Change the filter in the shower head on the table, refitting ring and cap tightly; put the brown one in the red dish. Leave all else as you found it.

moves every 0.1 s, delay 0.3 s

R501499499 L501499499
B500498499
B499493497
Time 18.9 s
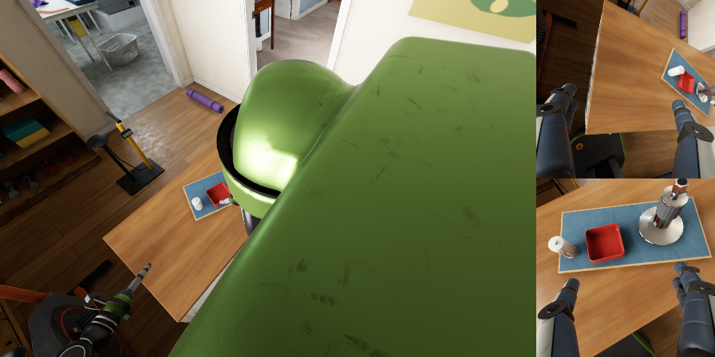C556 R467719373474582550588499547126t500425646i512574647m488574647e512655269 L391698273479580557556463574126t500575645i512426647m488426647e467656185 E428556

B499486494
B498478491
B497471488
B496465485
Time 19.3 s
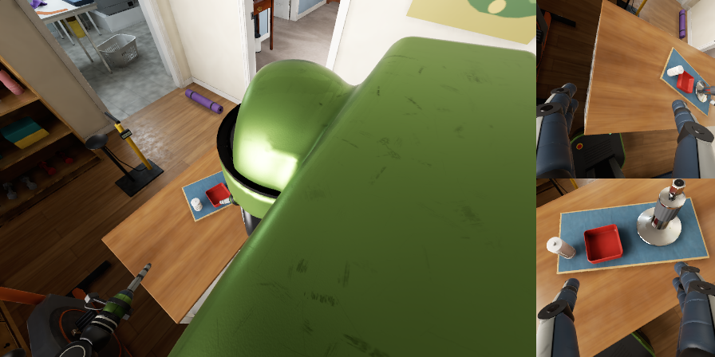C556 R467718373474582551588499547126t500425646i512574647m488574647e512655270 L391698274479580557556462574126t500575645i512426647m488426647e468656185 E428556

B496459482
B495453480
B494449478
B494445476
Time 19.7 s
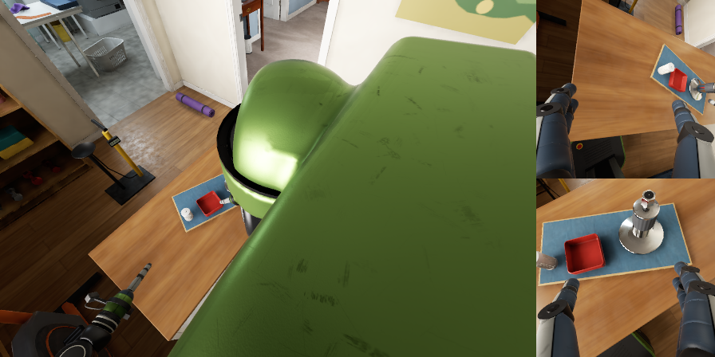C556 R467718373474582550588499547126t500425646i512574647m488574647e513655270 L392698274479580557556462574126t500575645i512426647m488426647e468656186 E428556

B494441475
B493437474
B492435473
B492434472
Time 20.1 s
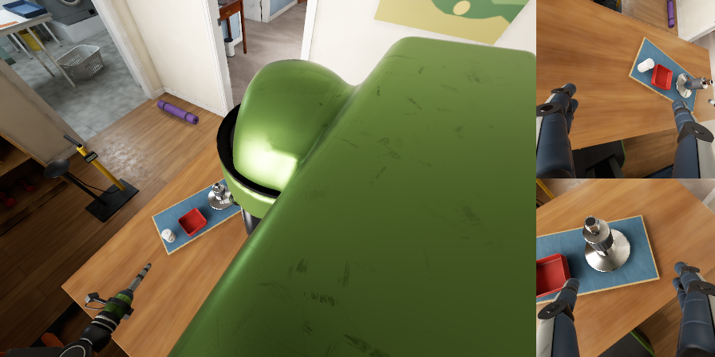C556 R467718373474582550588499547126t500425646i512574647m488574647e512655270 L391698274479580557556462574126t500575645i512426647m488426647e468656185 E428556

B492434471
B493434471
B493435472
B493437473
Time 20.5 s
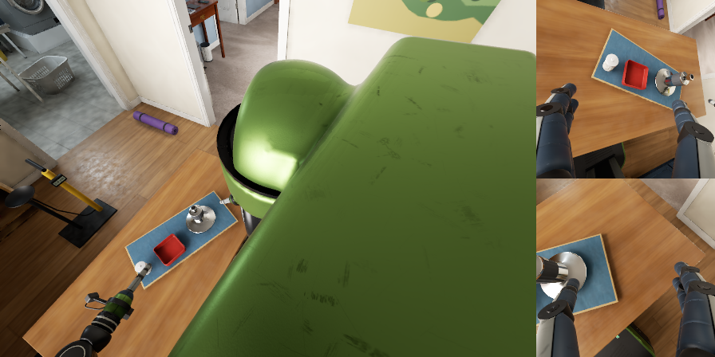C556 R467719372474583550588499547126t500425646i512574647m488574647e510655266 L391698273479580556556463574126t500575645i512426647m488426647e467656181 E428556

B493440474
B494444476
B494448478
B495452480
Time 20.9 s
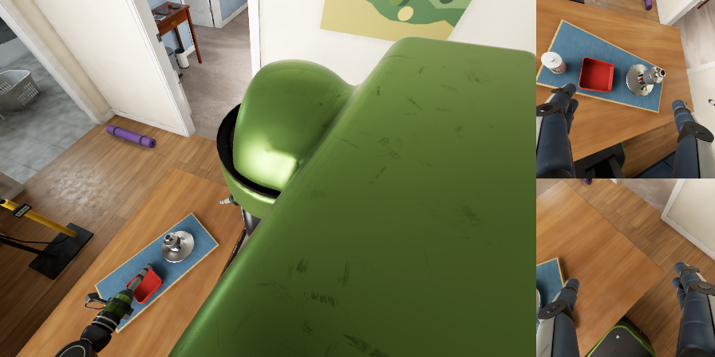C556 R467719372474583550588499547126t500425646i512574647m488574647e511655266 L391698273479580556556463574126t500575645i512426647m488426647e467656181 E428556

B495457482
B496464484
B497470487
B498477490
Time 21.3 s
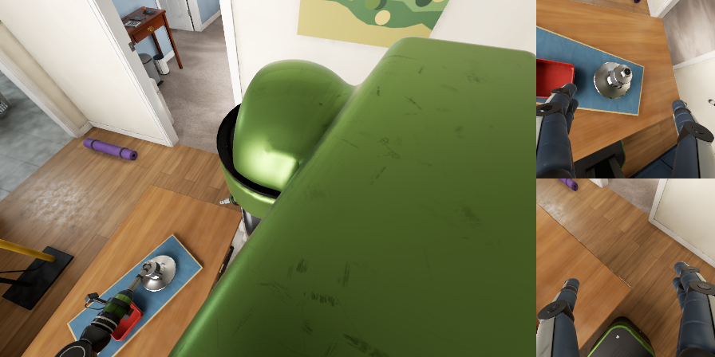C556 R466719372474583550588499547126t500425646i512574647m488574647e511655266 L391698273479580556556463574126t500575645i512426647m488426647e466656182 E428556

B498484493
B499491496
hold
hold
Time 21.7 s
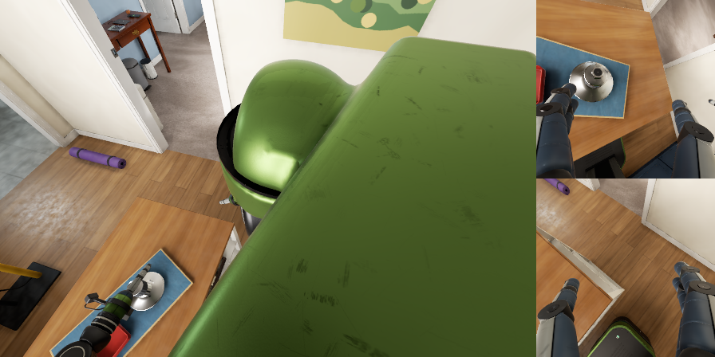C556 R466719372474583550588499547126t500425646i512574647m488574647e511655267 L391698273479580556556463574126t500575645i512426647m488426647e467656183 E428556

hold
hold
hold
hold
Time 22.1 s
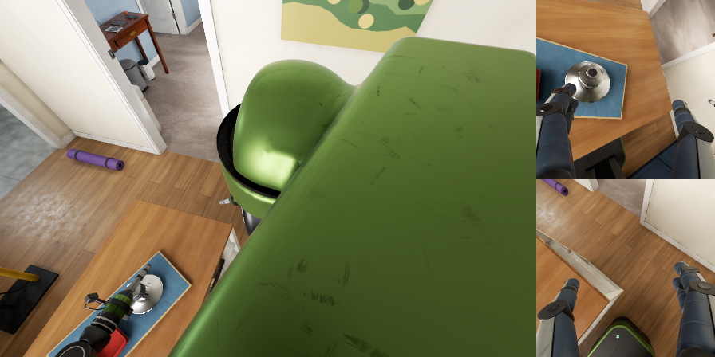C556 R466718372474582550588499547126t500425646i512574647m488574647e512655269 L391698273479580556556463574126t500575645i512426647m488426647e467656185 E428556

E505500
E522502
E550504
E582507
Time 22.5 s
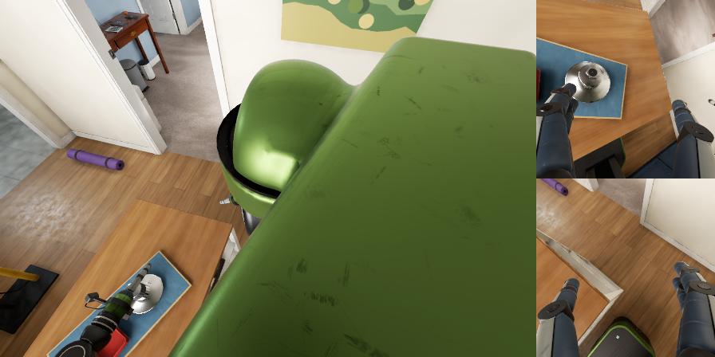C556 R467719372474582550588499547126t500425646i512574647m488574647e512655269 L391698273479580556556463574126t500575645i512426647m488426647e467656185 E428556

E612509
E636511
E653513
E660513
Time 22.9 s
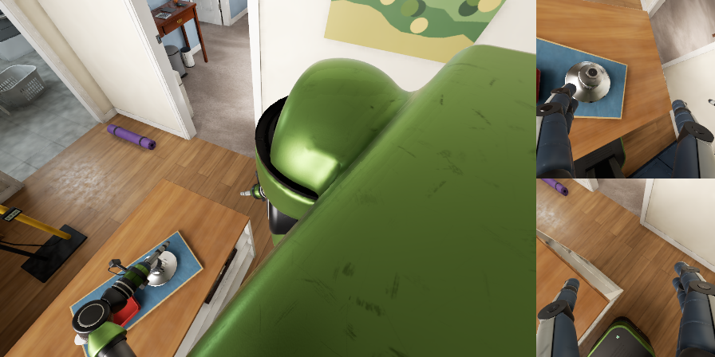C557 R500718377486582555597499526126t500425646i512574647m488574647e521654267 L404698298492580560571463559126t500575645i512426647m488426647e458655194 E441557

E658513
E647512
E627510
E600508
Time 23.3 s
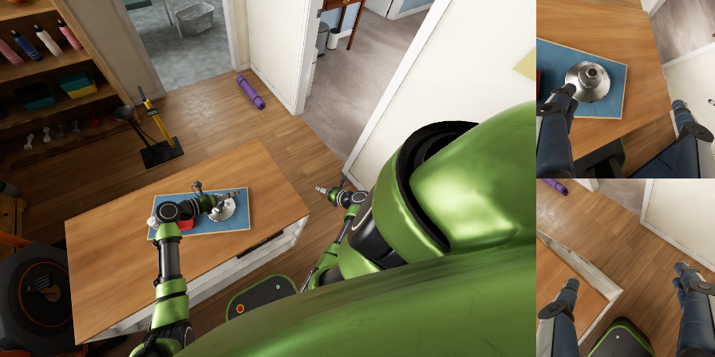C560 R589717351522582552593499462126t500425646i512574647m488574647e539653250 L465697345530580553593463505126t500575645i512426647m488426647e446654229 E478560

E566505
hold
hold
hold
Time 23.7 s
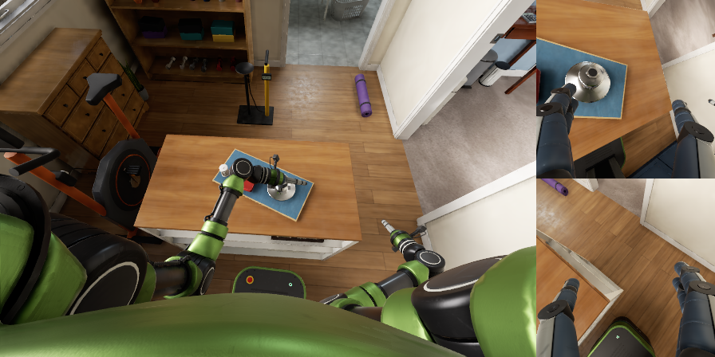C562 R638716291545582534561499421126t500425646i512574647m488574647e544653229 L528696349552580530582463457126t500575645i512426647m488426647e453654259 E509562

hold
hold
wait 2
R494499504500497500500t500508500i500492500m500492500 L496499501506504501500t500491500i500509500m500509500
R488500510501494501500t500512500i500488500m500488500 L493499504514510503500t500488500i500512500m500512500
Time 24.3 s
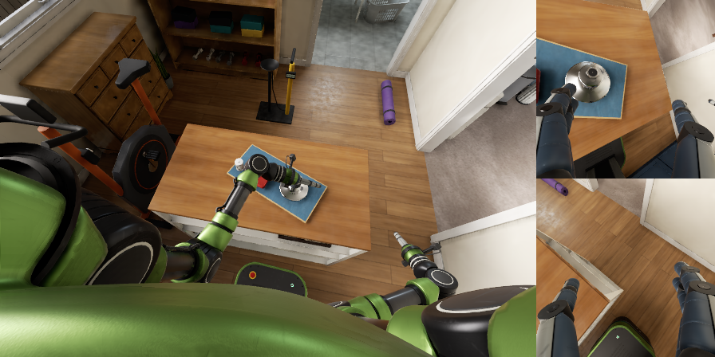C563 R643716280548582530554499416126t500425646i512574647m488574647e544652226 L537696347554580526578463450126t500575645i512426647m488426647e456654264 E513563

R479500518501489501500t500511500i500489500m500489500 L487500507524517505500t500489500i500511500m500511500
R473500523502486501500t500510499i500490499m500490499 L484500510531523507500t500489500i500511500m500511500
R468499527502484501500t500511500i500489500m500489500 L482500511535527508500t500489500i500511500m500511500
R466499528503483501500t500511500i500489500m500489500 L482499511537529508500t500489500i500511500m500511500
R465499529503482501500t500512500i500489500m500489500 L482499510537530508500t500497500i500499500m500499500
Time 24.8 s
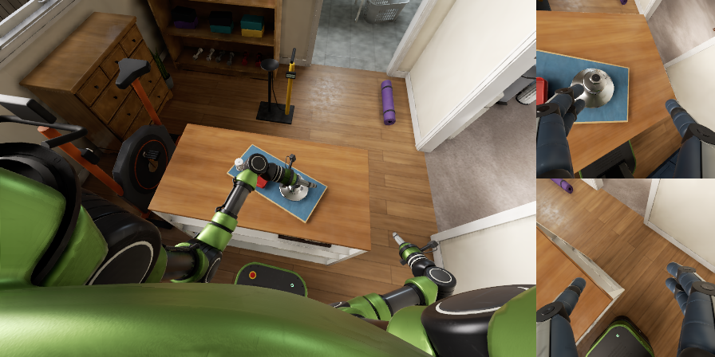C563 R640716283546583533559500419109t500436646i512562647m488562647e543652226 L536696348555578531574472439110t500564646i512437647m488437647e455654263 E513563

R465499528504482501500t500504500i500497500m500497500 L483499510537531508500t500492500i500506500m500506500
R466499528505482500500t500514500i500489500m500489500 L484499509537531508500t500498500i500503500m500503500
R465499527505483500500t500502500i500499500m500499500 L485499509536532509500t500496500
R465499527506483500500t500513498i500489499m500489499 L486498508535532509500t500497500i500502500m500502500
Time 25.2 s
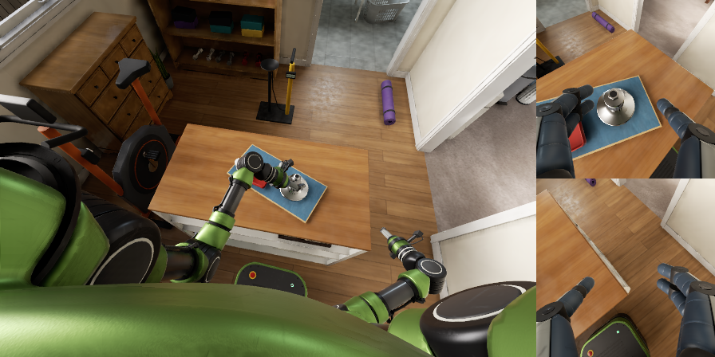C563 R629716293538582543573502431083t500449646i512550647m488550647e543652223 L530696353560567543552507415088t500553646i512448647m488448647e455654263 E513563

R464499527506483499500t500497500i500501500m500501500 L487497508535532510500t500485499i500511500m500511500
R464499526507483499500t500496500 L487497507535533510500t500499500i500502500m500502500
R464499526507484499500 L488497506535533511500t500503500
R463499525508485499500 L489497505534533511500t500507500
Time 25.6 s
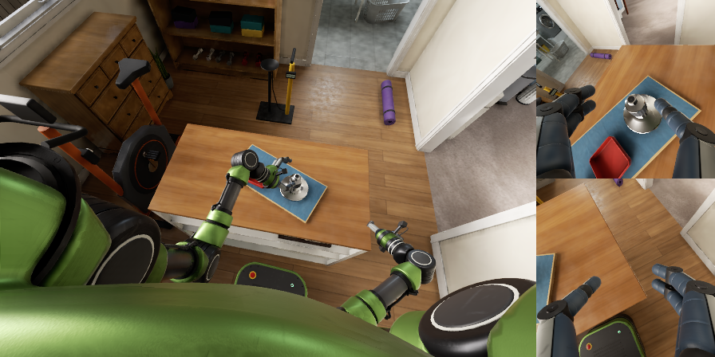C563 R618716302529580553584505447068t500458646i512543647m488543647e544652221 L526695356571555545518547414081t500549646i512451647m488451647e455653265 E513563

R463499525508486499500 L490496505534533512500
R462500523509486498500 L491496504533534513500
R462500523509486498500 L492496504533534514500
R461501522509487498500 L493497503532535515500
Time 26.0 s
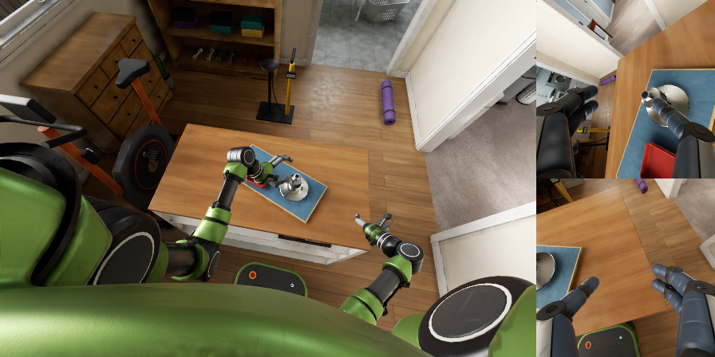C563 R606716311519575563593507463073t500454646i512544647m488544647e545652219 L522694358580547536483577439076t500547646i512454647m488454647e455653266 E513563

R461501521510488499500 L494497502532535516500
R460500520510489499500 L496498502532535517500
R461501519511489499500 L497498501532535518500
R460501518511490498500 L498499501531535519500
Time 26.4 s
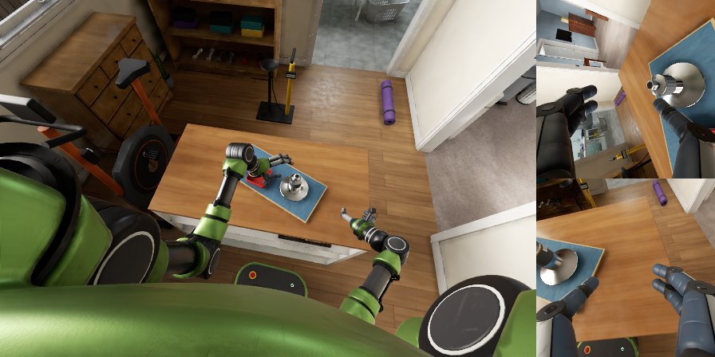C563 R595716319512569571597508477073t500454646i512544647m488544647e547652217 L520693360585547524458587477078t500548646i512453647m488453647e456653268 E513563

R460501517511490498500 L499498501531535519500
R460501516511491498500 L502499502530535520500
R461501516511492499500 L503498502530535521500
R461502515511493499500 L506498502530535521500
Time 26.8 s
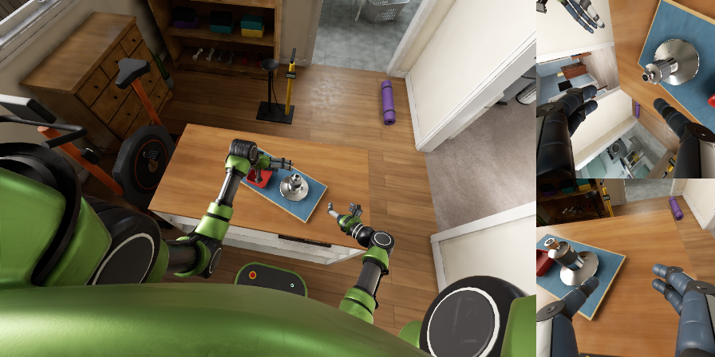C563 R582716326503561580599508490073t500454646i512544647m488544647e549652216 L518693360581557509443577528078t500548646i512453647m488453647e456653268 E513563

R461501515511493499500 L508497502530534522500
R461501514511494499500 L511497501530534522500
R462501514511494499500 L514496501530534523500
R463500515510495498500 L517495500530534523500
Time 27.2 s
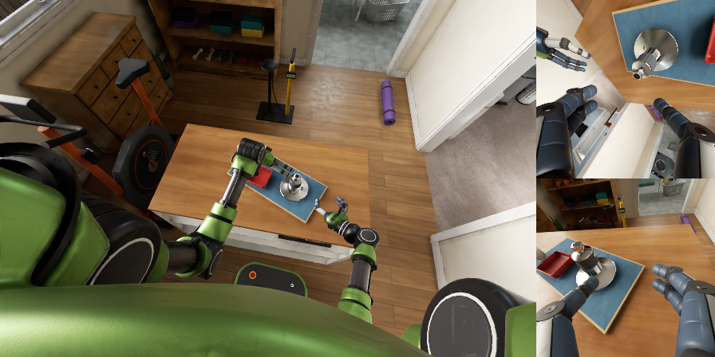C563 R567717333496549587600506501073t500454646i512544647m488544647e552652215 L519693361566575501451542576078t500548646i512453647m488453647e457653268 E513563

R463499516510496498500 L520494500530533523500
R464498517510497498500 L524493498530533523500
R465498517509497499500 L526492497529532522500
R470497516508498499500 L525492495526527519500
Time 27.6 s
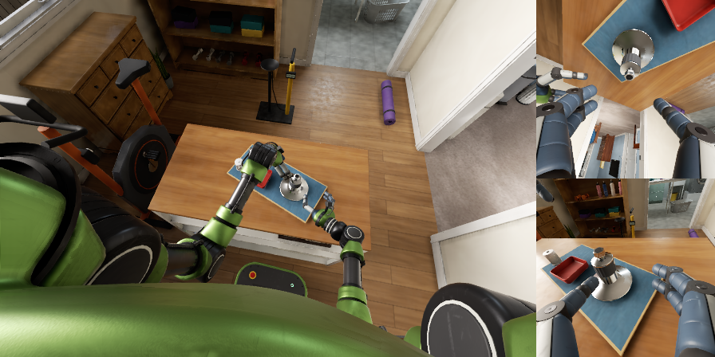C563 R556717337492540591600504507073t500454646i512544647m488544647e555653216 L522693362548587505476508597078t500548646i512453647m488453647e458653266 E513563

R476497513506498499500 L521494495521521514500
R485497508 L514496496513513508500
L507498497506507504500
hold
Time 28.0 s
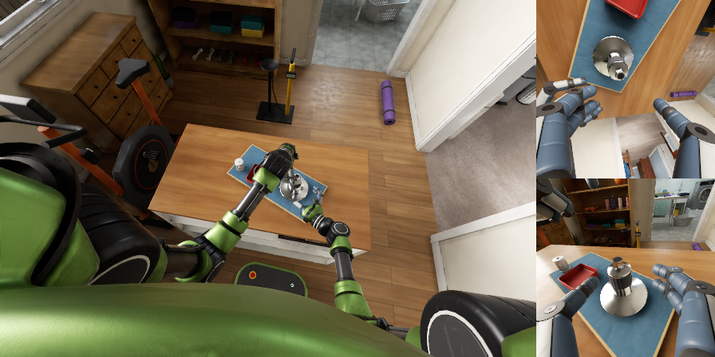C563 R543716344489529595599501511073t500454646i512544647m488544647e558653221 L530690362528593523519471594078t500548646i512453647m488453647e459653264 E513563

hold
hold
hold
hold
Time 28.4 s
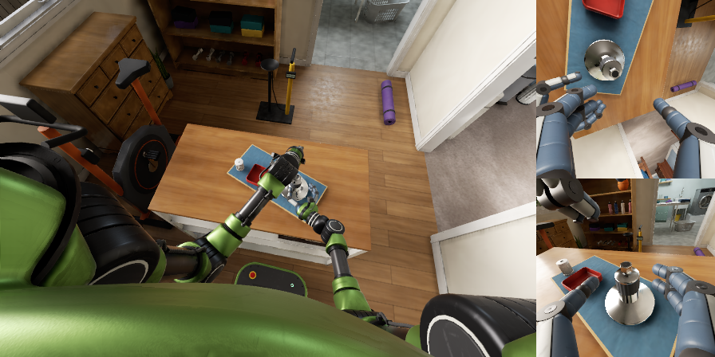C563 R540716346488526596599499512073t500454646i512544647m488544647e559654223 L534689361524592531532463587078t500548646i512453647m488453647e459653263 E513563

hold
R499499498 L498499499
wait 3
R500499499
hold
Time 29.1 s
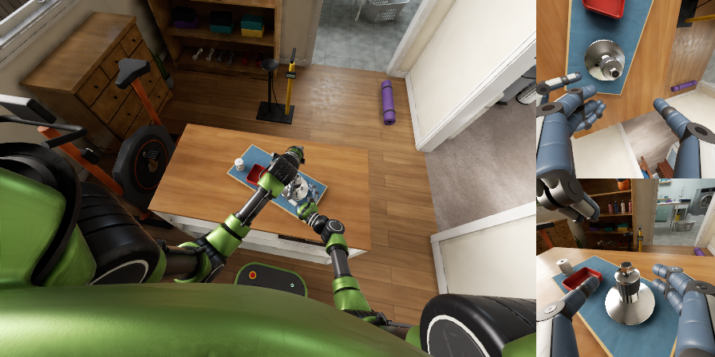C563 R540715346488526596599500512073t500454646i512544647m488544647e559654222 L534689361524592531532463587078t500548646i512453647m488453647e458653263 E513563

hold
R500501499 L500501498
R499507499e500508501 L500507498e500508500
R499517499e500517501 L500517498e500517500
R499526499e500525502 L499526499e500525500
R500531500e500528504 L499531500e500528500
R500532500e500528504 L500532500e500528500
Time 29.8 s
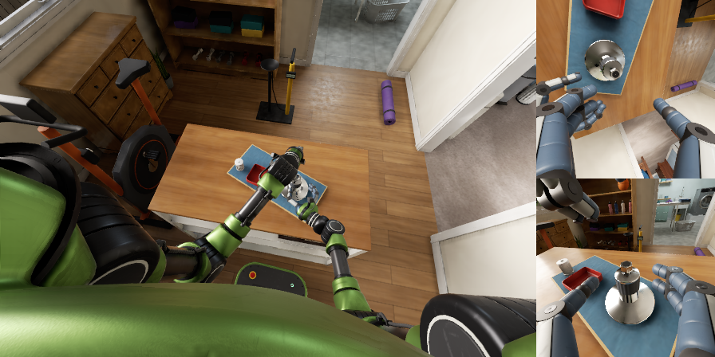C563 R540716346488526596599500512073t500454646i512544647m488544647e559654223 L533690361524592531532463587078t500548646i512453647m488453647e458653263 E513563

R500529500e500528502 L500529499e500528500
R500527499e500528501 L500527499e500528500
R499524499e500528498 L500523499e500528500
R499517499e500524496 L499517499e500524500
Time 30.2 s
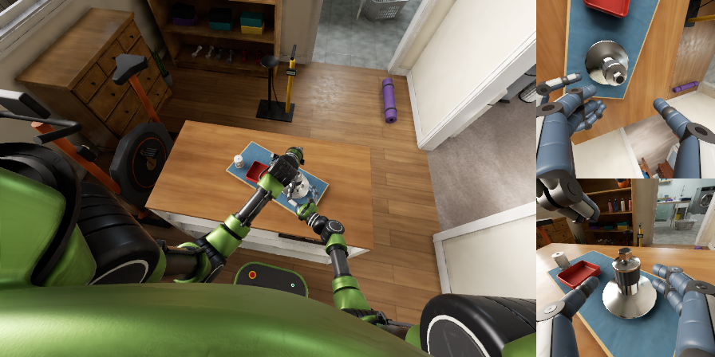C563 R540717346488526596599500512073t500454646i512544647m488544647e559654223 L533691361524592531532463587078t500548646i512453647m488453647e458653263 E513563

hold
hold
hold
L500500499
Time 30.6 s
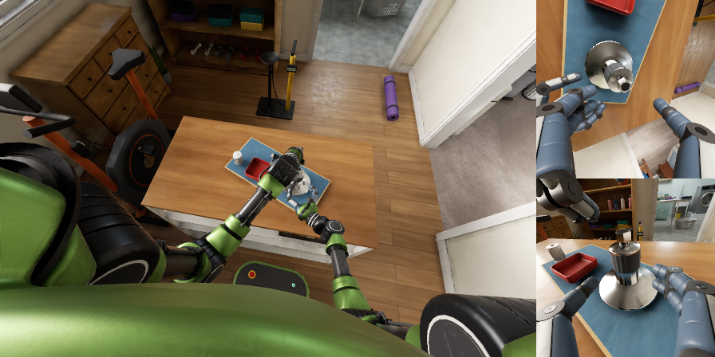C563 R540717346488526596599500512073t500454646i512544647m488544647e559655223 L533691361524592531532463587078t500548646i512453647m488453647e458654263 E513563

R500500499
hold
R500501500t500503500i500498500m500498500 L500501499t500496500i500504500m500504500
R499508508t500505500i500496500m500496500 L502506502494500504500i500503500m500503500
R498516517500501501500t500503500i500498500m500498500 L505512505488501508500t500487499i500510499m500510499
R497521525t500506499i500495499m500495499 L507516509484501512500t500497500i500502500m500502500
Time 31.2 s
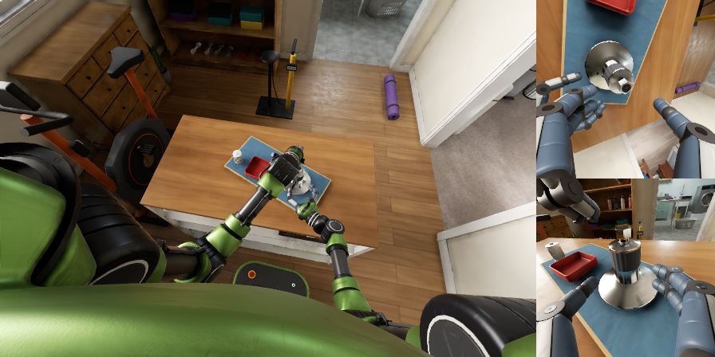C563 R540715346488526596599500512073t500454646i512544647m488544647e559654222 L533689361524592531532463587078t500548646i512453647m488453647e459653263 E513563

R497521528t500499500i500500499m500500499 L508518510482501513500t500502500
R497517528500500500500i500501500m500501500 L508519510481501514500
R496512526 L508521508481502513500t500503500
R496508524t500499500 L507525506484502512500
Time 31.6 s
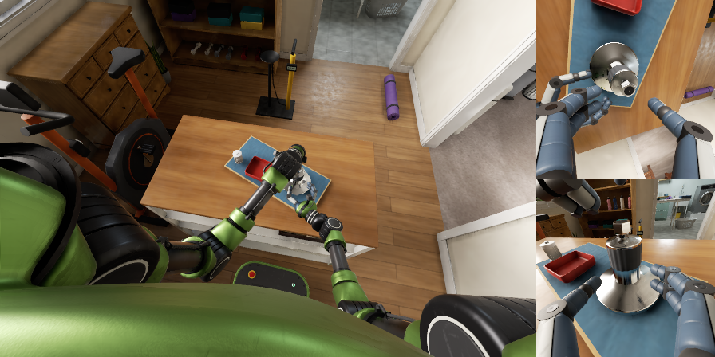C563 R539718350489526596599500512067t500458646i512542647m488542647e560654230 L534692362519595524534471589064t500540645i512459647m488459647e463652269 E513563

R496506522 L505531505487501510500
R497504516 L503534503492500506500
L501534501496500503500
R499500503 L500524499
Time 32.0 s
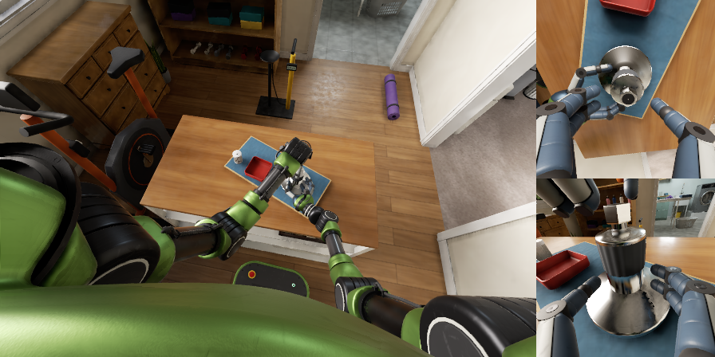C563 R538724358489525596599500512068t500457646i512542647m488542647e560653242 L537699364504600503538496592069t500544646i512458647m488458647e473648281 E513563

hold
hold
hold
hold
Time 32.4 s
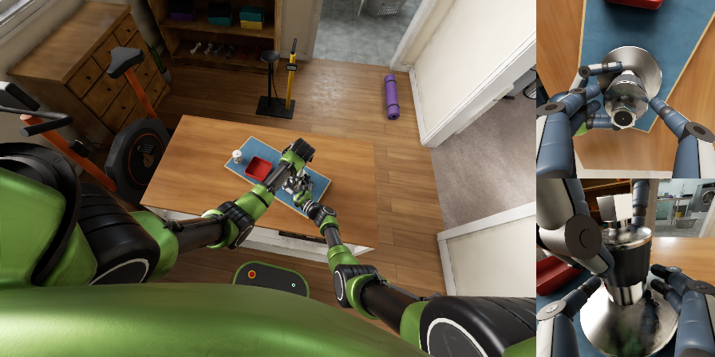C563 R537725363489526596599500512068t500457645i512542647m488542647e560652248 L538711365497600493539508592069t500544646i512458647m488458647e478645286 E513563

L499500500
hold
hold
hold
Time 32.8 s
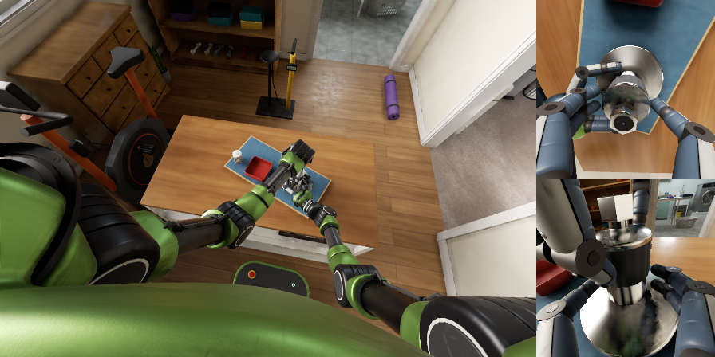C563 R538725364489526596599500512068t500457645i512542647m488542647e560652249 L538712365497600493539507592069t500544646i512458647m488458647e478645287 E513563

Rt500504500i500496500m500496500 Lt500496500i500504500m500504500
Rt500505500i500495500m500495500 Lt500495500i500505500m500505500
Rt500505500i500495500m500495500 Lt500495500
Rt500505500i500495500m500495500 Lt500495500i500505500m500505500
Rt500505500i500495500m500495500 Lt500495500i500505500m500505500
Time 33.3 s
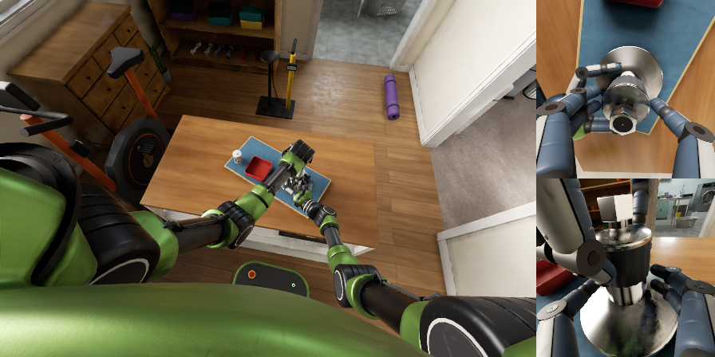C563 R538725364489526596599500512067t500458645i512542647m488542647e560652249 L538712366497600493539507592068t500543646i512458647m488458647e478645287 E513563

Rt500505500i500495500m500495500 Lt500500499i500505500m500505500
Rt500499500i500499500m500495500 Lt500501500i500505500m500505500
Rt500511498i500492499m500492499 Lt500493499i500505499m500505499
Rt500523493i500482496m500483496 Lt500480496i500513497m500513497
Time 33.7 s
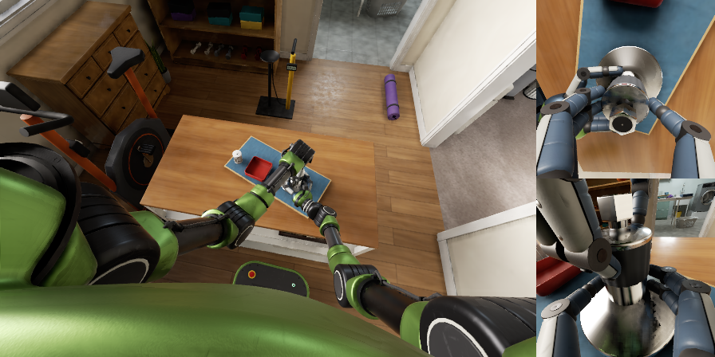C563 R538725364489526596599500512055t500463646i512536647m488536647e560652249 L538712366497600493539507592057t500538646i512464647m488464647e478645286 E513563

Rt500533488i500475493m500476493 Lt500468490i500521494m500521494
Rt500531489m500476493 Lt500467489i500524493m500523493
Rt500531489i500474493m500475493 Lt500467489i500525493m500525493
Lt500468490
hold
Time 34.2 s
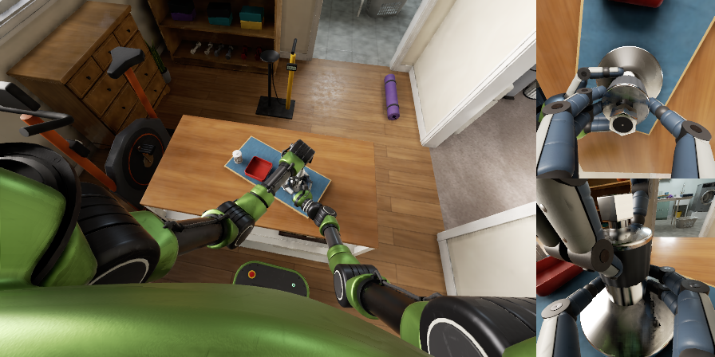C563 R538725364489526596599500512051t500466645i512534646m488534646e560652249 L538712365497600493539507592053t500536645i512466647m488467647e478645286 E513563

hold
L499498499500478500500
L499498499499456500500
L499498499500438500500
L499498499500430500500
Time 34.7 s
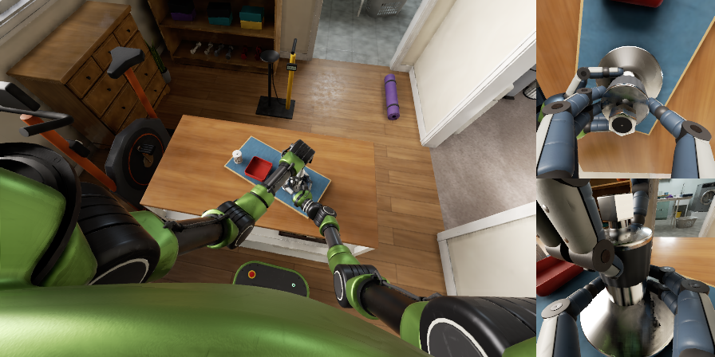C563 R537725364489526596599500511050t500466645i512534646m488534646e560652248 L538712365497600493538507592052t500536645i512467647m488467646e478645286 E513563

L500498500501426500500
L500498500501425500500
L499498499500425501500
L499498499500426501500
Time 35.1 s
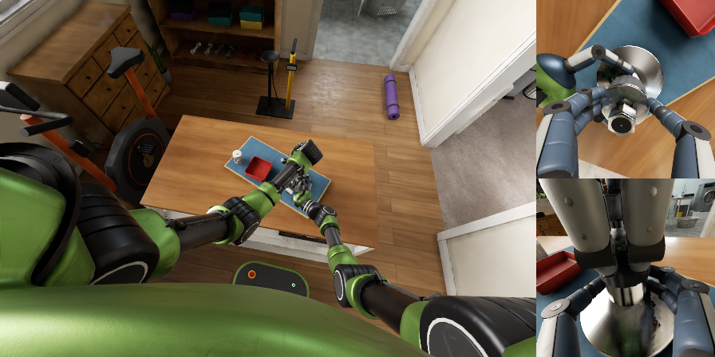C563 R537725363488526596599500512050t500467644i512534646m488534647e560652249 L537712365502600492484509598052t500536644i512467647m488467647e482643289 E513563

L499498499499426501500
L499498499499426500500
L499498499499426500500
L499498499499426500500
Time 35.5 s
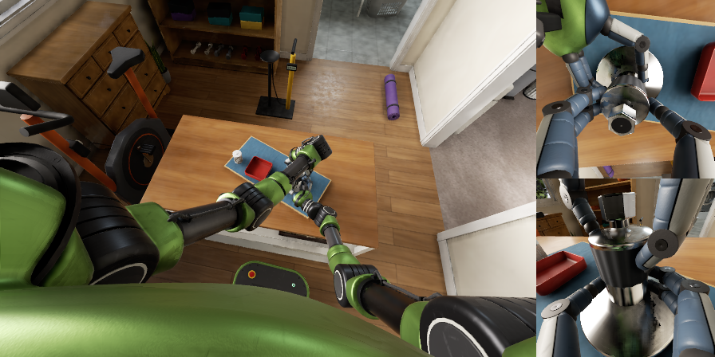C563 R538725364488526596599500512050t500467644i512534646m488534647e560652249 L538712365508600497411508545052t500536644i512466647m488467646e490635296 E513563

L500498499499426500500
L500498499499426499500
L499498499499426499500
L499498499499426499500
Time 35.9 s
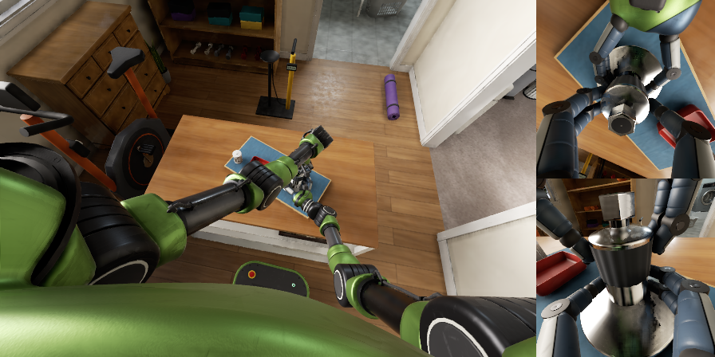C563 R538725364488526596599500512050t500467644i512534647m488534647e560652249 L538712366508600503404508475052t500536644i512467647m488467646e497625307 E513563

L499498499499426499500
L500498499500426498500
L500498499500425498500
L500498499500425498500
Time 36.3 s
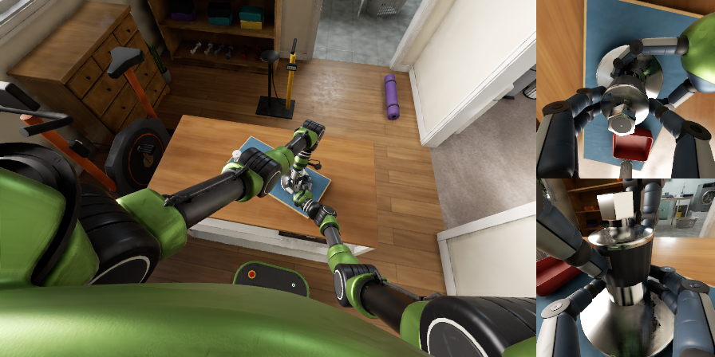C563 R537725364488526596599500512050t500467644i512534647m488534647e560652249 L537712365502600508462508408052t500536644i512467647m488467646e496619313 E513563

L500498499500425498500
L500499499501426498500
L499498499501426498500
L499499499501426498500
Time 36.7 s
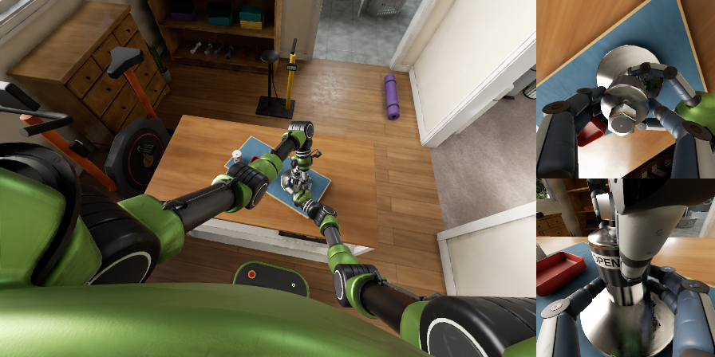C563 R537725364488526596599500512050t500467644i512534647m488534647e560652249 L538712365495600507543509410052t500536644i512467647m488467647e488629309 E513563

L499499499501425498500
L500499500501426499500
L500499500501427499500
L500499500501429499500
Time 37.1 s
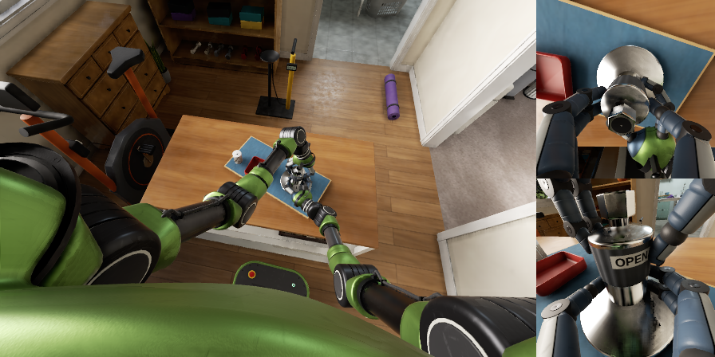C563 R537725364488526596599500512050t500467644i512534647m488534647e560652249 L537712365491600502595509471052t500536644i512467647m488467647e480639299 E513563

L500498500502447499500
L500498500502469499500
hold
hold
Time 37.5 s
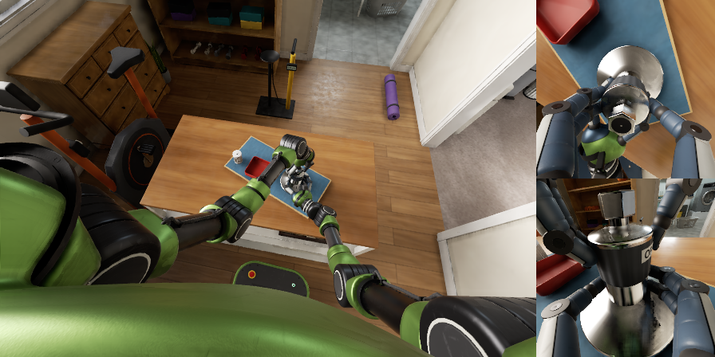C563 R537725364488526596599500512050t500467644i512534647m488534647e560652249 L537712365492600495591509541052t500536644i512467647m488467647e476644290 E513563

Rt500530491m500474493
hold
Lt500480496i500516497m500516497
L500499499t500497500i500503500m500503500
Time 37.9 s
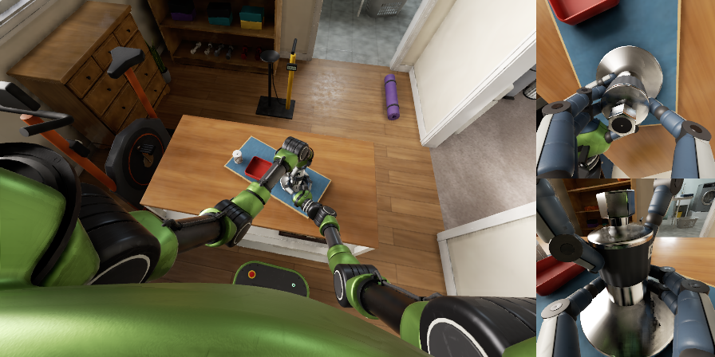C563 R537725364488526596599500512050t500467644i512534647m488534647e560652249 L538712365494600495577507564052t500535644i512466647m488467646e476645288 E513563

Lt500501500i500499500m500499500
Lt500502500i500498500m500498500
Lt500503500i500497500m500497500
Lt500504500i500495500m500495500
L500499499500508500500
L499499498500528501500
L499499499500548501500
L500499499500563500500t500500501
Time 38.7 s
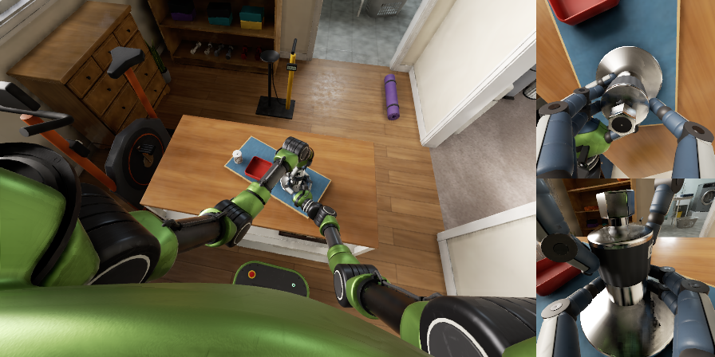C563 R538725364488526596599500512050t500467644i512534647m488534647e560652249 L538712366494600495577507564060t500540645i512462647m488462647e476645288 E513563

L500499499500570499500
L501499499500573499500
L501499499500574499500
L501499499499574499500
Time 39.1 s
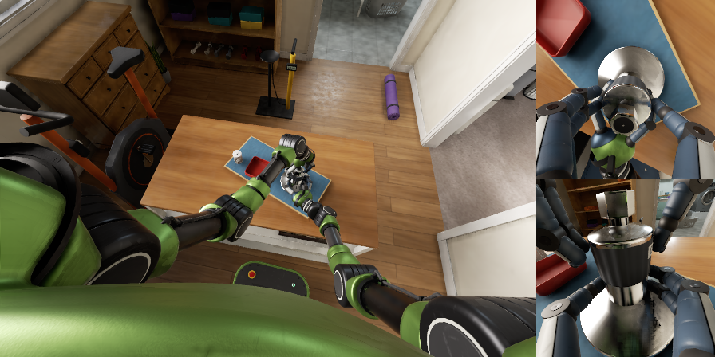C563 R538725364488526596599500512050t500467644i512534647m488534647e560652249 L537712365491600498596509527065t500542645i512460647m488460647e477644291 E513563

L501498499499574499500
L500498498499574500500
L500498498499574500500
L500498498499574501500
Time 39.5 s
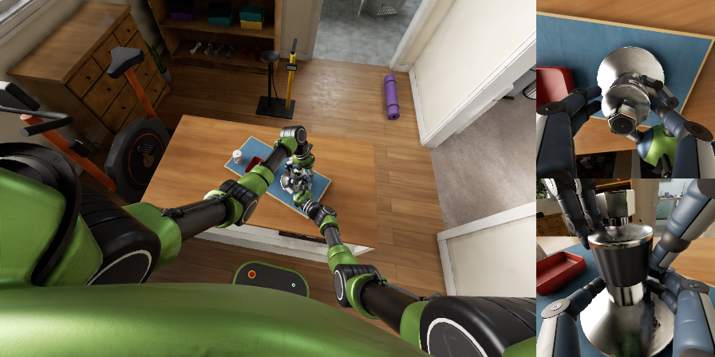C563 R538725364488526596599500512050t500467644i512534647m488534647e560652249 L537712365493600506579509439065t500542646i512460647m488460647e481638300 E513563

L499498498499573501500
L499498498499573501500
L499498497499573501500
L499497497500574501500
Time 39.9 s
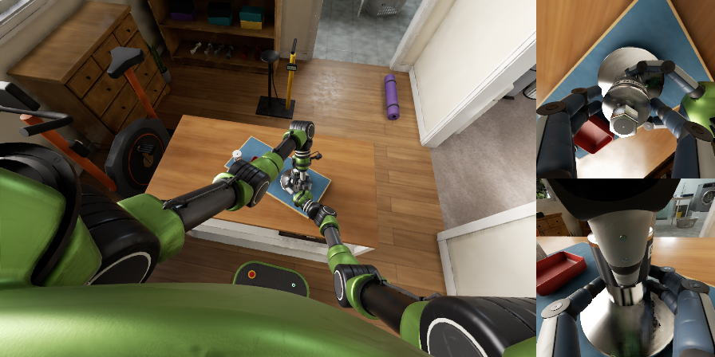C563 R537725364488526596599500512050t500467644i512534647m488534647e560652249 L538712366500600509508509401065t500542646i512460647m488460647e489627309 E513563

L499498497500574501500
L499498498500574501500
L499498498500574501500
L498499498501574501500
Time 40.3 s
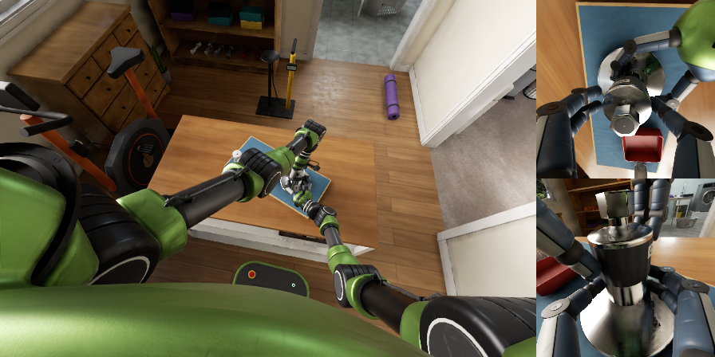C563 R537725363488526596599500512050t500467644i512534647m488534647e560652248 L538712366506600507432509427065t500542646i512460647m488460647e497619313 E513563

L498499498501573501500
L498499499501573501500
L499499499501573501500
L499499499501574501500
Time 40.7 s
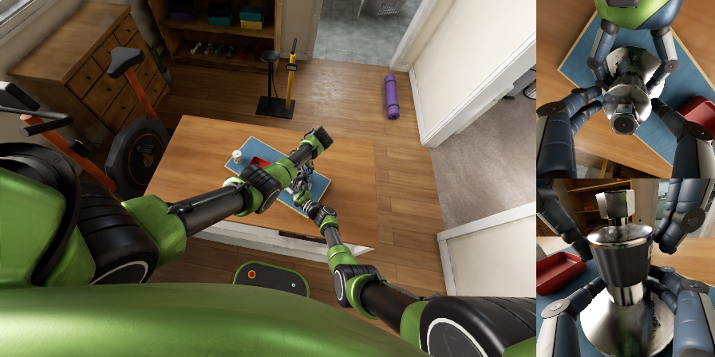C563 R537725364488526596599500512050t500467644i512534647m488534647e560652249 L538712365509600500400509501065t500542646i512460647m488460647e496627305 E513563

L499499499502574501500
L499499499502574500500
L499499499501574500500
L499499500501573499500
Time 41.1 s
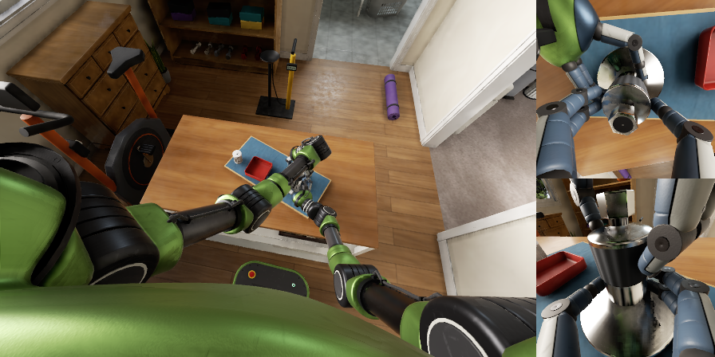C563 R537725364488526596599500512050t500467644i512534647m488534647e560652249 L538712365507600494426509566065t500542646i512460647m488460647e489637295 E513563

L499499501502566499500
L500499501502546499500
hold
hold
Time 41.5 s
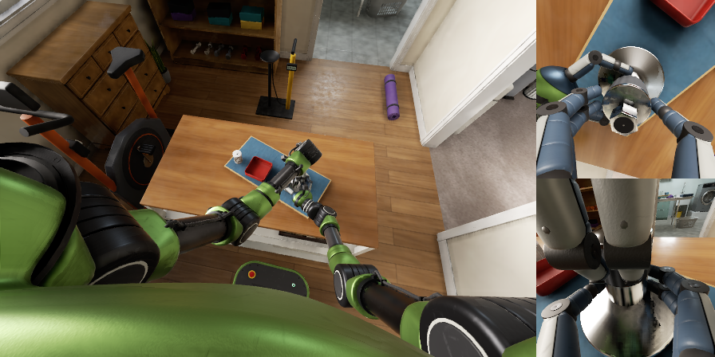C563 R538725364489526596599500512050t500467644i512534647m488534647e560652249 L538712365499600491510509599065t500542646i512460647m488460647e481643288 E513563

hold
hold
Lt500499500i500502500m500502500
Lt500495500i500505500m500505500
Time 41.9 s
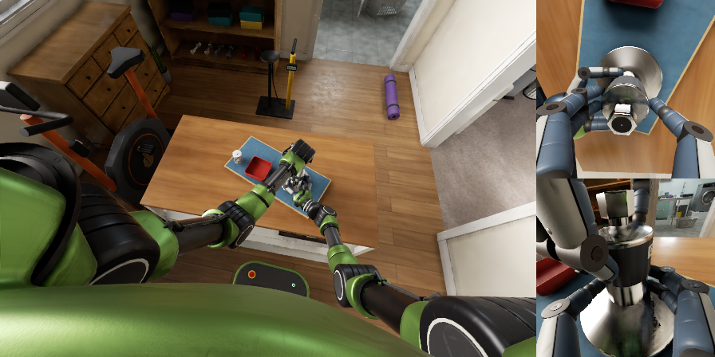C563 R538725364489526596599500512050t500467644i512534647m488534647e560652249 L538712366497600493539507592065t500542646i512460647m488460647e478645287 E513563

hold
Lt500495500i500505500m500505500
Lt500500499i500505500m500505500
L499499499500497500500t500499500i500501500m500501500
Rt500529491i500473492m500473492 L499499499500478500500t500487497i500509498m500509498
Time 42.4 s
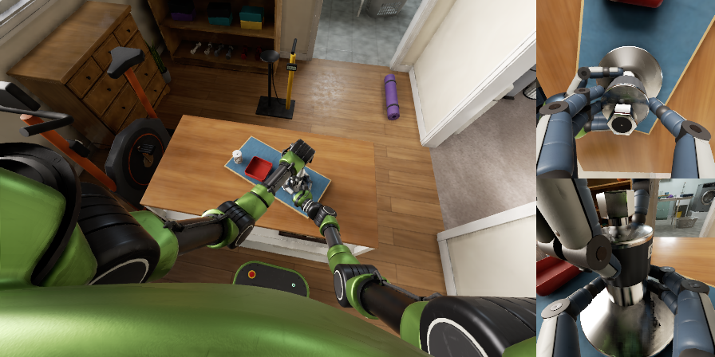C563 R538725364489526596599500512050t500467644i512534647m488534647e560652249 L538712366497600493539507592057t500538646i512464647m488464647e478645287 E513563

L499499499500457500500t500475494i500517496m500517496
L499499499500439500500t500467489i500524494m500524494
L499498499500431500500m500524494
L499498499501427500500t500468490i500525494m500525494
L500498499501426500500
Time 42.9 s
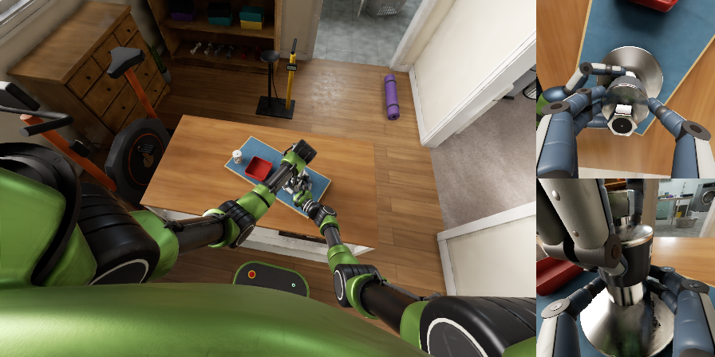C563 R538725364489526596599500512050t500466644i512534646m488534646e560652249 L538712365498600492521508598053t500536645i512466646m488466646e479644287 E513563

L500498499501425501500
L500498499500426501500
L500498499500426501500
L499498499499426500500
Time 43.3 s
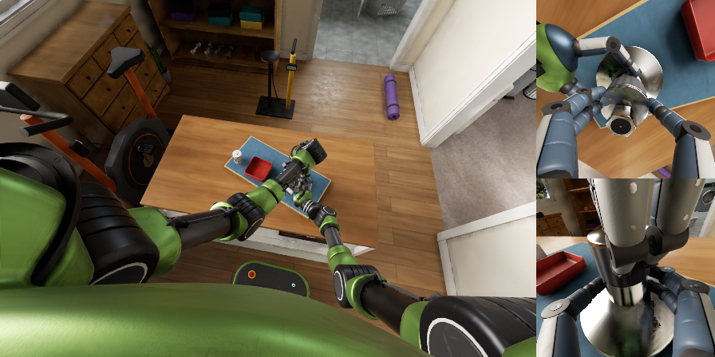C563 R538725363489526596599500512050t500466644i512534646m488534646e560652249 L537712365505600493446509584052t500535645i512466646m488466646e486640292 E513563

L499498499499426500500
L499498499499426500500
L499498499499426500500
L499498499499425500500
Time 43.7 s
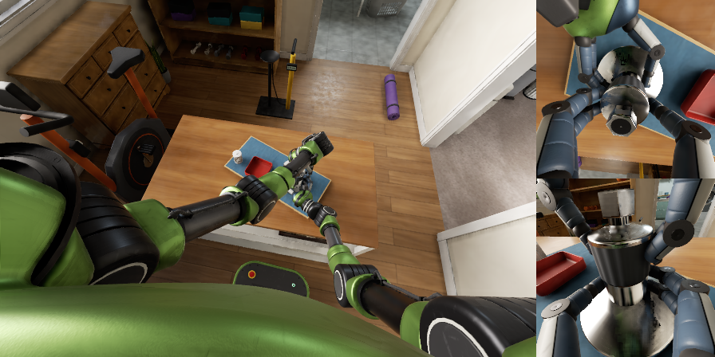C563 R538725364489526596599500512050t500467644i512534646m488534646e560652249 L538712365509600500402509516052t500535645i512466646m488466646e494631301 E513563

L499498499499425500500
L499498499499425499500
L499498499499426499500
L499498499499426498500
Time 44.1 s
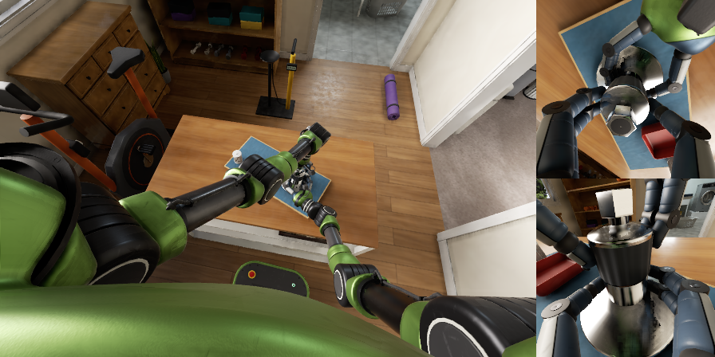C563 R538725364489526596599500512050t500467644i512534646m488534646e560652249 L538712365507600506416509447052t500535645i512466646m488466646e497621311 E513563

L499498499499426498500
L499498499500425498500
L499498499500425499500
L499498499500425499500
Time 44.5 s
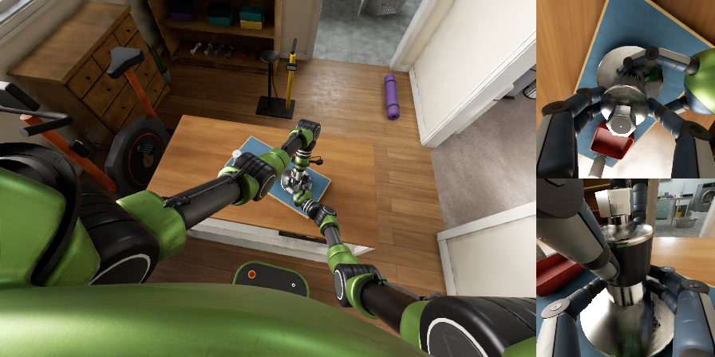C563 R538725364489526596599500512050t500466644i512534646m488534646e560652249 L538712365500600509492509401052t500535645i512466646m488466647e492624312 E513563

L499498499500425498500
L499498499500425498500
L499498499501426498500
L499498499501426499500
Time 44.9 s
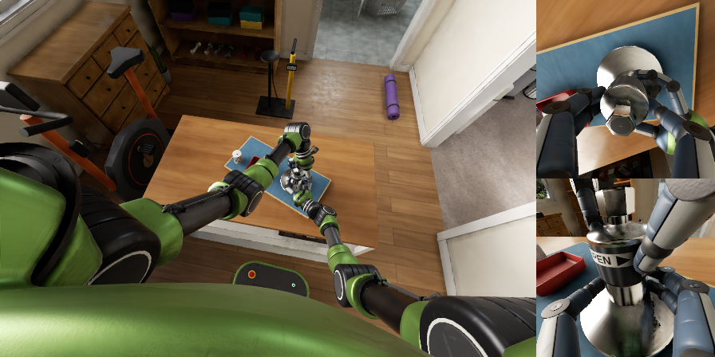C563 R537725364489526596599500512050t500466644i512534646m488534646e560652249 L538712365494600507560509421052t500535645i512466647m488466647e483634304 E513563

L499499499501427499500
L500499500501429499500
L501498500502447498500
L501498500502469499500
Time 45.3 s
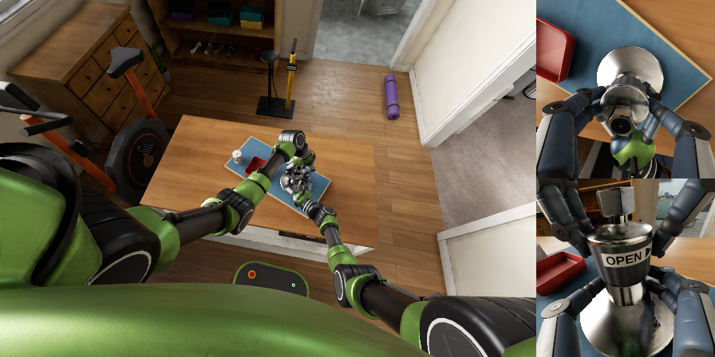C563 R537725363488526596599500512050t500466645i512534646m488534646e560652248 L537712365491600499600509502052t500535645i512466647m488466647e477642294 E513563

hold
L501498499501495500500
hold
L500499499
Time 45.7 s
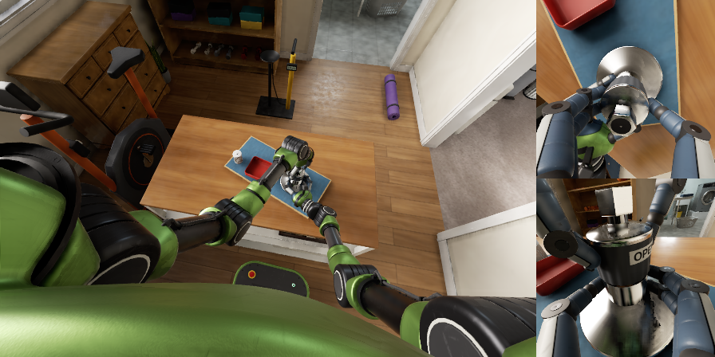C563 R537725364488526596599500512050t500466645i512534646m488534646e560652249 L538712365494600495579508561052t500535645i512466647m488466647e476645288 E513563

hold
Lt500480496i500516497m500516497
Lt500497500i500503500m500503500
Lt500501500i500499500m500499500
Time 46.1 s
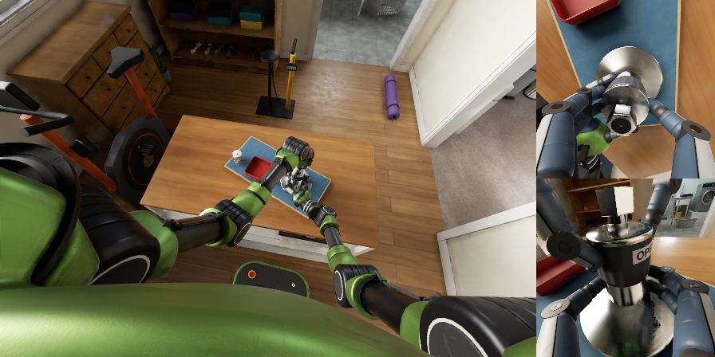C563 R538725364489526596599500512050t500466645i512534646m488534646e560652249 L538712365494600495576508564053t500536645i512466647m488466647e476645288 E513563

Lt500502500i500498500m500498500
Lt500503500i500497500m500497500
Lt500504500i500495500m500495500
L499499499500509500500t500504500
L499499499500529500500t500502501
L499499499500549500500i500499500m500499500
L500499499500563500500
L500499499500570500500
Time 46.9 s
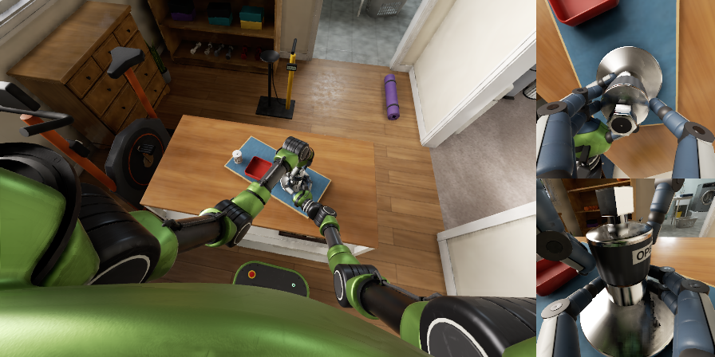C563 R538725364489526596599500512050t500466645i512534646m488534646e560652249 L538712365494600496579508561065t500541645i512460647m488460647e476645288 E513563

L501498499500573499500
L501499499499574499500
L501499499499574499500
L500498499499574499500
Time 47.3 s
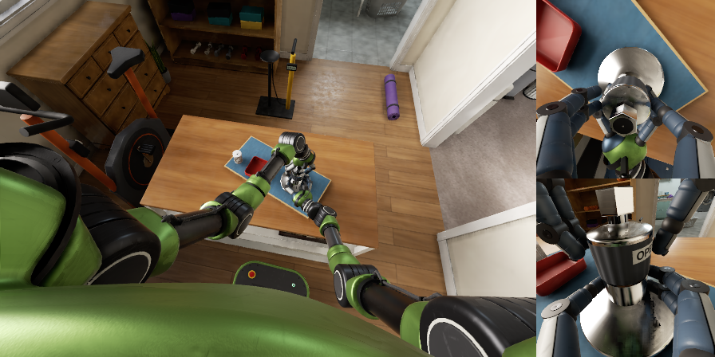C563 R538725364489526596599500512050t500466645i512534646m488534646e560652249 L537712365491600501600509497065t500542646i512460647m488459647e477643293 E513563

L500498498499574500500
L500498498499574500500
L500498498499573501500
L499498498499573501500
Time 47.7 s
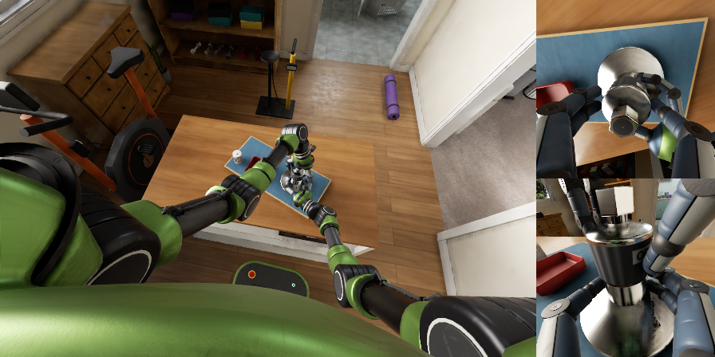C563 R538725364489526596599500512050t500466645i512534646m488534646e560652249 L537712366494600507572509431065t500542646i512460647m488459647e482635303 E513563

L499498498499573501500
L499498497499574501500
L498498498500574501500
L498498498500574501500
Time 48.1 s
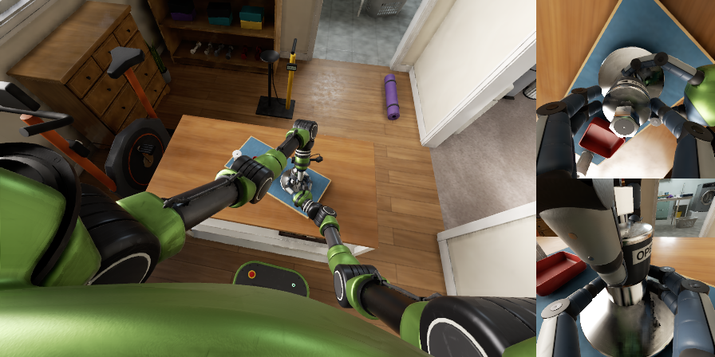C563 R537725363489526596599500512050t500466645i512534646m488534646e560652248 L538712366501600509488509401065t500542646i512460647m488459647e491625311 E513563

L498498498500574501500
L499498498500574501500
L499499498500573501500
L499499498501573501500
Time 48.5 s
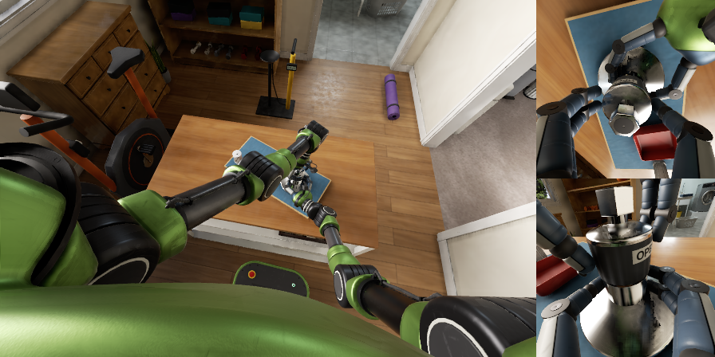C563 R537725363489526596599500512050t500466645i512534646m488534646e560652248 L538712366508600505419509442065t500542646i512460647m488459647e497621311 E513563

L498499499501573501500
L498499499501574501500
L498499499501574501500
L499499499501574500500
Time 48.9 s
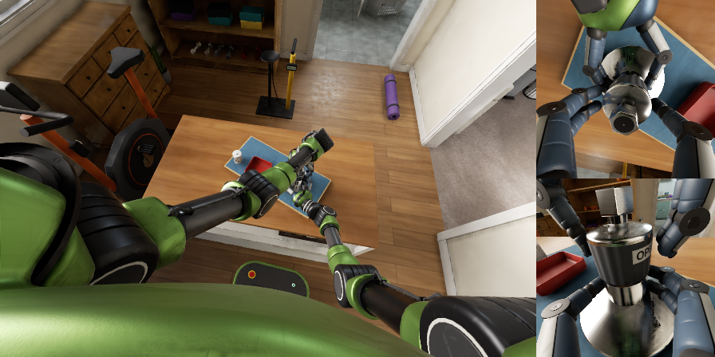C563 R537725364489526596599500512050t500466645i512534646m488534646e560652249 L538712365509600498403509521065t500542646i512460647m488459647e495629303 E513563

L499499499502574500500
L499499499502574500500
L499499499502573499500
L499499500501566499500
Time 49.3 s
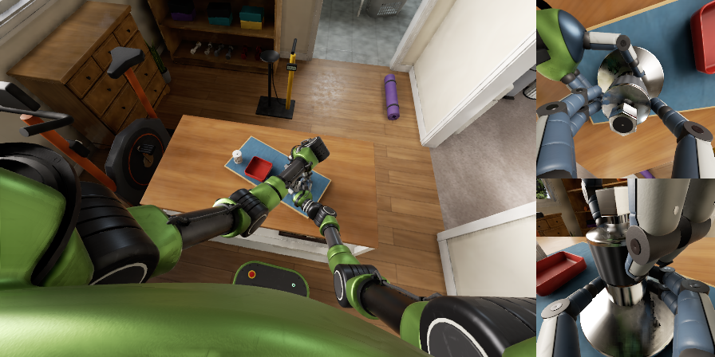C563 R537725364489526596599500512050t500466645i512534646m488534646e560652249 L538712365505600492441509580065t500542646i512460647m488459647e487639293 E513563

L500498501502546499500
hold
hold
hold
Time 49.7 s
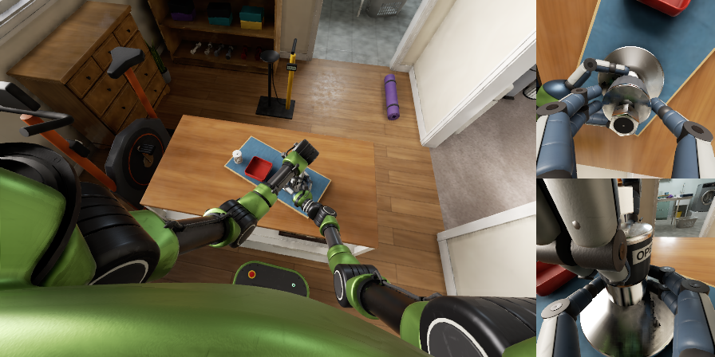C563 R538725364489526596599500512050t500466645i512534646m488534646e560652249 L538712365497600492526509596065t500542646i512460647m488459647e479644287 E513563

hold
Lt500499500i500502500m500502500
Lt500495500i500505500m500505500
L499500499
Lt500495500i500505500m500505500
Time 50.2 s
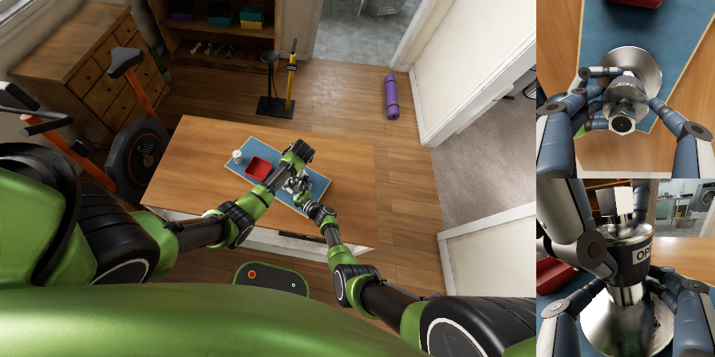C563 R538725364489526596599500512050t500466645i512534646m488534646e560652249 L538711366497600494539507592065t500542646i512460647m488459647e478645286 E513563

Lt500495500i500505500m500505500
L499499499499497500500t500500499i500501500m500501500
L499499499499478500500t500488497i500509498m500509498
L499499499499457500500t500476493i500518496m500518496
L499499499500439500500t500467489i500525493m500525493
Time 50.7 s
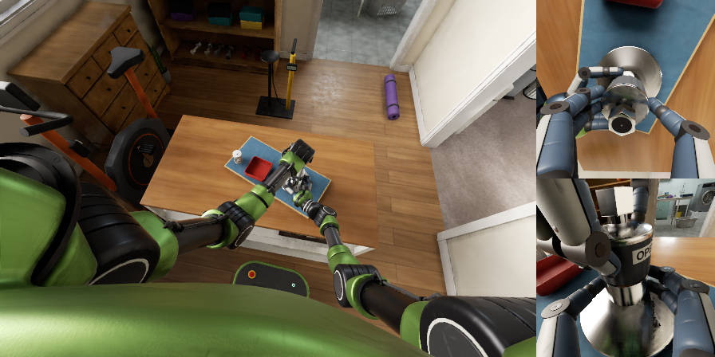C563 R538725364489526596599500512050t500466645i512534646m488534646e560652249 L538711366497600494539507592056t500537646i512464647m488464647e478645286 E513563

L499499499501431500500i500524494m500524494
L499499499501427500500t500468489i500525493m500525493
L500498499501426501500t500468490
L500498499500425501500
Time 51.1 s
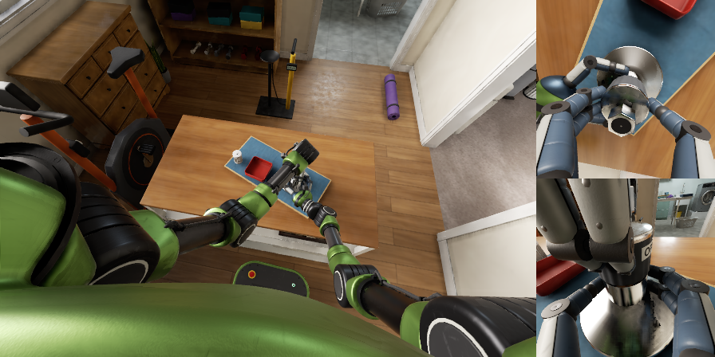C563 R538725363489526596599500512050t500466645i512534646m488534646e560652248 L538712365499600491512509599053t500536645i512466646m488466646e480644288 E513563

L500498499500426501500
L500498499500426501500
L500498499500426501500
L499498499499426500500
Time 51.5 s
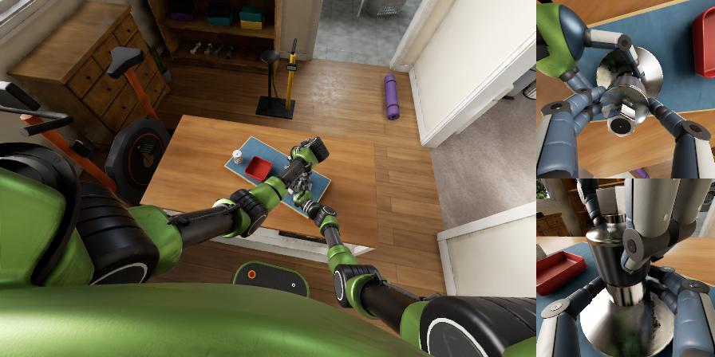C563 R538725364489526596599500512050t500466645i512534646m488534646e560652249 L538712365507600494430509570052t500535645i512466646m488466646e488638294 E513563

L499498499499426500500
L499498499499426500500
L499498499499425500500
L499498499499425500500
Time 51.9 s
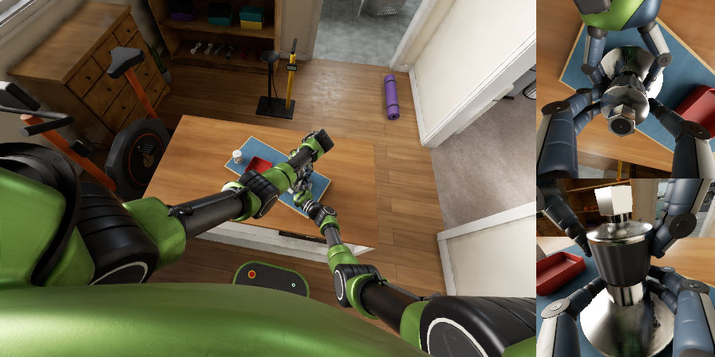C563 R538725364489526596599500512050t500466645i512534646m488534646e560652249 L538712365508600501400509496052t500535645i512466646m488466646e495628304 E513563

L499498499499425499500
L499498499499426499500
L499498499500426499500
L499498499500426499500
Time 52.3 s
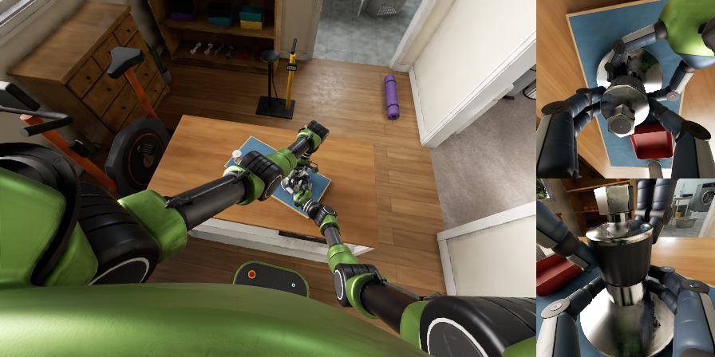C563 R538725364489526596599500512050t500466645i512534646m488534646e560652249 L537712365505600507436509424052t500535645i512466646m488466646e497620312 E513563

L499499499500425498500
L500499499500425498500
L499498499500425498500
L499499499500425498500
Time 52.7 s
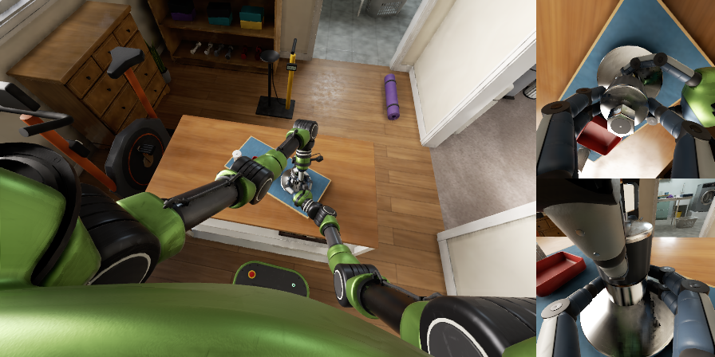C563 R538725364489526596599500512050t500466645i512534646m488534646e560652249 L537711365499600509502509400052t500535645i512466646m488466646e490626310 E513563

L499499499500425498500
L499499499501426499500
L499499499501426499500
L499499499501427499500
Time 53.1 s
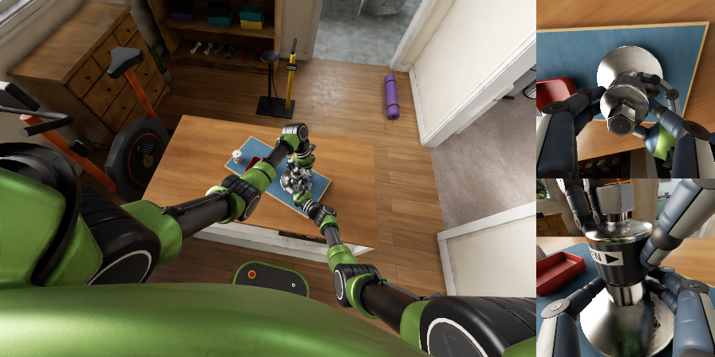C563 R537725364489526596599500512050t500466645i512534646m488534646e560652249 L538711365492600505582509443052t500535645i512466646m488466646e481637301 E513563

L499499499501429499500
L500498499502447499500
L501498500502468499500
hold
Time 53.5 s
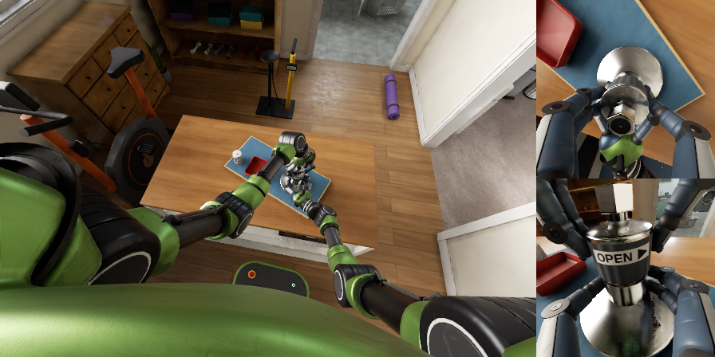C563 R537725364488526596599500512050t500466645i512533646m488533646e560652249 L537711365491600497597509522052t500535645i512466646m488466646e477643292 E513563

hold
Rt500530492i500474492m500474492 L500499499
hold
Lt500481496i500515497m500516497
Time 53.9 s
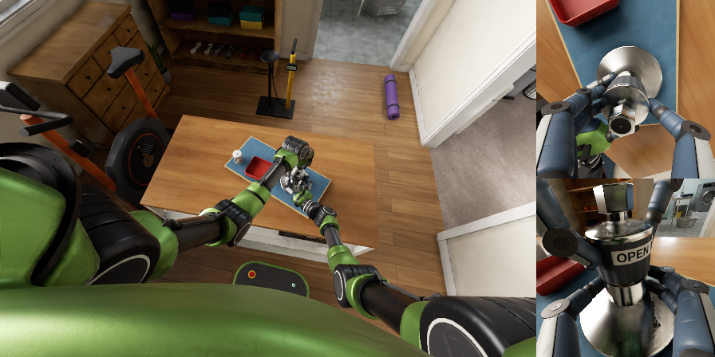C563 R538725364489526596599500512050t500466645i512533646m488533646e560652249 L538711365494600495577508564052t500535645i512466646m488466646e476645288 E513563

Lt500497500i500503500m500503500
Lt500501500i500499500m500499500
Lt500502500i500498500m500498500
Lt500503500i500497500m500497500
Lt500503500i500497500m500496500
L500499499500509500500t500503500i500497500
L499499499500529500500
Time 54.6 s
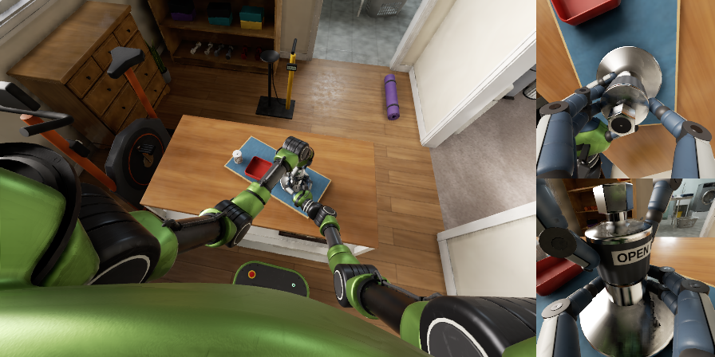C563 R538725364488526596599500512050t500466645i512533646m488533646e560652249 L538711365494600495576507564058t500538645i512463646m488463647e476645287 E513563

L499499499500549500500
L499499499500564499500i500499500
L500499499500571497500
L501499500500574496500
L500499499499574496500
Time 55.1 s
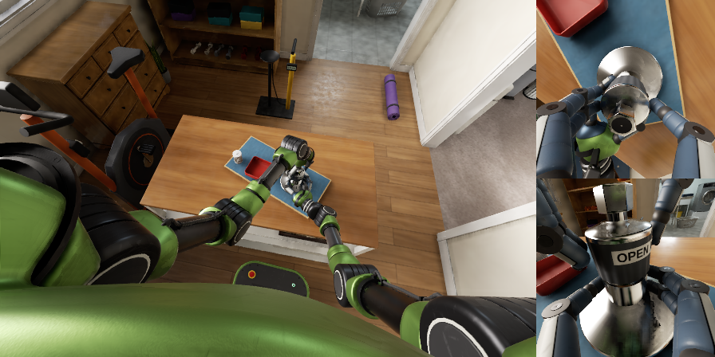C563 R538725364488526596599500512050t500466645i512533646m488533646e560652249 L537711365492600497590508544064t500541645i512460646m488460647e476644289 E513563

L500498499498574496500
L500498499497568497500
L500497499497547498500
Lt500501501
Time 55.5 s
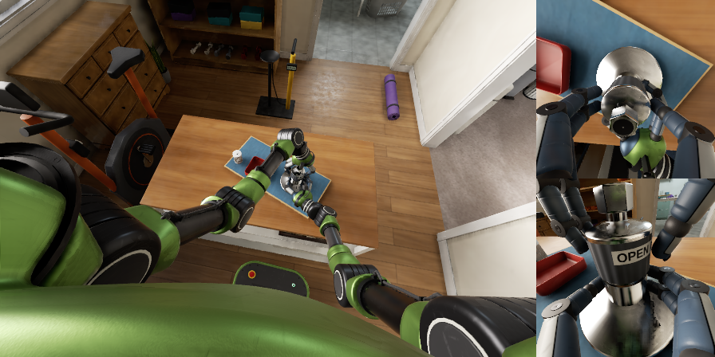C563 R538725364488526596599500512050t500466645i512533646m488533646e560652249 L537711365494600503594506465064t500541645i512460646m488460647e479640298 E513563

hold
hold
hold
Lt500498500i500502500m500502500
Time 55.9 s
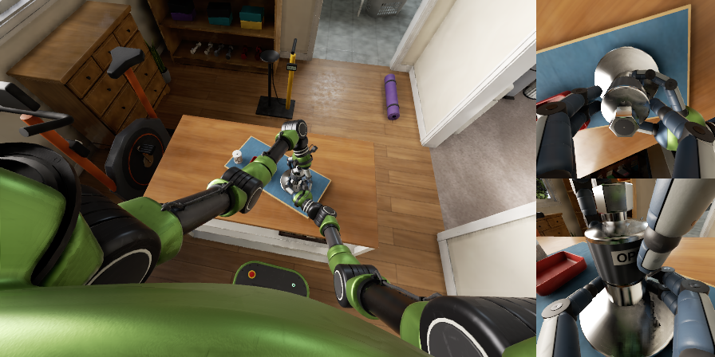C563 R537725363488526596599500512050t500466645i512533646m488533646e560652248 L538711365499600502558503418064t500541645i512460646m488460647e484632307 E513563

Lt500495500i500505500m500505500
hold
Lt500495500i500505500m500505500
Lt500495500i500505500m500505500
L500499499500497500500t500500499i500505500m500501500
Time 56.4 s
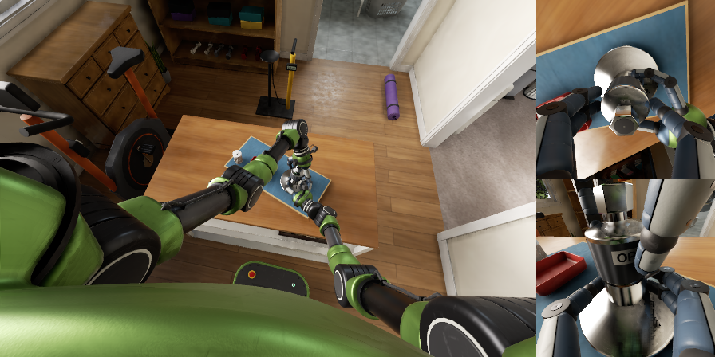C563 R538725364488526596599500512050t500466645i512533646m488533646e560652249 L538711365499600502556502417063t500541646i512461646m488461647e484631308 E513563

L500500499501477500500t500489498i500508499m500508499
L499500499501455500500t500476493i500516496m500517496
L499500498500437499500t500467489i500523494m500525494
L499499498500429499500i500523494m500525494
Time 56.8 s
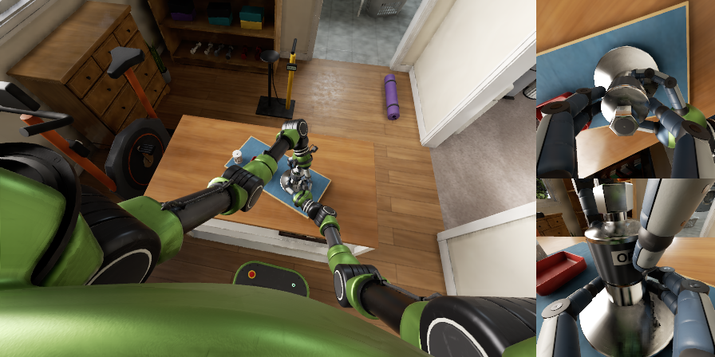C563 R538725363488526596599500512050t500466645i512533646m488533646e560652249 L538711365498600502558503419056t500538646i512466647m488465647e484631308 E513563

L499499499500426499500i500525493m500526493
L499499498500425499500t500469490
L499499498501427498500
L500498498501431498500
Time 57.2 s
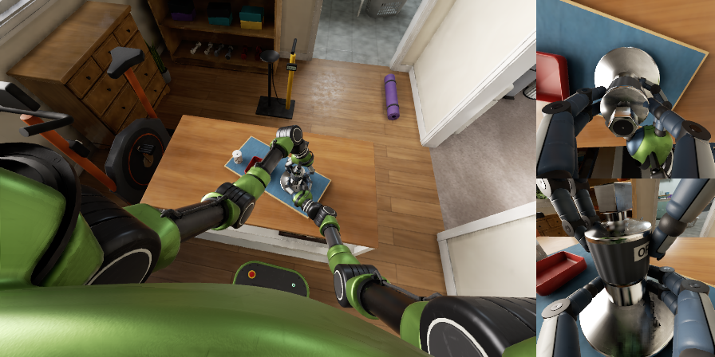C563 R537725364488526596599500512050t500465645i512533646m488533646e560652249 L537711366497600501593503462052t500535645i512467646m488466646e478639299 E513563

L501497498502448498500
L501495499
L501495499
L501496499501496500500
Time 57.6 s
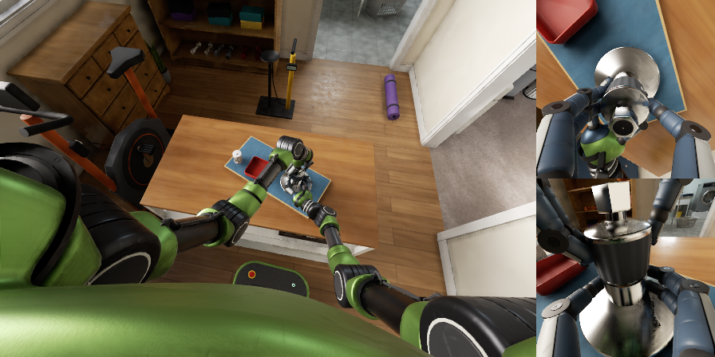C563 R537725363488526596599500512050t500465645i512533646m488533646e560652249 L537711365497600498587503550052t500535645i512467646m488466646e474645288 E513563

hold
hold
hold
hold
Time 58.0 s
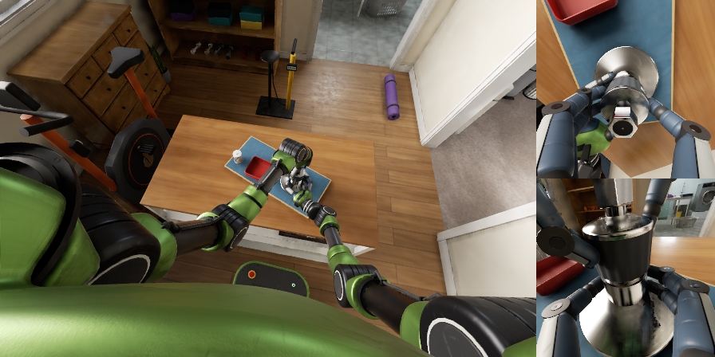C563 R538725364489526596599500512050t500465645i512533646m488533646e560652249 L538710365499600499577502564052t500535645i512467646m488466646e474647285 E513563

hold
L500499499
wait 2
L500494499
L500490499
L500489499
hold
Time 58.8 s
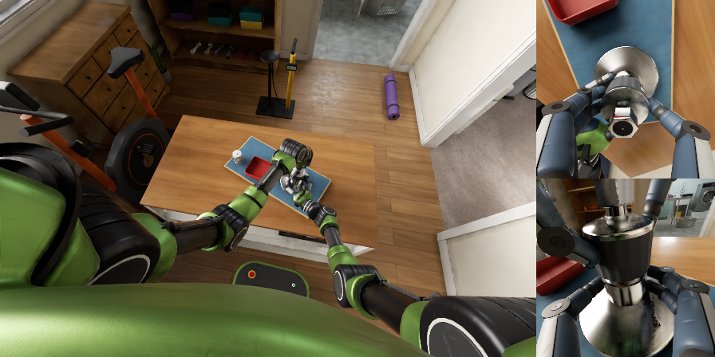C563 R538725364489526596599500512050t500465645i512533646m488533646e560652249 L538710365498600499577502564052t500535645i512467646m488466646e474647285 E513563

hold
hold
hold
hold
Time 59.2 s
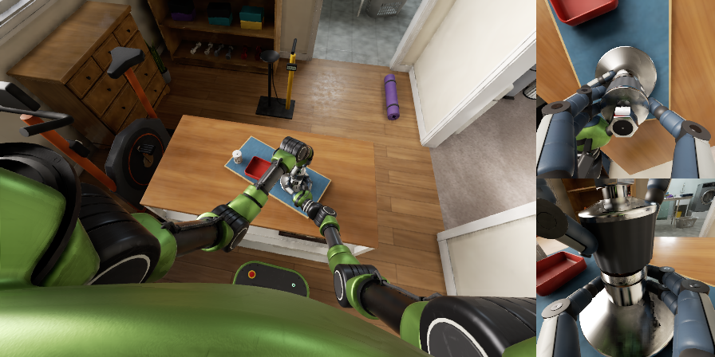C563 R538725364489526596599500512050t500465645i512533646m488533646e560652249 L538707365498600499577502564052t500535645i512467646m488466646e474647285 E513563

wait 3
L497478498499505500500
L492461496499510501500
L477460488499513501500
L460475478499513501500
L447492470499511501500
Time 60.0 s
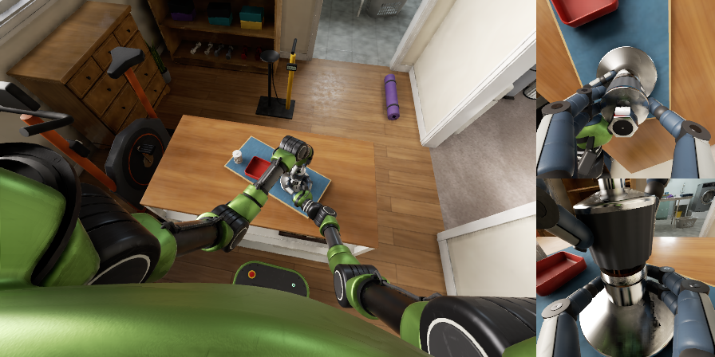C563 R538725364489526596599501512050t500465645i512533646m488533646e560652249 L537705365498600499578502563052t500535645i512467646m488466646e473647285 E513563

L442500467499510500500
L440504467499509500500
L440506467499509500500
L441508467499509501500
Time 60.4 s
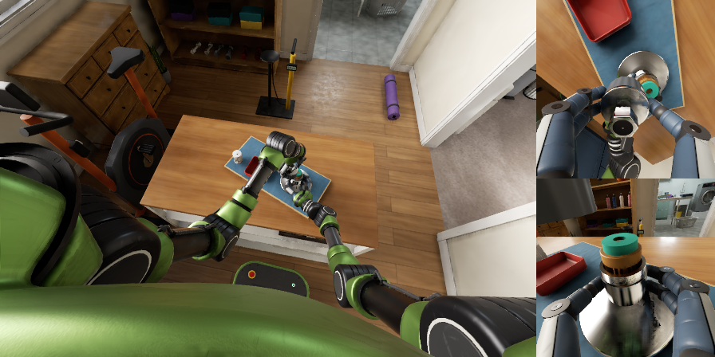C563 R538725364489526596599500512050t500465645i512533646m488533646e560652249 L525697359497600499586503551052t500535645i512467646m488466646e467650279 E513563

L443512468500509501500
L449524471500508501500
L457537475500507501500
L471550482
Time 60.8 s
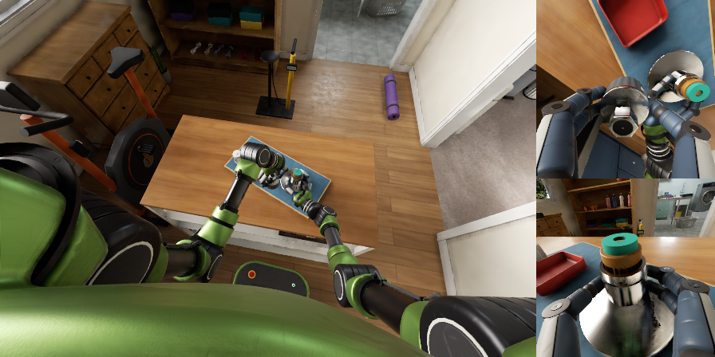C563 R538725364489526596599500512050t500465645i512533646m488533646e560652249 L506699348497600498591503542052t500535645i512467646m488466646e457653265 E513563

L483558489
L493560495
L497557497
L499544498500500500500
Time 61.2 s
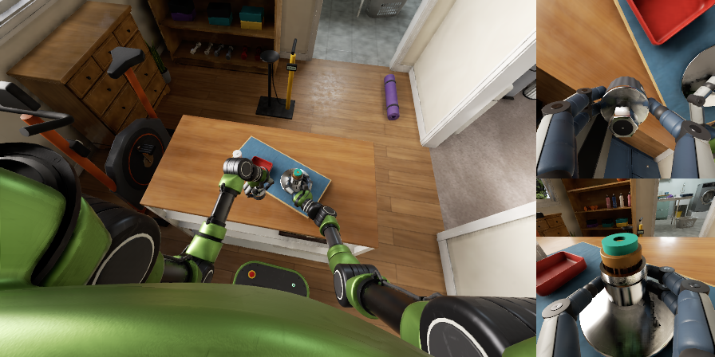C563 R538725364489526596599500512050t500465645i512533646m488533646e560652249 L493709342497600499593504536052t500535645i512467646m488466646e452654254 E513563

L499530499
L500515499
hold
L500501499
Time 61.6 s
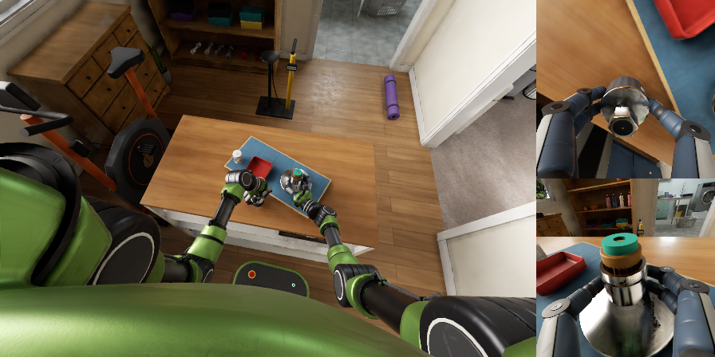C563 R538725364489526596599500512050t500465645i512533646m488533646e560652249 L491729340496600498594504535052t500535645i512467646m488466646e452654254 E513563

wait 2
Lt500478494i500521496m500522496
Lt500493502i500507501m500508501
Lt500510506i500483505m500488505
Lt500531503i500465501m500468501
Lt500537498m500466499
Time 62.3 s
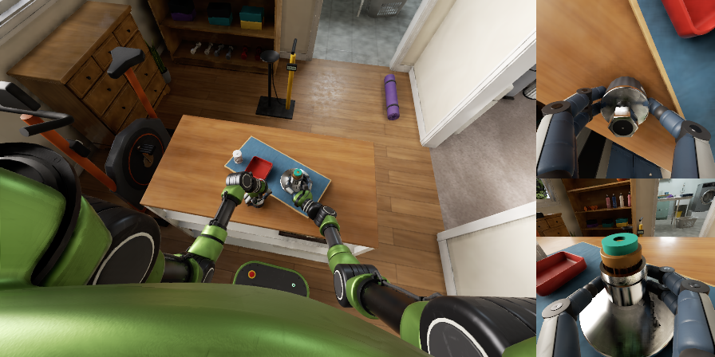C563 R538725364489526596599500512050t500465645i512533646m488533646e560652249 L491732341496600498594504535052t500535645i512467646m488466646e452654255 E513563

Li500479497m500473496
Lt500514497i500488497
Lt500505499m500494498
hold
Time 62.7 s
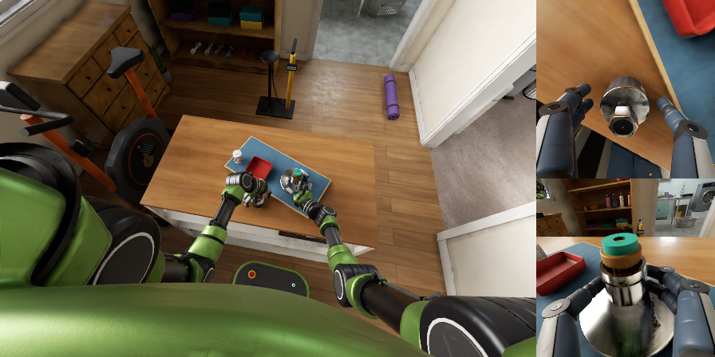C563 R538725364489526596599500512050t500465645i512533646m488533646e560652249 L491732341496600498594504535105t500561649i512438650m488440650e452654255 E513563

L500487499t500491499i500507499m500507499
L500466499t500488500i500511500m500512500
L501445500t500490499i500510499m500511499
L502433501t500489499i500510499m500511499
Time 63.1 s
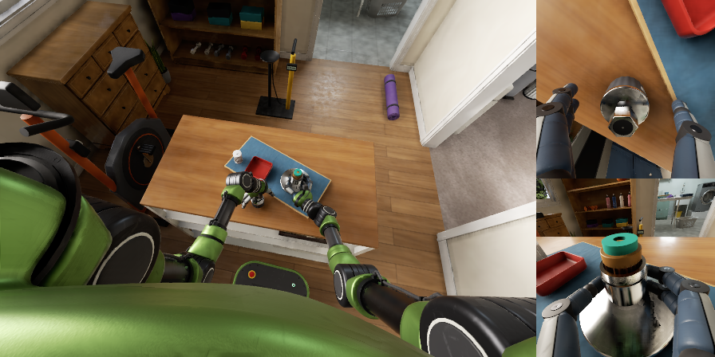C563 R538725364489526596599500512050t500465645i512533646m488533646e560652249 L491732341496600498594504535126t500575646i512427647m488427647e452654255 E513563

L510432504500502500500t500489500i500511500m500512500
L522438511500504500500t500488500i500512500m500513500
L537452519500506500500t500488500i500512500m500513499
L550468527499507500500t500488496i500512496m500512494
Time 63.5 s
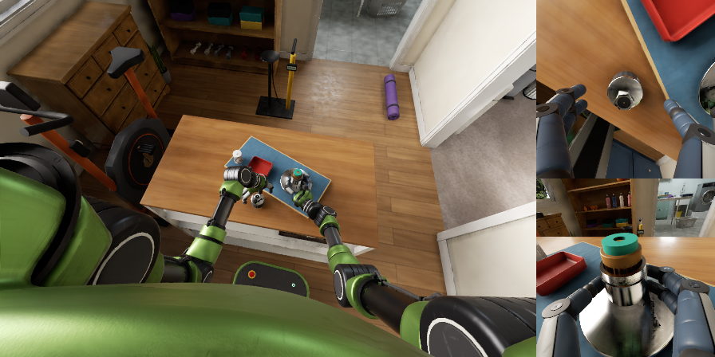C563 R538725364489526596599500512050t500465645i512533646m488533646e560652249 L492718341496600499594504535104t500562646i512440647m488441646e451654253 E513563

L558482531499508499500t500488491i500512491m500513488
L563490533500509499500t500491490i500506493m500506493
L564494533500510499500i500504493m500504493
Rt500531490i500475493m500475493 L564495533501510499500t500499499i500500499m500500499
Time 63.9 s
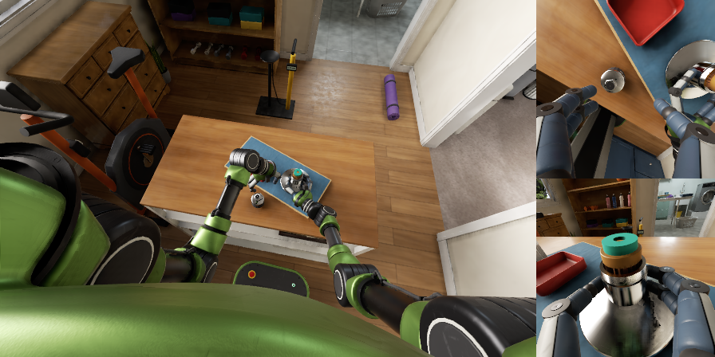C563 R538725364489526596599500512050t500465645i512533646m488533646e560652249 L502701346496600499595504530073t500546645i512455646m488457645e455654262 E513563

L560502531501509499500t500496500i500504499m500504498
L554515528501508498500t500498497i500502497m500500499
L540529520500506498500t500496498i500503499m500503499
L523541512t500493498i500505499m500505499
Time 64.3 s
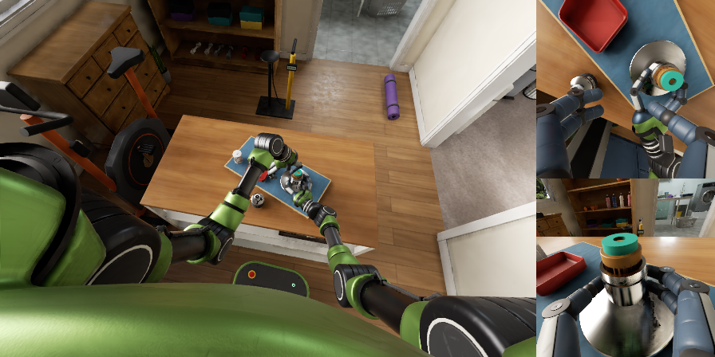C563 R538725364489526596599500512050t500465645i512533646m488533646e560652249 L519699356496600499598504521056t500537635i512463637m488465635e465650279 E513563

L509544504t500501499i500500498m500499500
L501539500
L499528499
L499516499501500500500
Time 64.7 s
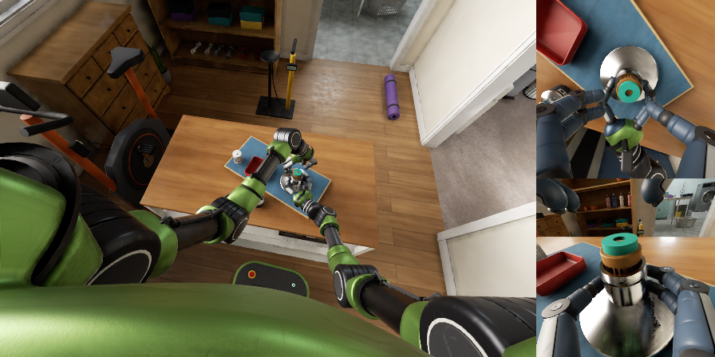C563 R537725364489526596599500512050t500465645i512533646m488533646e560652249 L536704365497600499599503512051t500534634i512466636m488467634e474644290 E513563

hold
hold
hold
hold
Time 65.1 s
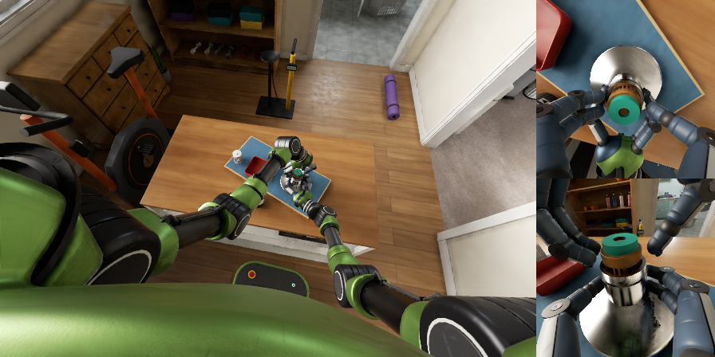C563 R538725364489526596599500512050t500465645i512533646m488533646e560652249 L538716365498600499599502512052t500535633i512466634m488466634e476643292 E513563

hold
L499499499
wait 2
Lt500495497i500505497m500505497
hold
Lt500496497m500504497
Lt500497499i500503499m500503499
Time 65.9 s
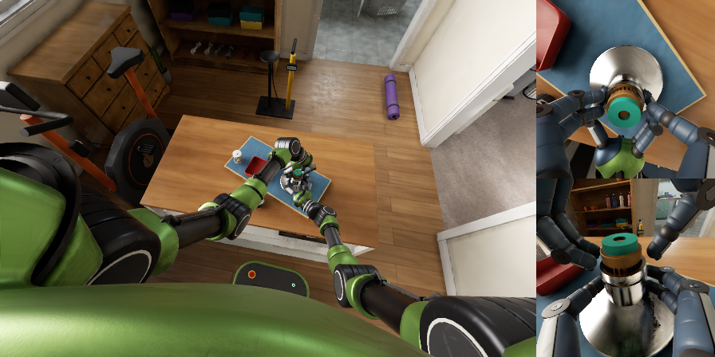C563 R538725364489526596599500512050t500465645i512533646m488533646e560652249 L538717365497600500599503512053t500536633i512466634m488466634e476643292 E513563

Lt500494499i500506499m500505499
Li500505500m500506500
Lt500499500i500502500m500506500
Lt500497499i500502499m500502499
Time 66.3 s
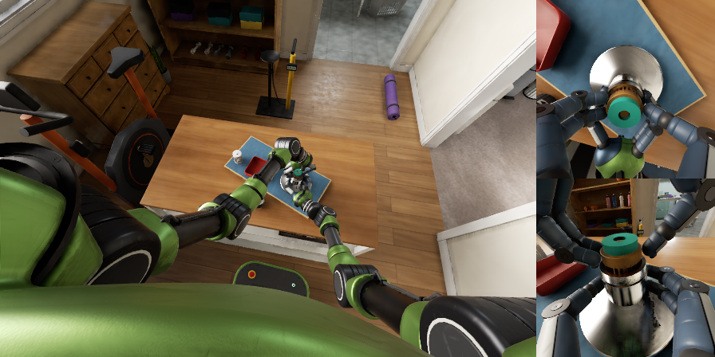C563 R538725364489526596599500512050t500465645i512533646m488533646e560652249 L538717365497600500599503512042t500530630i512471631m488471631e476643292 E513563

Lt500493497i500504498m500504498
Lt500491496i500505498m500505497
hold
Lt500492497i500506498m500506498
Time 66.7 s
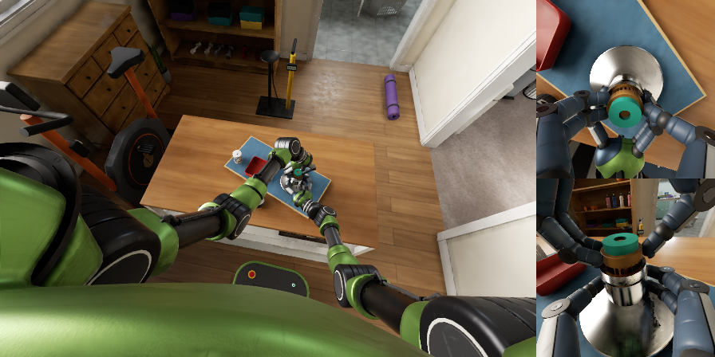C563 R538725364489526596599500512050t500465645i512533646m488533646e560652249 L538717365497600500599503512038t500529630i512473631m488473631e476643292 E513563

hold
Lt500492497
hold
Li500507498m500507498
L500496499t500491497
L500483499m500507497
L499467499
L499454499
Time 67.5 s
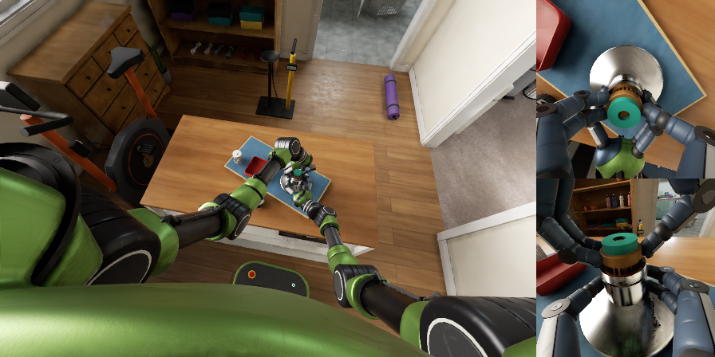C563 R538725364489526596599500512050t500465645i512533646m488533646e560652249 L538717365497600500599503512037t500527629i512474631m488473631e476643292 E513563

L495450500
L481456505
L464467511
L447482517
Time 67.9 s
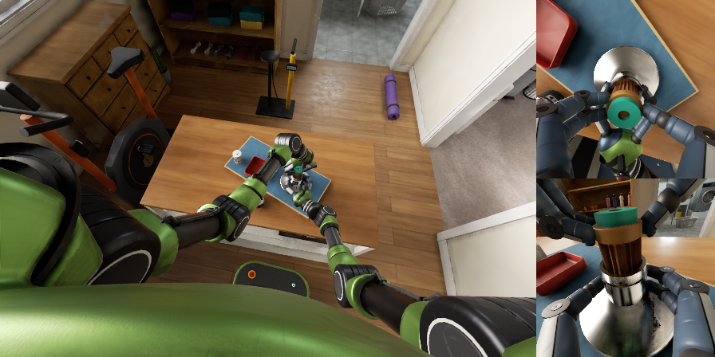C563 R538725363489526596599500512050t500465645i512533646m488533646e560652249 L537709365498600500599502512036t500527629i512474631m488473631e475644291 E513563

L437494520500499501500
L432501522
L431505522
L431509522
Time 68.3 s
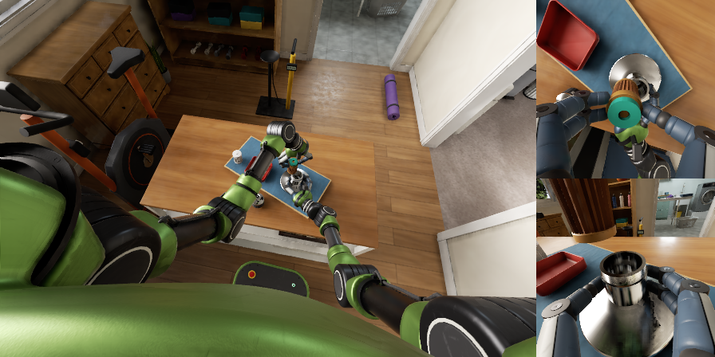C563 R537725364489526596599501512050t500465645i512533646m488533646e560652249 L528697368498600500599502512036t500527629i512474631m488473631e471645290 E513563

L434515521500499501500
L449531516
L466544511
L483539504
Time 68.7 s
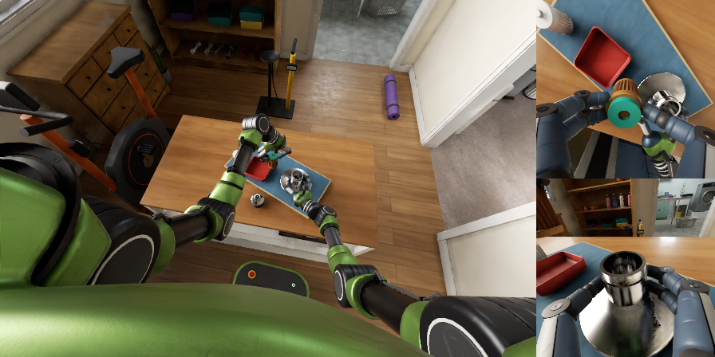C563 R538725364489526596599500512050t500465645i512533646m488533646e560652249 L507699376497600500599503513036t500527629i512474631m488473631e464646291 E513563

L493523501
hold
hold
L500499499
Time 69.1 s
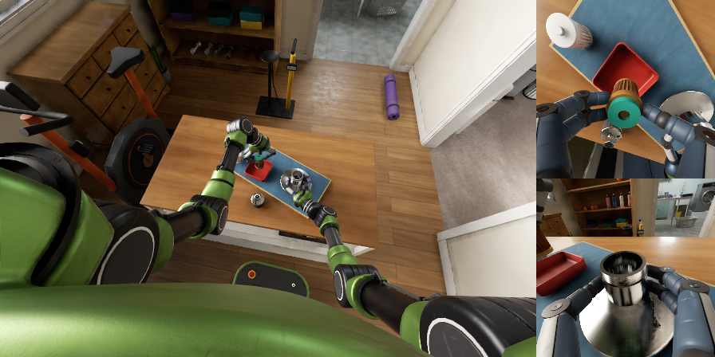C563 R538725363489526596599500512050t500465645i512533646m488533646e560652249 L494709380497600499599503513036t500527629i512474631m488473631e460645294 E513563

hold
hold
hold
hold
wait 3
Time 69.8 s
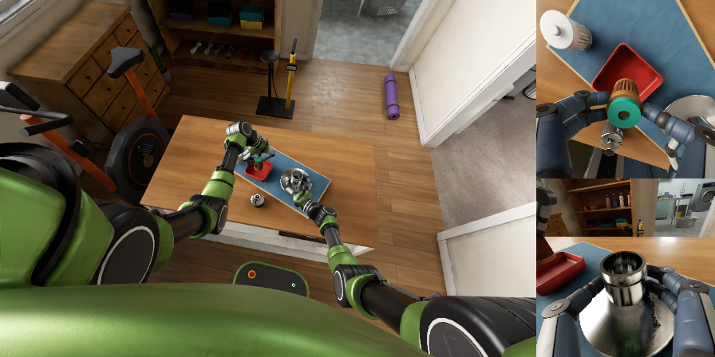C563 R538725363489526596599500512050t500465645i512533646m488533646e560652249 L492713381496600500599504513036t500527629i512474631m488473631e460645294 E513563

hold
L500516499
L500531499
L500535499
L500526499
L500514499
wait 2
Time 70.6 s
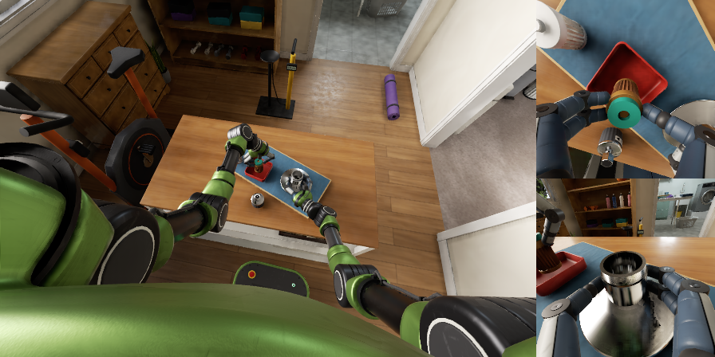C563 R538725364489526596599500512050t500465645i512533646m488533646e560652249 L492719381496600500599504513036t500527629i512474631m488473631e460644296 E513563

hold
hold
Lt500496499i500504499m500504499
Lt500501500i500501500m500501500
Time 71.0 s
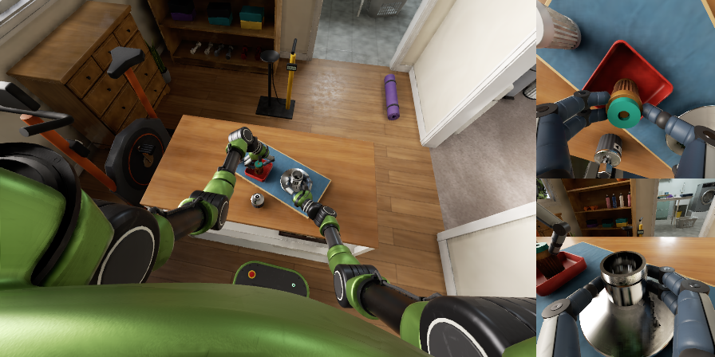C563 R538725364489526596599500512050t500465645i512533646m488533646e560652249 L493724381496600500599504513036t500527629i512474631m488473631e460644297 E513563

Lt500502500i500499500m500499500
Lt500502500i500497500m500497500
Lt500503500i500496500m500496500
L500499499i500496500m500496500
L500494499m500498500
L500490499500500499500t500501500
L500486499t500501500
L499486499
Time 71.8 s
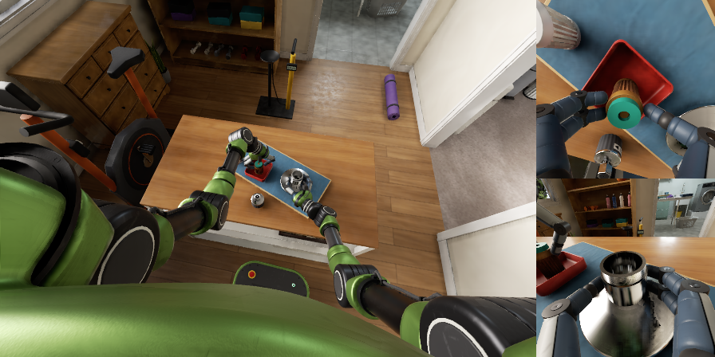C563 R538725364489526596599500512050t500465645i512533646m488533646e560652249 L493724381496600500599504513044t500531629i512470631m488469631e460644297 E513563

L499489499500500499500
hold
hold
hold
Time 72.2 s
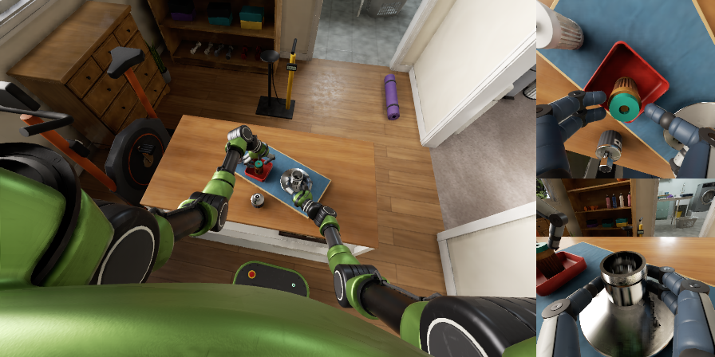C563 R538725364489526596599500512050t500465645i512533646m488533646e560652249 L493721381497600500599503513046t500532629i512468631m488469631e460645296 E513563

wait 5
Lt500495500i500505500m500505500
hold
Lt500495500i500505500m500505500
Lt500495500i500505500m500505500
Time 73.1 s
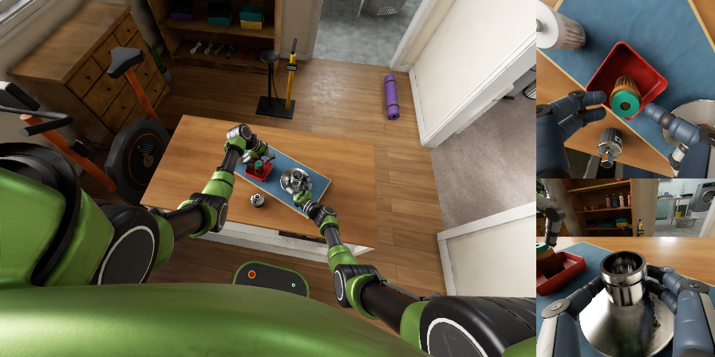C563 R538725364489526596599500512050t500465645i512533646m488533646e560652249 L492719381498600500599502513047t500532629i512468631m488469631e460645295 E513563

Lt500495500i500505500m500505500
Lt500495500i500505500m500505500
Lt500495500i500505500m500505500
Lt500495500i500505500m500505500
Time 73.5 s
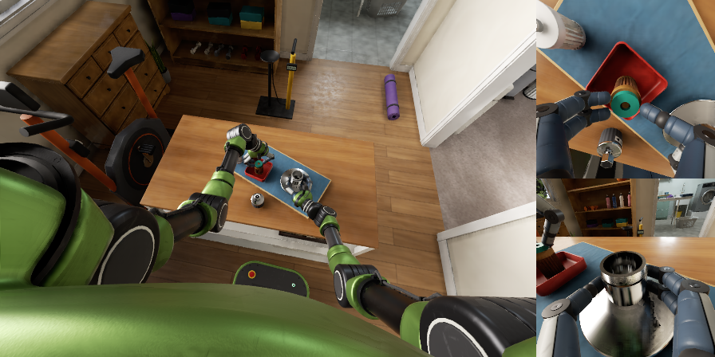C563 R538725364489526596599500512050t500465645i512533646m488533646e560652249 L492719381498600500599502513033t500525629i512475631m488475631e460645295 E513563

Lt500501500i500505500m500500499
Lt500499499i500501499m500502499
Lt500496497i500503498m500503498
Lt500495498i500502498
hold
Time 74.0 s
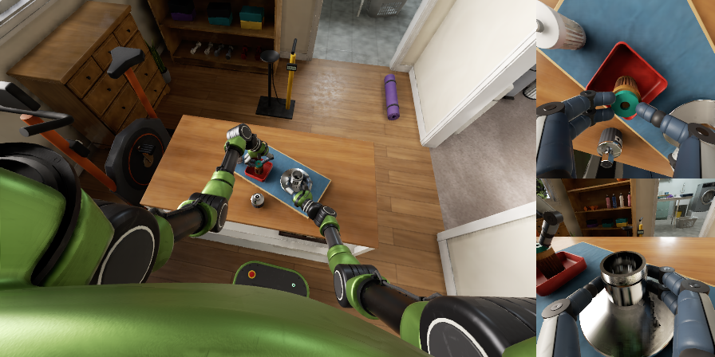C563 R538725364489526596599500512050t500465645i512533646m488533646e560652249 L492719381498600500599502513025t500521630i512480631m488479631e460645295 E513563

Lm500503499
Lt500497499i500503499m500504499
Lt500496499
Lm500505498
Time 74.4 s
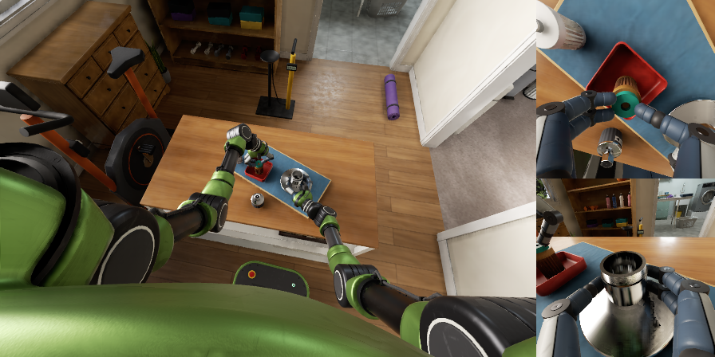C563 R538725364489526596599500512050t500465645i512533646m488533646e560652249 L492719381498600500599502513022t500520628i512481630m488479630e460645295 E513563

Lt500495498i500504498
Li500505498m500506498
L500497499t500494498
L500491499
L500479499t500492496i500506497m500507497
L497469501500499500500t500495497i500504498m500505498
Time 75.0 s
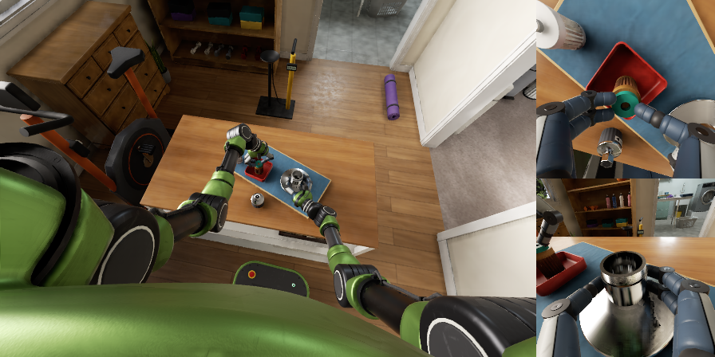C563 R538725364489526596599500512050t500465645i512533646m488533646e560652249 L492719381498600500599502513022t500519628i512481630m488479631e460645295 E513563

L484467508500495500500
L469472517500490500500
L455482526500486500500
L446491531500483500500
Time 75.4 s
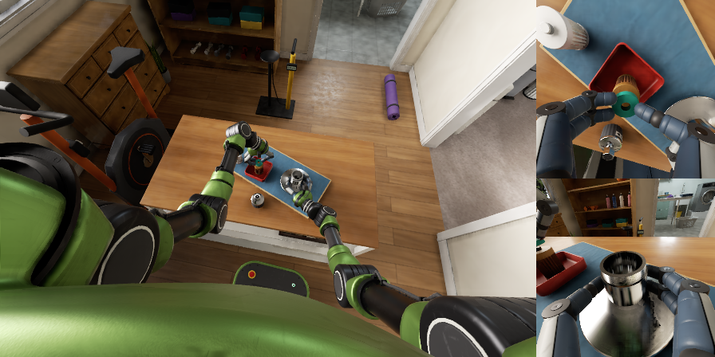C563 R538725363489526596599500512050t500465645i512533646m488533646e560652248 L492715381498600500599502513022t500519629i512481630m488480631e460645294 E513563

L442496534500482500500
L443498532500482501500
L459499523500487501500i500503499
L477499512t500494497i500504498
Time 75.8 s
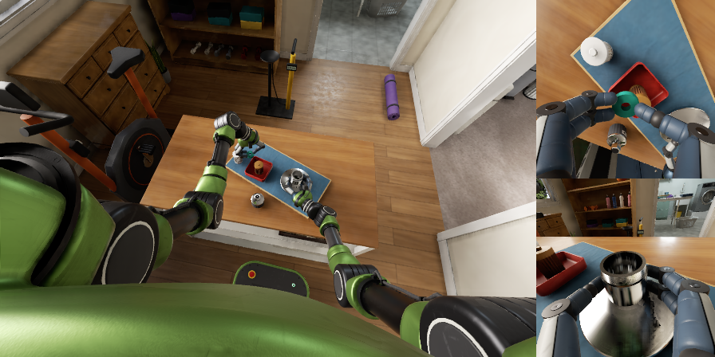C563 R538725364489526596599500512050t500465645i512533646m488533646e560652249 L480707388498600500596502526022t500519628i512481630m488480631e456644298 E513563

Lt500493496m500507497
Lt500495498i500503499m500505498
hold
hold
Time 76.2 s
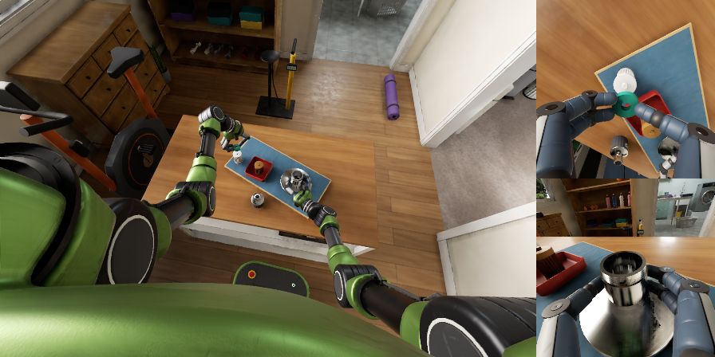C563 R538725363489526596599500512050t500465645i512533646m488533646e560652248 L466707397498600499591502542022t500519628i512481630m488480631e452640304 E513563

hold
hold
hold
L500515499
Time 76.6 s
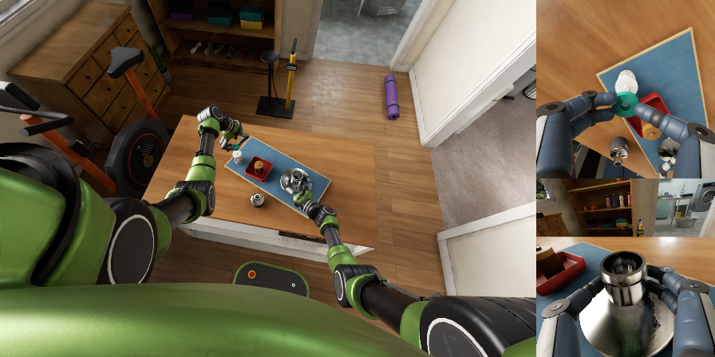C563 R538725363489526596599500512050t500465645i512533646m488533646e560652249 L465707397498600499591502542022t500519629i512481630m488480631e451640304 E513563

L499530500
L499533500
L499525500t500494497
L500515499t500493497i500504499m500506498
L500510499t500495497i500503499m500505498
L500507499
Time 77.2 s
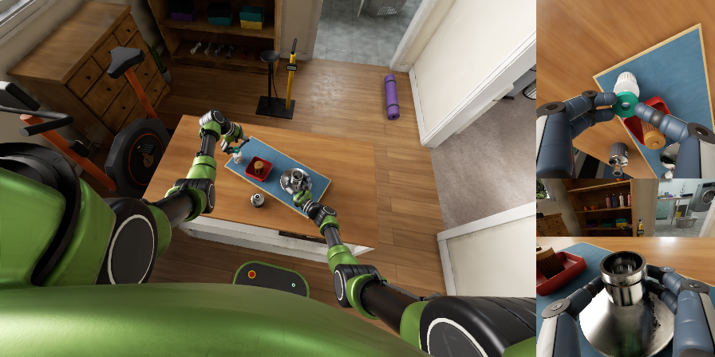C563 R538725364489526596599500512050t500465645i512533646m488533646e560652249 L465714397498600499591503542022t500519629i512481630m488480631e451639306 E513563

L500506499
hold
hold
hold
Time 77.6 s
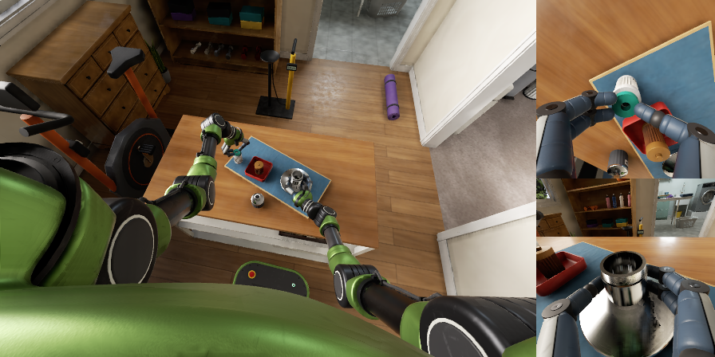C563 R538725363489526596599500512050t500465645i512533646m488533646e560652248 L465719398498600499591503542022t500519628i512481631m488479631e451638307 E513563

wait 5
Rt500532490i500476494
hold
hold
Lt500497499i500502499m500503499
Lt500499500i500501500m500501500
Lt500502500i500498500m500498500
Lt500503500i500497500m500497500
Lt500505500i500495500m500495500
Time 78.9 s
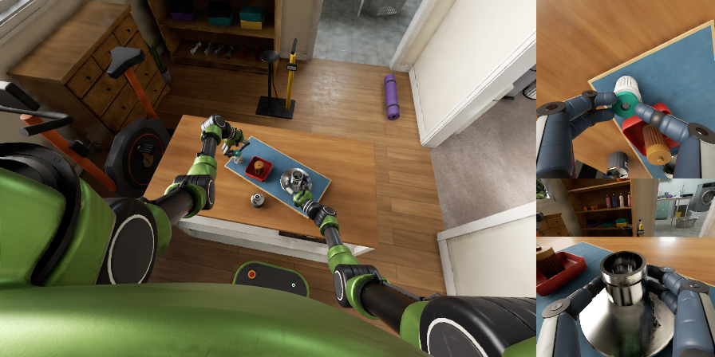C563 R538725364489526596599500512050t500466645i512533646m488533646e560652249 L465720398498600499591502542022t500519628i512481631m488479631e451638308 E513563

L500500499t500509501i500491500m500492500
L501504499t500513503i500487502m500489502
L501508498t500510503
L501511498t500506503i500494502
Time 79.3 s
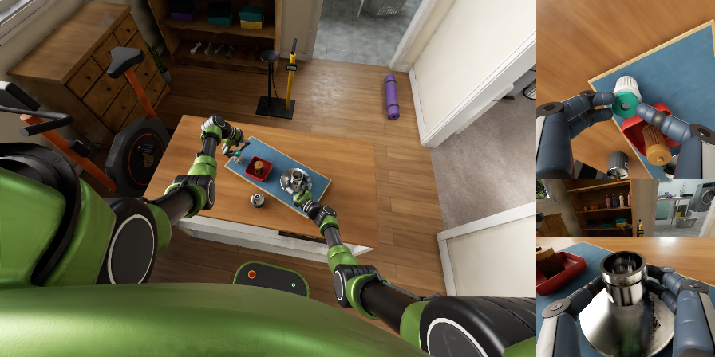C563 R538725363489526596599500512050t500466645i512533646m488533646e560652248 L465720397498600499591502542027t500522628i512479631m488477631e451638308 E513563

L501512498
Lt500501501
L500504498
L500501498
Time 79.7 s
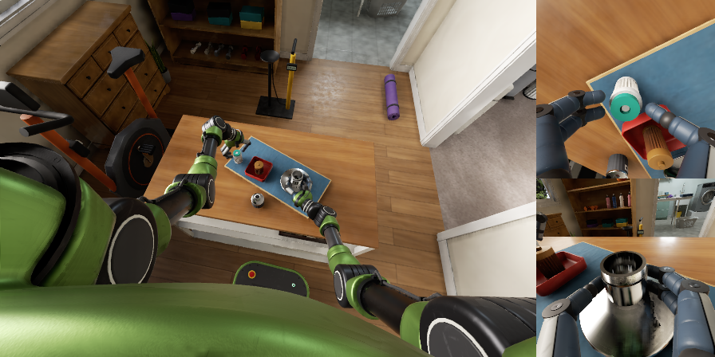C563 R538725363489526596599500512050t500466645i512533646m488533646e560652248 L465722397498600499591502542050t500534631i512467633m488467633e451638308 E513563

hold
hold
hold
hold
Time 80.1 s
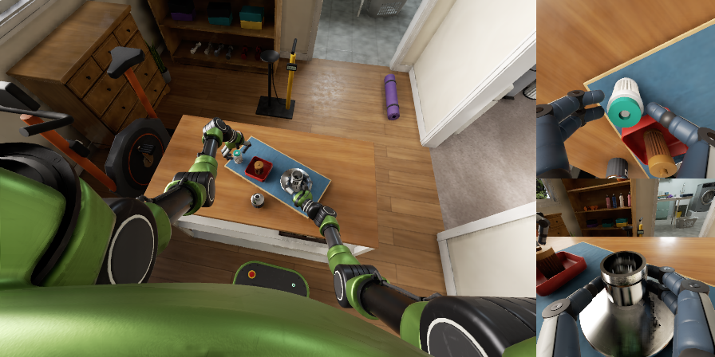C563 R538725363489526596599500512050t500466645i512533646m488533646e560652248 L465724397498600499591502542052t500535632i512466633m488466633e451637309 E513563

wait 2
Lt500495497i500505497m500505497
hold
Lm500505498
Lt500495500i500504500m500505500
Lt500495500i500505500m500505500
Lt500498500i500505500m500505500
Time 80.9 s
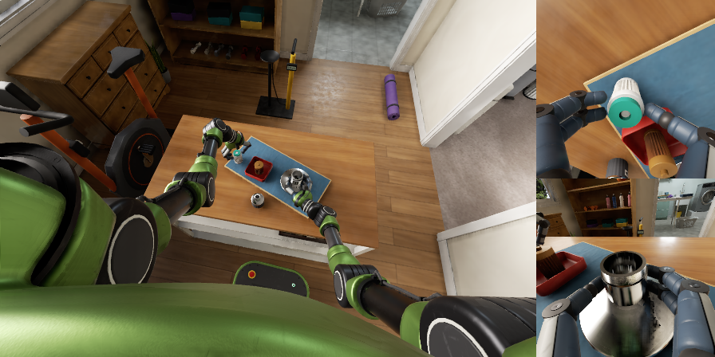C563 R538725363489526596599500512050t500466645i512533646m488533646e560652248 L465725397498600499591502542044t500531630i512470631m488470630e451637309 E513563

Lt500499499i500501500m500501500
Lt500495498i500502499m500502499
Lt500491496i500504498m500504498
Lt500489495i500506497m500506497
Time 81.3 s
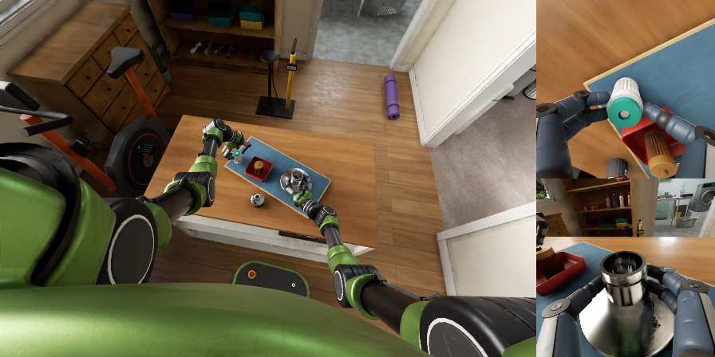C563 R538725363489526596599500512050t500466645i512533646m488533646e560652248 L465725397498600499591502542038t500529630i512474631m488474631e451637309 E513563

Lt500491496
Li500507498m500507498
hold
hold
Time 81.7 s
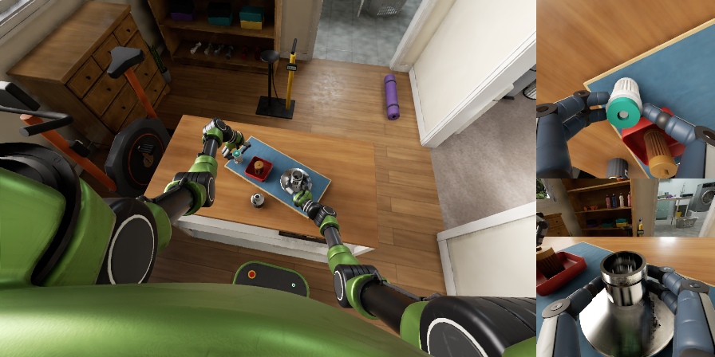C563 R538725363489526596599500512050t500466645i512533646m488533646e560652248 L465725397498600499591502542036t500527629i512473630m488473630e452637309 E513563

L500476499
L500453499
L501435498
L505430496
L519439490500502500500
L536453483500504500500
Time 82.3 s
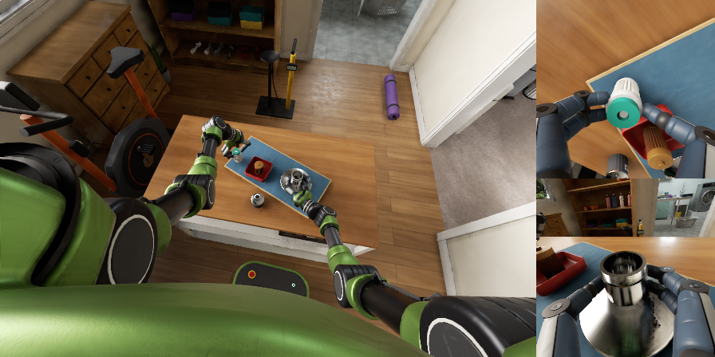C563 R538725363489526596599500512050t500466645i512533646m488533646e560652248 L465719397498600499591502542036t500527629i512473631m488473630e452639307 E513563

L551471477499506500500
L560485473499507500500
L565494471499508500500
L566498470500508500500
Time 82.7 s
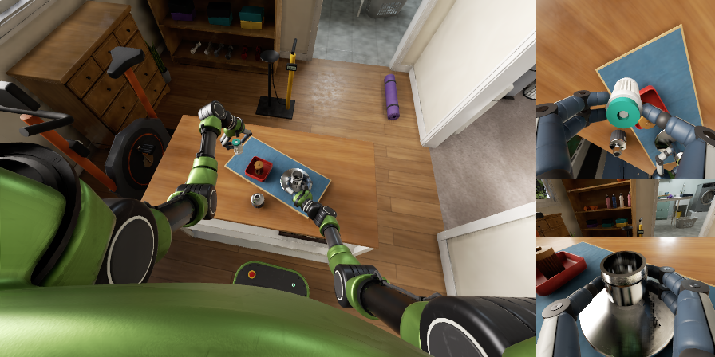C563 R538725363489526596599500512050t500466645i512533646m488533646e560652249 L470699395498600500591502540036t500527629i512473631m488473630e453642301 E513563

L566499470500508500500
L566499470500508500500
L566499470500508500500
L566498471500509500500
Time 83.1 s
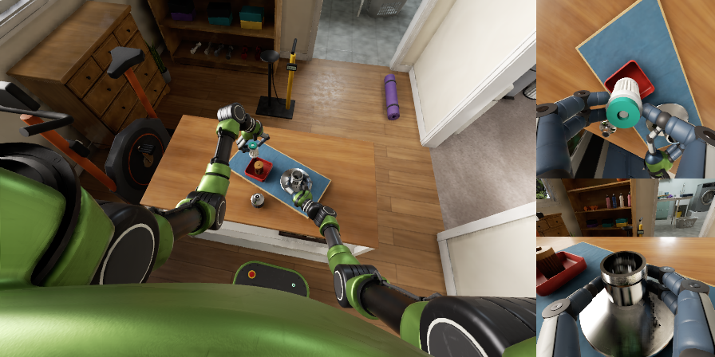C563 R538725363489526596599500512050t500466645i512533646m488533646e560652249 L487696388497600499594503534036t500527629i512473631m488473630e459645296 E513563

L566499470500509500500
L565499470500508500500
L562502472500508500500
L556506475500507500500
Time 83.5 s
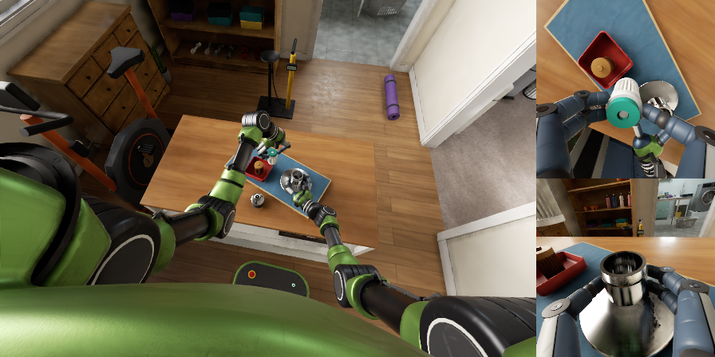C563 R538725364489526596599500512050t500465645i512533646m488533646e560652249 L509696378497600500597503525036t500527629i512473631m488473630e466645292 E513563

L540516481
L523523488
L509520494
hold
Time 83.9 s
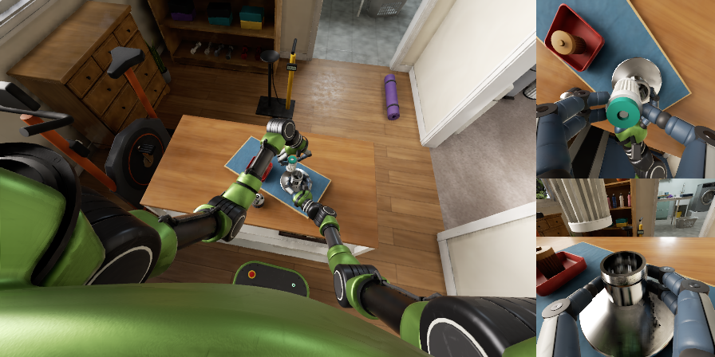C563 R538725364489526596599500512050t500465645i512533646m488533646e560652249 L532696368496600500599504515036t500527629i512473631m488473630e473644291 E513563

hold
hold
hold
hold
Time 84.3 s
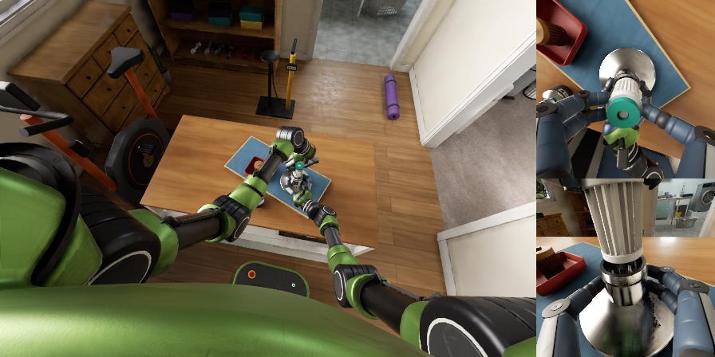C563 R538725364489526596599500512050t500465645i512533646m488533646e560652249 L538703365496600500599504513036t500527629i512473631m488473630e475644291 E513563

Lt500492498i500507497m500508497
Rt500532489m500476494
hold
hold
hold
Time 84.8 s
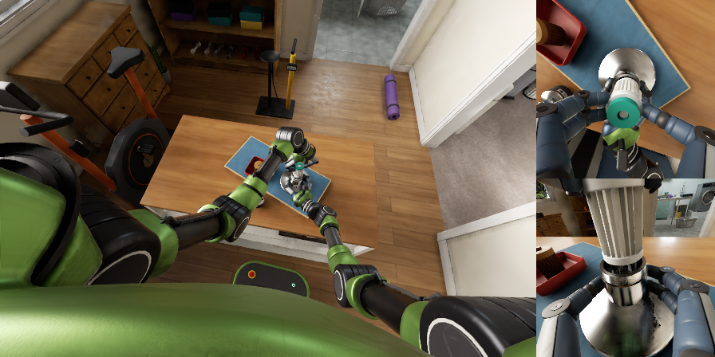C563 R538725364489526596599500512050t500465645i512533646m488533646e560652249 L538703365496600500599504513036t500527629i512474630m488473630e475644291 E513563

L500500499
L499502498
L499503498
L499504498
L499505498
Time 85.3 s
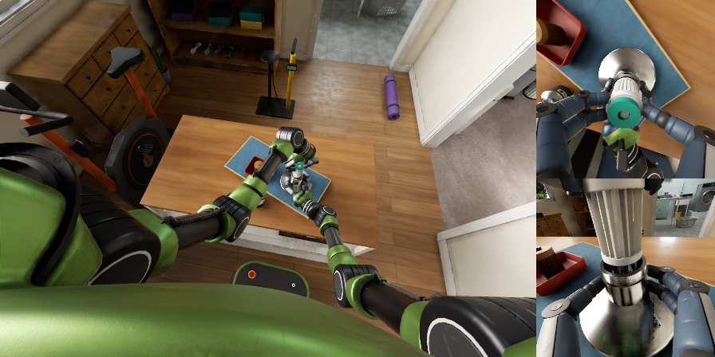C563 R538725364489526596599500512050t500466645i512533646m488533646e560652249 L538703365496600500599504513036t500527630i512474630m488474630e475644291 E513563

L499506498
L499506499
L500505499
L500503499
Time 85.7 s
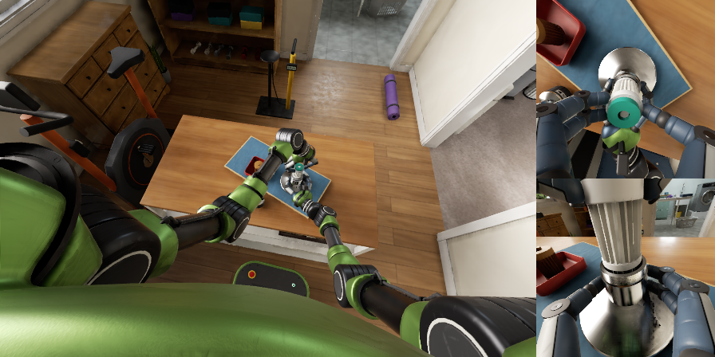C563 R538725364489526596599500511050t500466645i512533646m488533646e560652249 L538704365496600500599504513036t500527630i512474630m488474630e475644290 E513563

L500501499
hold
hold
hold
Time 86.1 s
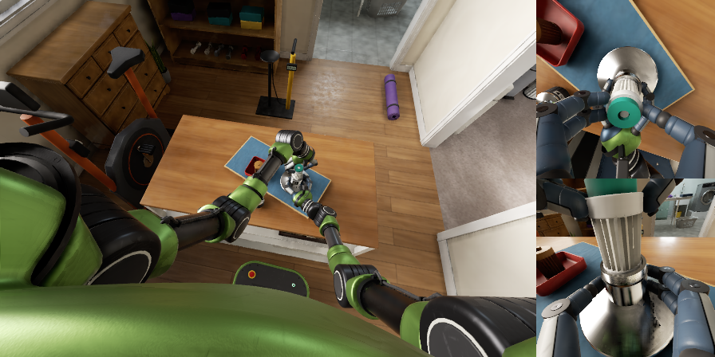C563 R538725364489526596599500512050t500466645i512533646m488533646e560652249 L538707365496600500599504513036t500527630i512474630m488474630e475644290 E513563

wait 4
L499507499
L499515499
L499521499
L500522499
L500520499
L500516499
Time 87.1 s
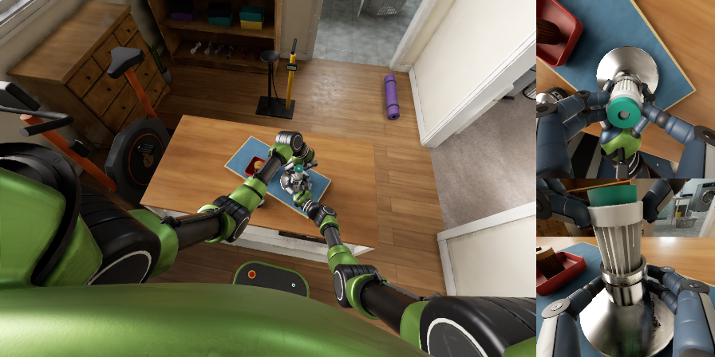C563 R538725364489526596599500511050t500466645i512533646m488533646e560652249 L537709365496600500599504513036t500527630i512474630m488474630e475644291 E513563

L499510499
hold
hold
hold
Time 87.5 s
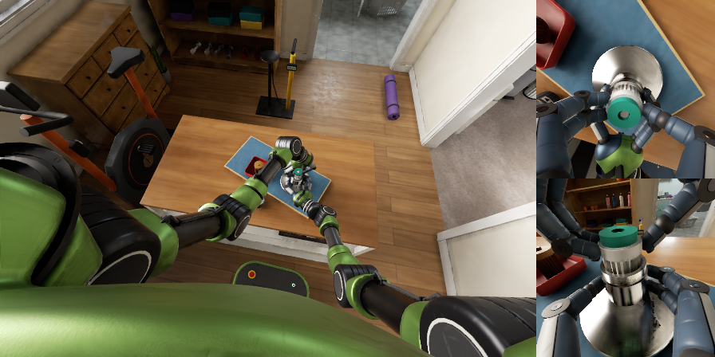C563 R538725364489526596599500511050t500466645i512533646m488533646e560652249 L537716365496600500599504513036t500527630i512474630m488474630e476643291 E513563

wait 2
L500499499500501500500t500496499i500503499m500504499
Lt500499500i500501500m500501500
Lt500501500i500498500m500499500
Lt500503500i500497500m500497500
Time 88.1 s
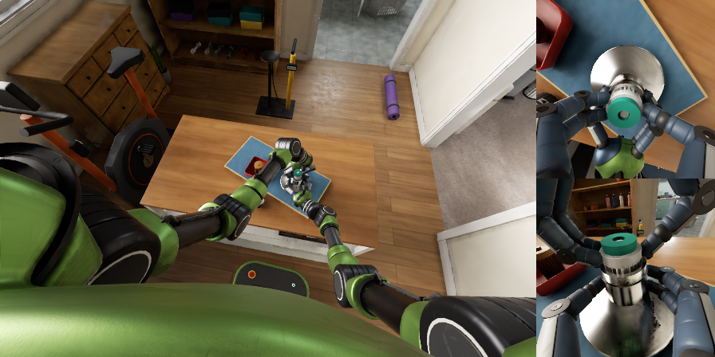C563 R538725364489526596599500512050t500466645i512533646m488533646e560652249 L537717365496600500599504513036t500527630i512474630m488474630e476643292 E513563

Lt500504500i500496500m500496500
L500497499t500506501i500495502m500495502
L500484499t500504501i500496501m500496501
L499469498
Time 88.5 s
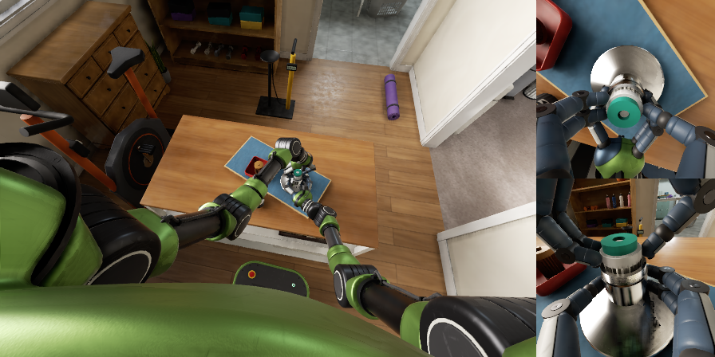C563 R538725364489526596599500511050t500466645i512533646m488533646e560652249 L537717365496600500599504512040t500529630i512472631m488472631e476643292 E513563

L495457496501499499500i500499500m500499500
L488455492502498499500
L474468483505496497500
L459485474508495495500
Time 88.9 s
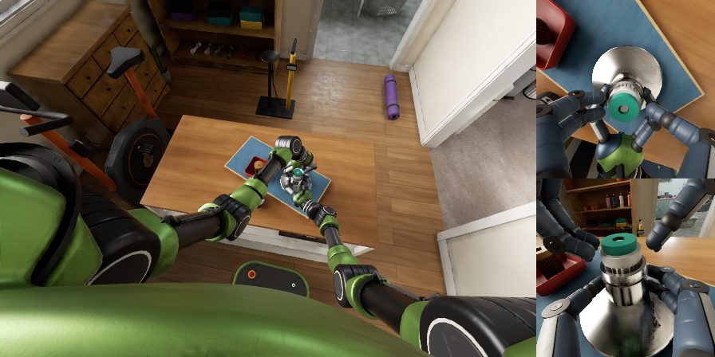C563 R538725364489526596599500512050t500466645i512533646m488533646e560652249 L537713365496600500599504512050t500534631i512467632m488467632e475644291 E513563

L448499466510494493500
L443506463511493492500
L442510462511492492500
L442511463511492492500
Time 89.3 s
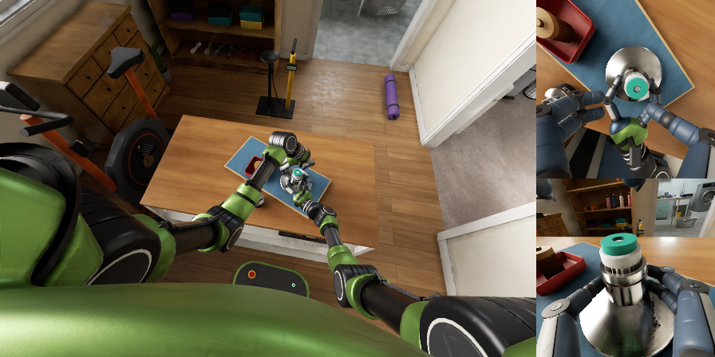C563 R537725363489526596599500512050t500466645i512533646m488533646e560652248 L531702361499600505599500515050t500534631i512467632m488467632e468649282 E513563

L442512463511492493500
L442512463511493493500
L442512462511493493500
L446511464511493493500
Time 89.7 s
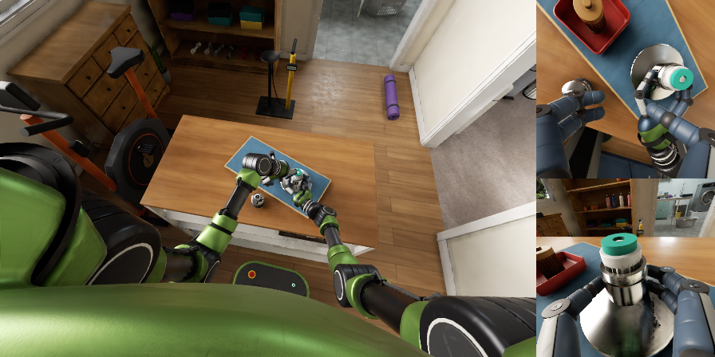C563 R538725364489526596599500511050t500466645i512533646m488533646e560652249 L513704350508598517597488523050t500534631i512467632m488467632e454654259 E513563

L461507474508494495500
L479504485
hold
hold
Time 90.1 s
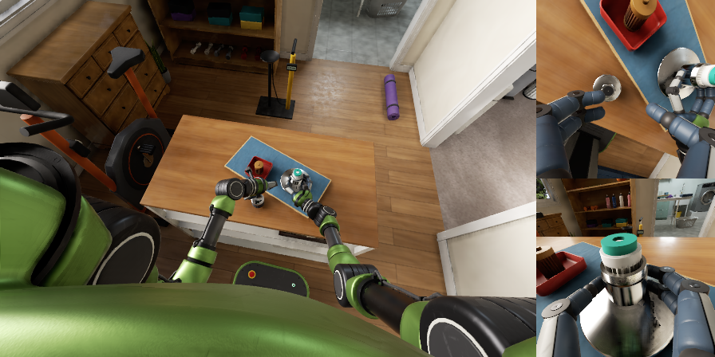C563 R538725364489526596599500511050t500466645i512533646m488533646e560652249 L497708340514595528594478527050t500534631i512467632m488467632e446651235 E513563

hold
hold
hold
hold
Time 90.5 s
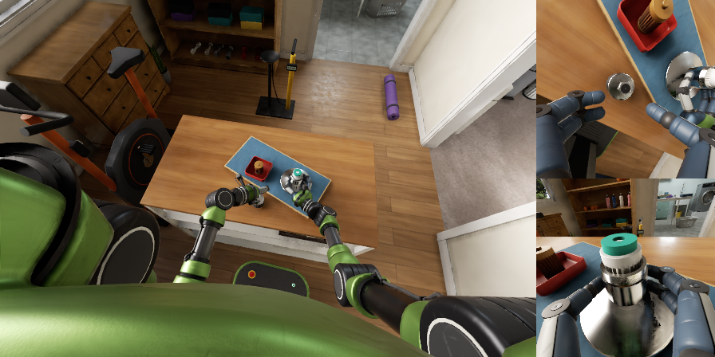C563 R538725364489526596599500512050t500466645i512533646m488533646e560652250 L489709336516593534592473530050t500534631i512467632m488467632e447649228 E513563

Lt500506505i500495505m500495505
Lt500519513i500482513m500482513
Lt500532514i500473514m500473514
Lt500530509i500470509m500470509
Li500481504m500481504
Lt500511500i500490501m500490501
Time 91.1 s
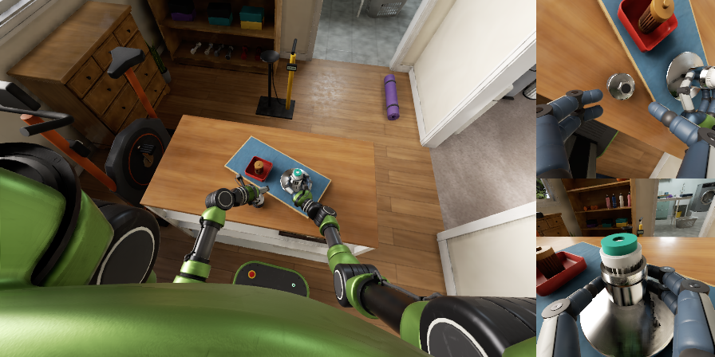C563 R538725364489526596599500511050t500466645i512534646m488533646e560652249 L489709336516593534592474530064t500542637i512460638m488460638e446649228 E513563

Li500494500m500494500
Li500496499m500496499
L500500500t500496499i500503499m500503499
L502504503494500503500t500488500i500511500m500511500
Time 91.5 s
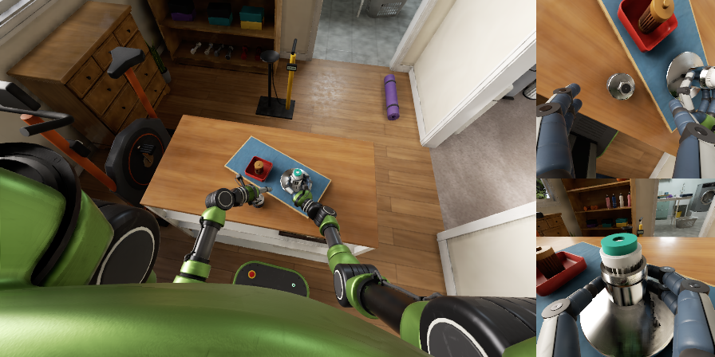C563 R538725364489526596599500511050t500466645i512534646m488533646e560652249 L489709336516593534592474530125t500572646i512430647m488430647e446649228 E513563

L504509506488500506500i500511500m500511500
L505512509483500509500t500489500i500511500m500511500
L505514510481500510500t500489500i500511500m500511500
L505517510480499510500t500489500i500511500m500511500
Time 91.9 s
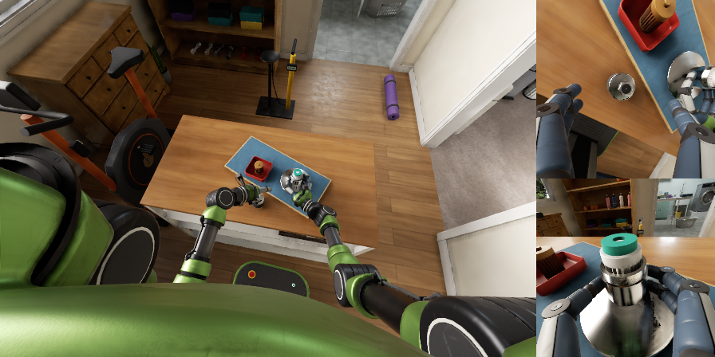C563 R538725364489526596599500511050t500466645i512534646m488533646e560652250 L489710336514594531592476531115t500567646i512435647m488435647e447650229 E513563

L505521509481499510500t500496500i500499500m500499500
L504527506485499508500t500492500i500506500m500506500
L502532504491500505500t500498500i500503500m500503500
L501535501t500497499i500503499m500503499
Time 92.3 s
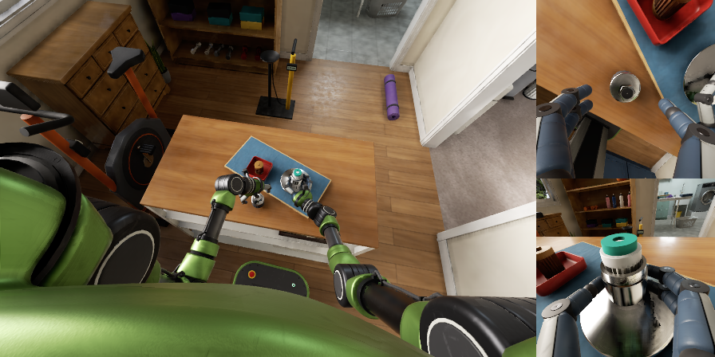C563 R538725364489526596599500511050t500466645i512534646m488533646e560652249 L491716339504599510594493534089t500554646i512448647m488448647e449653242 E513563

L500534500t500496500i500502500m500502500
L500524499t500484499i500511500m500511500
Lt500496500i500504500m500504500
Lt500504500i500499500m500499500
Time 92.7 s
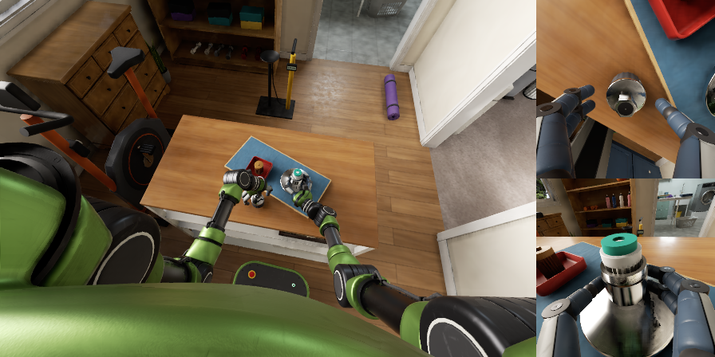C563 R538725364489526596599500511050t500466645i512534646m488533646e560652249 L491726340498600500594502535083t500550646i512450647m488450647e451654252 E513563

hold
hold
hold
hold
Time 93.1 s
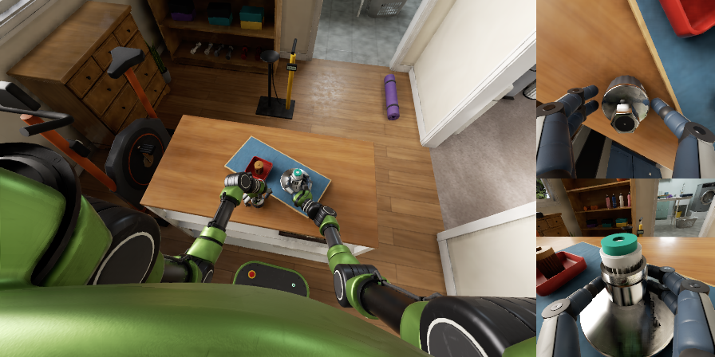C563 R538725364489526596599500511050t500466645i512534646m488533646e560652249 L491731340498600500594502535075t500546646i512454647m488454647e452654254 E513563

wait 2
Lt500495500i500504500m500504500
hold
Li500504500m500504500
Lt500495500i500504500m500504500
Lt500495500i500505500m500505500
Lt500495500
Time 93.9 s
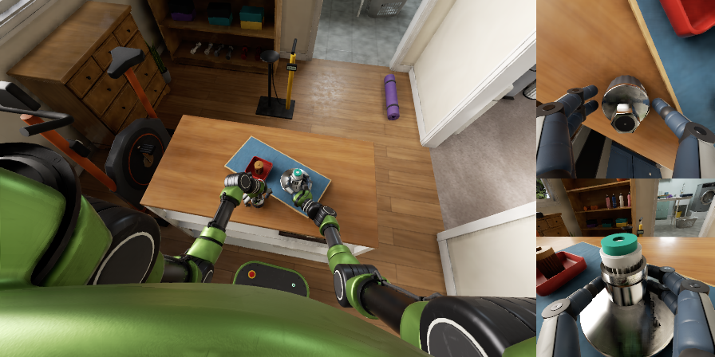C563 R538725364489526596599500511050t500466645i512534646m488533646e560652249 L491731340498600500594502535073t500545646i512455647m488455647e452654254 E513563

Lt500495500i500505500m500505500
Lt500495500i500505500m500505500
Lt500495500i500505500m500505500
Lt500495500i500505500m500505500
Lt500500499i500505500m500501500
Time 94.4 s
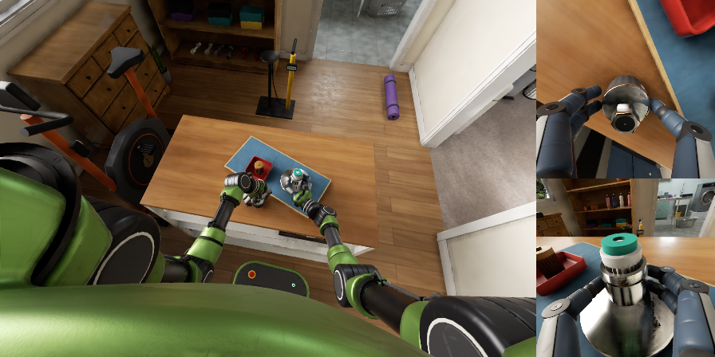C563 R538725364489526596599500511050t500466645i512534646m488533646e560652249 L491731340498600500594502535062t500539646i512460647m488460647e452654254 E513563

Lt500493499i500505499m500505499
Lt500481495i500513497m500514497
Lt500469490i500522494m500523494
Lt500468489i500524494m500525494
Li500526493m500526493
hold
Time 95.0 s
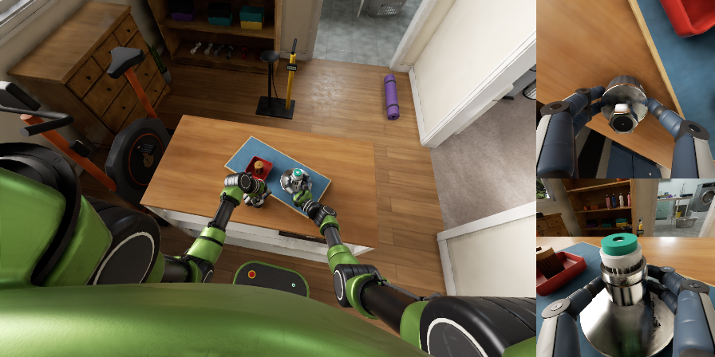C563 R538725364489526596599500511050t500466645i512534646m488533646e560652249 L491731340498600500594502535053t500535645i512465647m488464646e452654254 E513563

hold
L500476499
L501453500
L503434501
L506429503500499500500
L518434509499497500500
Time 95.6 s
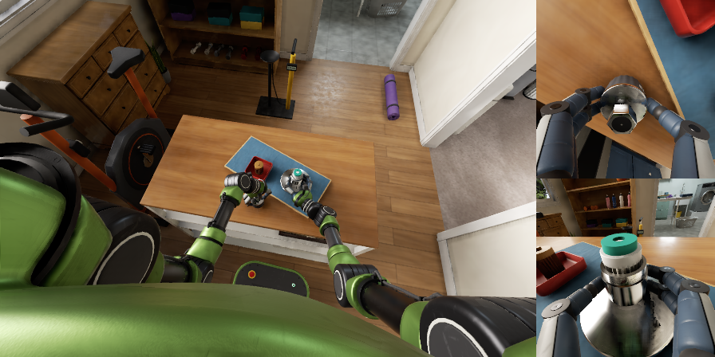C563 R538725364489526596599500511050t500466645i512534646m488533646e560652249 L491730340498600500594502535052t500533644i512465646m488464646e452654253 E513563

L531444517499495501500
L546459525499493501500
L556473530499491501500
L562483533499491500500
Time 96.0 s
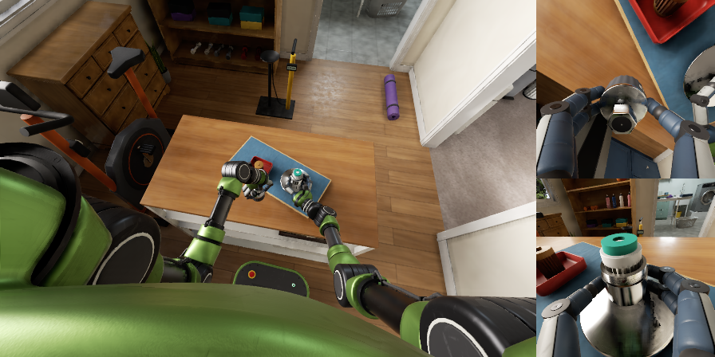C563 R538725364489526596599500511050t500466645i512534646m488533646e560652249 L493708341498600500593501536052t500533644i512465646m488464646e451654253 E513563

L564488534500491500500
L565490534500491500500
L563492533500490500500
L556500529500489500500
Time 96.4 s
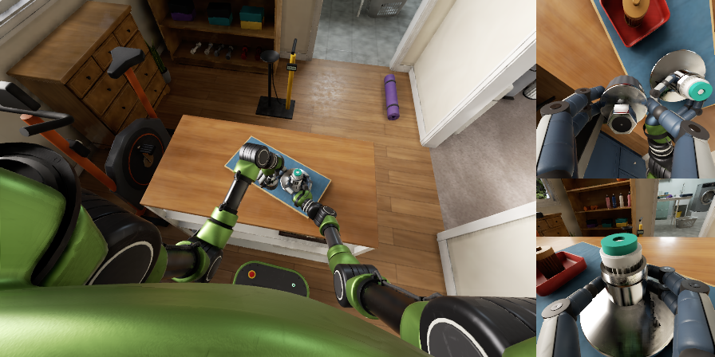C563 R538725364489526596599500511050t500466645i512534646m488533646e560652249 L510698350497600498590503544052t500533644i512465646m488464646e458653267 E513563

L546510524500488500500
L530522515500488500500
L515528508501489499500
L504524502501492499500
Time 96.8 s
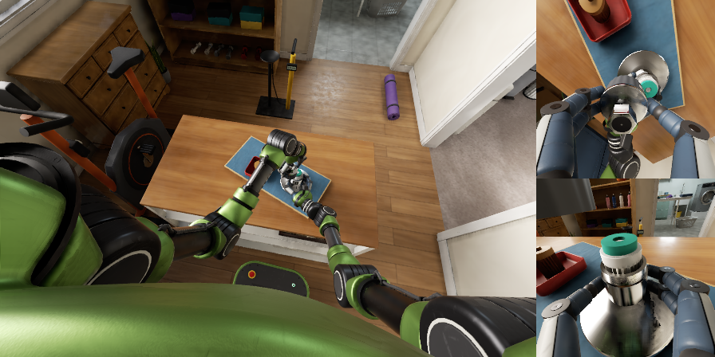C563 R538725364489526596599500511050t500466645i512534646m488533646e560652249 L530696361496600497584504553052t500533644i512465646m488464646e470649282 E513563

L500514499
hold
hold
hold
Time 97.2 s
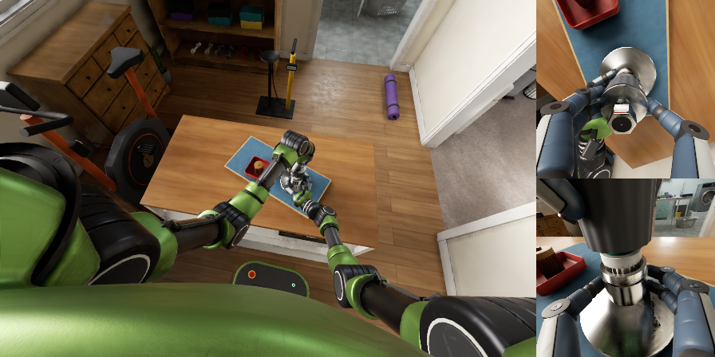C563 R537725364489526596599500512050t500466645i512534646m488533646e560652248 L538703366497600497577505563052t500533644i512465646m488464646e475646286 E513563

hold
hold
hold
hold
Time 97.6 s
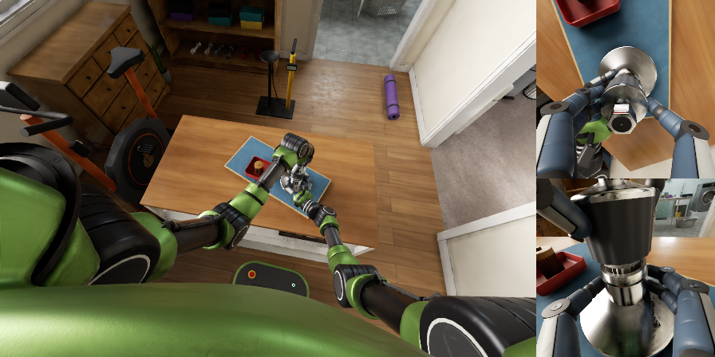C563 R538725364489526596599500512050t500466645i512534646m488533646e560652249 L538705366497600497576504565052t500533644i512465646m488464646e475646286 E513563

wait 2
L500503499
L500507500
L500510500
L500510500
L499509499
L499507499
L500506499
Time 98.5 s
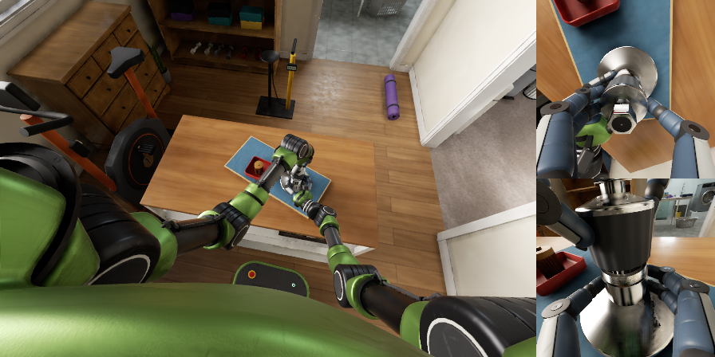C563 R538725364489526596599500512050t500466645i512534646m488533646e560652249 L538706366497600497576504565052t500533644i512465646m488464646e475646286 E513563

L500505499
hold
hold
L499500499
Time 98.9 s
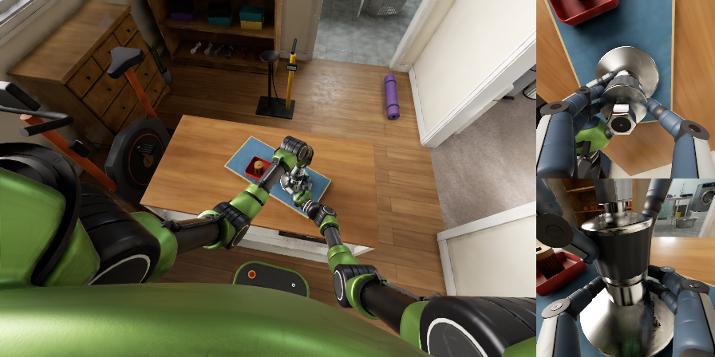C563 R538725364489526596599500512050t500466645i512534646m488533646e560652249 L538709366497600497576504565052t500533644i512465646m488464646e475646286 E513563

hold
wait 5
L499500498500521501500
L499500498500542501500
L498501498500561501500
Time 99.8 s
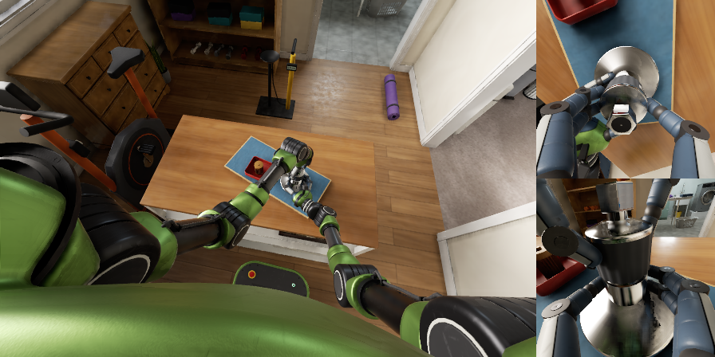C563 R538725364489526596599500512050t500466645i512534646m488533646e560652249 L538711366497600497576504565052t500533644i512465646m488464646e475646286 E513563

L498501498500570500500
L498500498499574499500
L498500498499575499500
L498500499499575500500
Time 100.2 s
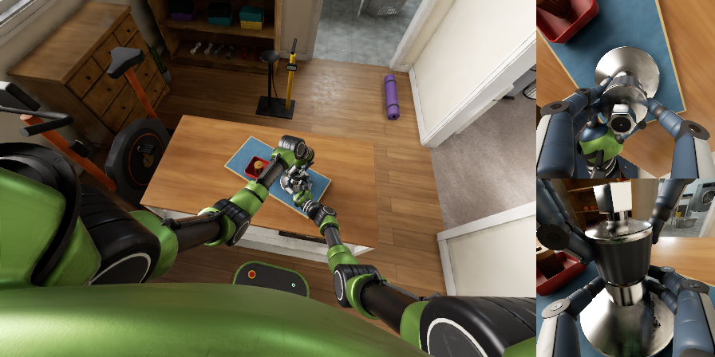C563 R537725364489526596599500512050t500466645i512533646m488533646e560652249 L538711366495600499594505535052t500534644i512465646m488465646e475645289 E513563

L498500499499574500500
L498500499499556500500
L498500499499534500500
hold
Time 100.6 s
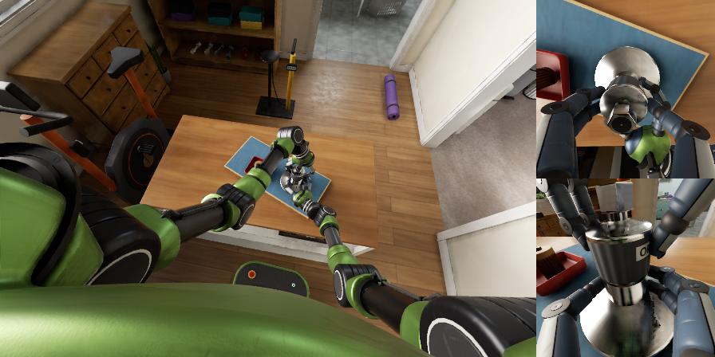C563 R537725364489526596599500512050t500466645i512533646m488533646e560652249 L538711365496600503589505455052t500534644i512465646m488465646e479639299 E513563

hold
hold
hold
L499500500t500481496i500516497m500516497
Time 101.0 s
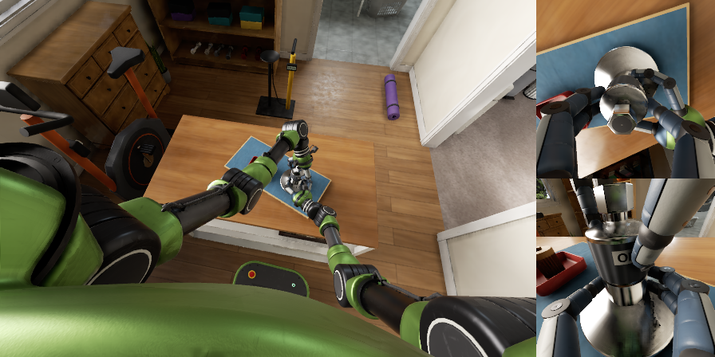C563 R537725364489526596599500512050t500466645i512533646m488533646e560652249 L538711365498600503557504418052t500534644i512465646m488465646e484632306 E513563

Lt500497500i500503500m500503500
Lt500501500i500499500m500499500
Lt500502500i500497500m500497500
Lt500502500i500496500m500496500
L499500499500496500500t500503500i500496500m500496500
L499499500501477501500m500498500
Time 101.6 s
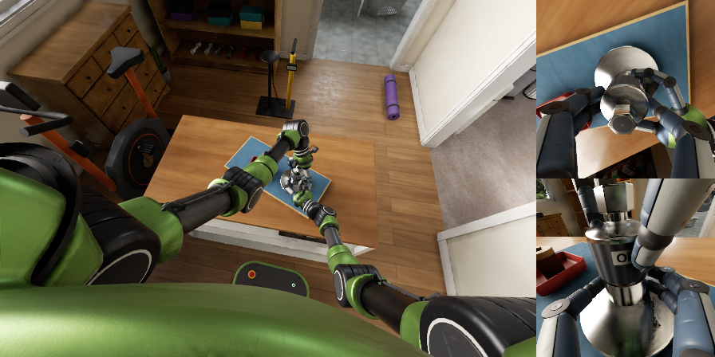C563 R537725364489526596599500512050t500466645i512534646m488533646e560652249 L538711365498600503556504417055t500536645i512464647m488464646e484632307 E513563

L499499499501454501500m500499500
L500499499501437502500
L500498498501429501500
L501498499501427501500
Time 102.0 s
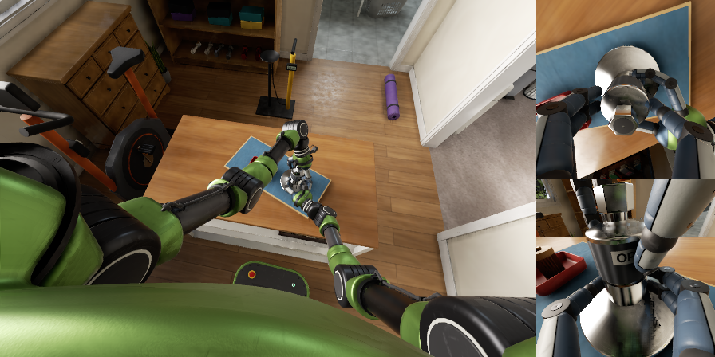C563 R537725363489526596599500512050t500466645i512534646m488533646e560652248 L537711365497600503561504421062t500539645i512460647m488460646e484633306 E513563

L501498499501426501500
L501498499501427501500
L501498499501430500500
L502498499502449499500t500499500
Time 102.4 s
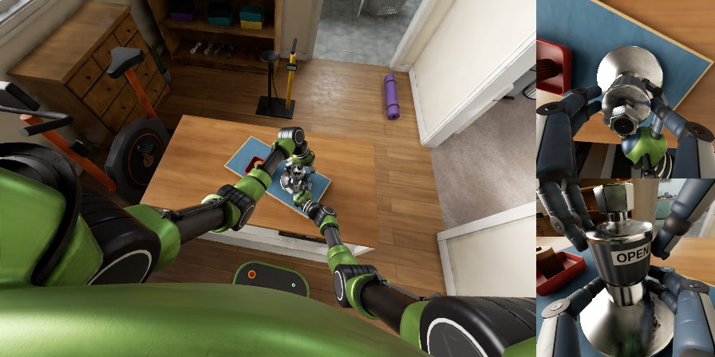C563 R538725364489526596599500512050t500466645i512534646m488533646e560652249 L537711365492600500598508483063t500540645i512460647m488460646e478641296 E513563

L502498499502471499500
L501499499t500500499
Lt500501500
hold
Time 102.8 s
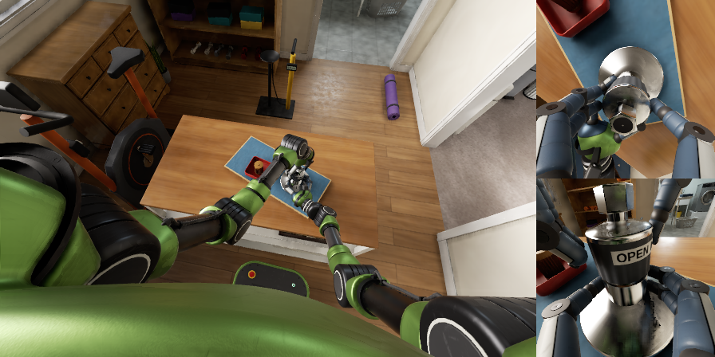C563 R538725364489526596599500512050t500466645i512534646m488533646e560652249 L537711365493600495582509556063t500540645i512460647m488460646e476645289 E513563

Lt500501501
Lt500495501i500505500m500505500
hold
Lt500495500i500505500m500505500
Lt500501500i500505500m500505500
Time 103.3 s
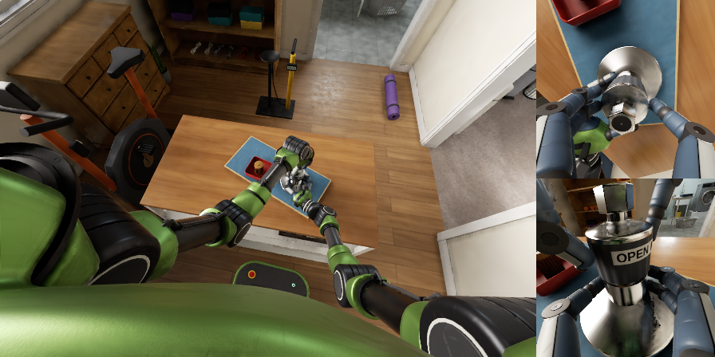C563 R538725364489526596599500512050t500466645i512534646m488533646e560652249 L538711365494600495576508564064t500541645i512460647m488460646e476645288 E513563

Lt500496500i500503500m500503500
Lt500483497i500512498m500512498
L500499499500510500500t500471492i500520496m500520496
L499500498499530500500t500467489i500524494m500524494
L499499498499551500500t500467489i500525493m500526493
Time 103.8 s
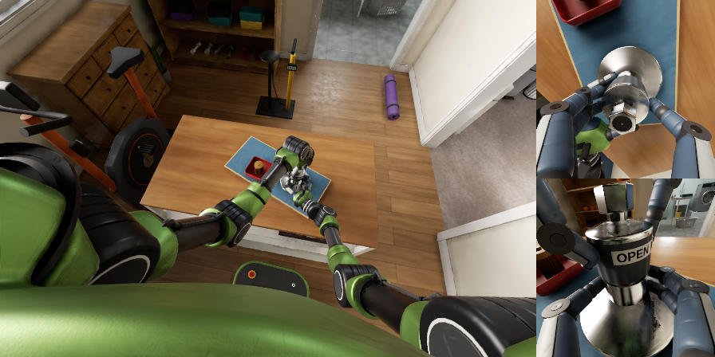C563 R538725364489526596599500512050t500466645i512534646m488533646e560652249 L538711365494600495576508564057t500538645i512465647m488465647e476645288 E513563

L499499498500565500500t500468489i500525493
L499499498500571500500
L499499498500574499500
L499499499499574499500
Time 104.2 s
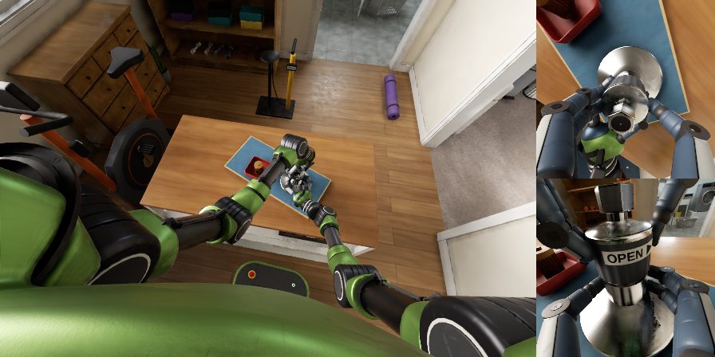C563 R537725364489526596599500512050t500466645i512533646m488533646e560652249 L538711365492600496590509543052t500535645i512466646m488466646e476644289 E513563

L498499499499575499500
L499499499499575500500
L499499499499575500500
L499499499499574501500
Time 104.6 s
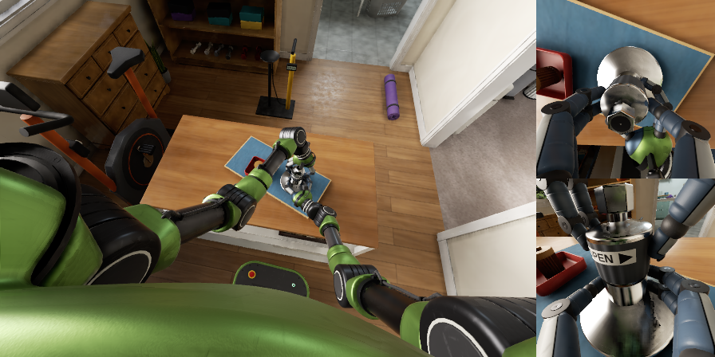C563 R537725364489526596599500512050t500466645i512534646m488533646e560652249 L538711365492600504589509455052t500535645i512466646m488466646e479640297 E513563

Rt500531490i500475493m500474493 L499499499499574501500
L499499499499574501500
L499498499499575501500
L499498499499575501500
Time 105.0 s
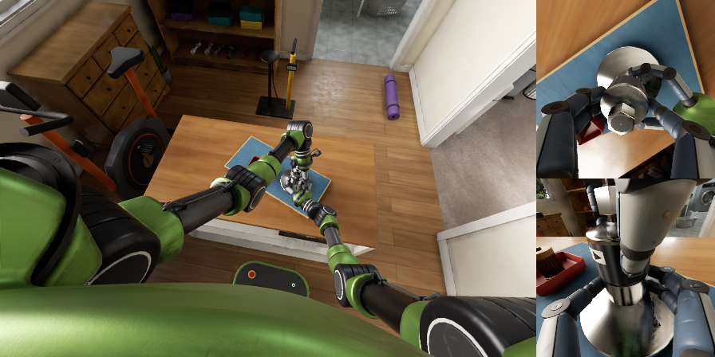C563 R538725364489526596599500511050t500466645i512534646m488534646e560652249 L538711365498600509527509404052t500535645i512466646m488466646e487631307 E513563

L499499499499575501500
L499499499500574501500
L499498499500574501500
L500499499500575501500
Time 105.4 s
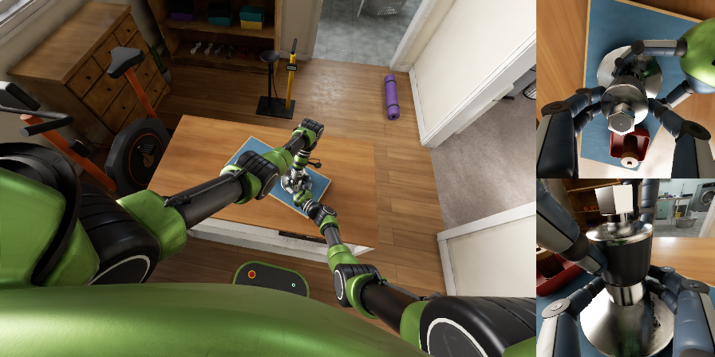C563 R538725364489526596599500511050t500466645i512534646m488534646e560652249 L537711365505600507447508415052t500535645i512466646m488466646e495621313 E513563

L500499499501575501500
L500499498501575501500
L500499498501575501500
L500499498501575501500
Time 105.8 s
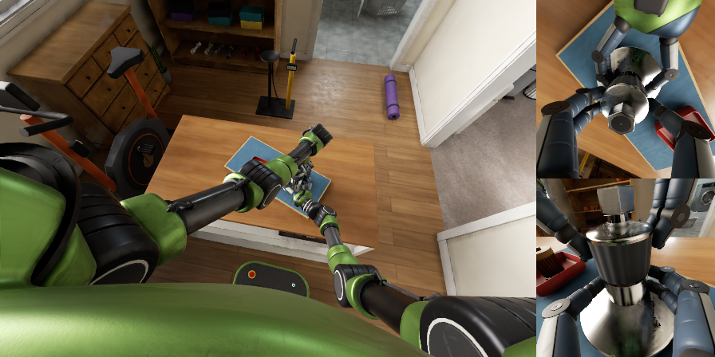C563 R538725364489526596599500511050t500466645i512534646m488534646e560652249 L537711365508600501402508482052t500535645i512466646m488466646e497624307 E513563

L500499499501575500500
L499499499501575500500
L499499499501575500500
L499499498501575500500
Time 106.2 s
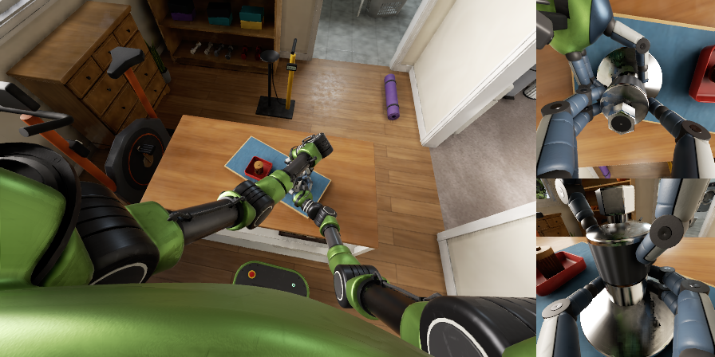C563 R538725363489526596599500512050t500466645i512534646m488534646e560652248 L537711365506600494421509560052t500535645i512466646m488466646e491635297 E513563

L499499498501574499500
L499499499501565499500
L499498500501544499500
L499498500501523499500
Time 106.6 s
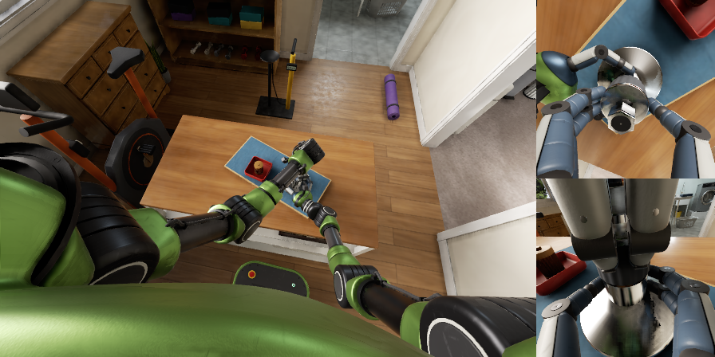C563 R538725363489526596599500512050t500466645i512534646m488534646e560652248 L538711365500600491492509599052t500535645i512466646m488466646e483642289 E513563

hold
hold
hold
Lt500473492i500521495m500522495
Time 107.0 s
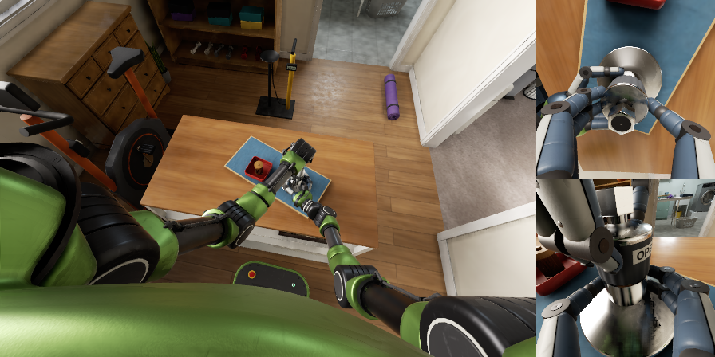C563 R537725363489526596599500512050t500466645i512534646m488533646e560652248 L538711365496600493538508592052t500535645i512466646m488466646e478645287 E513563

Lt500488498i500509499m500509499
Lt500501500i500499500m500499500
Lt500502500i500498500m500498500
Lt500503500i500497500m500497500
L499499499500497500500t500503500i500497500m500497500
L499500499500478500500t500503500i500497500m500497500
L499500499500457500500m500497500
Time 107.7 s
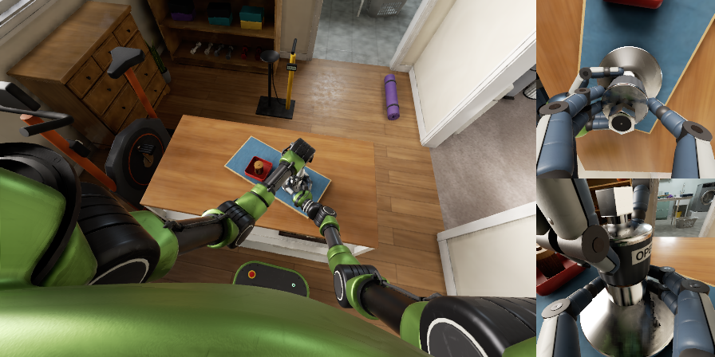C563 R538725364489526596599500512050t500466645i512534646m488534646e560652249 L538711365496600493540508591057t500538645i512463647m488464647e478645287 E513563

L500500499500439500500i500498500
L500499499501431500500
L500498500501427501500
L499498500501426501500t500501501
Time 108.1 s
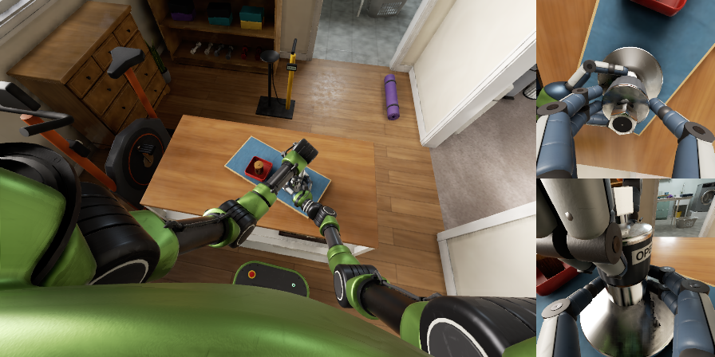C563 R538725364489526596599500512050t500466645i512534646m488534646e560652249 L537711365499600491513509599063t500541645i512461647m488461647e479644287 E513563

L499498501501426501500
L499499500501426501500
L499499500501427501500
L499499499500426501500
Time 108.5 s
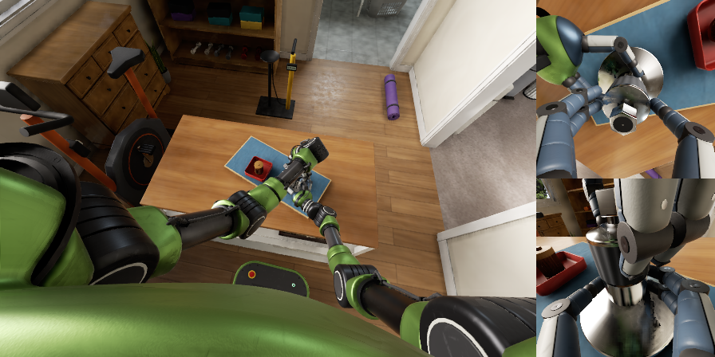C563 R538725364489526596599500512050t500466645i512534646m488533646e560652249 L537711365505600492446509583064t500541645i512460647m488460647e486640292 E513563

L498498499500426501500
L498498499499426501500
L498498499499427501500
L498498498499427501500
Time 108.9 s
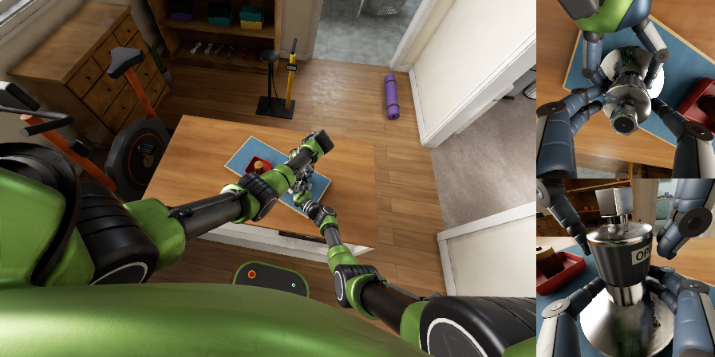C563 R537725364489526596599500512050t500466645i512534646m488533646e560652249 L538711365509600500401509506065t500542646i512460647m488460647e494631301 E513563

L498498498499426500500
L498498498499426500500
L498498498500426500500
L499498498500426500500
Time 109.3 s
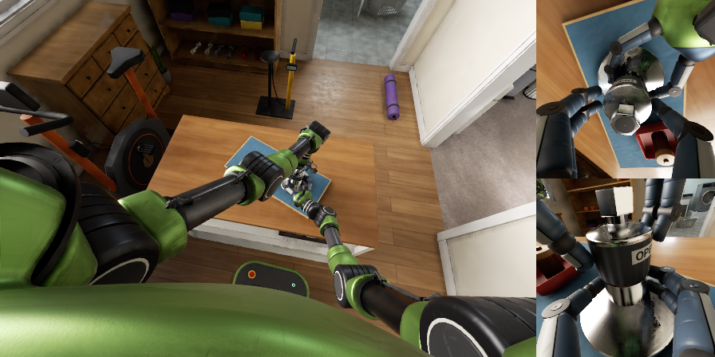C563 R537725363489526596599500512050t500466645i512534646m488533646e560652248 L538711365505600506428508431065t500542646i512460647m488460647e498620311 E513563

L499499498500426499500
L499499499500426499500
L499499499500426499500
L500499498500426499500
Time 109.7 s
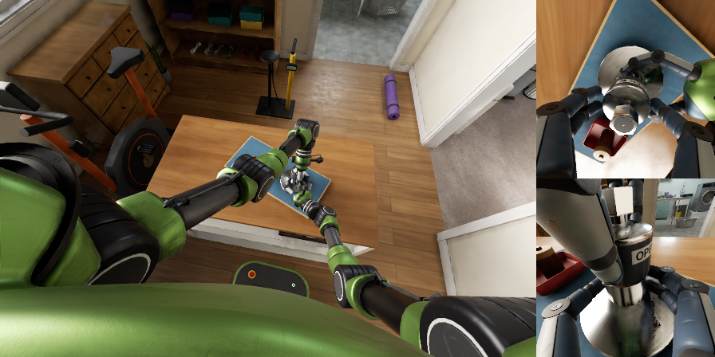C563 R537725363489526596599500512050t500466645i512534646m488533646e560652248 L538711365498600509503509400065t500542646i512460647m488460647e492624312 E513563

L500499498500426499500
L500499498501426499500
L500499499501426499500
L500499499501427499500
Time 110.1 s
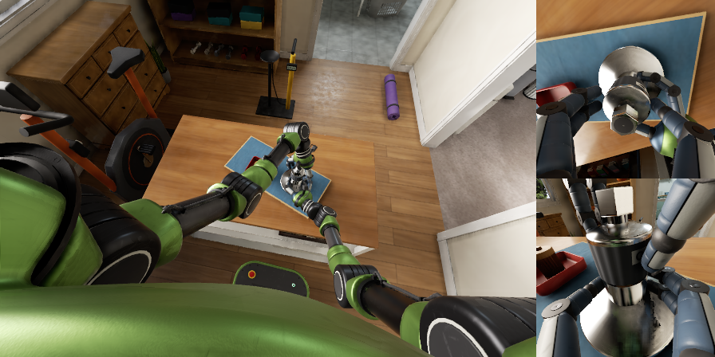C563 R538725363489526596599500512050t500466645i512534646m488534646e560652248 L537711365492600505576509436065t500542646i512460647m488460647e484634304 E513563

L500499499502428499500
L500499499502430499500
L501499500502447498500
L502499500502469498500
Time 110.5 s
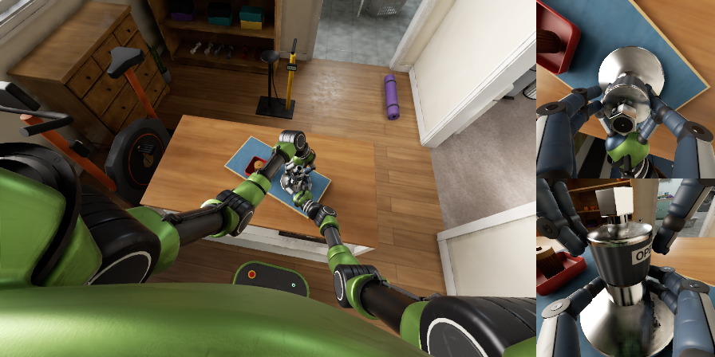C563 R538725364489526596599500512050t500466645i512534646m488534646e560652249 L537711365490600499599510503065t500542646i512460647m488460647e478642294 E513563

hold
hold
hold
hold
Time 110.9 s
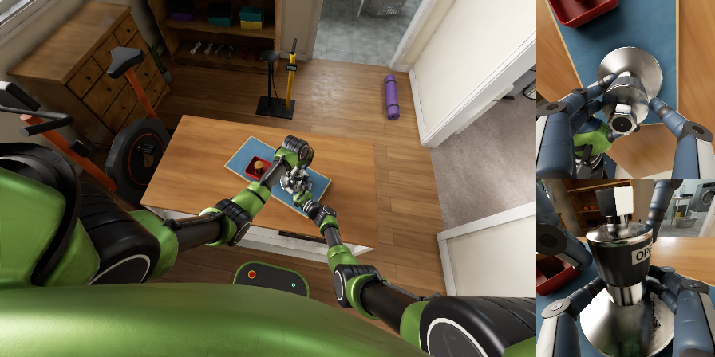C563 R538725364489526596599500512050t500466645i512534646m488534646e560652249 L538711366494600495577508563065t500542646i512460647m488460647e476645288 E513563

L499499499t500495500i500505500m500505500
hold
Lt500495500i500505500m500505500
Lt500495500i500505500m500505500
Lt500500499i500505500m500505500
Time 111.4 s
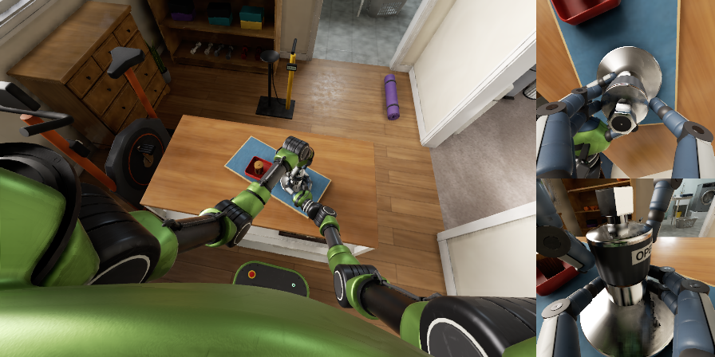C563 R538725364489526596599500512050t500466645i512534646m488534646e560652249 L538711365494600495576508564065t500542646i512460647m488460647e476645288 E513563

L500499499500504501500t500494498m500504499
L500499499500522501500t500481495i500513497m500513497
L500499499499543500500t500469491i500521495m500521495
L499499499499560500500t500468490i500524494m500524494
L499499498499569499500t500468490i500525494m500525494
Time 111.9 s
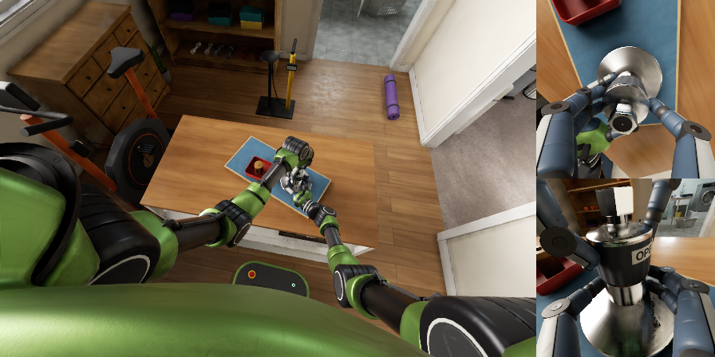C563 R538725364489526596599500512050t500466645i512534646m488534646e560652249 L537711365494600495577508564056t500538645i512465647m488465647e476645288 E513563

L499499498500573499500
L499499498499574499500
L499499499499575499500i500524493
L499499499499575500500
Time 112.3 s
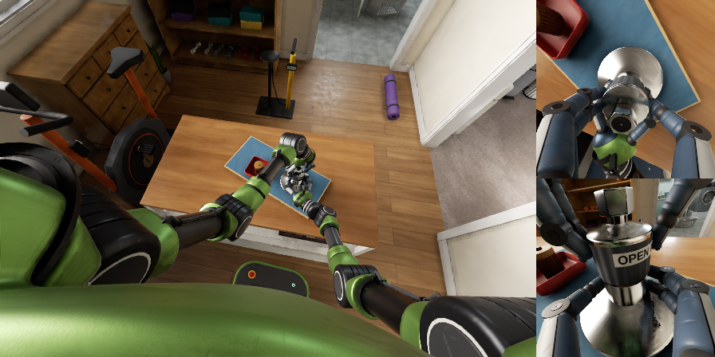C563 R537725363489526596599500512050t500466645i512534646m488533646e560652248 L537711365491600499599509514052t500536644i512467646m488467646e477643292 E513563

L499499499499575500500
L499499498499574500500
L499499498498574500500
L499498498498574501500
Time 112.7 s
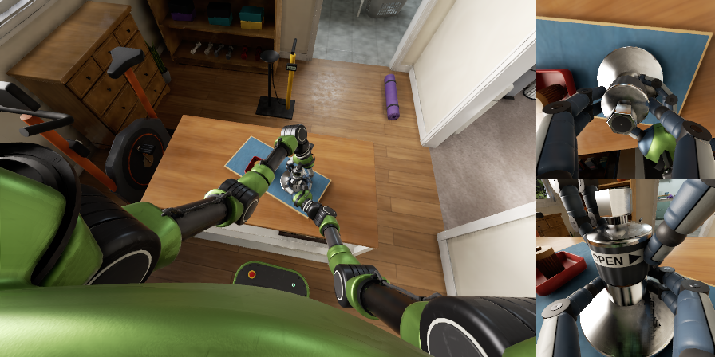C563 R537725364489526596599500512050t500466645i512534646m488533646e560652249 L538711365493600506576509436052t500536644i512467646m488467646e482636302 E513563

L498498498499574501500
L499498498499574501500
L498498498500575501500
L498498499500575501500
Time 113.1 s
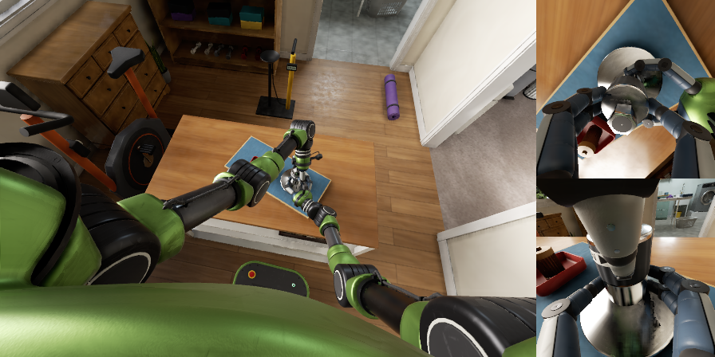C563 R538725364489526596599500511050t500466645i512534646m488534646e560652249 L538711365500600509504509400052t500536644i512467646m488467646e490626311 E513563

L498498499500575501500
L499499499500574501500
L499499499501574501500
L499499499501575501500
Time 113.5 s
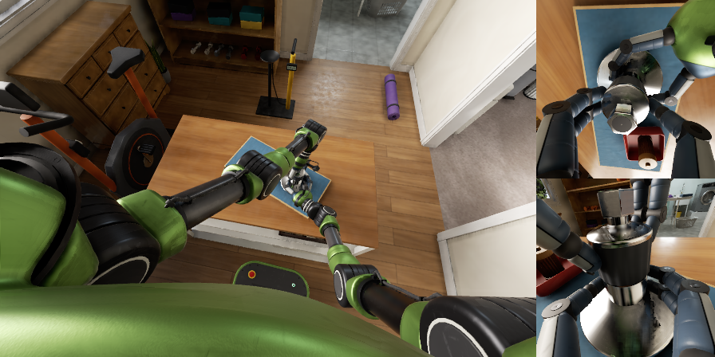C563 R538725364489526596599500511050t500466645i512534646m488534646e560652249 L537711365507600506429509430052t500536644i512467646m488467646e496621311 E513563

L499498499501575501500
L499499499501575501500
L499499499502575501500
L499498499502575500500
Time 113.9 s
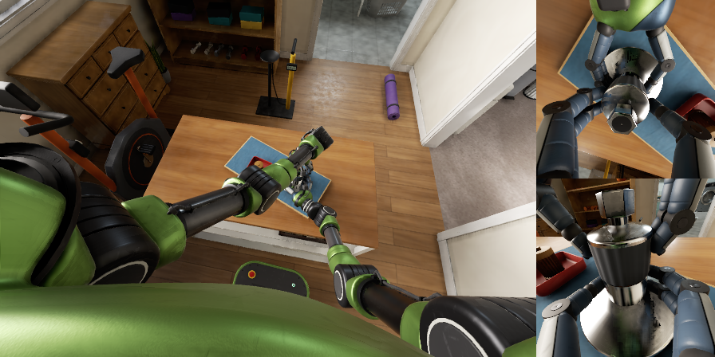C563 R538725364489526596599500511050t500466645i512534646m488534646e560652249 L538711365509600499401509504052t500536644i512467646m488467646e495629303 E513563

L499499499501574500500
L500499499501574500500
L500499499501574499500
L500498499501572499500
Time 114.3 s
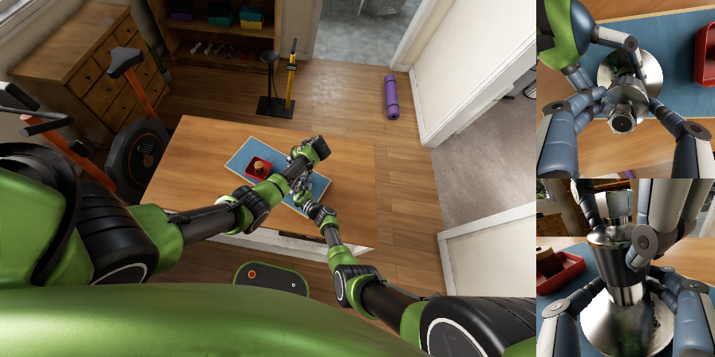C563 R538725363489526596599500512050t500466645i512534646m488534646e560652248 L537711365505600493437509577052t500536644i512467646m488467646e488638293 E513563

L500498500502554498500
hold
hold
hold
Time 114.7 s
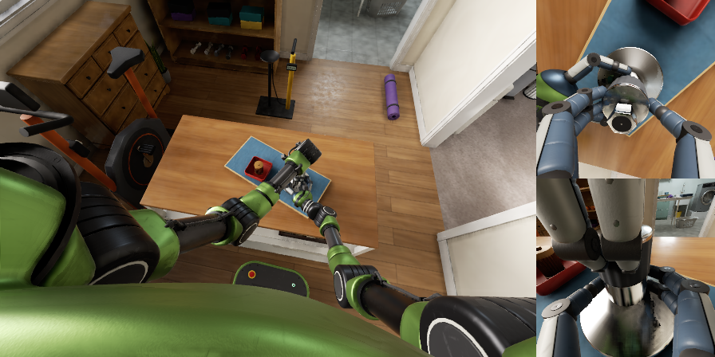C563 R538725363489526596599500512050t500466645i512534646m488534646e560652248 L537712365498600491504510599052t500536644i512467646m488467646e480644288 E513563

L500498500500501500500
hold
hold
L499498499t500482496i500514497m500514497
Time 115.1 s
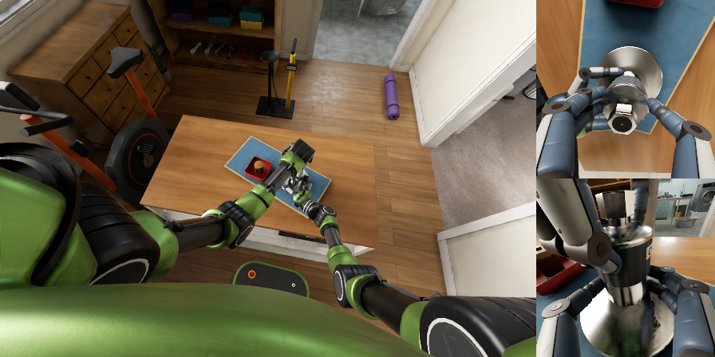C563 R538725363489526596599500512050t500466645i512534646m488534646e560652249 L538712365497600493539508592052t500536644i512467646m488467646e478645287 E513563

Lt500498500i500501500m500501500
Lt500501500i500499500m500499500
Lt500502500i500498500m500498500
Lt500503500i500497500m500497500
L499499499500497500500t500503500i500496500m500496500
L499500499500479500500t500503500
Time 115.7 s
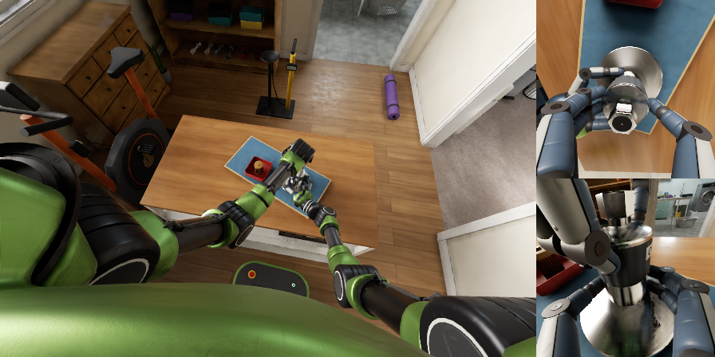C563 R538725364489526596599500511050t500466645i512534646m488534646e560652249 L537711365496600493539508592056t500538645i512465647m488465647e478645287 E513563

L499500499500457500500t500501500i500497500m500497500
L499500499500439500500
L499499499501431500500t500500501
L500498500501427501500
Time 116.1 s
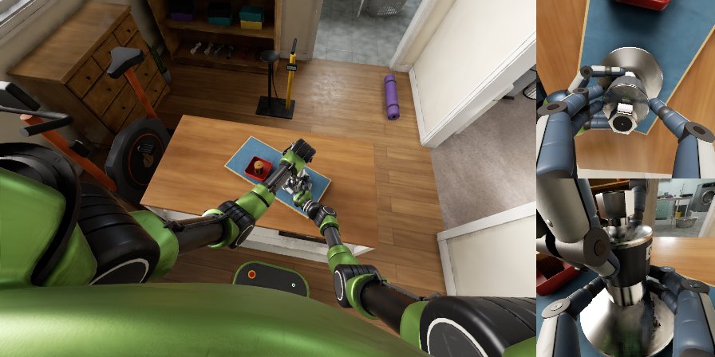C563 R538725364489526596599500511050t500466645i512534646m488534646e560652249 L537711365497600492529508595063t500541645i512461647m488461647e478645287 E513563

L500498500501426501500
L499498501501426501500
L499499500501426501500
L498499499501426501500
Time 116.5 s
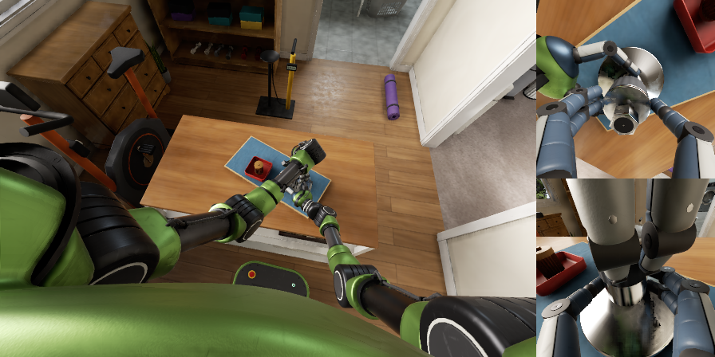C563 R538725364489526596599500511050t500466645i512534646m488534646e560652249 L537712365504600492455509589064t500541645i512460647m488460647e484641290 E513563

L498498499500426501500
L498498499500426501500
L498498499499427501500
L498498499499427501500
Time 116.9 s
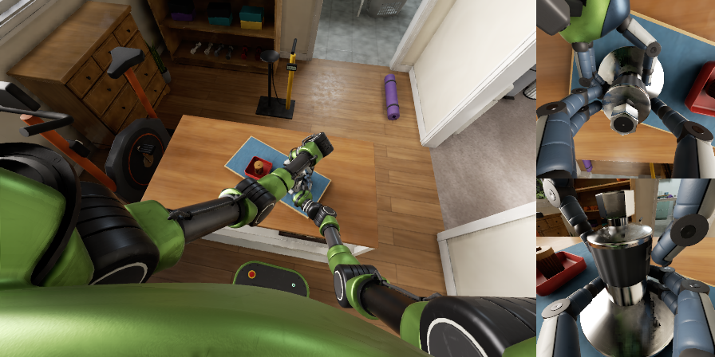C563 R537725364489526596599500511050t500466645i512534646m488534646e560652249 L538712365509600498404509526064t500541646i512460647m488460647e492633299 E513563

L498498498499426500500
L498498498499426500500
L498498498499426500500
L498498498499426500500
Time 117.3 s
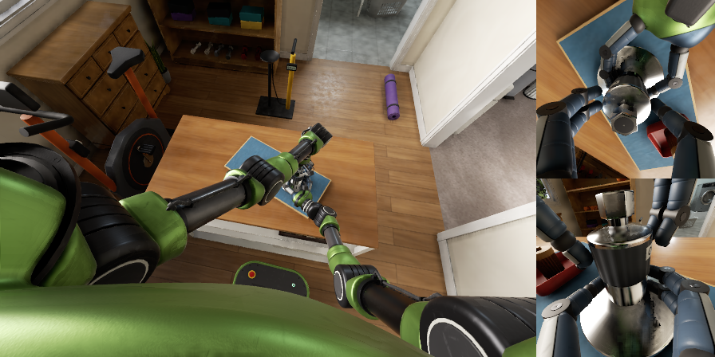C563 R537725363489526596599500511050t500466645i512534646m488533646e560652248 L538712365507600505416508447064t500541646i512460647m488460647e497622309 E513563

L499498498500426500500
L499499498500426499500
L499499499500426499500
L499499498500426499500
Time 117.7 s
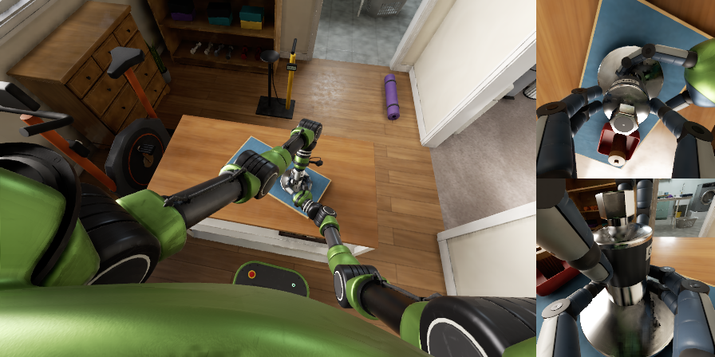C563 R537725363489526596599500512050t500466645i512534646m488534646e560652248 L538711365500600508483508402064t500541646i512460647m488460647e494621313 E513563

L499499498500426499500
L500499498500426499500
L500499499501426499500
L500499499501426499500
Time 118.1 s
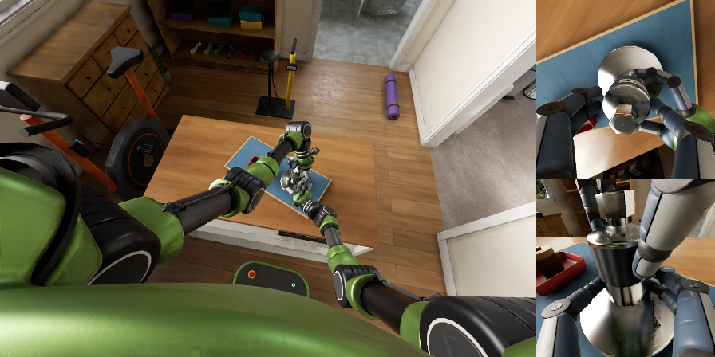C563 R538725363489526596599500512050t500466645i512534646m488534646e560652248 L537711365494600506561509421064t500541646i512460647m488460647e485632306 E513563

L500499499501427499500
L500499499502428499500
L500499499502430499500
L501499500502447499500
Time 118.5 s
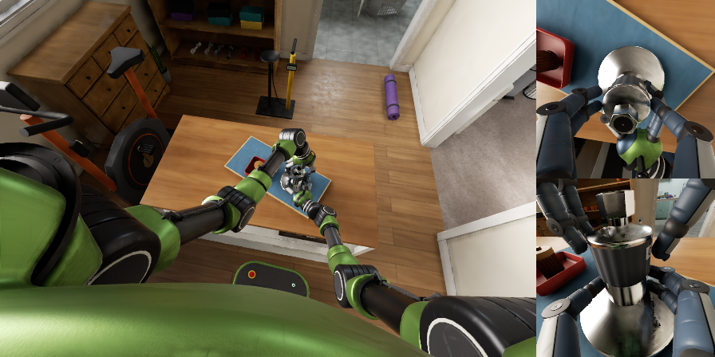C563 R538725364489526596599500512050t500466645i512534646m488534646e560652249 L537711365490600500599510492064t500541646i512460647m488460647e479640296 E513563

L501498500502469499500
L501499500
hold
hold
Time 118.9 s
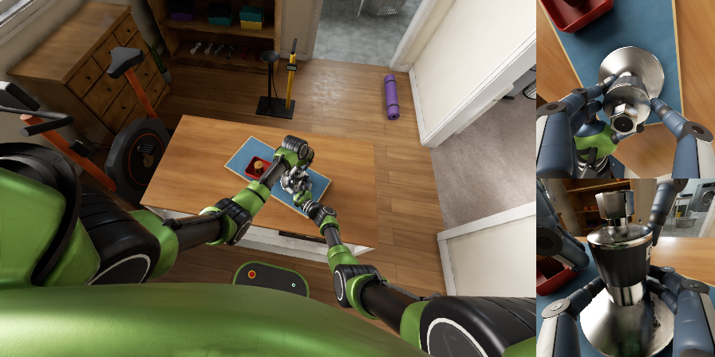C563 R538725364489526596599500511050t500466645i512534646m488534646e560652249 L537711365493600495580509559064t500541646i512460647m488460647e476645289 E513563

hold
Lt500495500i500505500m500505500
hold
L499499499t500495500i500505500m500505500
Lt500500499i500505500m500505500
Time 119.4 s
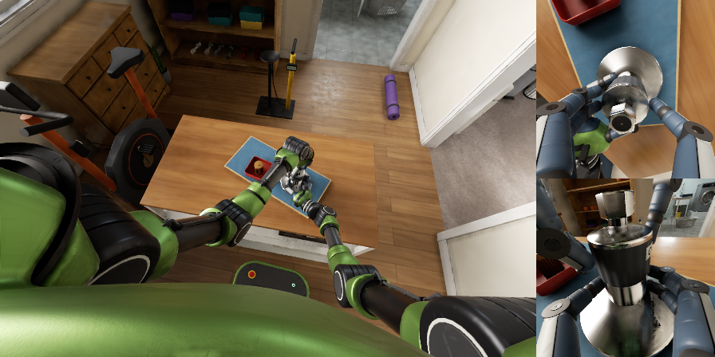C563 R538725364489526596599500511050t500466645i512534646m488534646e560652249 L538711365493600495576508564064t500541646i512460647m488460647e476645288 E513563

Li500501500m500501500
L499499499500504500500t500488498i500508499m500508499
L499499499500522500500t500475494i500516496m500517496
L499499498499544500500t500466490i500524494m500524494
L499499498499561500500
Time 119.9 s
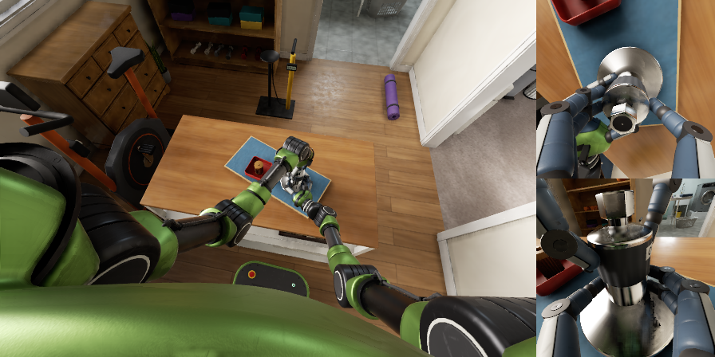C563 R538725364489526596599500511050t500466645i512534646m488534646e560652249 L537711365493600495576508564057t500539645i512465647m488465647e476645288 E513563

L499499498499569499500t500467490i500524494m500524494
L500499498499572499500
L500499498499573499500
L499499498499574499500
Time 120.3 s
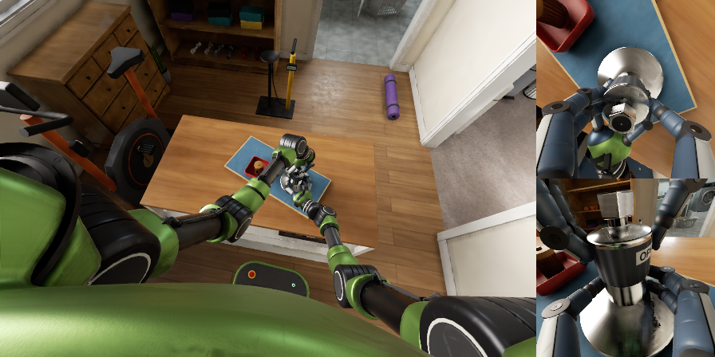C563 R537725363489526596599500512050t500466645i512533646m488533646e560652248 L537711365491600498597509523052t500536645i512467646m488467646e476644290 E513563

L499499499499574499500
L499499499499573500500
L499499499499573500500
L499499499499573501500
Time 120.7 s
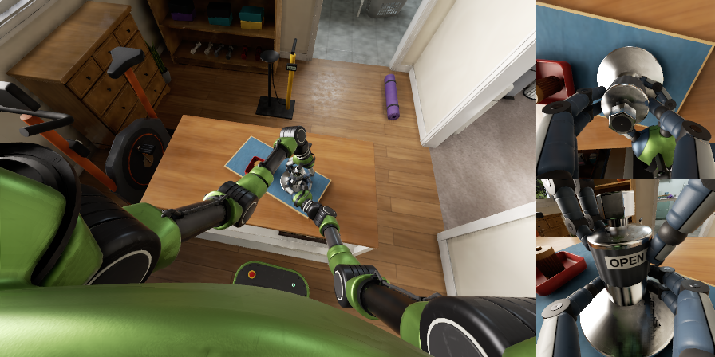C563 R537725364489526596599500512050t500466645i512534646m488533646e560652249 L538712365493600505583509445052t500536645i512467646m488467646e480638299 E513563

L499499498499573501500
L499498498499573501500
L499498498499573501500
L498498499499573501500
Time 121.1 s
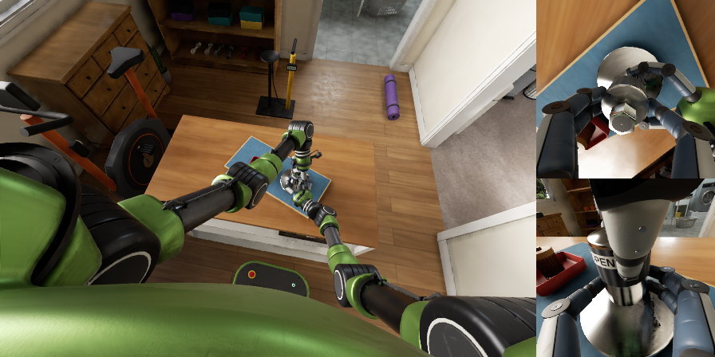C563 R538725364489526596599500512050t500466645i512534646m488533646e560652249 L538712366499600509517509402052t500536645i512467646m488467646e488629309 E513563

L499498498500573501500
L499498499500573501500
L499499498500573501500
L499499499500574501500
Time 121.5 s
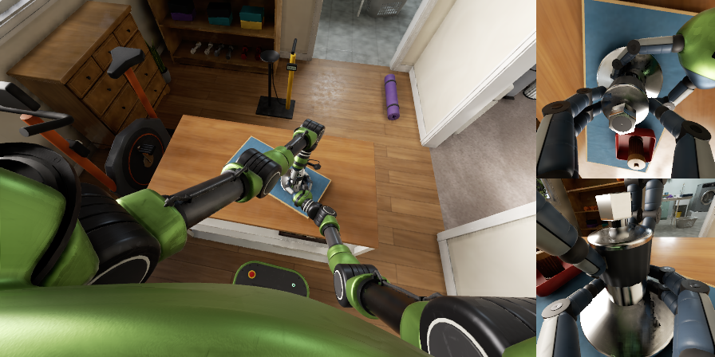C563 R538725364489526596599500511050t500466645i512534646m488534646e560652249 L538712365505600506440508420052t500536645i512467646m488467646e496620313 E513563

L499499499501574501500
L499498499501573501500
L499498499501573501500
L499499499501573501500
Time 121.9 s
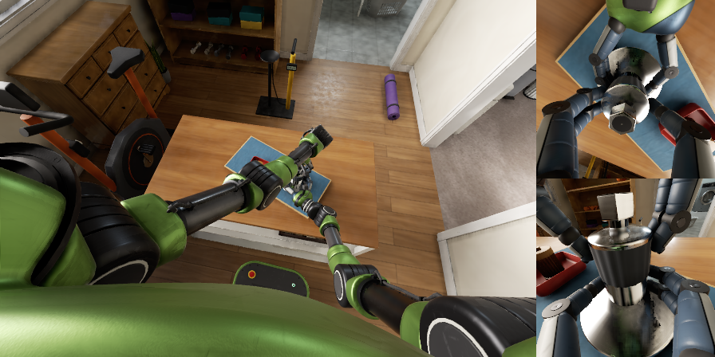C563 R538725364489526596599500511050t500466645i512534646m488534646e560652249 L538712365509600500401509489052t500536645i512467646m488467646e497625307 E513563

L499499499501574500500
L500499499501574500500
L500499498501571500500
L500498499501560499500
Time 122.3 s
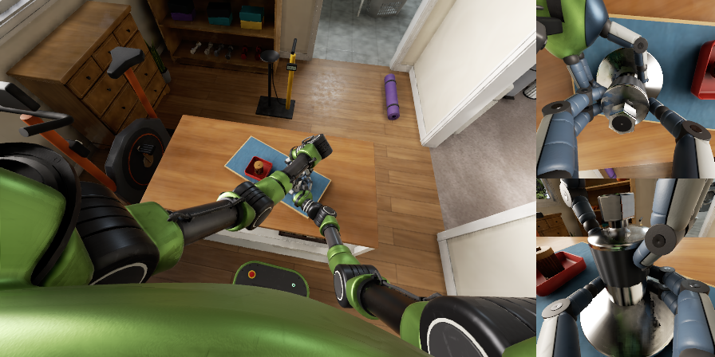C563 R538725364489526596599500512050t500466645i512534646m488534646e560652248 L537712365506600494424509564052t500536645i512467646m488467646e491635297 E513563

L499498499501547499500
L499499499501538499500
L500499499501534499500
L500499499501532499500
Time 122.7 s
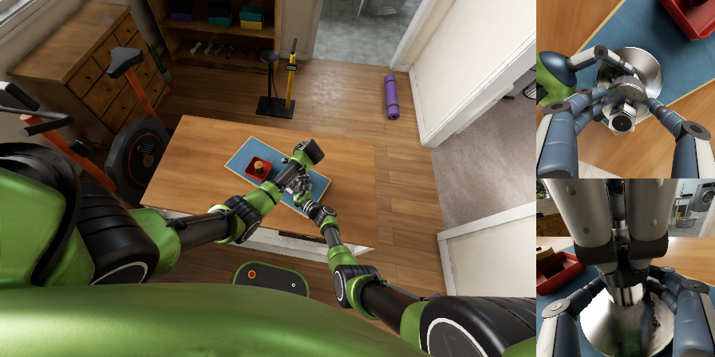C563 R538725363489526596599500512050t500466645i512534646m488534646e560652248 L537712365500600491488509599052t500536645i512467646m488467646e483642289 E513563

L500499499500530499500
L500498500500522499500
L499499500500514500500
Lt500469490i500526493m500524493
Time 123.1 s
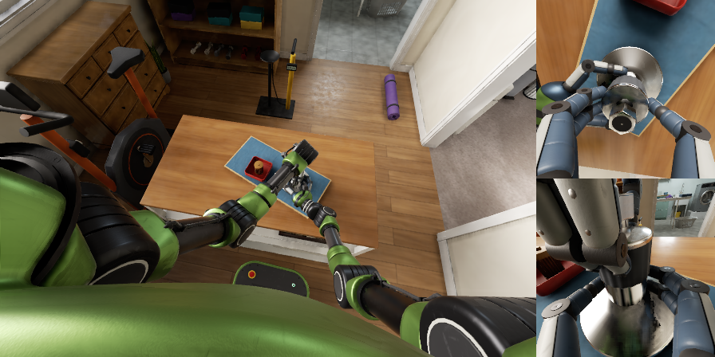C563 R538725363489526596599500511050t500466645i512534646m488533646e560652248 L537712365498600492521508597052t500536645i512467646m488466646e479644287 E513563

L499499499
hold
hold
Rt500517497i500488498m500488498 Lt500484497i500514498m500513498
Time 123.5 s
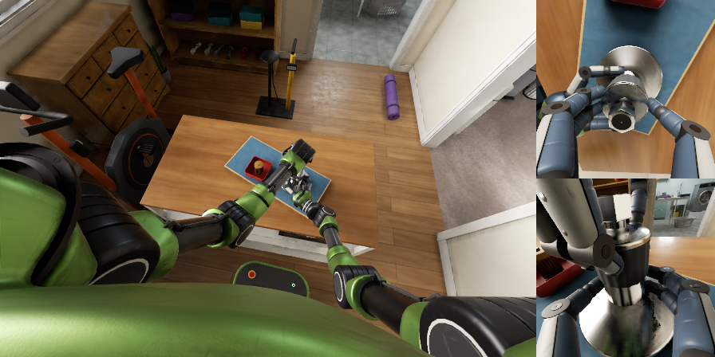C563 R538725364490526596600501510050t500464645i512532645m488532645e560652248 L538712366496600493538508592052t500535645i512466647m488467646e478645287 E513563

Rt500501500i500499500m500499500 Lt500499500i500501500m500501500
Rt500499500i500501500m500501500 Lt500501500i500499500m500499500
Rt500498499i500503500m500503500 Lt500502500i500498500m500497500
Rt500497499i500504500m500504500 Lt500503500i500497500m500497500
R500499497t500494500i500508501m500509501 L499496499t500508500i500492500m500492500
R501496487t500494500 L499482499t500508501m500492500
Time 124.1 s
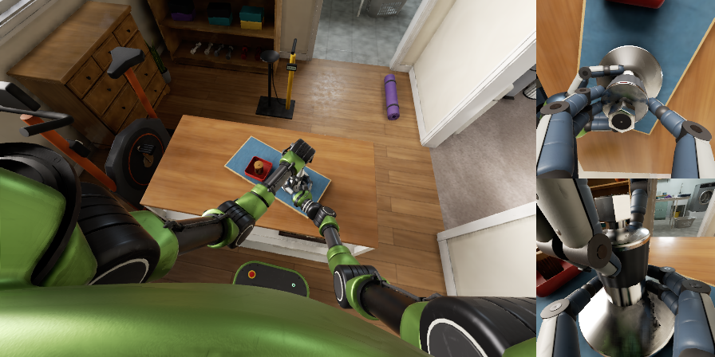C563 R538725364490526596599500511055t500462646i512534646m488533646e560652248 L537712365496600493539508592056t500537645i512463647m488465647e478645287 E513563

R503493475t500497500 L499466498501500499500t500505501i500495500m500494500
R504489466 L497453495504500497500
R504485462i500502500 L495450491508500494500
R504480462i500501500 L492454488512500490500
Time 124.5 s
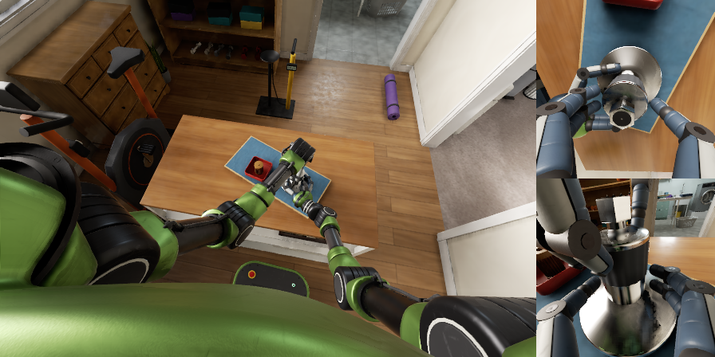C563 R538725362489526596599500512068t500456645i512541646m488541647e560652247 L537709365496600493540508591071t500545645i512457647m488457647e478645286 E513563

R504475462 L489461486515500488500
R503472463 L488466485517500487500
R503471466 L488470485517500487500
R502478476 L491478488512500490500
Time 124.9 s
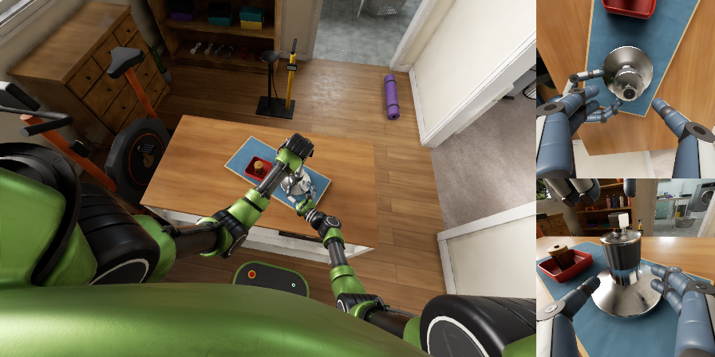C563 R539720350489526596599500512069t500456645i512542647m488542647e559654232 L536694363504600502540496592072t500545646i512456647m488456647e473648281 E513563

R502487487 L495487493507500494500
hold
R500499499
hold
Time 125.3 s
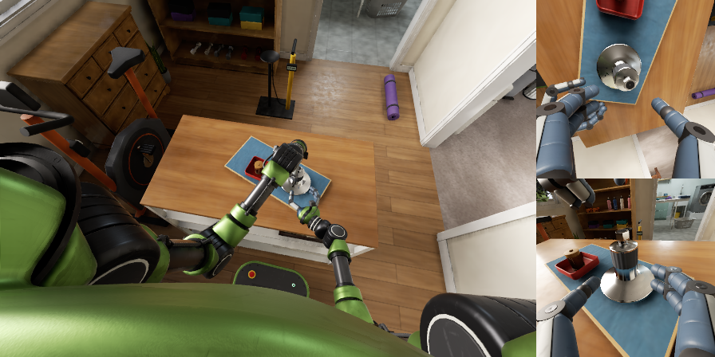C563 R541712341489526596599500512069t500456645i512542647m488542647e559653217 L533685360517597519538476589072t500545646i512456647m488456647e464652270 E513563

hold
hold
hold
R499499498 L499500498
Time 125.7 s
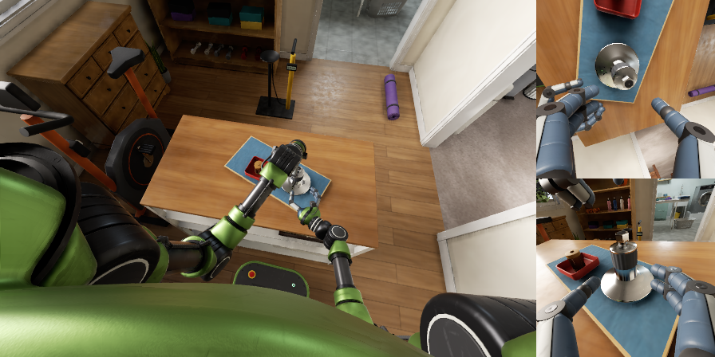C563 R541712340489526596599500512069t500456645i512542647m488542647e558653214 L533684360518596520538474589072t500545646i512456647m488456647e462653268 E513563

L499500498
hold
hold
hold
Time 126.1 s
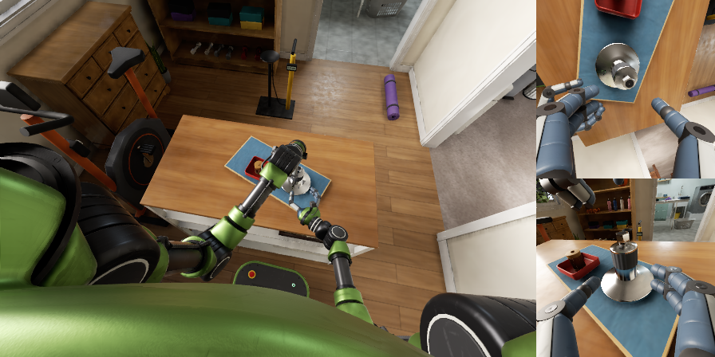C563 R541712340489526596599500512069t500456645i512542647m488542647e558653215 L533684360518596520538474589072t500545646i512456647m488456647e462653268 E513563

hold
hold
hold
hold
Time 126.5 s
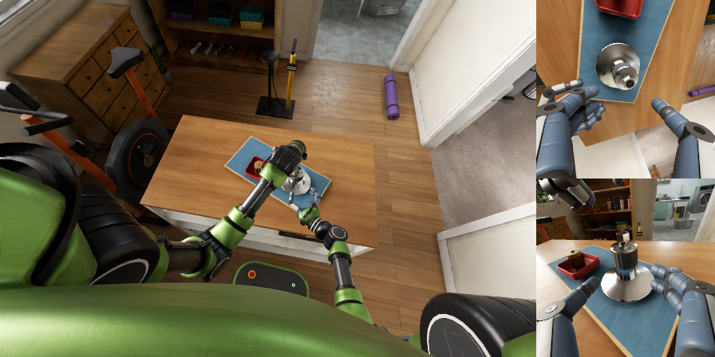C563 R540712340489526596599500512069t500456645i512542647m488542647e558653214 L533684359518596520538474589072t500545646i512456647m488456647e462653267 E513563

hold
hold
hold
hold
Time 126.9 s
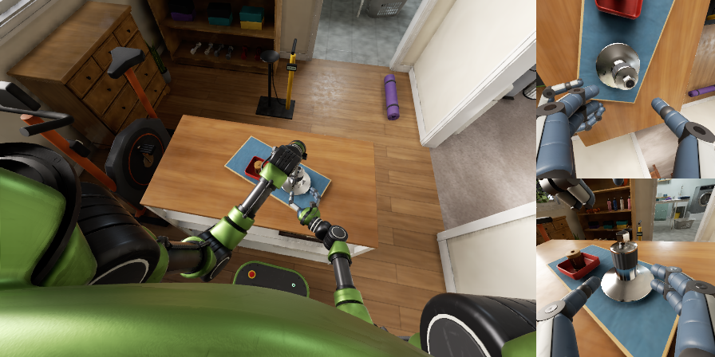C563 R540712340489526596599500512069t500456645i512542647m488542647e558653214 L533684359518596520538474589072t500545646i512456647m488456647e462653268 E513563

done
